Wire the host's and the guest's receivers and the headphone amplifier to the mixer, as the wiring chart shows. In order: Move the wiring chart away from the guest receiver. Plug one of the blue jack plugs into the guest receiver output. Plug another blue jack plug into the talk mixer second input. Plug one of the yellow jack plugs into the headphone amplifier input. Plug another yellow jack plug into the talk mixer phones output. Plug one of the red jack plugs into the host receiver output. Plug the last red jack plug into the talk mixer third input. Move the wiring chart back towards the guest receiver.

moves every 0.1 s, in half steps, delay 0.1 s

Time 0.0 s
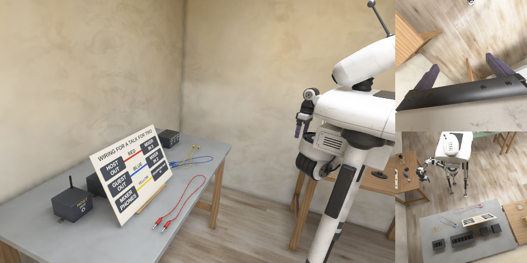C521 R650607538501600500429500429110e699589475

hold
R500494500
R500482500e500482500
R500464500e500464500
R500452500e500452500
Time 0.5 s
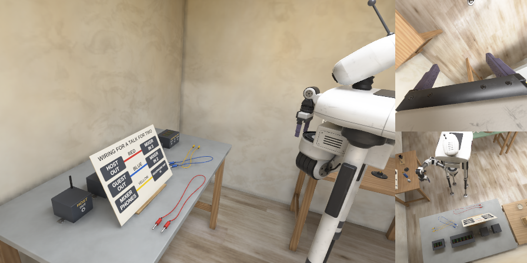C521 R650603538501600500429500429110e699585475

R500446500e499450502
R500448500e499452502
R500452500e500454500
R500460500e501458498
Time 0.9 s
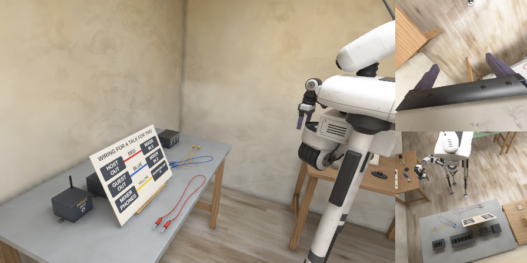C521 R650592538501600500429500429110e699575475

R500472500e501466498
R500488500e501480498
hold
hold
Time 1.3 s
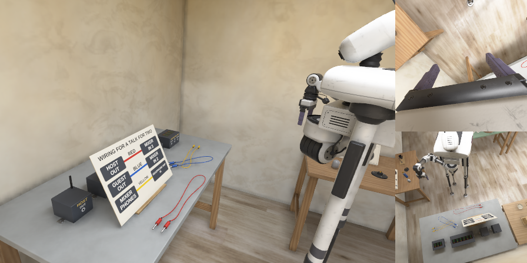C521 R650589538501600500429500430110e699570475

hold
R500498500
B501501500
B506504500
B516509500
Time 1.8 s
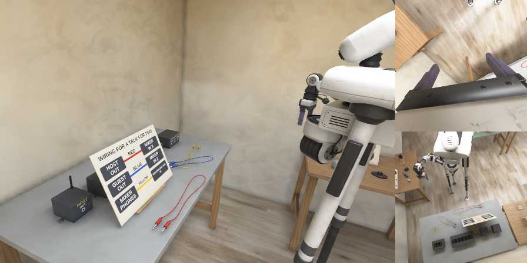C521 R649589538500600500429500429110e698571475

B527515500
B538521500
B546526500
B552530500
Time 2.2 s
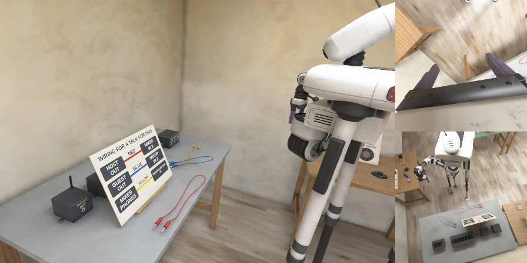C521 R633589543500600500429500429110e682571479

B555532500
B557533500
B557533501
B554531501
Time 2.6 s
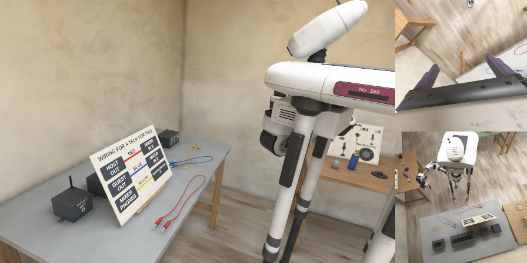C521 R606589550501600500429500429110e655570487

B549528500
B542524500
B534520500
B524514500
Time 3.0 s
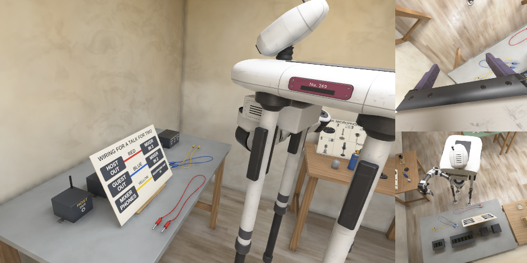C521 R585589556501600500429501429110e634570493

B512507500
hold
hold
hold
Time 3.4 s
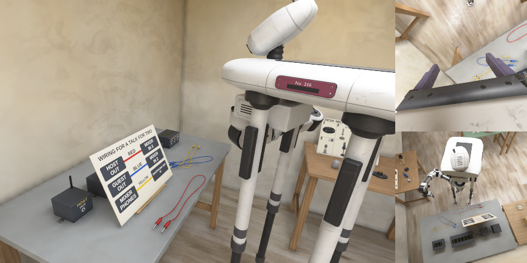C521 R582589557501600500429500429110e631570493

hold
hold
hold
hold
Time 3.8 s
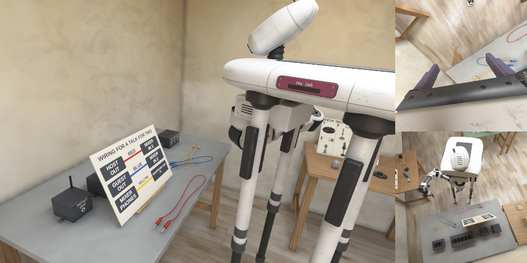C521 R582589557501600500429500429110e631570493

R484488503508498507500
R464474506517496517500
R442454506530496528500e500536506
R425438506539494538500e503548503
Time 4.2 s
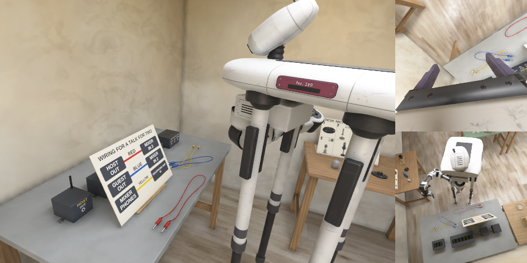C521 R575583558490599512431501428110e631574494

R405418503547492550500e500552506
R390398502552490560500e497552507
R379386497552486571500e491570518
R375378496549484580500e470590546
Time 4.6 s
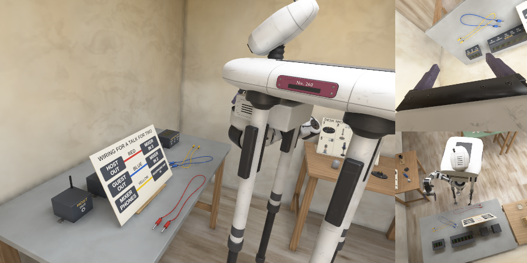C521 R553563558451576543435501424110e631585496

R375378491540480586500
R379378487533478587500
R383376482524472590500e429590569
R387374477516466594500e412586574
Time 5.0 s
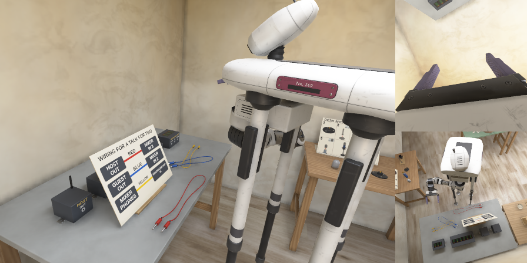C521 R528538556413521544452486413110e619604510

R395378473507462595500e394582578
R404384470500458592494e379576576
R415392470492456589500e371566569
R423402471487454587487e360558560
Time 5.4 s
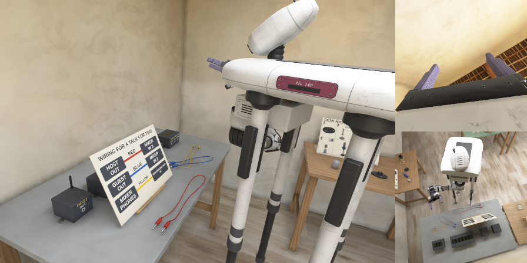C521 R508513550410460518495469405110e596618526

R428412471482450587500e348552552
R435422473477448585481e341542541
R448444478476456570500
R460464481480464554500
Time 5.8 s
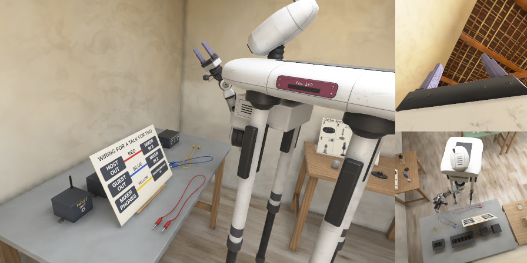C521 R495497545443418501546467417091e565627534

R468474484482468547500
R466480487482470542493e318540466
R466486487481474540500e324532446
R470492489481474540500e332526428
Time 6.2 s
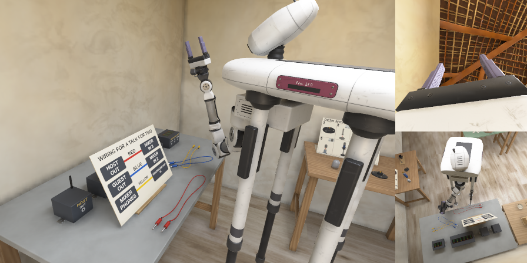C521 R489492542471404504571476434084e530635529

R470496489480474537500
R469498491478474536494
R466502487474472541500e373498405
R463510484470470544500e393494404
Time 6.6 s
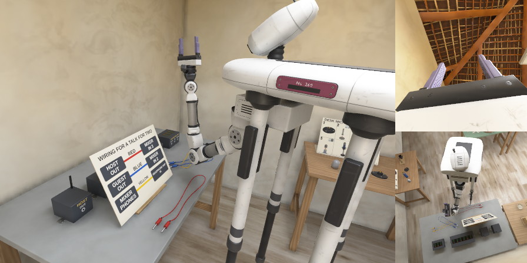C521 R483491539497401515587490452078e501636511

R460514483467468547493e408488410
R453526478460464555500
R445542471449460562493
R439558462441462565500
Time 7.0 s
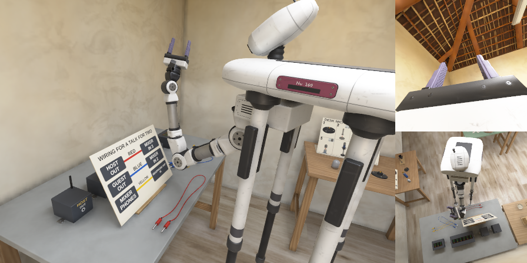C521 R474497536526415545596516476064e482633491

R440570456436464563494
R439584451430470561500
R435594446425474557493
R433602440419480551500
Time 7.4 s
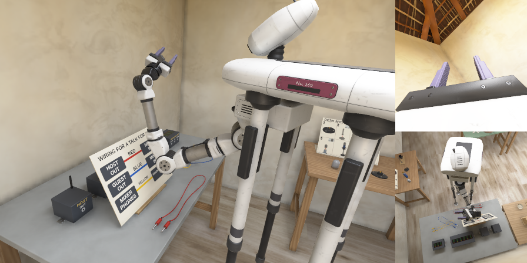C521 R461514526540463584585548480051e467621464

R432608436414484542494
R430612431411488533500
R428614426408492523500e488398395
R423614422407494510500e501384385
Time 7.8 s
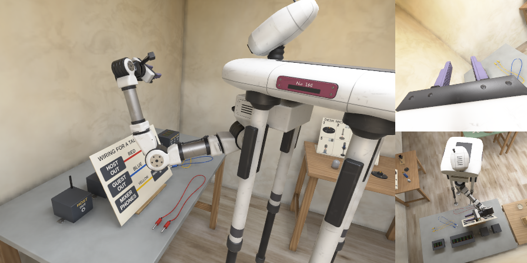C521 R446537512534529589575549456045e462601441

R420612418408492500500e516376384
R418608416416488490500
R420602418425484484500e527382433
R423594422434482482500e530378447
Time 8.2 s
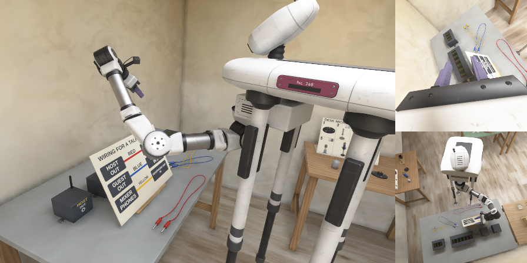C521 R428560496532574559580512442045e465578423

R426584419444478483500e525390473
R439572430456480486500e515424499
R447564442468482488500e507446509
R459554455478486490500e503462514
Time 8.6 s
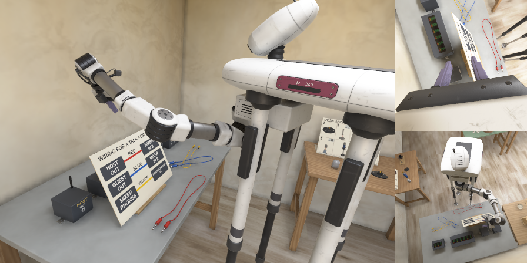C521 R415576479535586537588484455045e469560420

R469544463482490491500e503472516
R479536471488492493500e500478513
R486528480491494495500e498490510
R492516488
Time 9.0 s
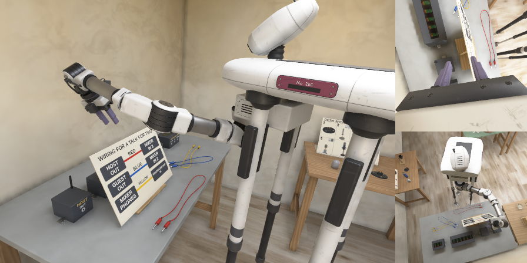C521 R410584472538587530589474462045e469555423

hold
hold
hold
R500502500
R499502502
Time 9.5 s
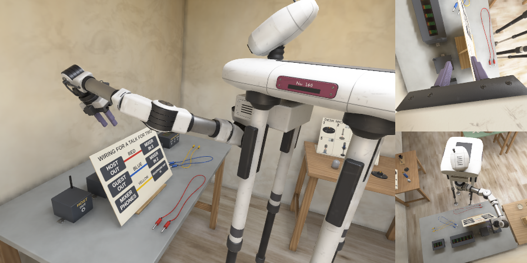C521 R409585472538588530589474463045e469556423

R500500504 B500499502
R501500509500502500500 B500498504
R501500513 B500497507
R502500518500504500500 B500496509
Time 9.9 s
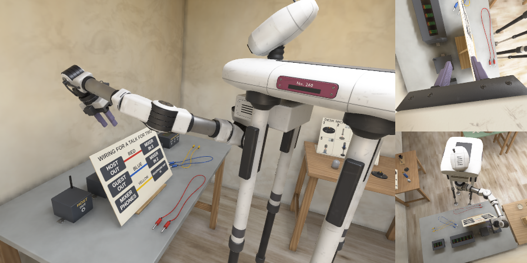C521 R409585472538588530589474463045e469556423

R502500522500506500500 B500495511
R505500527500506500500 B500495513
R506500530500506500500 B501494515
R505500532500506500500 B501493518
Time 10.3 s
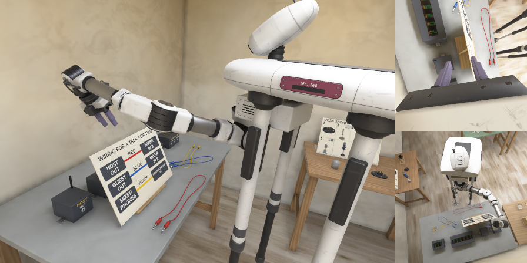C521 R409585472538588530589474463045e469556423

R504500536500508500500 B501492519
R504500540500508500500 B501492520
R506500541500508500500 B501491521
R507500543500508500500 B501491523
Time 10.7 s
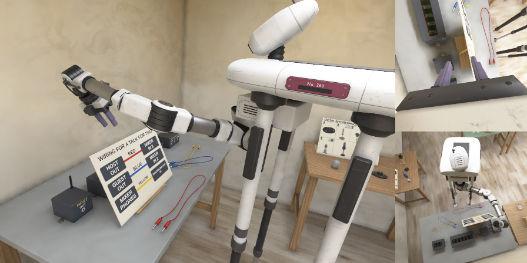C521 R409585473538588530589474463045e469556423

R507500545500510500500 B501490524
R506500547500510500500 B501490524
R507500545500510500500 B501490524
R507500545500510500500 B501490524
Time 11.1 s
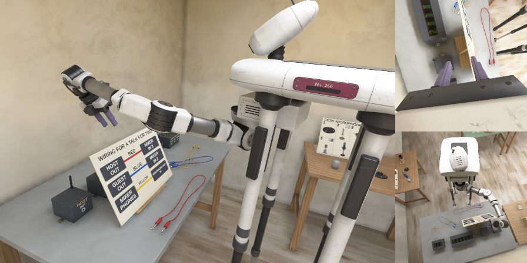C521 R409585473538588530589474463045e469556423

R507500545500510500500 B501490524
R507500545500508500500 B501490524
R505500543502508501500 B501491523
R504500540502508501500 B501491522
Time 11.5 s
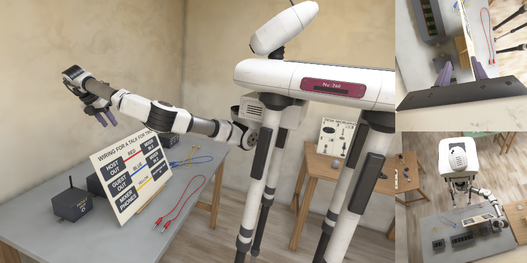C521 R409585472538588530589474463045e469556422

R505500538500508500500 B501492521
R505498538500508500500 B501492520
R504498534500508500500 B501493518
R504500529500506500500 B501493516
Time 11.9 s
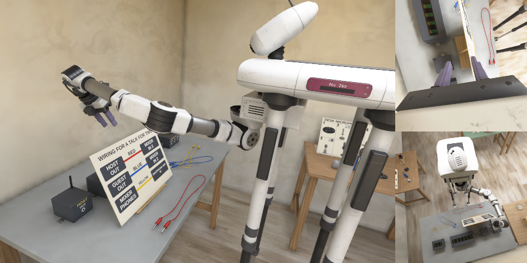C521 R409585472538588530589474463045e469556422

R503500525500506500500 B500494514
R502500522 B500495512
R504500518500504500500 B500496509
R502500511 B500497507
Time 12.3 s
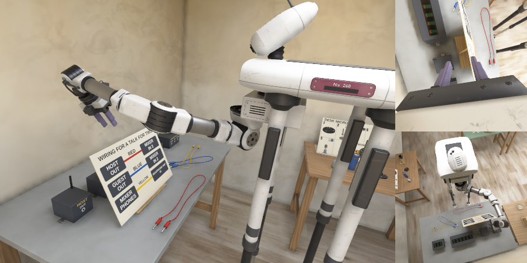C521 R409585472538588530589474463045e469556421

R501502509500502500500 B500498505
R500500504
hold
hold
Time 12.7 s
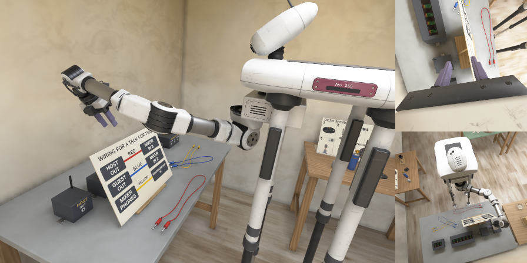C521 R409585472538588530589474463045e469556421

R515518506498500495500e505498491
R530534511496500488497e507498488
R538544512493500485500e505506487
R540548513493500485500e504516484
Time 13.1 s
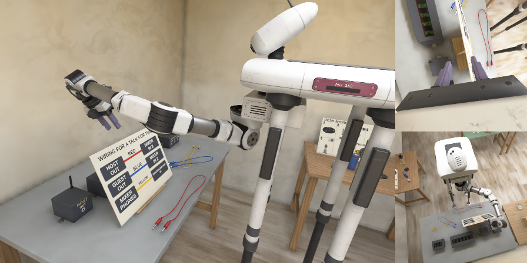C521 R414591474544586527587467464045e470556419

R541550515495500485500e502522484
R539550515497500486484
R537550516497500490500
R535550515499500497492
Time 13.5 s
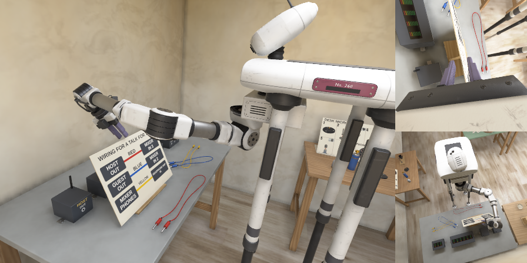C521 R423602477551582525584458465027e470561416

R529544513
R522534508500500500500
R511518506
hold
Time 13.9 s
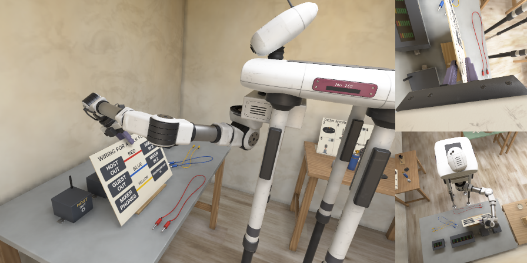C521 R428609479551582524584458465020e472564412

R500500500
R500500500500500500480
R500500500
hold
hold
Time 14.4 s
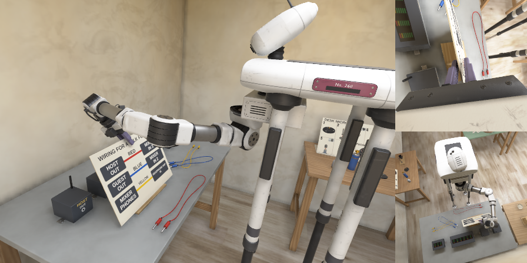C521 R428609479551582524584458465003e472564412

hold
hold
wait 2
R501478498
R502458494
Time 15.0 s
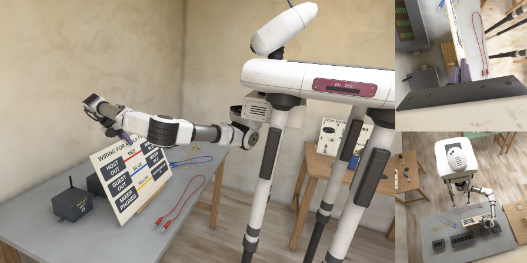C521 R428608479551582524584458465003e472564412

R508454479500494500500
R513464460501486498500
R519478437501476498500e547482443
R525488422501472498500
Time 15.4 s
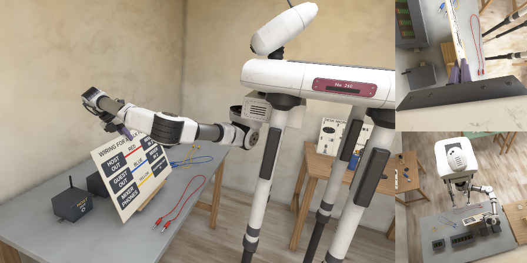C521 R430601471548582530587458473003e478560405

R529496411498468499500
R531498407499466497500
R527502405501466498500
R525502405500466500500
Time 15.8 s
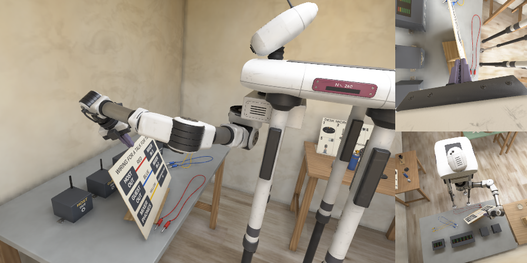C521 R436600452540582541591458495003e494559389

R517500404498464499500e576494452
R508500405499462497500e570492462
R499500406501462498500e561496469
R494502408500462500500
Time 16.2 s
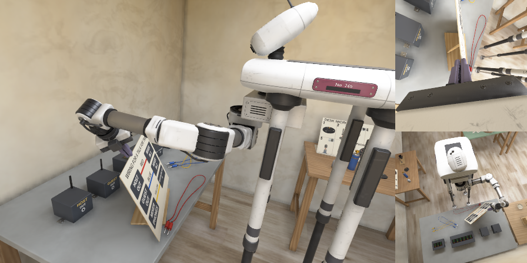C521 R437600432528582550588457520000e509558380

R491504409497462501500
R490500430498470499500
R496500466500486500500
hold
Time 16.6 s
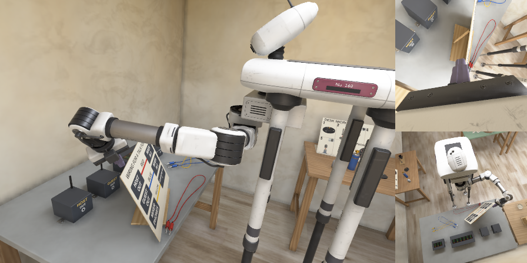C521 R436600418517582555582457538000e516559377

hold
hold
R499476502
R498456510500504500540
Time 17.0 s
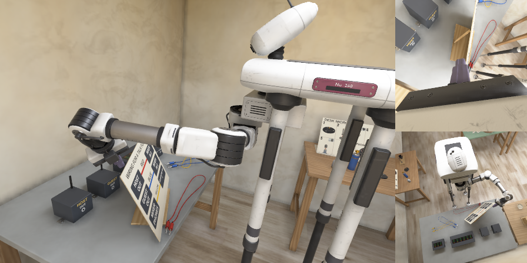C521 R436599418517582555582458538000e516558377

R498458540496516499540
R494474573494530498540
R489486596493540497540
R487494604493542497540
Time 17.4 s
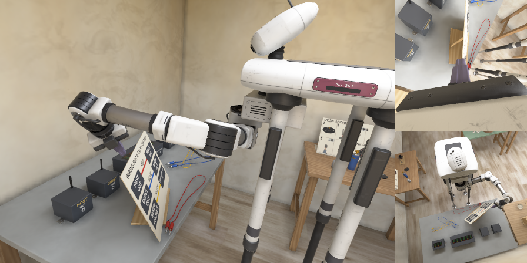C521 R435592431528583547588458523009e506554383

R492502595492536499536e434486546
R499510577494528500500e452490536
R507520550497516501500
R512526526500506500500
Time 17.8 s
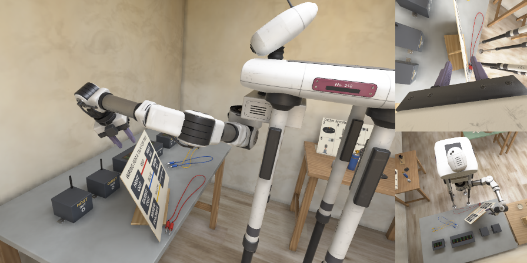C521 R435594448537585537591458506045e496553390

R508520507
hold
hold
hold
R510514508500500500496
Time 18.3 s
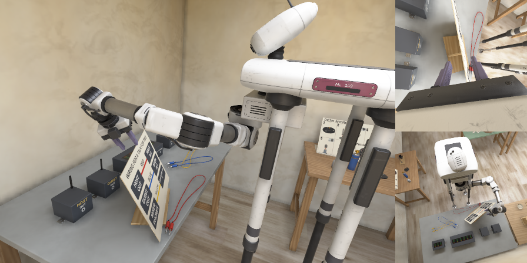C521 R436597449537585537590458506045e496554389

R518530513500500500488
R523542517
R521544519500500500488
R520546520
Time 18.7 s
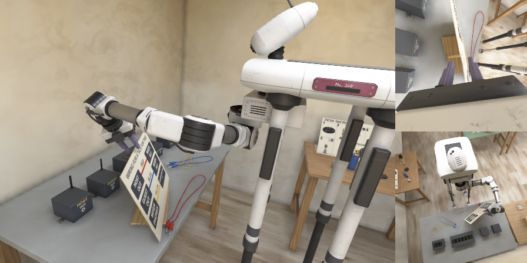C521 R439603451538585537590458506026e498557387

R520544520500500500495
R517538517
R513528511
R506516507
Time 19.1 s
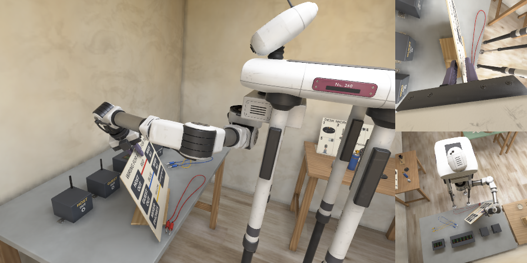C521 R443612455538585537590458506020e499560385

hold
R500500500
R501498498500500500480
hold
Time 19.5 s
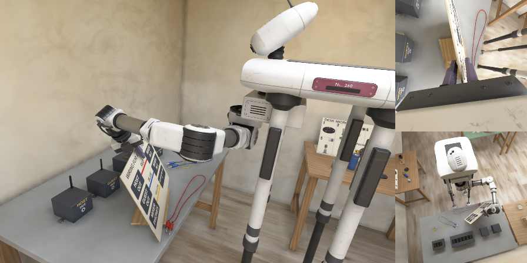C521 R444613456537585537590458506020e499561385

R500500500
hold
hold
hold
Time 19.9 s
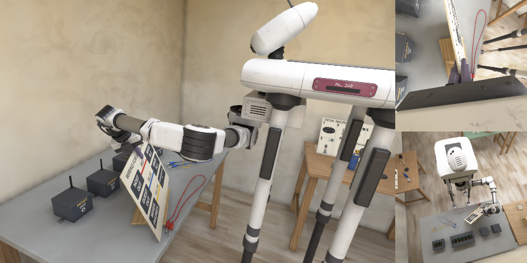C521 R444613456538585537590458505003e499561385

hold
hold
hold
hold
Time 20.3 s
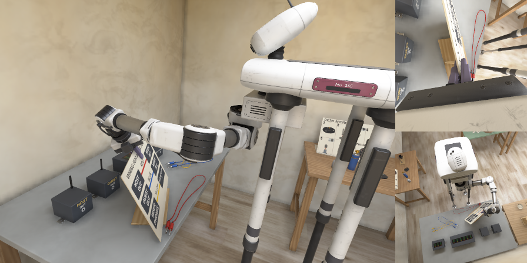C521 R444613456538585537590458505003e499561385

R499494502e499490504
R499488502e500484504
R500476500
R501468498
R501462498
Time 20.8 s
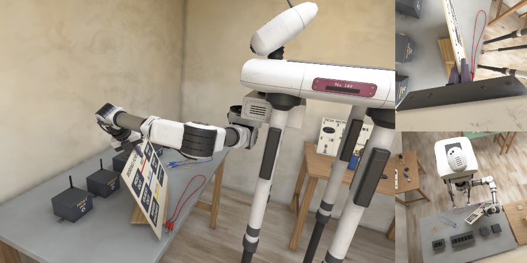C521 R444610456537585536591458506003e499558386

R500464500
R500472500
R500482500
R500490500
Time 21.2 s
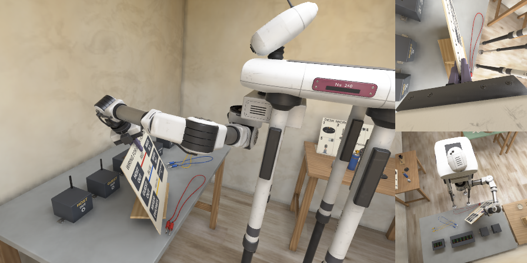C521 R444604456537585536591458506003e499555387

R500496500501500498500
hold
hold
R495498485501496498500
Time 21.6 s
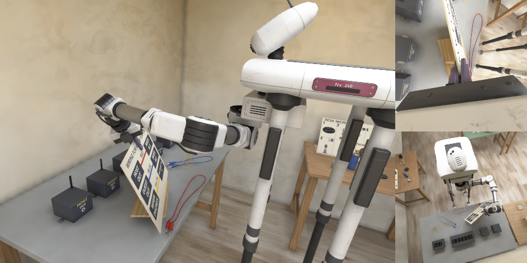C521 R444603456537585537591458506003e499555387

R489498468501492498500
R482498452500486500500
R477498442498482499500
R471498429499480497500
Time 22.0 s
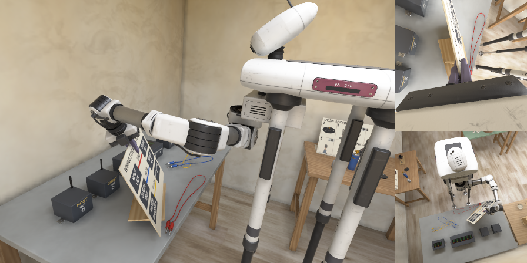C521 R440603447534585540590458514003e502556384

R466498419501478498500e517504489
R466500415500474500500e521500489
R470498414500472500500e521500489
R475498414500470500500
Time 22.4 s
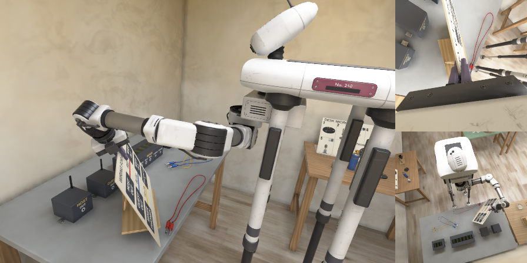C521 R433603429526585546586458530003e506557382

R477498414501468498500
R479500415499466497500
R481498420499466497500
R483498421500466500500
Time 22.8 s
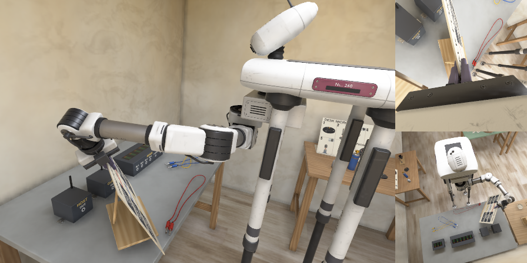C521 R428603412515585550575458550003e510558380

R483498421500468500500
R483498419500468500500
R486498418501466498500
R490500417501466498500e514500497
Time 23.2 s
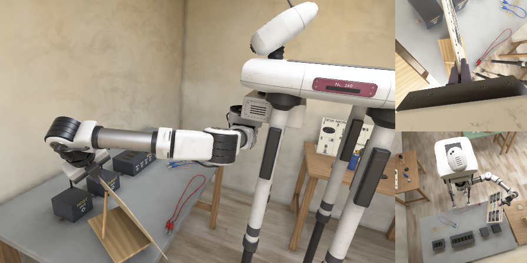C521 R424603394502585552561458567003e512559378

R494500421500468500500e514500497
R497498422500468500500e512500496
R499502423501468498500
R500508432501472498500
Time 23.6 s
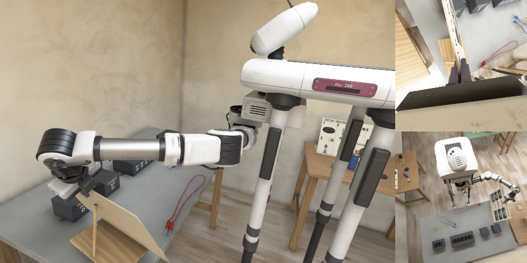C521 R423603378489585551543458580003e515560377

R501518447500478500500
R501526470500488500500
R502528490
R500518500
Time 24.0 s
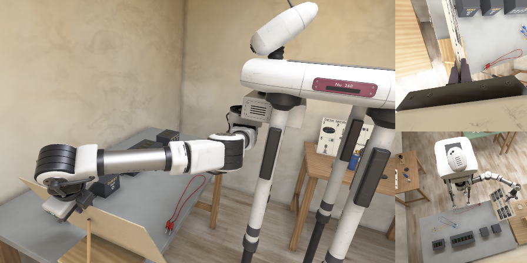C521 R423608370484585549535458584003e516563376

hold
hold
hold
R502496501502500501500
R502498501
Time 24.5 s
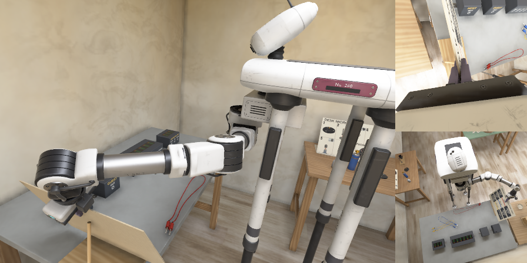C521 R423609370484585550535458584003e516563376

R502502501
R500508500
R500510500
R500510500
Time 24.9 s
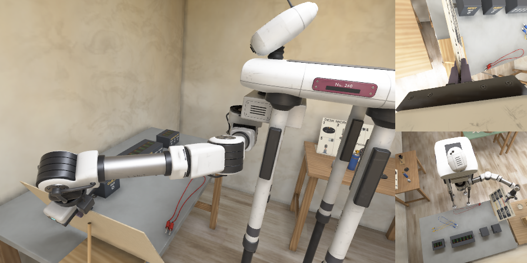C521 R423611370484585550535458584003e516564376

R500510500
R502510501
R502510501
R500498500
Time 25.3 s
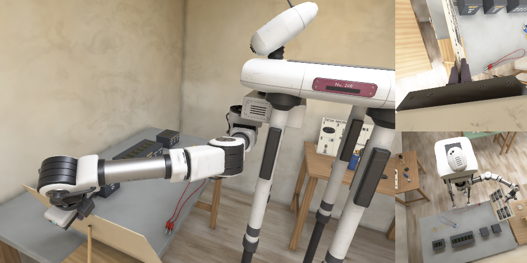C521 R423613370483585550535458583003e517565375

hold
hold
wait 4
R502498501
hold
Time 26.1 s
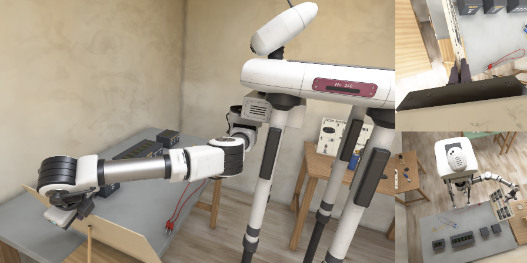C521 R423613370484585550535458584003e516565375

hold
hold
R500500500500500500529
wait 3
R500500500
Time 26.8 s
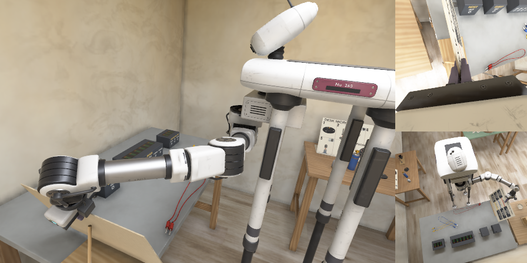C521 R423613370484585550536458583008e517565375

hold
hold
hold
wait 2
R504480489
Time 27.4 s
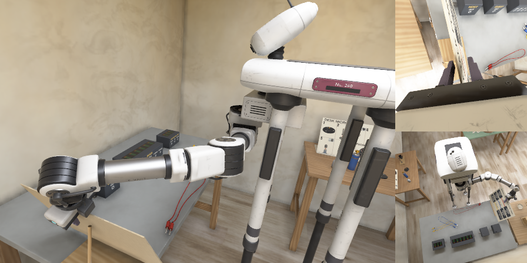C521 R423613370484585550535458584032e516565375

R509458476
R513436464
R514430463
R507452475e484490509
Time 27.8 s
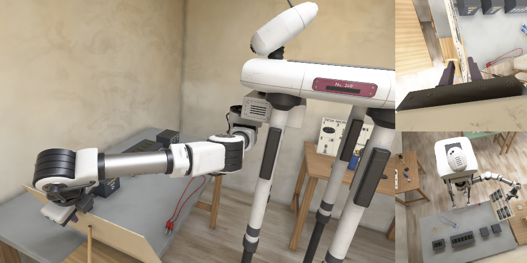C521 R425603365483585550535458584032e514561377

R501482492e489514500
Re496530494
Re498532495
R504490508500498500504e511522493
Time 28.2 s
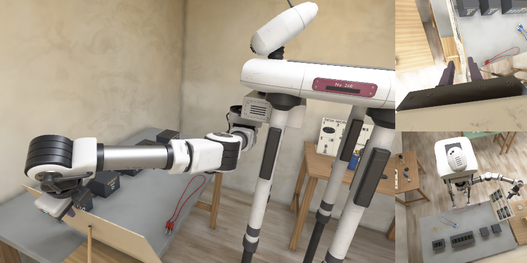C521 R425599363484585550535458584032e513565377

R511462528497494501500e535496487
R519446552495490502500
R524462584495488502500
R524484605497488503500
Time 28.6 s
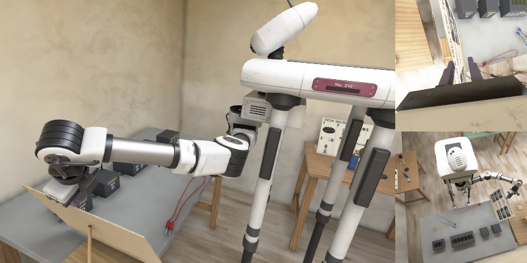C521 R428591370480586547531461586036e524563373

R525498614496488505500
R525500614496488505500
R527500615497490503500
R525500616497490503500
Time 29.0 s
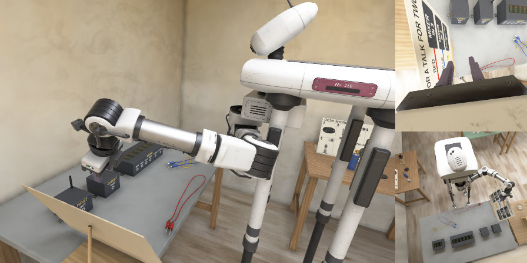C521 R434591394474587541525465590036e539561371

R525500616495488502500e523510496
R527500615495488502500e503534493
R526500612497488503500e501516496
R525500614496488505500e500482504
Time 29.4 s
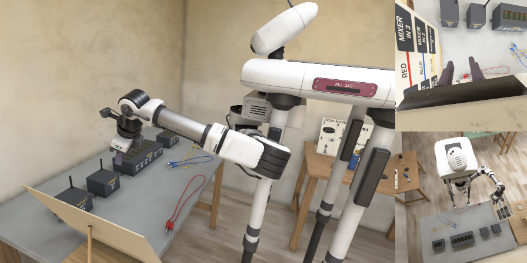C521 R440591418469588535518469593036e542563370

R525500614496488505500e496462509
R525500614497490503500
R526500612495490502500
R526500612495488502500
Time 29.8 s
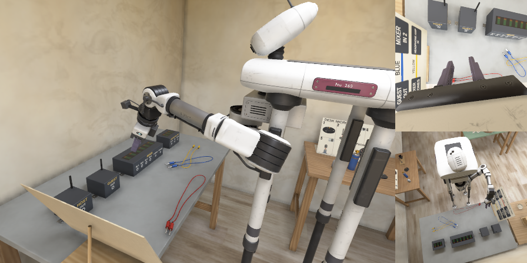C521 R445591442463588529510473596036e539553373

R527500615495488502500e443460521
R527500615497488503500e413490521
R525500614497488503500e392502526
R524500612496488500500e374504540
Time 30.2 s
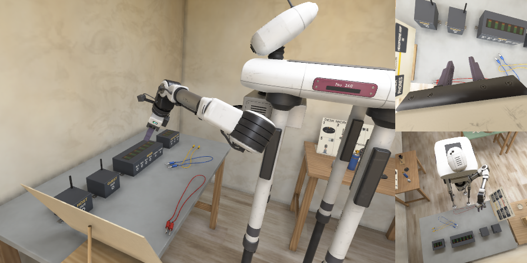C521 R451591466459588522502477597036e523548379

R526500612496488500500e363502557
R524500596495490502500e378502563
R514500552e429506540
R505500515500498500500
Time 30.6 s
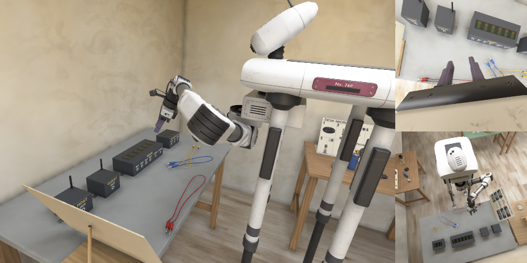C521 R457591487457589516495480598036e499548390

hold
hold
R510500547497496501500e447494544
R520500593496490500500e391496596
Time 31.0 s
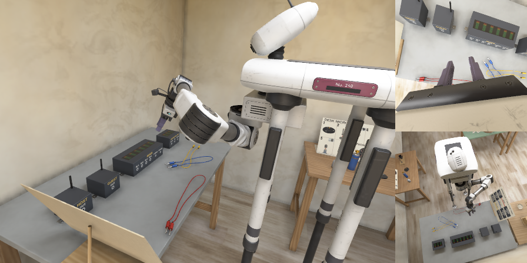C521 R457591488457589515494480598036e495548392

R527500617493488502500e378486631
R527500615493488502500e397482643
R528498613495488502500e424468646
R528500613495488502500e434484653
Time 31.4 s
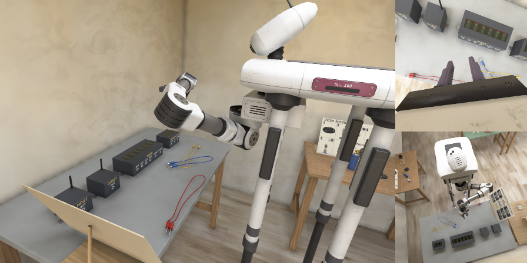C521 R463591512455589508486485598036e473544422

R528510613493488502500e449490654
R528524607493488502500e468488646
R522554583493486502500
R517584558493486502500
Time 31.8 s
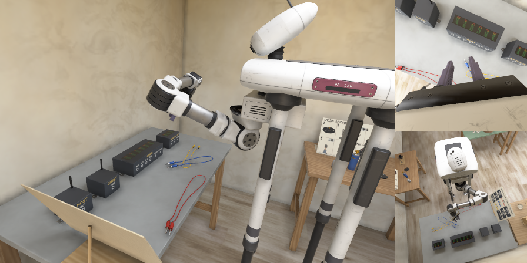C521 R469594534453588498477490597036e466542452

R508608531494488500500
R502616511496488500500
R502620501496488500500
R504618501496490500500
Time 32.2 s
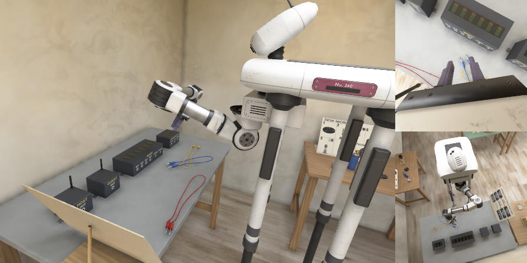C521 R470617540453588489467494594036e462550465

R504618501494490500500
R502618501494488500500e486572544
R502616501496490500500
R503612499496492499500
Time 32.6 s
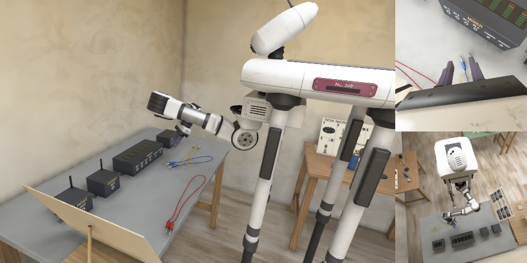C521 R471642540454587481459498591036e460564474

R502598501498494499500
R502582501498496499500
R502562501
R500542500
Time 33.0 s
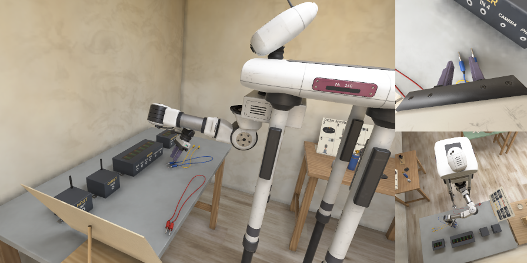C521 R471662540456587478456501590036e459575479

R500522500
hold
hold
hold
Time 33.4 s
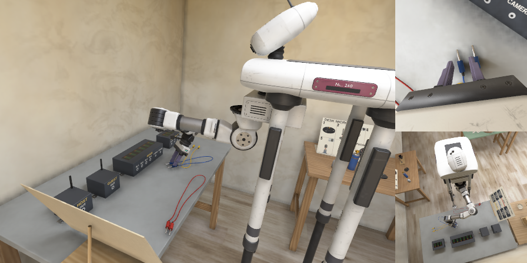C521 R471666540456587478456500590036e459577480

R508504501500494500489
R516510504501490503488
R516514504501492503500
R508514501
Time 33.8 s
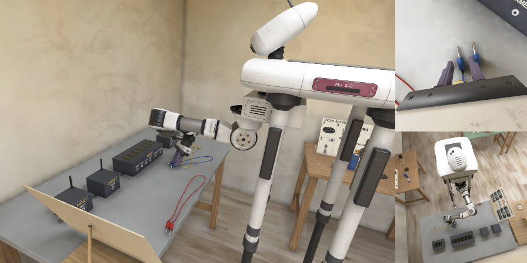C521 R473668541456586476452499588034e460579482

R504510501
R502504501
hold
hold
hold
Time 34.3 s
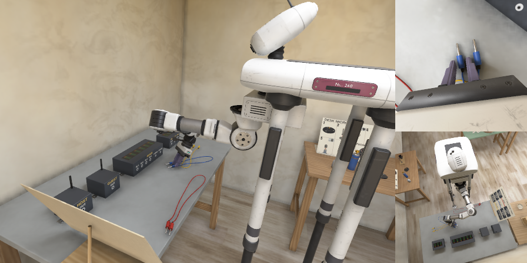C521 R474669541456586476452499587024e460580483

hold
R500504500
R500508500
R500510500
R500510500
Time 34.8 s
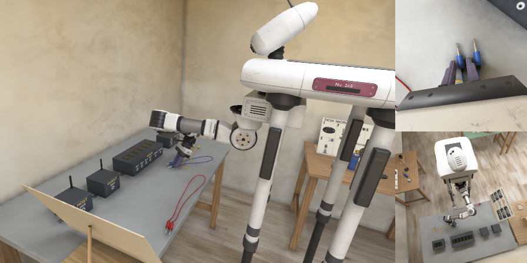C521 R474670541456586476452499587024e460580483

R500510500
R500500500
hold
hold
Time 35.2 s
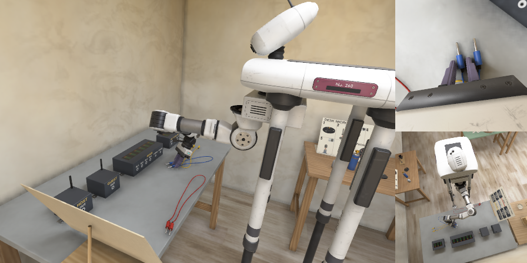C521 R474670541456586476452500588024e460581483

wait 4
R500500500500498500476
hold
hold
hold
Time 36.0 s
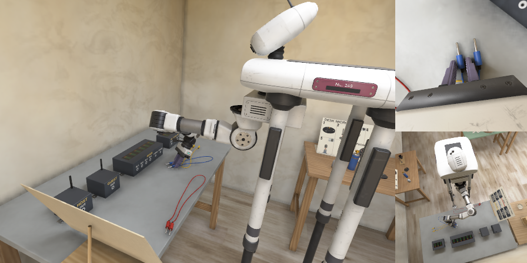C521 R474670541456586476451499587014e460581483

hold
hold
R500478500
R497456497500502500500
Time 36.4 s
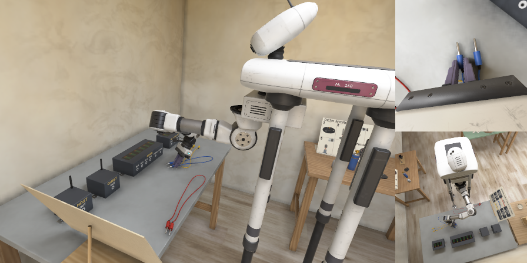C521 R474669541456586476451499587013e460580483

R486444480500508500500
R472446460500514500500
R458462435500522500500
R446480416498528499500
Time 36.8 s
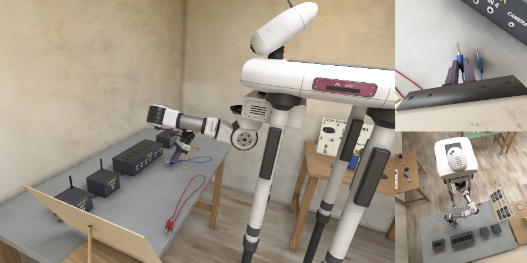C521 R469658533454586480460499592013e458570470

R439492407498530499500
R439494407500530500500
R440496405500532500500
R440496405500532500500e536454375
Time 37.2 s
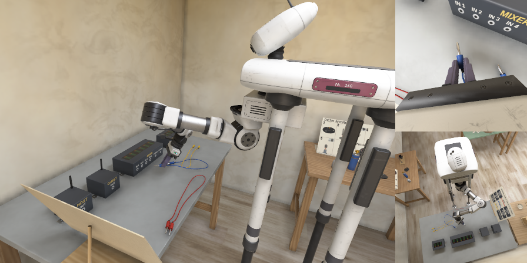C521 R456657513451587491482500598013e460561443

R440498405500530500500e546472368
R441498407500530500500e555488365
R442498405500532500500e567502363
R440496405499532502500e575500374
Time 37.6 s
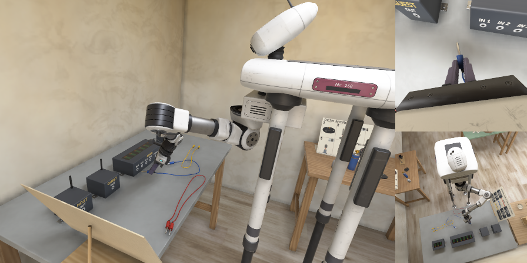C521 R443657494450587502504500600013e472557415

R442496405499532502500e581502387
R442498405500532500500e582498407
R442500410500530500500e577498420
R444506415500528500500e563500440
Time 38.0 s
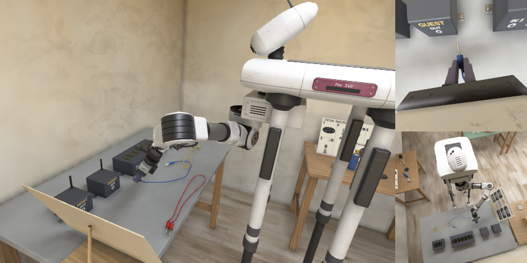C521 R430656474452586514527500596013e488557395

R449520436500524500500e534506468
R457532460500516500500
R471538485500508500500
R484534498
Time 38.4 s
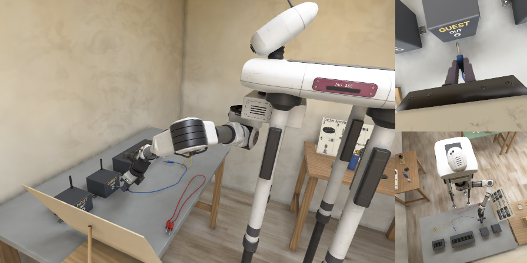C521 R421662465454586520539499592013e491560391

R493520502
hold
R500500500
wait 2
R499500504
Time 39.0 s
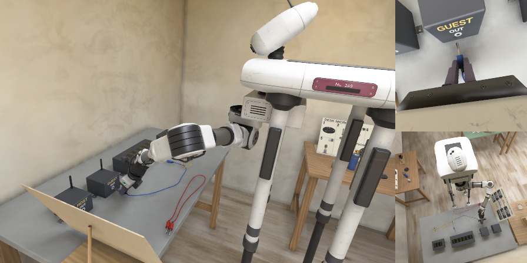C521 R420664465454586520539500592013e490563391

R495500509
R494500511499500502500
R494500511
R493500508
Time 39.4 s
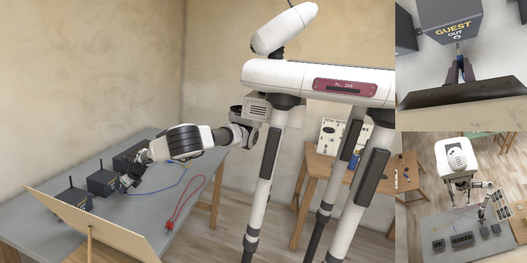C521 R419664467453586520539500592013e489564392

R490498505
R488500504
R485500507
R485500507
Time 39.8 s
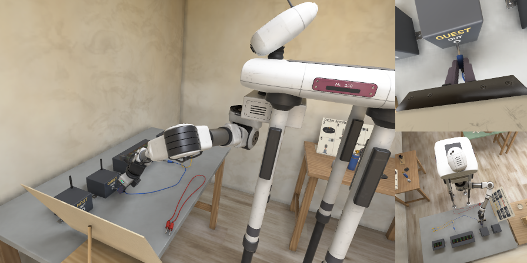C521 R417664468453586520539500592013e487564393

R485498507e485494516
R485500507
R483500506
R480500507
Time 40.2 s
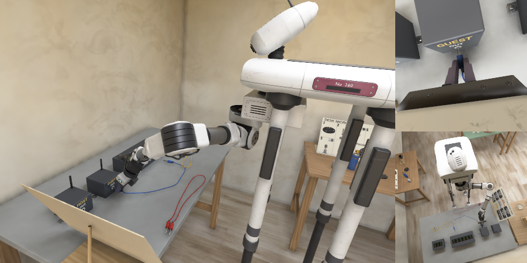C521 R414664469453586519539500592013e485563396

R480500507
R479500509
R475500510
R470500512
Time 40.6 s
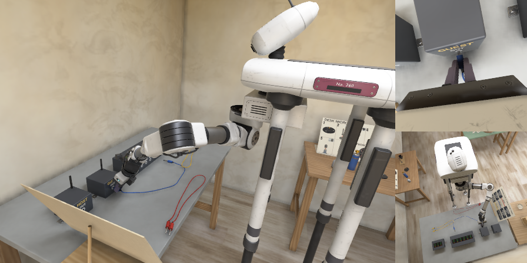C521 R411664470454587519539500592013e483563398

R475500510
R480500507
hold
hold
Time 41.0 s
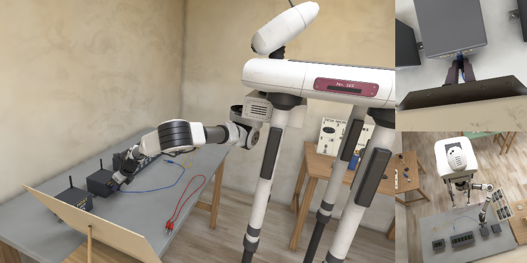C521 R410664471455587519539500592013e482563399

R492500504
R500500500
R503500499
hold
hold
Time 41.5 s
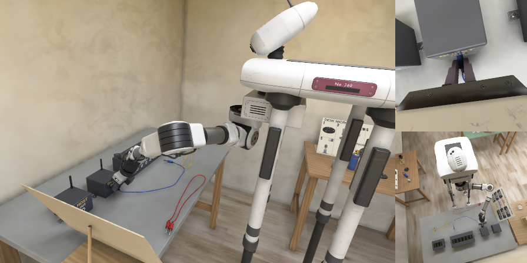C521 R410664471453586519539500592013e483564398

R502500501500500500513
hold
hold
R503500499
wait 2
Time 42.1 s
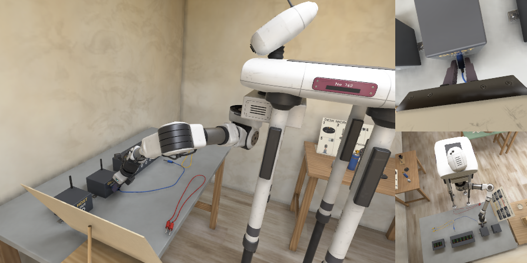C521 R411664471453586519539500592026e483564397

hold
hold
R504478500
R511454500e511454504
R525442518e512448507
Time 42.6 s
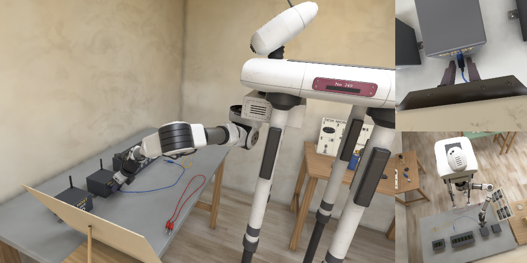C521 R411661471453586519539500592026e484560397

R539448545500498500506e504476506
R550468572501494498500e488504510
R558486590501494498509e468518529
R563498600500494500500e453524544
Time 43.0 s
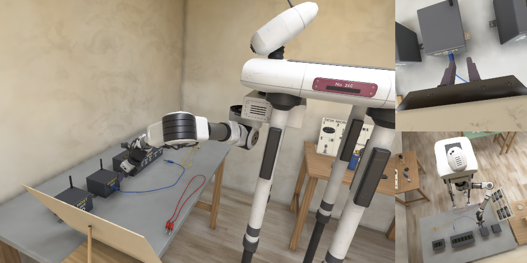C521 R420652481453586518536500593026e482558400

R562502602500494500500e447524557
R561502604500494500500
R562502602500494500500
R562502602500492500500e443526588
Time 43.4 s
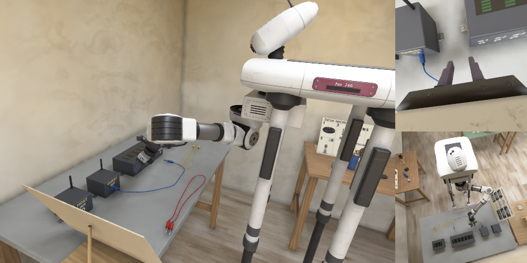C521 R434652503452586516532500595035e471564414

R562502602500492500500e446522597
R562504602500494500500e452524606
R561504600500494500500e460526613
R563502600500494500500
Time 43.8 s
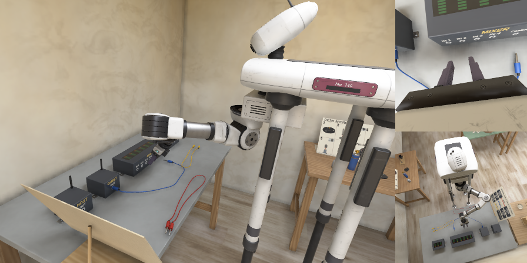C521 R447653524451586514527500596035e460569436

R562502602501494498500
R561506600501494498500
R557516592498494499500
R544532570500496500500
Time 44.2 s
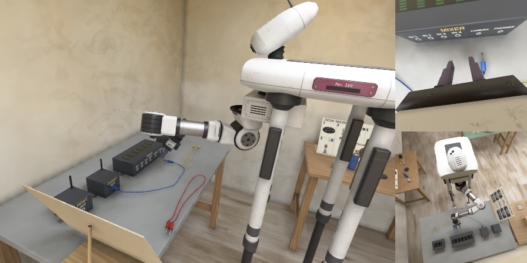C521 R460654545451587511523500597035e457576461

R529546547500496500500
R513548522
R504540506e502516518
R500524500
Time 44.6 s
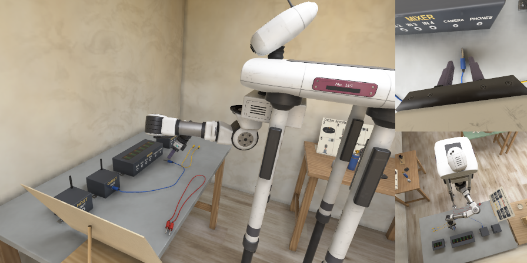C521 R465663553451587509520501598035e457582471

hold
hold
hold
R501502498500508500496
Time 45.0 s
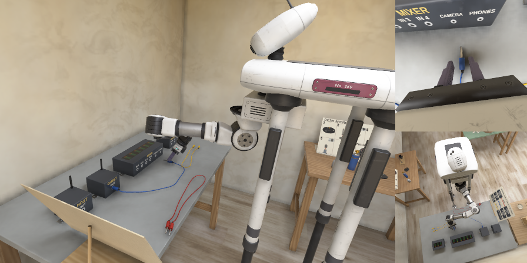C521 R465665553451587510520501598035e457582471

R503504499500514500488
R504504500502516501500
R504506501502516501500
R503510499501514498500
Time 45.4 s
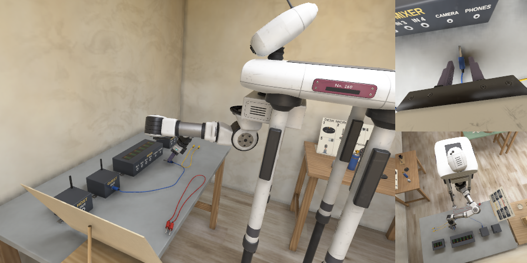C521 R466666553452586516531500595023e457582468

R502514501
R502510501500504500500
hold
hold
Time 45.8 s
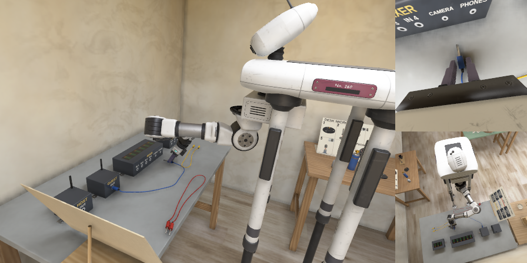C521 R466668553453587518535500594023e457582468

hold
R498502499
R498508499
R500512500
R500510500
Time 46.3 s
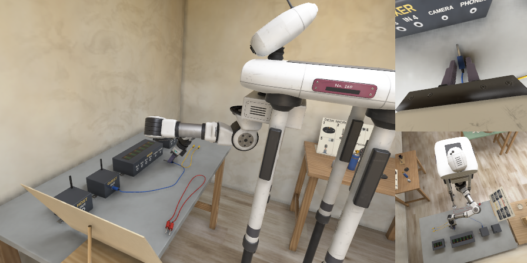C521 R466669553453587517535500594023e457583468

R500508500
R500508500
R500508500
R500500500
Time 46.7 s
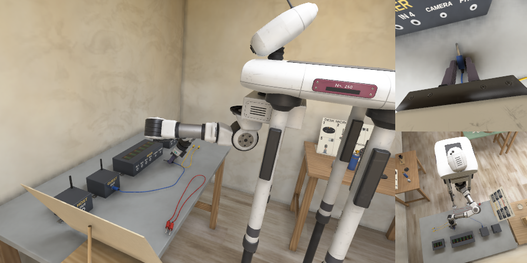C521 R466670553453586518535500594023e457584468

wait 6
R500500500500500500477
hold
hold
hold
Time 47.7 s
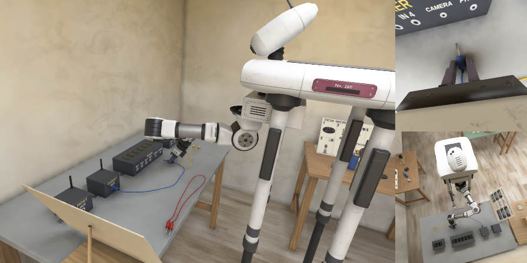C521 R466670553453587518535500594023e457584468

hold
hold
hold
hold
R500480500
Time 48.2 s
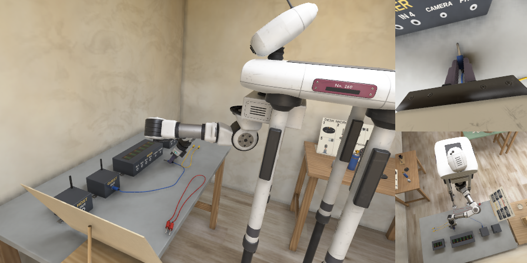C521 R466670553453587518535500594013e457584468

R499458497
R492442486
R485442471
R470458444500502500500
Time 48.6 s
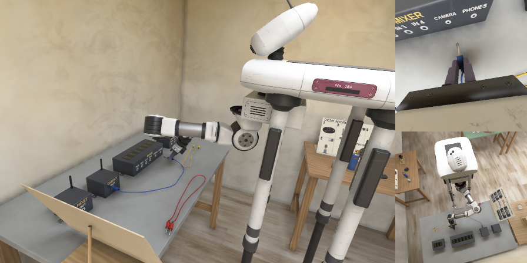C521 R465661551453586518535500594013e457577462

R456478419
R450492406500502500500e512466389
R448494406500504500500
R448496410
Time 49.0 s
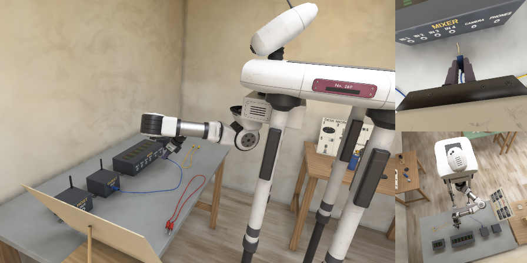C521 R456657535453586519536500593013e459570441

R452502418500502500500
R458518441
R465536468e509510471
R476540491
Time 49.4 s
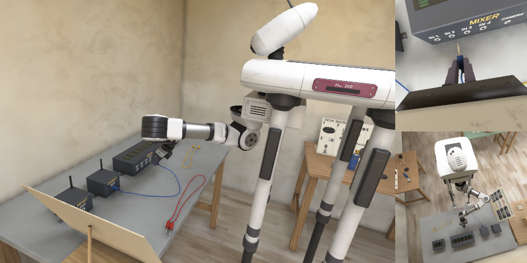C521 R446659520454586520538499592013e463570427

R485532501
R493518502
hold
hold
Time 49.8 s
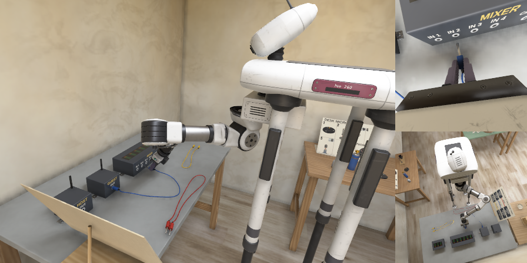C521 R443665520454586519538500593013e463573427

hold
R500498500500502500500
hold
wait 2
R493500506499500502500
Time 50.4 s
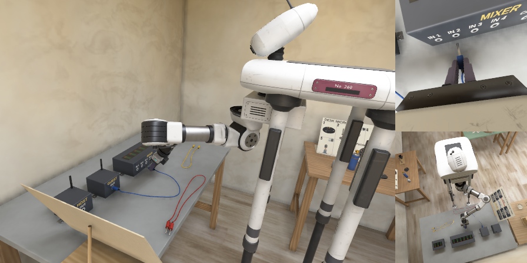C521 R443664520454586520539500592013e463573427

R488498508
R486498508
R487500506
R487500506
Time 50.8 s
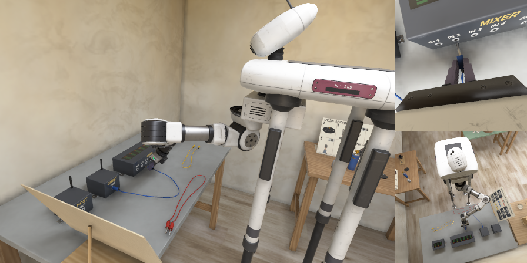C521 R441664521453586519539500592013e462573429

R485500505
R485500507
R485500507
R484500509
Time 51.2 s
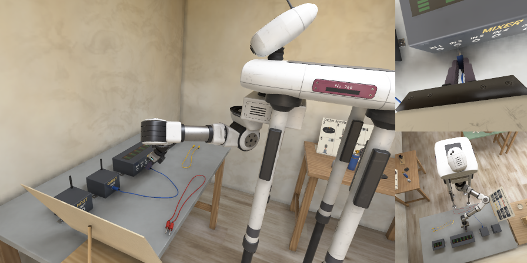C521 R438664522453586519538500592013e462573430

R484500509
R481500510
R479500509e498496506
R479500509e498494506
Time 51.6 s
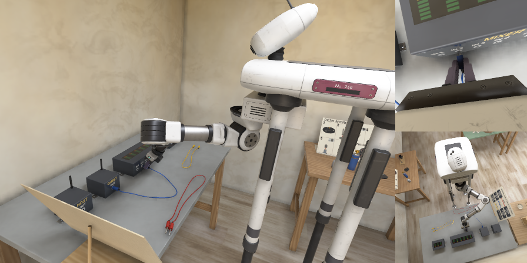C521 R435664523453587519538500592013e462573431

R476500512
R474500514
R477500511
hold
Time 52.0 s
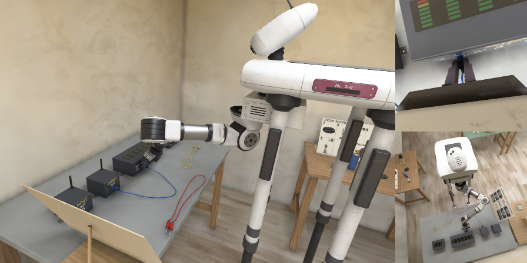C521 R433664524454587519538501592013e461572432

R481500510
hold
hold
R492500504
R502500501
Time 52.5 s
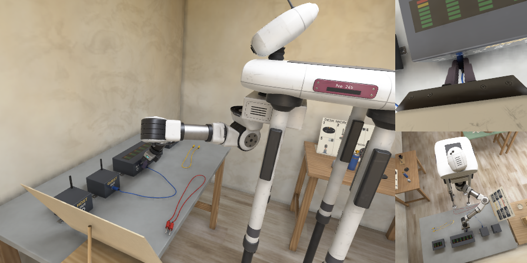C521 R433664524454587519538501592013e461572432

R504500500
hold
hold
R500498500500500500500
hold
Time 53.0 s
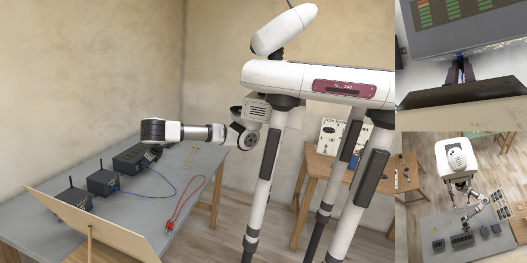C521 R433664524453586519538500592013e461573432

hold
hold
R500500500
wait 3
R500500500500500500513
hold
hold
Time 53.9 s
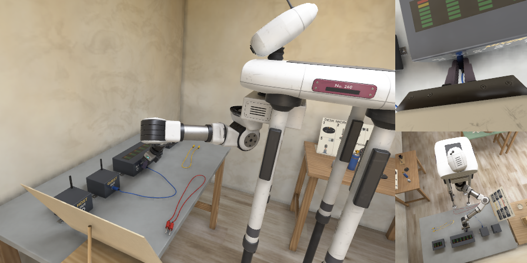C521 R433664524453586519538500592019e461573432

hold
hold
hold
R507478498
R515454499502502501500
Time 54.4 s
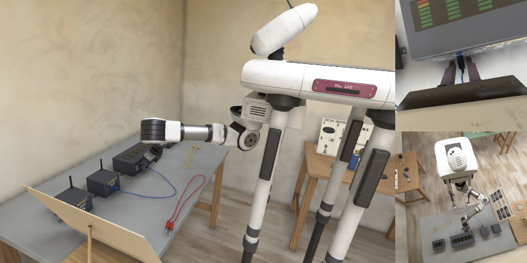C521 R433663524453586519538500592026e462572431

R530442518502510501500
R542448541500520500505
R554466572498532499500e492474540
R564486590498540499508e486486555
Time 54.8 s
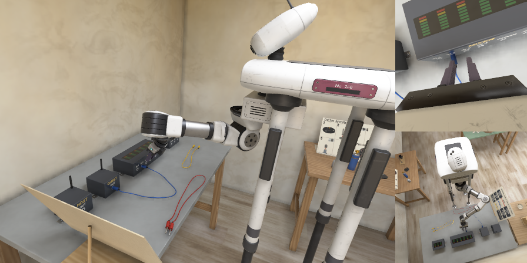C521 R442652532456586526551500586032e462565434

R571498601500544500500e484498566
R571502601500546500500e485506569
R571502601500546500500e487506574
R572502600501544498500e491506576
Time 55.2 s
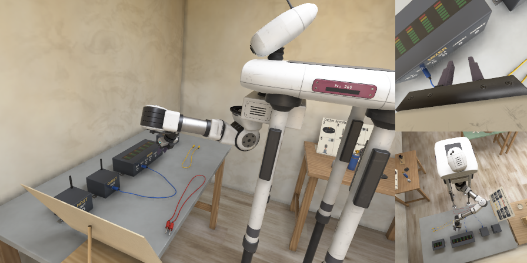C521 R457652553466586538576501565034e459566449

R572502600501544498500e495506577
R572502600500546500500e499508583
R572502600500546500500e502508584
R572502600500544500500e506510586
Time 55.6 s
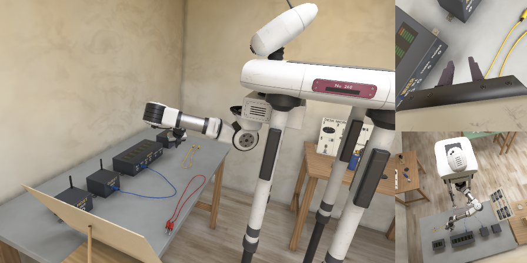C521 R472653574481586547593501537034e458567467

R572502598500544500500e511510585
R572500598500546500500e515512585
R573502596500546500500e520514584
R573502596501544498500
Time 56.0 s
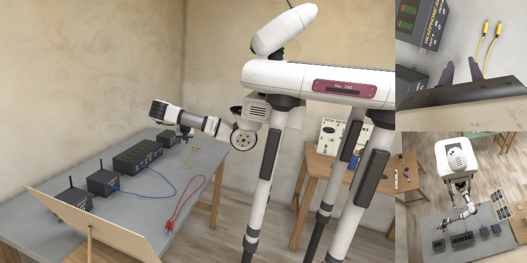C521 R488653595497587550600501505034e461569485

R570506593501544498500
R566514587500542500500
R550532566500532500500
R531546542500520500500
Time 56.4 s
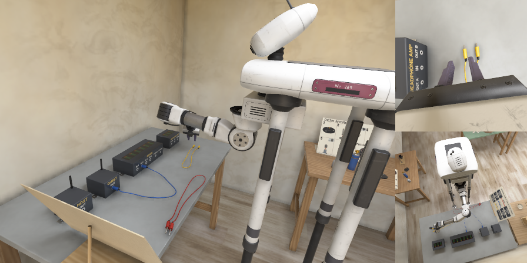C521 R501657612512587548597500476034e467577502

R513548518
R502540505
R500522500
hold
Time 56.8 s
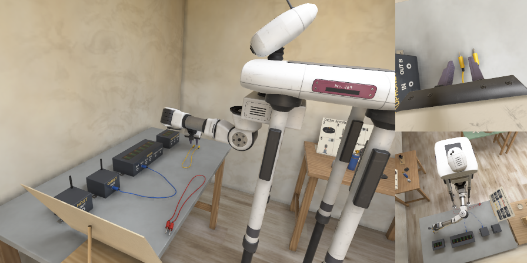C521 R503665615513587548596500473034e469583505

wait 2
R498500499
hold
R500500500500500500486
R500504500500496500500
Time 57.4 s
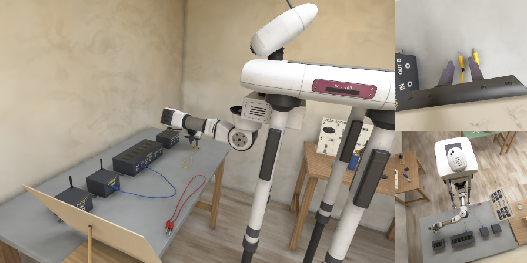C521 R503665615513587548596500473034e469583505

R497510501500494500500
R497512501
R497512501500498500500
R500512500
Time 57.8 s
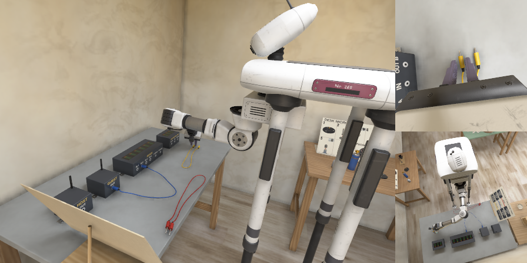C521 R502667615512587548597500476020e469584505

R500512500
R500512500
R500512500
R500512500
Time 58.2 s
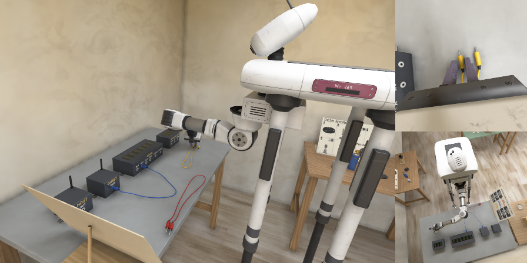C521 R502670615512587548597500476020e470585506

R500510500
R500508500
R500500500
hold
hold
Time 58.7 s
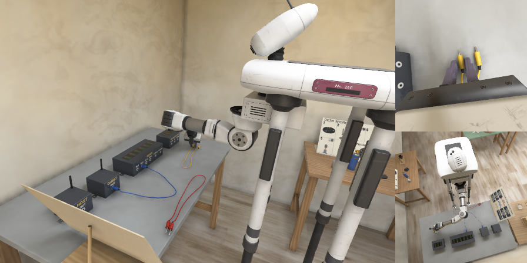C521 R502670615512587548597500476020e470586506

hold
hold
hold
hold
R500500500500500500480
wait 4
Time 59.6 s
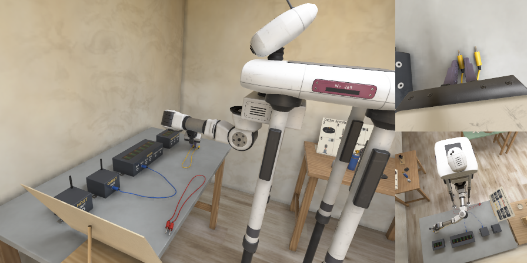C521 R502670615512587548597500476011e470586506

hold
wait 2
R500478500
R498456499500498500500
R491440501500484500500
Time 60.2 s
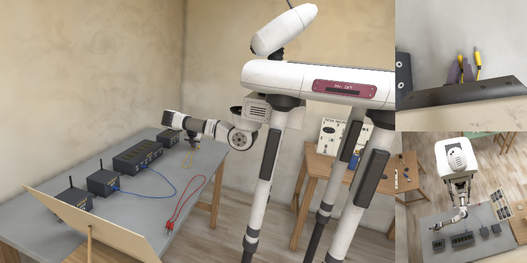C521 R502667615512587549597500476010e469583505

R483442500500470500500
R475460499500454500500
R471480498502442501500
R467492498502436501500
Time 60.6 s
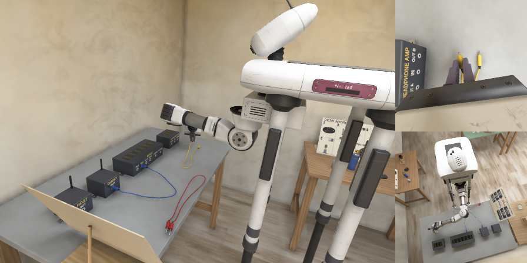C521 R498657615499587550600500502010e470575505

R467496498500434500500
R467496496500434500500
R468496494502436501500
R469496492502436501500
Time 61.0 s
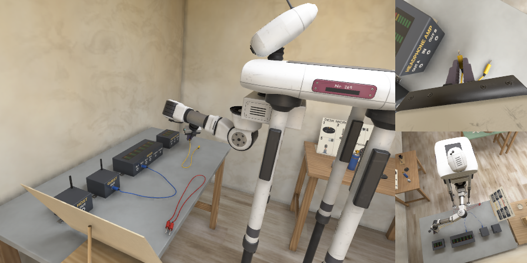C521 R491656614476586545588500547010e473574510

R469496491500434500500
R469498492500436500500
R471502493500440500500
R472518496500452500500
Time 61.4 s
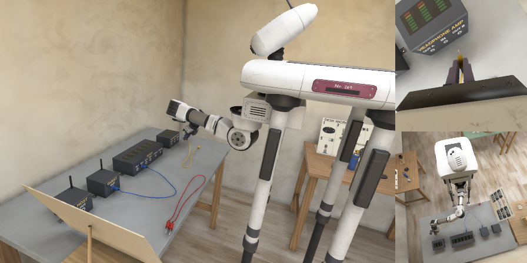C521 R485656612459586530558499582010e477576516

R472534500499466502500
R475540503499482502500
R483534504500494500500
R492520504
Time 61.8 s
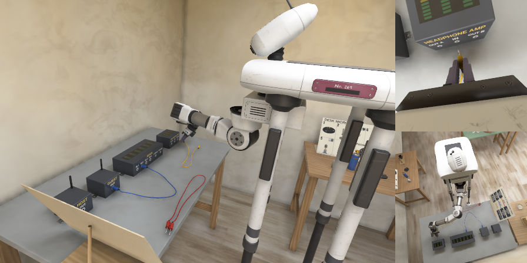C521 R479662613453586520539500592010e480581520

hold
hold
hold
hold
R497500501
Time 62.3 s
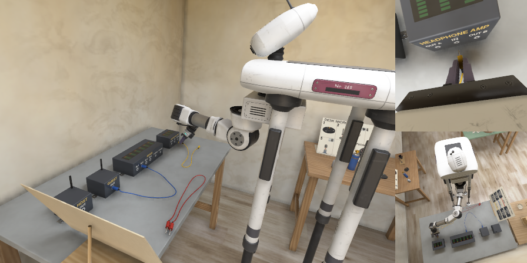C521 R479664613453586520539500592010e480582520

R493500502
R490500505
R490500505
R490500505
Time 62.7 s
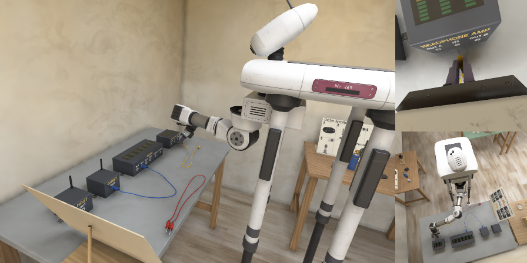C521 R477664614453586520539500592010e480582520

R490500505
R490500505
R492500505
R490500505
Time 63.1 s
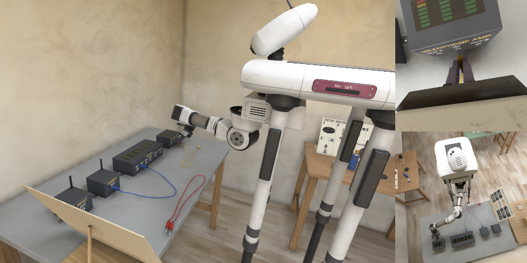C521 R475664615453586520539500592010e480583520

R490500503
R488500504
R485500507
R486500508
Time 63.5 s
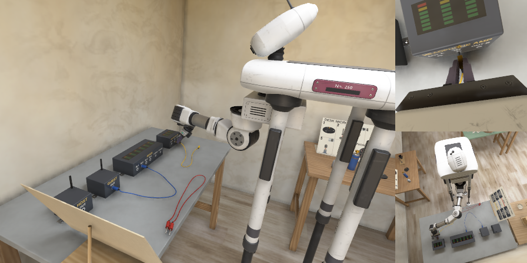C521 R473664615454586520539500592010e481583520

R486500508
R484500509
R481500510
R477500511
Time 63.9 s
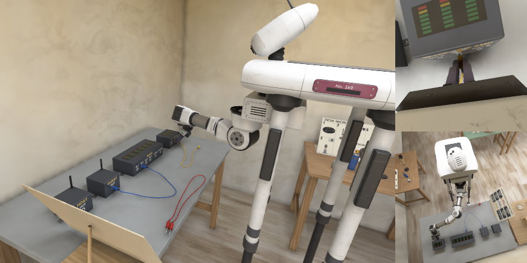C521 R472664616454587519539500592010e481584521

R477500511
R499502502500500500500
R507502498501500503500
hold
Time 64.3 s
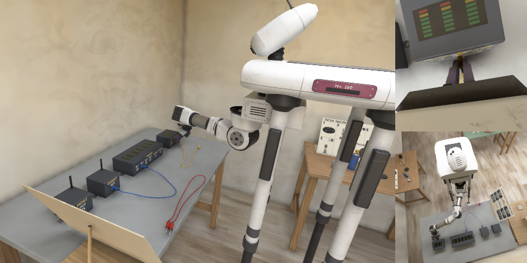C521 R471664616453586519538500592010e481584521

hold
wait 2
R504500500500500500500
hold
hold
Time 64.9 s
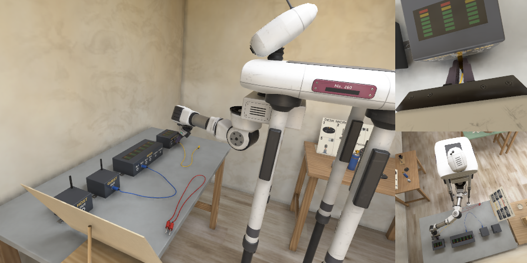C521 R471664616453586520538500592010e481584521

hold
hold
R500500500500500500500
hold
hold
hold
R500500500500500500516
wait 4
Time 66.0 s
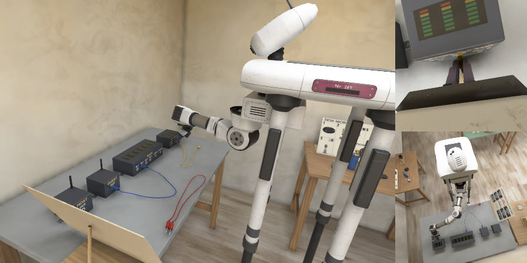C521 R471664616453586519538500592020e481584521

hold
hold
hold
R508476496
R517452496501504498503
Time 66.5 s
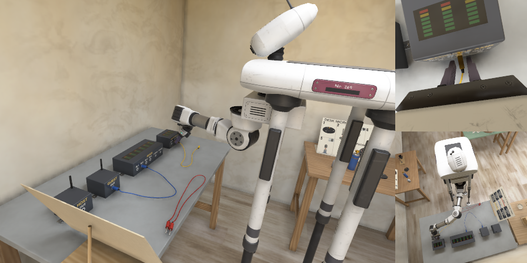C521 R472662616453586519538500592026e481583520

R529440496501518498500
R542446497500536500508
R550468497498552499500
R556488500498562499510
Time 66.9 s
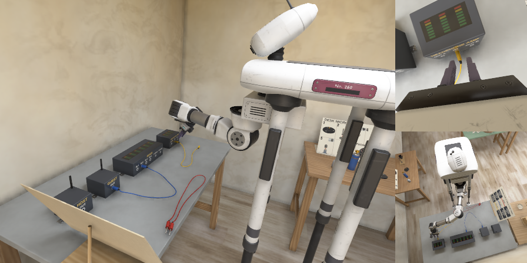C521 R480652615459586530559500581034e476575515

R558500498500566500500
R560504499500568500500
R561504497501568498500
R562504495499568497500
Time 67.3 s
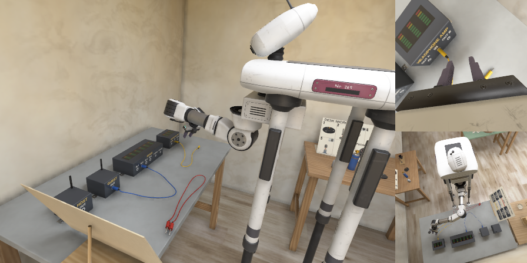C521 R493652614478586546590500543036e471574508

R562504495498568499500
R562504495500566500500e491498484
R560506493501566498500
R557512491499564497500
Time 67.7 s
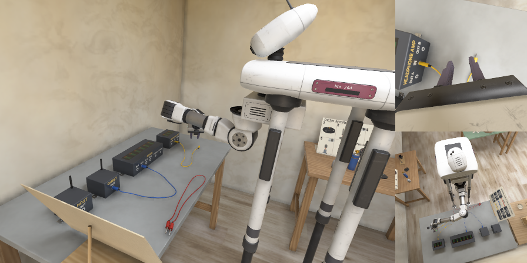C521 R506653613502586550600500496036e469574504

R545530493498550499500
R531548497500534500500
R518554498500518500500
R504544500
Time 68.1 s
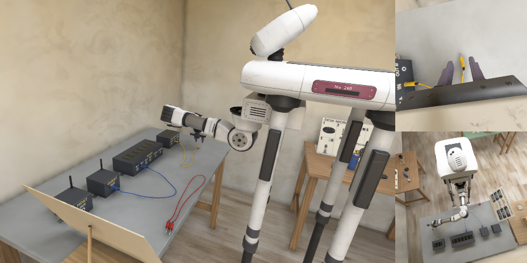C521 R513661612515587548595500469036e469581505

R500524500500502500500
hold
hold
hold
R498502499500496500484
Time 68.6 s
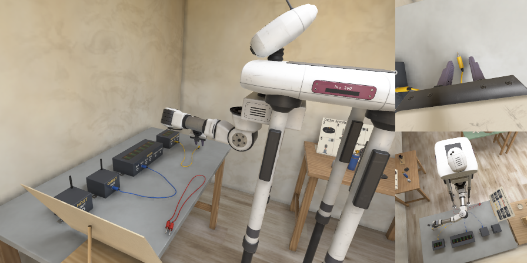C521 R513664612516587547595500469036e469583505

R496508500500488500500
R496510500500486500500
R497512501
R500512500
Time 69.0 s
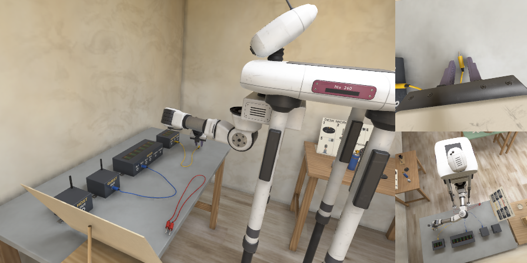C521 R512666612512587548597500475020e470584506

R500514500
R500512500
R500512500
R500510500
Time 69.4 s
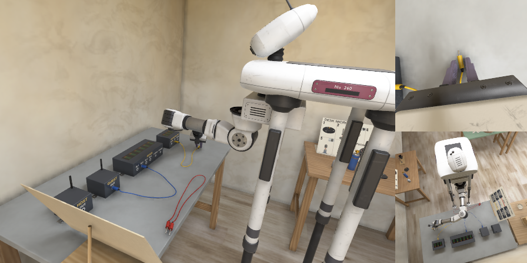C521 R512669612512587548597500475020e470585506

R500508500
R500506500
R500508500
R500508500
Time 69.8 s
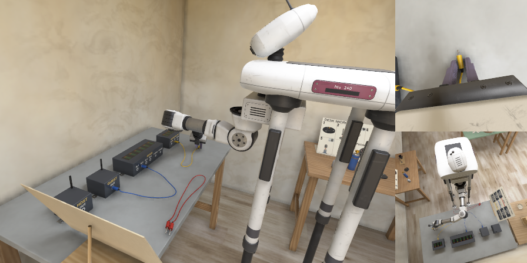C521 R512670612512586549597500475020e470586506

R500500500
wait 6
R499500502500500500480
hold
R500500500
hold
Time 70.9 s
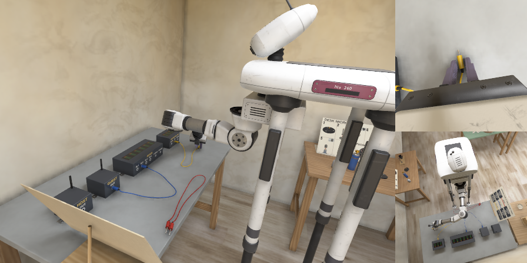C521 R512670612512587548597500475020e470586506

hold
hold
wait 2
R500478500
R497454497500498500500
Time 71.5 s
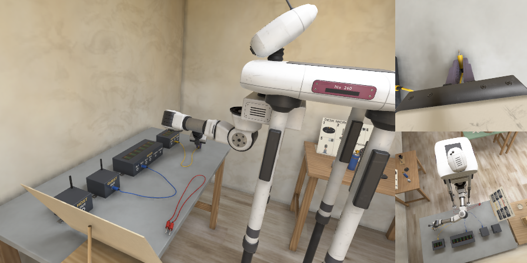C521 R512670612512587548597500475011e470585506

R482440485500486500500
R463444467500470500500
R442460450500452500500
R428480436500440500500
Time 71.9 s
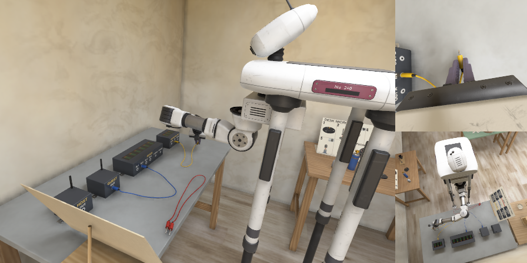C521 R507658607505586550599500490011e466577499

R422494430500436500500
R420496427500434500500
R420496427500434500500
R421496425499434502500
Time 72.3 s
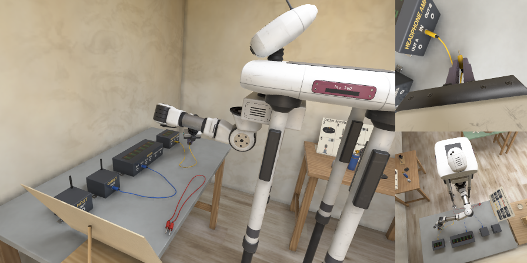C521 R490656593482586547593499536011e461575487

R424496424499434502500e489494462
R424496424500434500500e491492462
R424500424500436500500e493496467
R427506428499440502500
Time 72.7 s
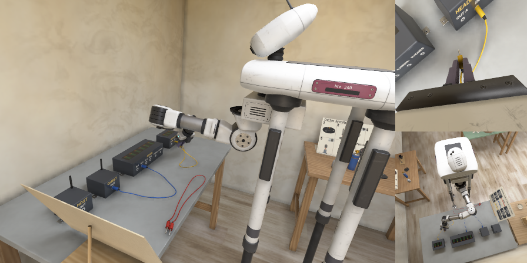C521 R474656577463586534566499575011e459574479

R438518444499452502500
R449534466498466499500
R464538487498482499500
R479534499
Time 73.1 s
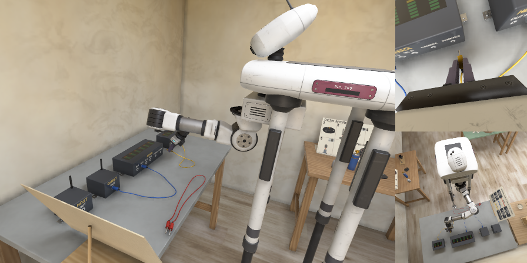C521 R461660567454586520540500592011e458578476

R493520502
R497506501
hold
R500500500
hold
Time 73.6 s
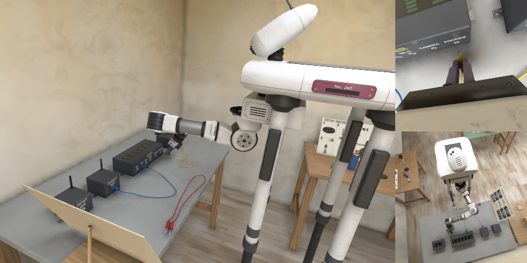C521 R459664567453586520539500592011e458580476

hold
R497500501
R493500502
R490500503502498501500
R488500504
R490500505
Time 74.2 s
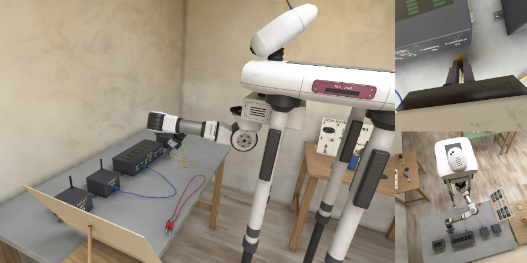C521 R458664568453586520538500592011e458580476

R490500505
R490500505
R490500505
R490500505
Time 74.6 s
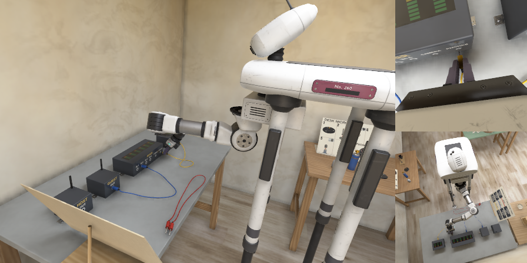C521 R455664569453586520538499592011e458580476

R490500505
R490500505
R488500504
R485500505
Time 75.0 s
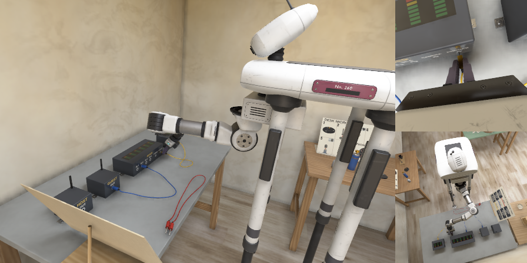C521 R454664570453586520538500592011e458580476

R485500505
R485502507
R482502508
R478502509
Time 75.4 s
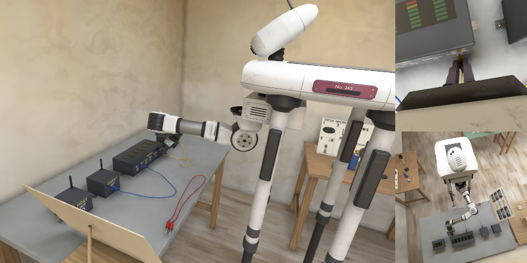C521 R453664570454587519538500592011e458580477

R478502509
hold
hold
R493502502
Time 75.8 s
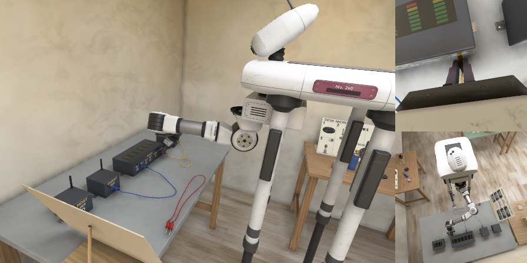C521 R452664570454587519538500592011e458580477

R503502499
R503500497
R503500497
hold
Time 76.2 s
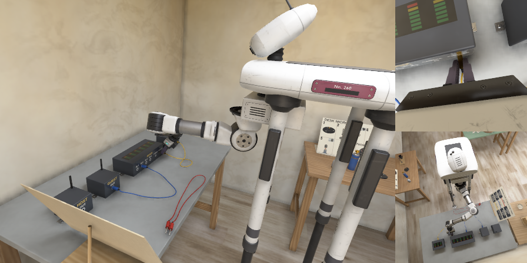C521 R452664570453586520539499592011e458581476

hold
R500500500500500500500
hold
hold
hold
R501500498500500500515
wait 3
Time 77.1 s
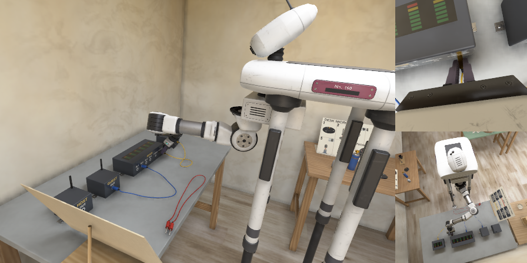C521 R452664570453586521539499592023e458581476

hold
hold
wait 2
R507478498498500499500
R512456492498498499500
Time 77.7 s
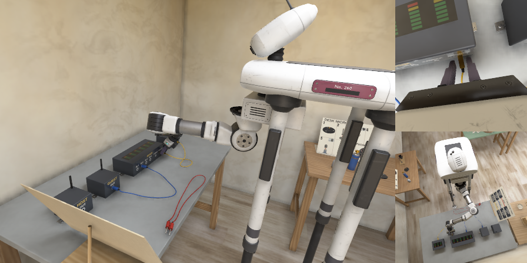C521 R453662570453586520539500592026e458580476

R515444471500492500500
R516448446501482498504
R517466415499470497500
R517484393499462497507
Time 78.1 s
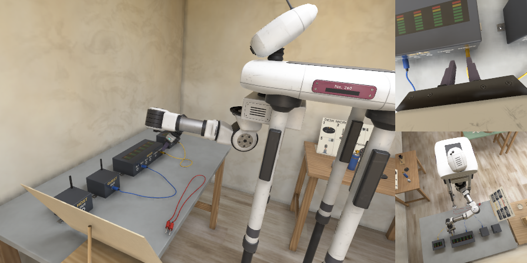C521 R456652559452586514527499596026e458573469

R517498382500458496500
R517502380500456496500e499492429
R518504379500454496500e503492430
R518502379499454497503
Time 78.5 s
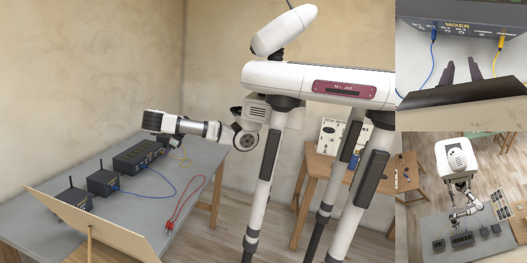C521 R460652534452588500496498600033e457572454

R518504379500456496500
R518504379500456496500
R517504380500456496500
R519504381500456496500
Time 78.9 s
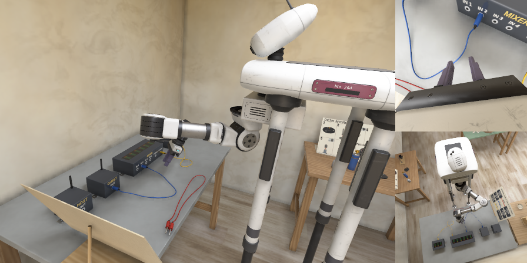C521 R463652509457589486465498594036e460572436

R520504379500454496500
R520504379501454496500
R519502381501456498500
R517502382501456498500
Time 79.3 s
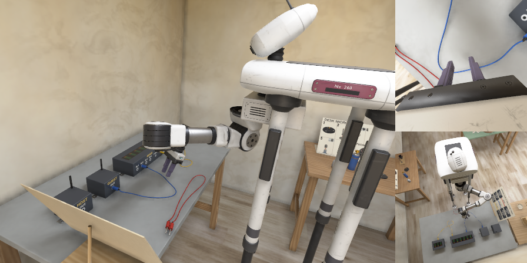C521 R467653484466590474437499578036e469571415

R508502383501454496500
R499502382501454496500
R499502382501454496500
R504502382503456499500
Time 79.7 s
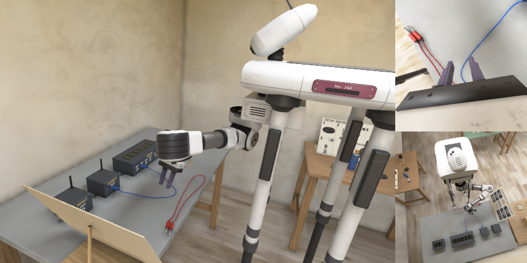C521 R468653459478592466415499553036e486569394

R512502383503458499500
R521504386503460499500
R532508392503462499500
R537516401501466498500
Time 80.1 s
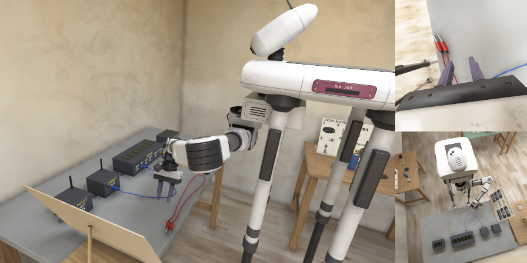C521 R472654435490593464403499525036e509566378

R535532430501474498500
R526546459501484498500
R515548484500492500500
R504538495
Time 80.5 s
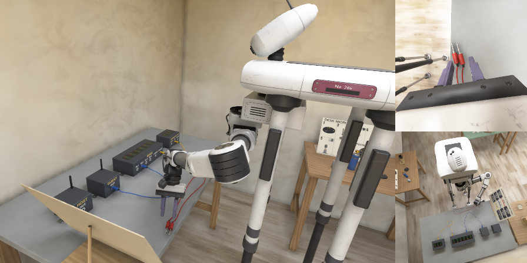C521 R477663425496593463401500512036e519570374

R500522500
hold
hold
hold
R508500484
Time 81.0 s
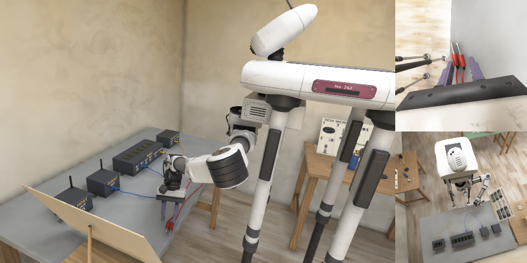C521 R477665425496593463401500512036e518572374

R518502468500498500500
R524504460
R521504461500498500500
R518504464
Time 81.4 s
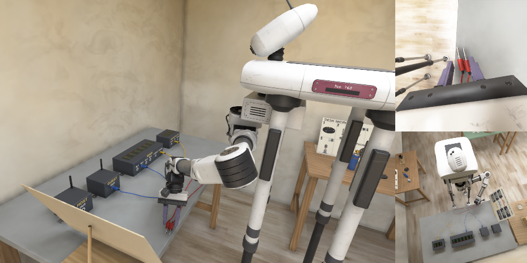C521 R481666418496593463401500511036e527569372

R515502471500498500500
R508500484e518486498
hold
R500500500
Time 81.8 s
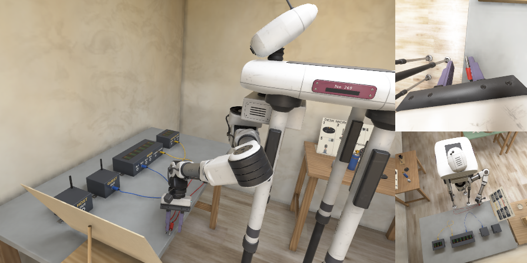C521 R483666413496593463400500510036e532567371

hold
hold
R500506500
R500510500
R500512500
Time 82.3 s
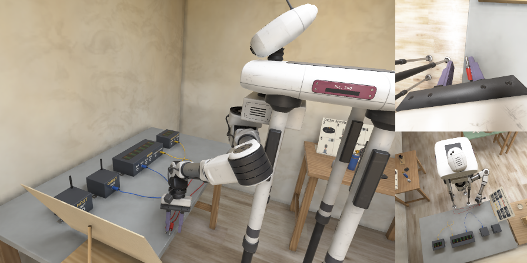C521 R483667413496593463400500510036e531568371

R500510500
R500510500
R500510500
R500500500
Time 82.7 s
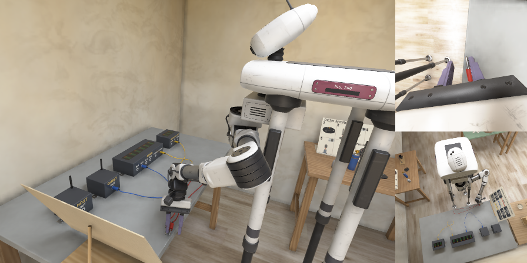C521 R483669413496593463400500510036e531569371

hold
hold
hold
hold
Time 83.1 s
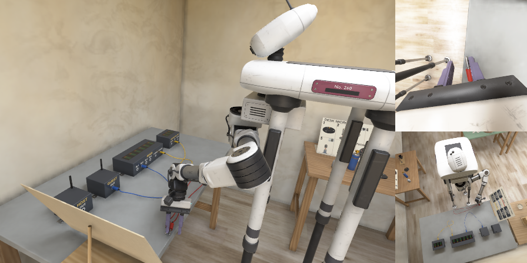C521 R483669413496593463400500510036e531569371

hold
hold
R503500499
R504498500
R504500500
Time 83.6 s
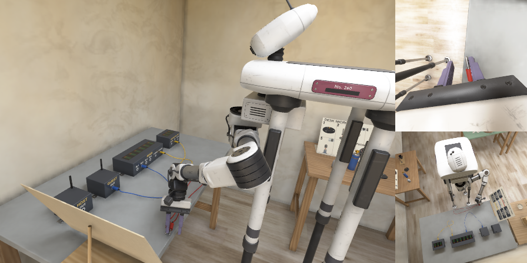C521 R483669413496593463400500510036e531569371

R503502499
R502506501
R500508500
R500508500499500497500
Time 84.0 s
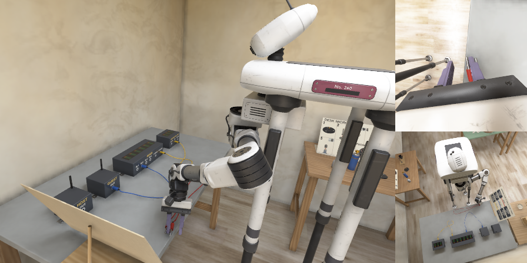C521 R484669413496593463400500510036e531570371

R500508500
R500508500500500500500
R500508500
R500500500
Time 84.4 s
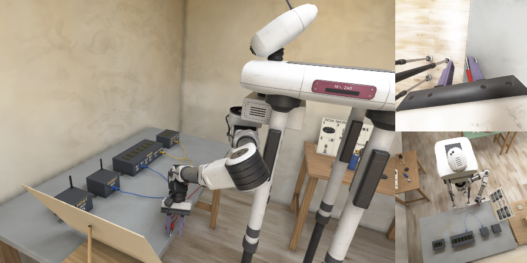C521 R484671413497593462400500510036e531570371

hold
hold
hold
hold
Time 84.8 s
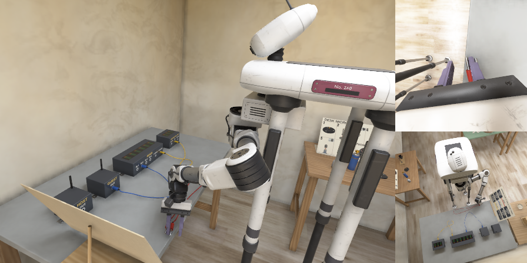C521 R484671413497593463400500510036e531570371

hold
hold
R497498501
R493496502
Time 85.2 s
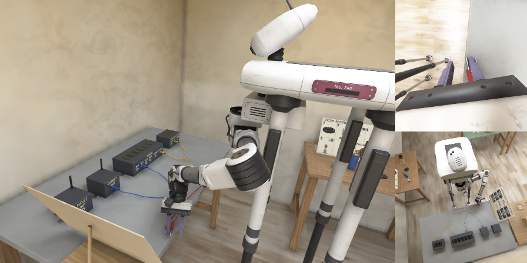C521 R484671413497593463400500510036e531570371

R487496501
R480498501
R476500502
R476500502
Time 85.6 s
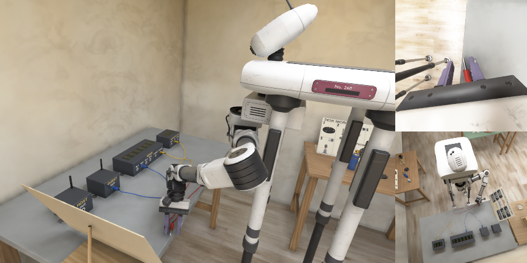C521 R481670413497593463400500510036e528571371

R487500501
R497500501
R508500501
R518500503
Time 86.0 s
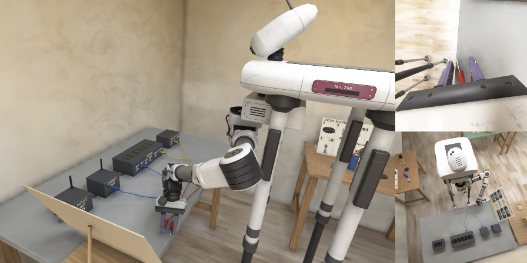C521 R478670414497593463400500510036e527571372

R520500510
R516500519
R510500525
R503500527
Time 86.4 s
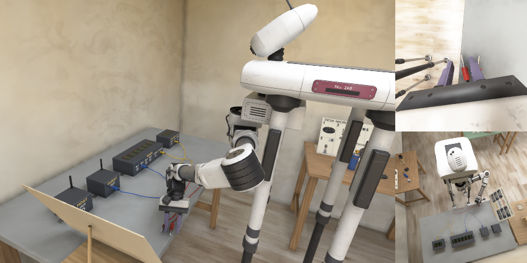C521 R482670416497593463400500510036e526572372

R490500520
R478502513
R471502508
R469500508
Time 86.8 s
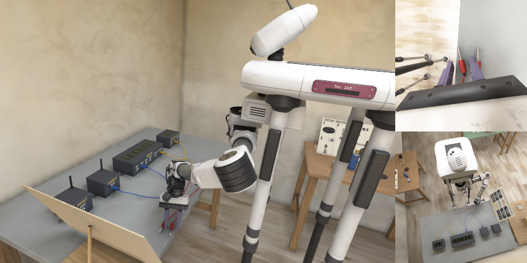C521 R479670420497593463400500510036e521574373

R470498506
R476500506
R486500503
hold
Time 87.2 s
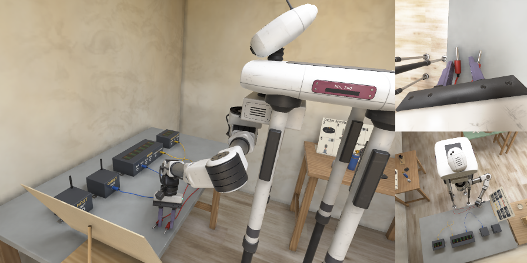C521 R474670422497593463400500510036e517575374

R508496501
R516492504
R514492503
hold
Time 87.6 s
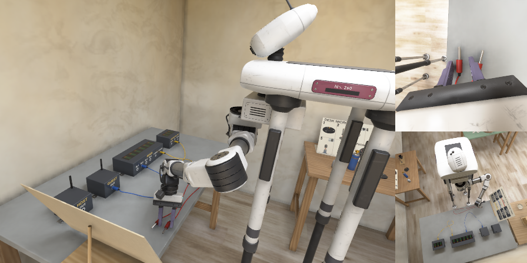C521 R476669422497593463400500510036e518574374

R502498501
hold
hold
hold
R499500502500506500497
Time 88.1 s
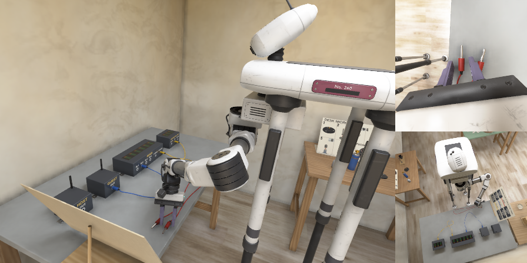C521 R476668422497593463400500510036e519574374

R500500504500512500500
R502500505500518500500
R502500505500522500500
R502500507500522500491
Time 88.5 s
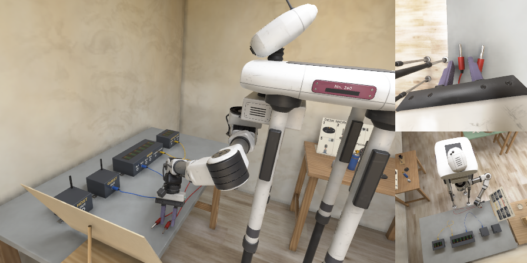C521 R476668423492593463402500522033e519572374

R502500507500518500500
R500498504500514500500
R501498503500510500500
hold
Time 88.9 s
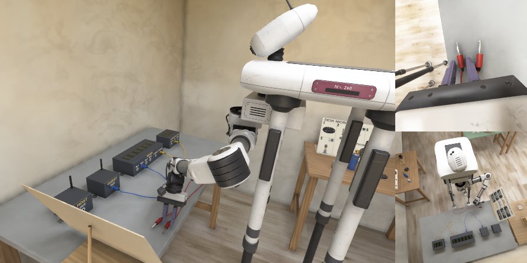C521 R477668424488593464405500532024e519571374

hold
hold
R500502500
R500506500
R500510500
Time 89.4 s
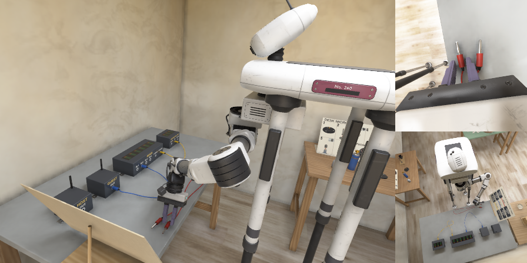C521 R477669424488593464405500533024e519571374

R500510500
R500510500
R500508500
R500508500
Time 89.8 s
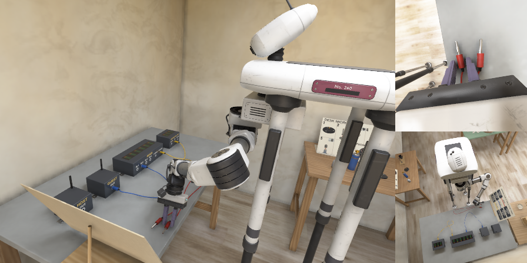C521 R477671424488593464405500533024e519573374

R500500500
hold
hold
hold
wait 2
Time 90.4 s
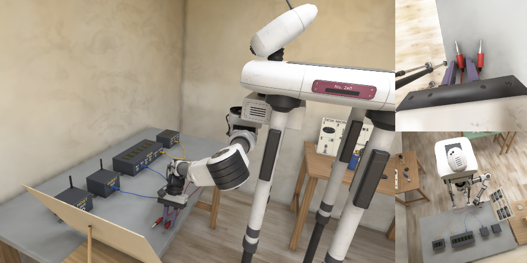C521 R477671424488593464405500533024e519573374

hold
R498500499500500500476
hold
R500500500
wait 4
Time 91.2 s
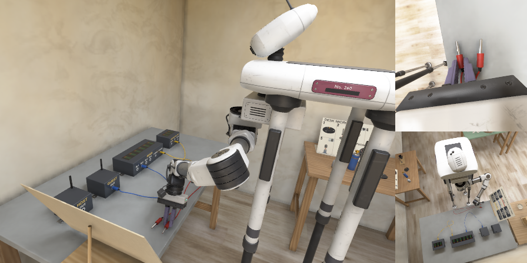C521 R477671424488593464405500533014e519573374

hold
R492480499
R482458497500502500500
R469444497500514500500
R456444496499528502500
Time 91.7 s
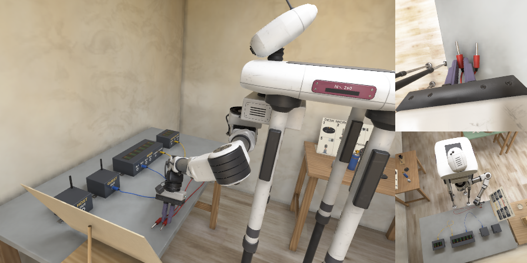C521 R473663424487593465407500536014e520567374

R439458498497546501500
R425478502497558501500
R412492501497564503500
R408496500499564504500
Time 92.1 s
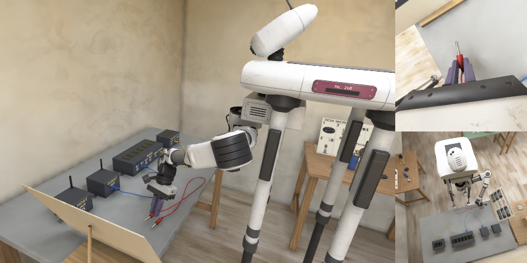C521 R458658424473592471427500569014e519559376

R406496499499564504500e490482509
R404496500499566504500e496502500
R405498503499566504500e495522496
R406498501500564504500
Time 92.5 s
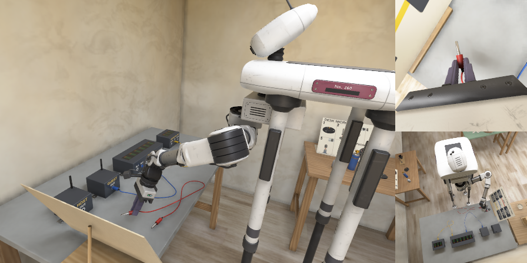C521 R438657425461591486467500594014e517559377

R408498502500564504500
R408498502500566504500
R409500504501564503500
R413504504501560503500
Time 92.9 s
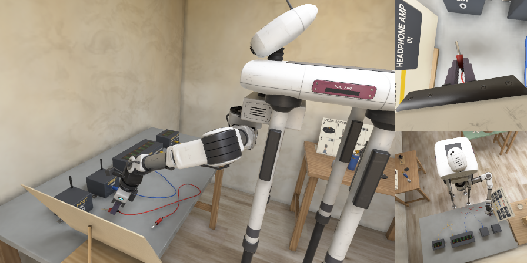C521 R419656425457590506513500599014e511560379

R427518507501548503500
R442532506501534503500
R461538507501518503500
R479534505
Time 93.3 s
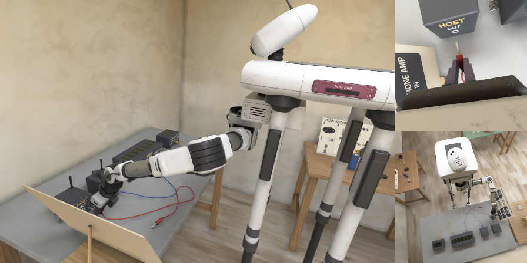C521 R406662427458589518538499592014e503569381

R492520504
hold
R500500500
hold
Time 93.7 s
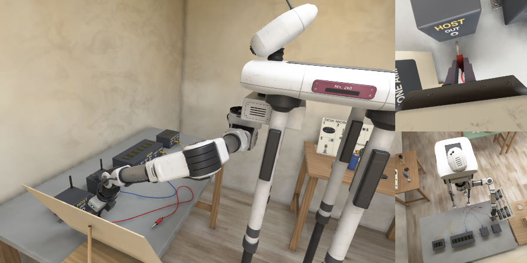C521 R405665427458589518539500592014e502571381

hold
R493500502495502492500
R488500504493502485500
R485500507494500487500
R487500506
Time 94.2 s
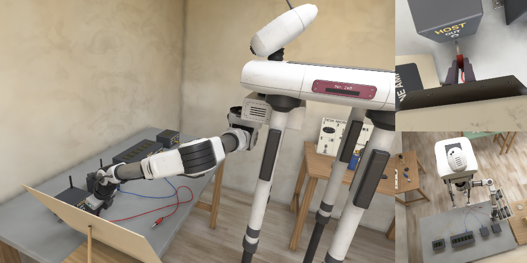C521 R403665428465592515539500592014e497570384

R487500506
R485500505
R483500506
R483500506
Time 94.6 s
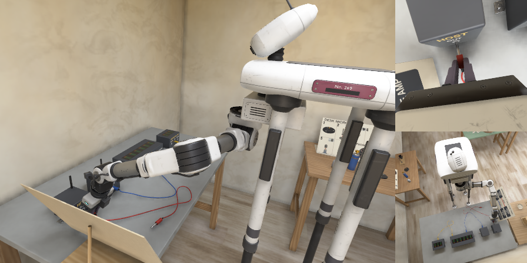C521 R400665429465593515539500592014e495571386

R485500507
R485500507
R479500509
R477500511
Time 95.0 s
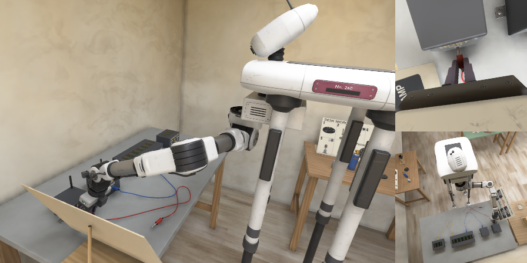C521 R397664430466593514539500592014e492572388

R479500509
R472502511
R470502512
R472502513
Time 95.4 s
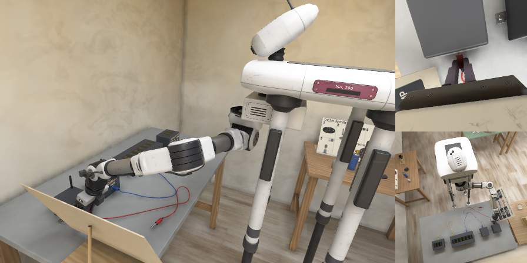C521 R394664431466593514539500592014e490573390

hold
hold
R492502504
R503502499
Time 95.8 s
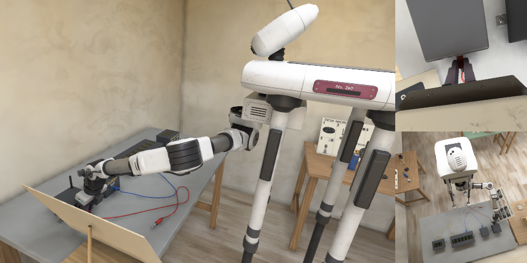C521 R394664432467593514539500592014e489573390

R504502500
R504502500
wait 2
R500500500500500500500
hold
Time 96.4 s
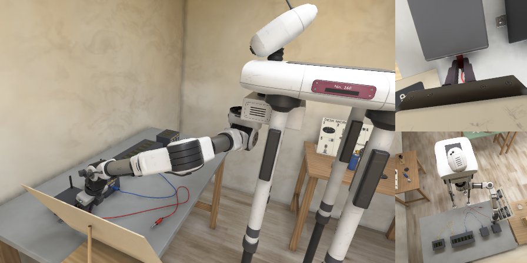C521 R394664432464592514539500592014e490573389

hold
hold
R501500498500500500513
hold
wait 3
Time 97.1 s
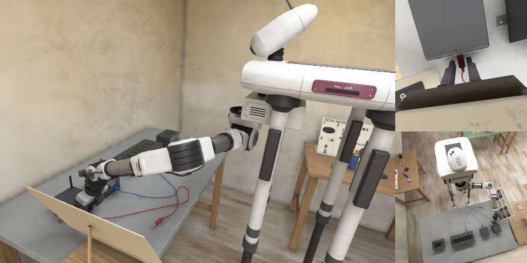C521 R394664431464592514539500592027e491573389

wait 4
R507478498
R517456496500500500503
R536444494500488500500
R558446494500472500507
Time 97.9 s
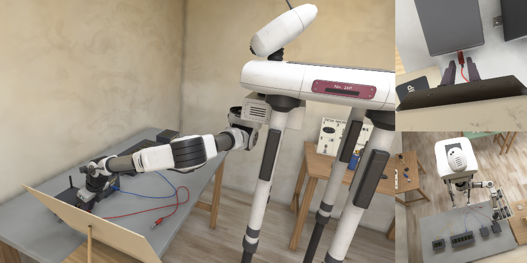C521 R398657431464592513536500593027e494567387

R583466495501454498500e551436483
R602486496501442498507e555460478
R610500497500436500500e559492469
R610502497500434500500e551500472
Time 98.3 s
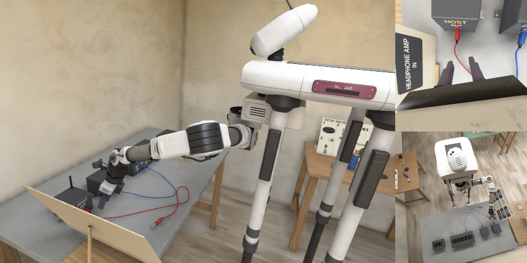C521 R418653429462592499498500600036e506557382

R612502497500432500500e541496481
R613502495500434500500
R615504496500434500500
R615504496499434497500
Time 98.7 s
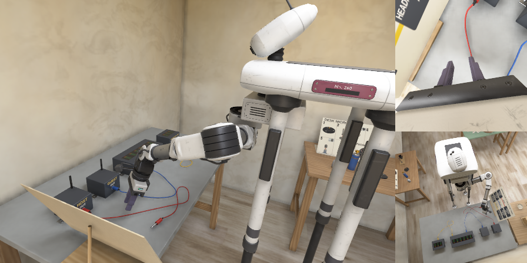C521 R442653428466592482452499588036e515556379

R614508498499434497500
R608514498501438498500
R582532499501452498500
R551550500501470498500
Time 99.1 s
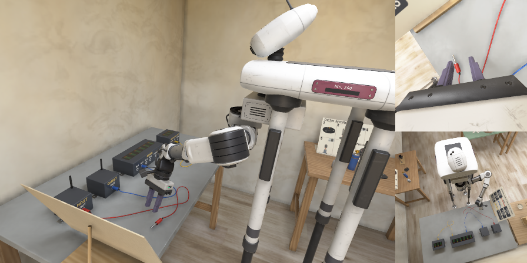C521 R463656428477593470420500560036e518560376

R525554501499486497500
R509542499e483530500
R502524501e487510501
R500508500500500500500
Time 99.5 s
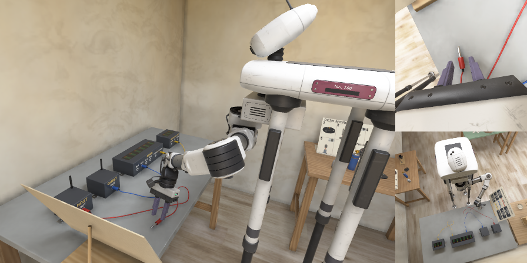C521 R466665428480593468416501555036e515566376

hold
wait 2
R502502501500500500488
R503506503500502500500
R502510505502504501500
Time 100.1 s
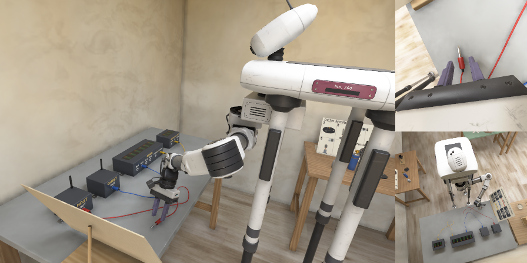C521 R467665428480593468416500555036e515566376

R502510505
R503512503
R503512503
R502512501
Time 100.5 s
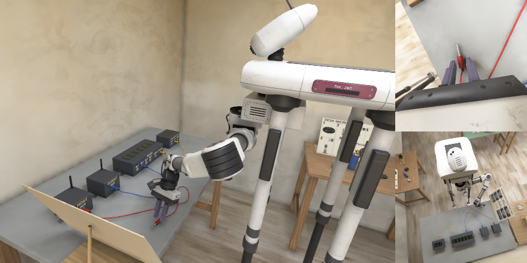C521 R467667429479593469417500556024e514569376

R500510500
R500512500
R500510500
R500506500
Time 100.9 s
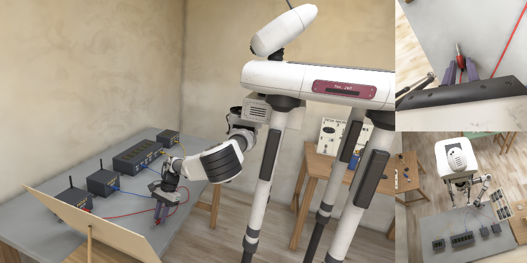C521 R467670429479593469417500556024e514570376

R500506500
R500508500
R499508502
R500500500
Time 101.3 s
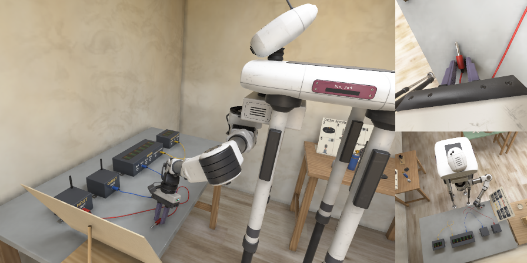C521 R467671429479593469417500556024e513571376

hold
hold
hold
hold
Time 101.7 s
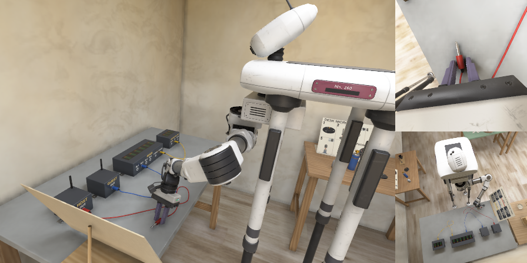C521 R467671429479593469417500556024e514571376

hold
R497500501
R497500501500500500476
hold
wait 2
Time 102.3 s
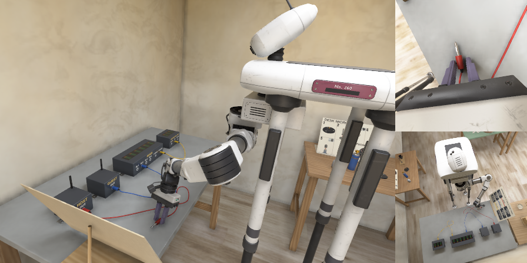C521 R467671429479593469417500556017e513571376

hold
hold
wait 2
R502478501
R499456504500502500500
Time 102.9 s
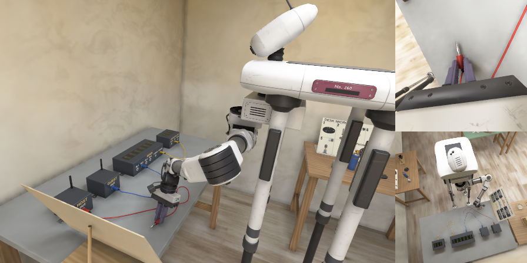C521 R467669429479593469417500556014e514570376

R489444524498510499500
R477446549497520501500
R470462580497532501500
R466480602499540502500
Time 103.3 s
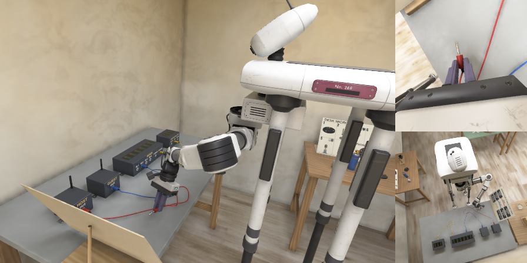C521 R463659439474592471426500567014e508564380

R471494617499546502500
R479498618499546502500e406510563
R489498620499548504500
R495496622499550504500
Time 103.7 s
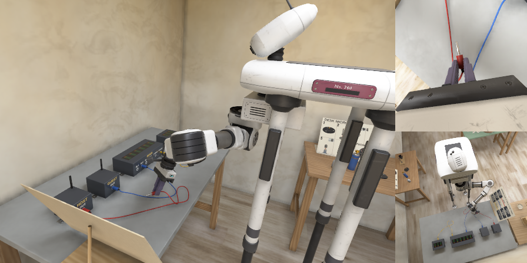C521 R459658463465592481452500588014e488566393

R492498623499550502500
R487498621499548502500
R483498620501548503500
R482496621501548503500e447502578
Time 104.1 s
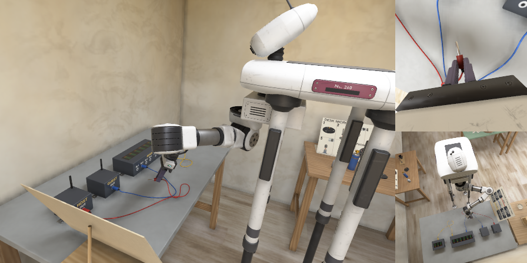C521 R457657489458591494486501599014e473569409

R482496621501548503500e453500585
R480498621500548504500e459502581
R482500617501546503500e466508573
R482506611501544503500e471512570
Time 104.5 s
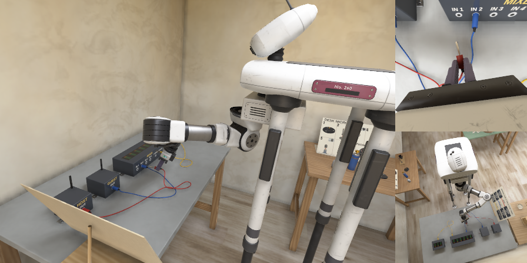C521 R453657515457590509521501598014e464569427

R480518588501534503500e477516560
R477532562501524503500
R478538535502512501500
R486534514
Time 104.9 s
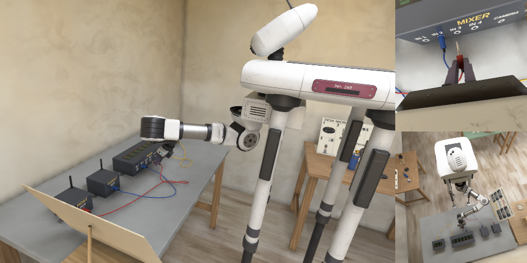C521 R449662529458589517539501592014e460574437

R490520503
hold
hold
hold
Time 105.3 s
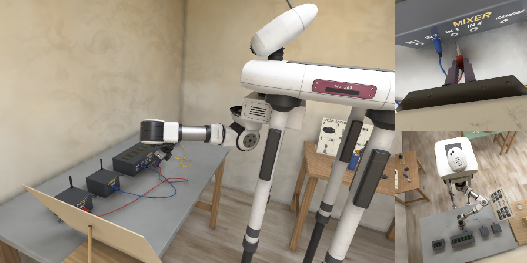C521 R448665530458589517539500592014e460576437

hold
hold
hold
hold
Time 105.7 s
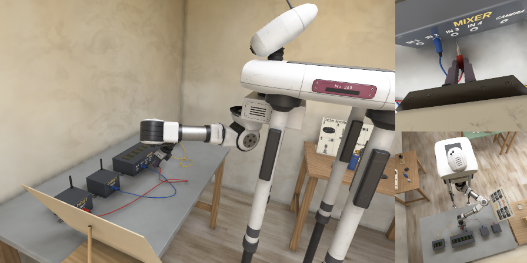C521 R448665530458589517539500592014e460576437

hold
hold
hold
hold
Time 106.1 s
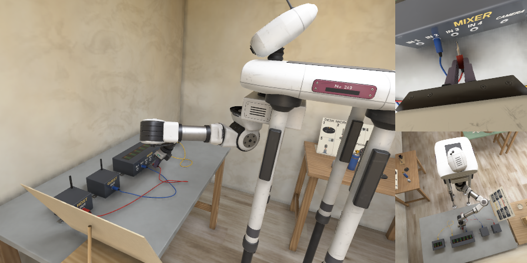C521 R448665529458589517539500592014e460576437

hold
hold
hold
hold
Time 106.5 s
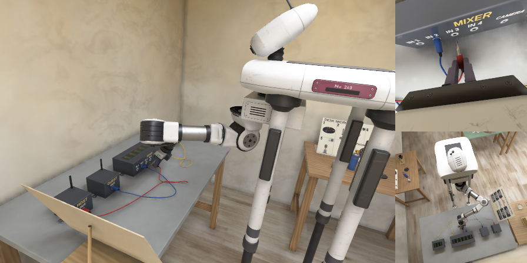C521 R448665529458589517539500592014e460576437

hold
R496500500496500492500
R489498502495500485500
R487498506496500488500
R489498507
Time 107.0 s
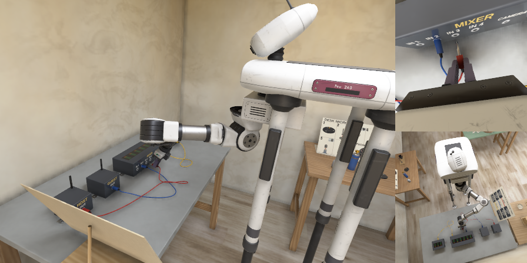C521 R446665530464592515539500592014e459575438

R487500506
R485500505
R485500507
R483500506
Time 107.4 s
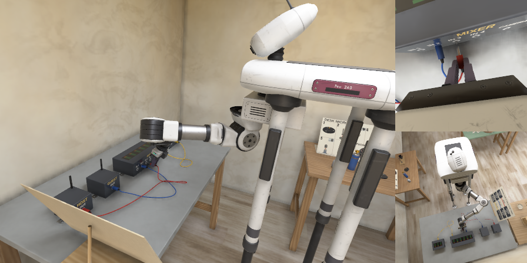C521 R443665531465592515539500592014e459575439

R483500506
R483500506
R480500507
R480500507
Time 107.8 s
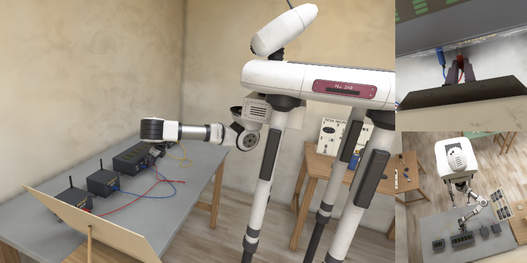C521 R440665532465593515539500592014e459575440

R480500507
R475502510
R470502510
R475502510
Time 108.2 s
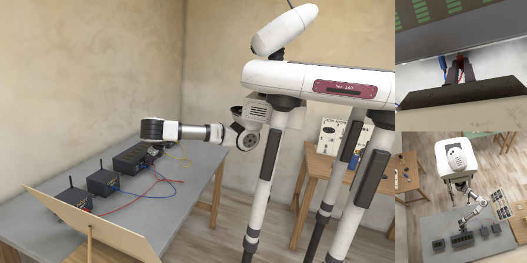C521 R438665534465593514539500592014e459576441

hold
hold
R493502502
R503502499
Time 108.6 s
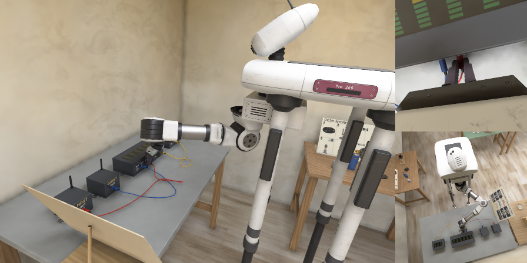C521 R437664534466593514539500592014e459576441

R503500497
R503500497
hold
hold
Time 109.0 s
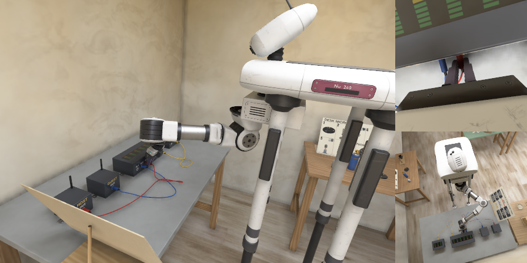C521 R437665534465592515539500592014e459576441

R500500500500500500500
hold
hold
hold
R501500498500500500512
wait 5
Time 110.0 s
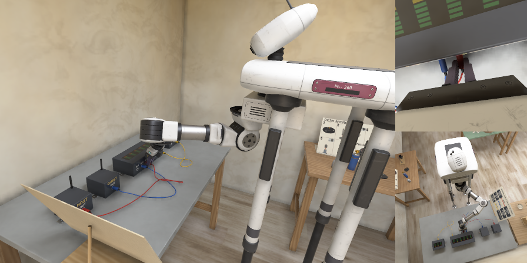C521 R437665534465592515539500592014e459576441

hold
hold
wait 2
R507478498
R513452494
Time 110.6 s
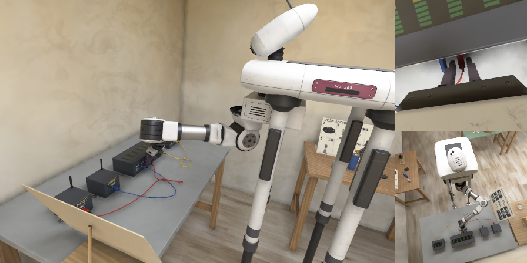C521 R437664534465592515539500592026e459575440

R512428485
R508416473501500498507
R504406461503500497500
R502400449506500496511
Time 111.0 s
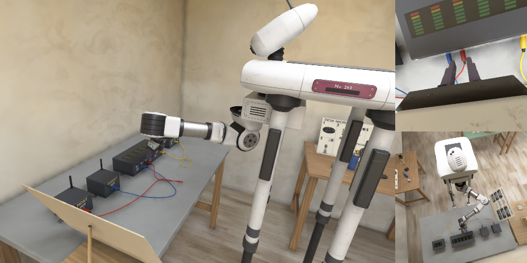C521 R440649529465592516539499592026e463564432

R498400442506500496500
R495400438506500496514
R496402437506500496500
R497404433508500496503e553496417
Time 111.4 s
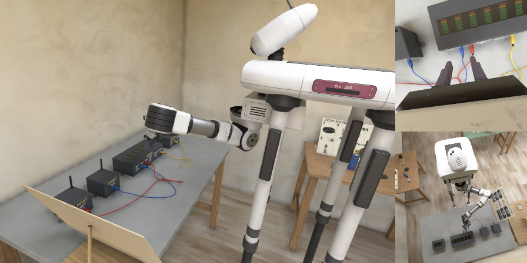C521 R439627517467592520539494592042e473554415

R495416421508500496500e557514412
R493430410507500494500e562516414
R493450399506500496500
R492466390506500496500
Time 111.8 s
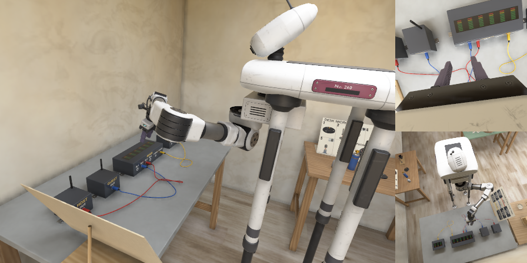C521 R438610500470592525539488592045e486557397

R492480384508500496500
R491484383508500496500
R492486384506500496500
R492486384506500496500
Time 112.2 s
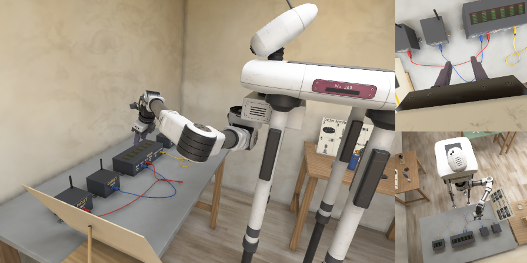C521 R436606476472591530538482591045e504564382

R492488384506500496500
R492488384506500496500
R492486384506500496500
R492486384506500496500
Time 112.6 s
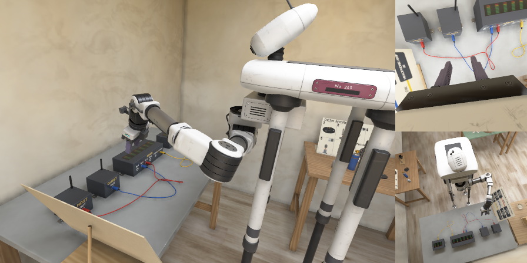C521 R434603452475591534538477590045e519571374

R492486384506500496500
R494486386506500496500
R494486386506500496500
R492488384506500496500
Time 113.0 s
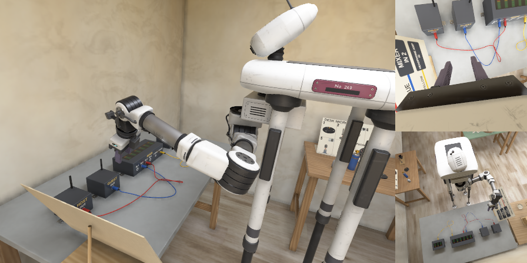C521 R433600427477590538537472588045e527575371

R492488384506500496500
R492486384505500498500
R494486386505500498500
R494486386506500496500
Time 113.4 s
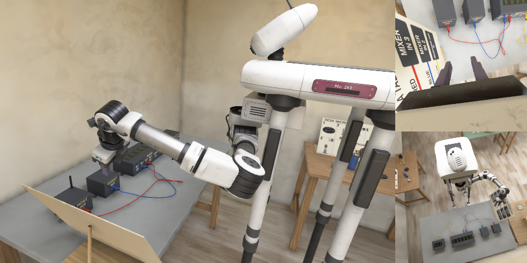C521 R431597402479588543537467587045e528576371

R492486386506500496500
R492486386506500496500
R491486388505500498500
R491488392503500497500
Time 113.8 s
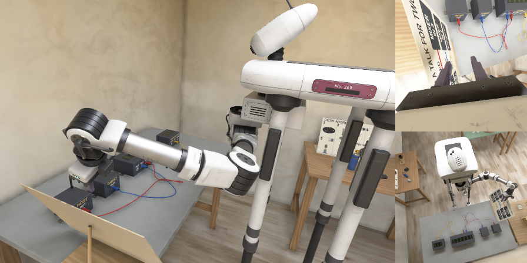C521 R429594378482586547536461585045e521573373

R491496405503500497500
R490504426503500497500
R490518464
R491524496
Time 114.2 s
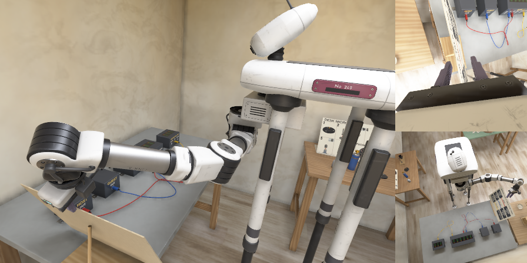C521 R427593360484585551535457583045e510569378

R493518506
R497506503
hold
hold
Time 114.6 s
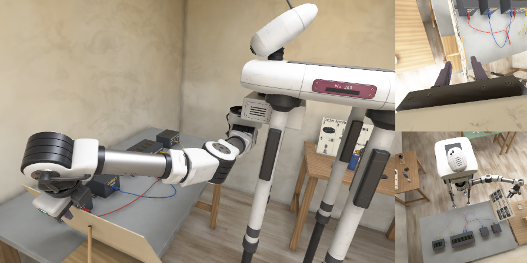C521 R426596360484585550535458583045e510571377

hold
R496516509500500500496
R491532518500500500487
R489544524
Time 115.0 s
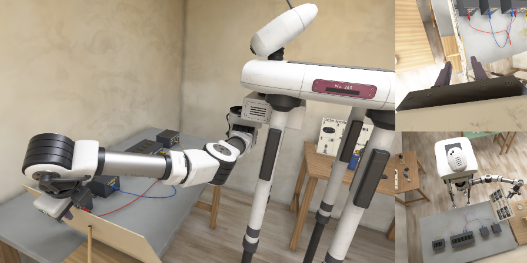C521 R425599362484585550535458583035e511573376

R491544524500498500489
R492546527
R492544527500500500496
R492538521
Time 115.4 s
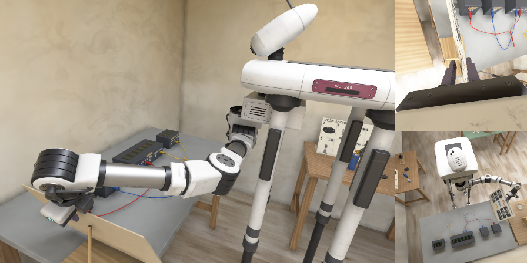C521 R424609368484585550535458584020e514579375

R494528515
R496514509
hold
R500500500
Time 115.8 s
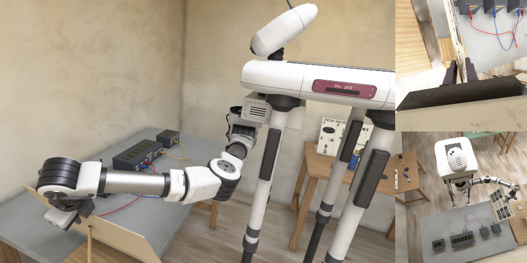C521 R423613370484585550535458584020e515581374

R500500500500500500480
hold
hold
hold
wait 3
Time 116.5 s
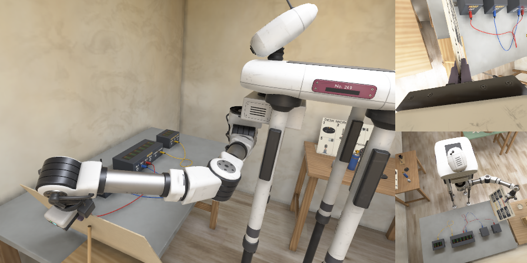C521 R423613370484585550535458584003e515582374

hold
R500486500
R500470500
R500456504500502500500
R501452509502504501500
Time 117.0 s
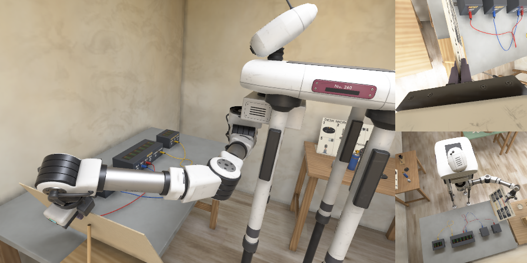C521 R423609370484585549535458584003e514579375

R502460522502510501500
R505472538500516500500
R507484556501522498500
R506490569503526499500e495492502
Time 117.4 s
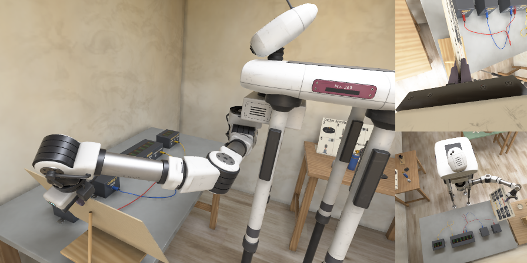C521 R423602376488586550542459581003e513576375

R507496577502528501500e500484500
R509498578502532501500e501486503
R513496580500534500500e494482504
R513496580501534498500e491484507
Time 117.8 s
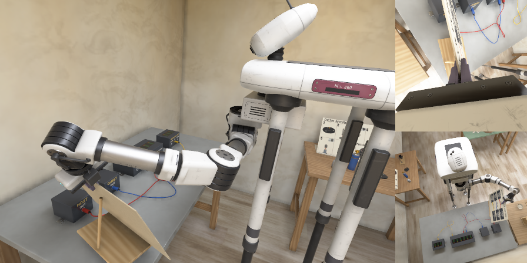C521 R425602392499585552559458569003e513573376

R513498578501532498500e486486508
R514498576503532499500e488484508
R516498577502532501500e484476509
R517496575500532500500
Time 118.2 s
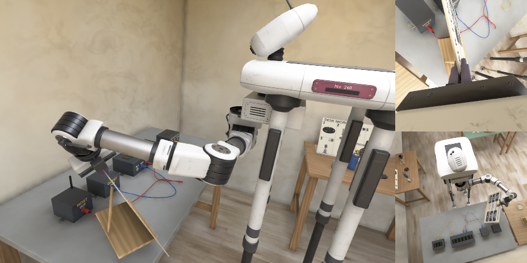C521 R428602409512585551574458553003e510569377

R515498574500534500500
R514498576501534498500e475484516
R514498576501532498500e476470519
R513496573501532498500e471476521
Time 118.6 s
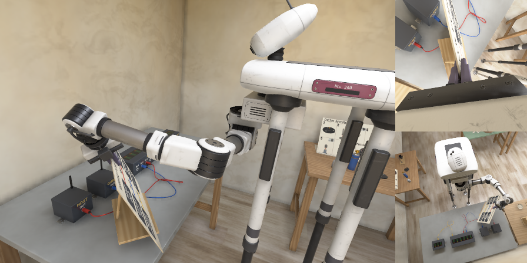C521 R432602425524585547584458533003e505566380

R511496573500532500500
R507498571500532500500
R505498572501532498500e460478532
R505498572501534498500e458470538
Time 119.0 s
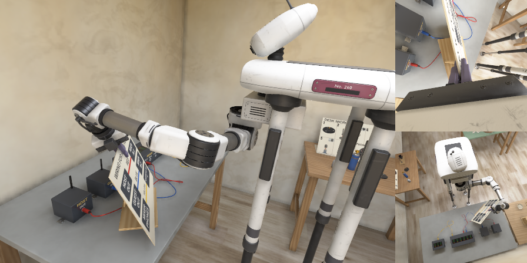C521 R434602440534585539590458513003e497563386

R506498570501534498500e455480539
R504498570501532498500
R502498569501532498500
R499498570500532500500
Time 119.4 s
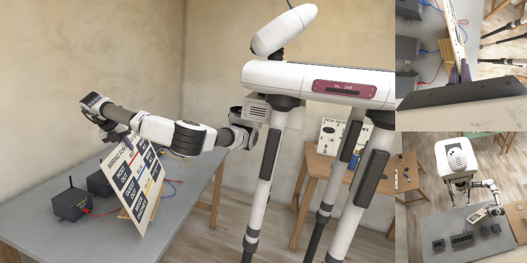C521 R435602455544585530590457490003e487561394

R499498572500530500500
R495500569501530498500e453488557
R494514555501524498500e466478549
R494528538500516500500
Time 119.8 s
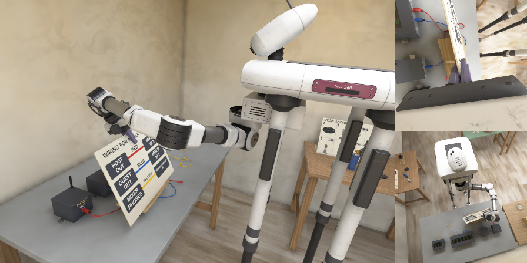C521 R435602470549585519585457470003e478559405

R497532518500508500500
R500530506
R500518500
hold
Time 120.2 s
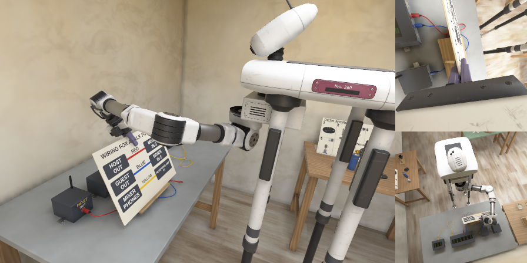C521 R434609474550585517584458465003e476561407

hold
hold
R500500500
R500506500498502499500
R500510500
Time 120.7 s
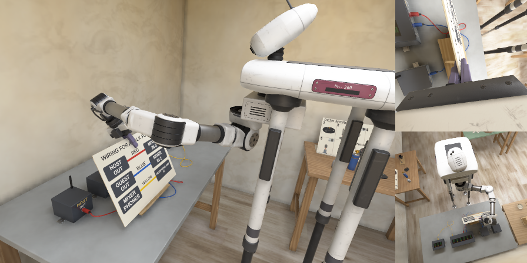C521 R434610474550585516584458465003e476561407

R500510500
R500510500
R500510500
R500496500
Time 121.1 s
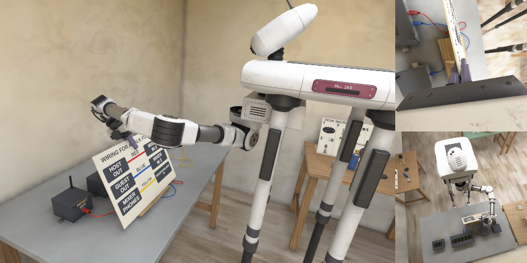C521 R434612474550585516584458465003e476562407

hold
hold
hold
hold
hold
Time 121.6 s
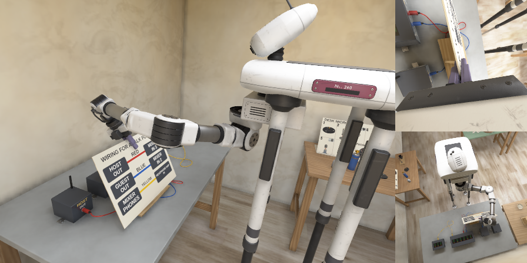C521 R434611474550585516584458465003e476562407

R500500500
hold
hold
R500502500500500500529
hold
R500500500
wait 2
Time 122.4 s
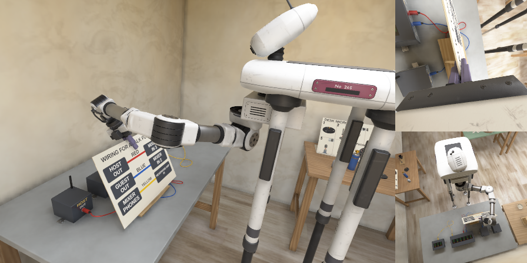C521 R434611474550585516584458465016e476562407

hold
hold
hold
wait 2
R491482496
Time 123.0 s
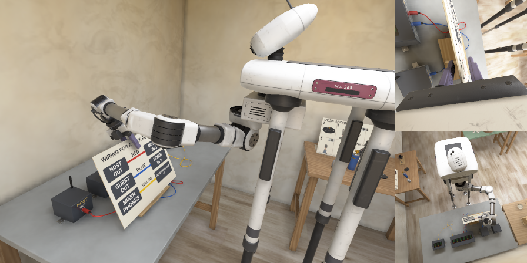C521 R434611474550585516584458465032e476562407

R479462492
R470440489
R470428484500500500510
R486416482
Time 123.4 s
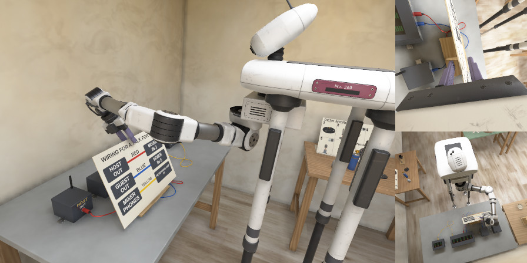C521 R429600471550585516584458465032e474558411

R508408479500500500522
R527412478e527450491
R535422481500500500527e533450487
R535436486e532452489
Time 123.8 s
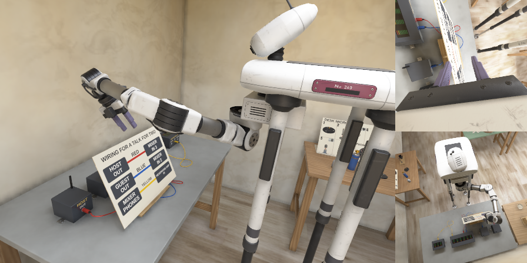C521 R433582467549585516584458465060e479548410

R528452489e528458493
R515474493
hold
hold
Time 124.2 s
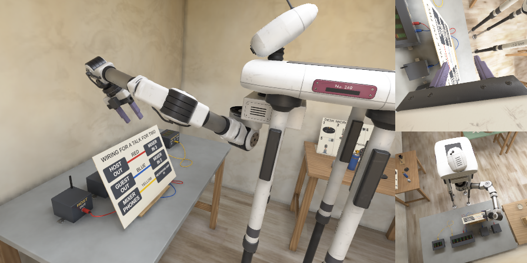C521 R437575466550585516584458465060e483543409

hold
hold
hold
hold
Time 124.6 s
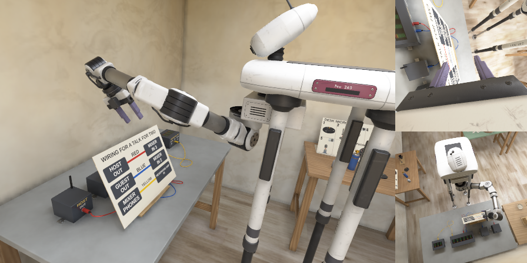C521 R437575466550585516584458465060e483543409

hold
hold
hold
hold
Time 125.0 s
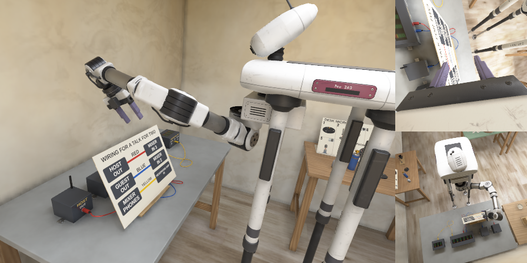C521 R436575466550585516584458465060e483543409

done
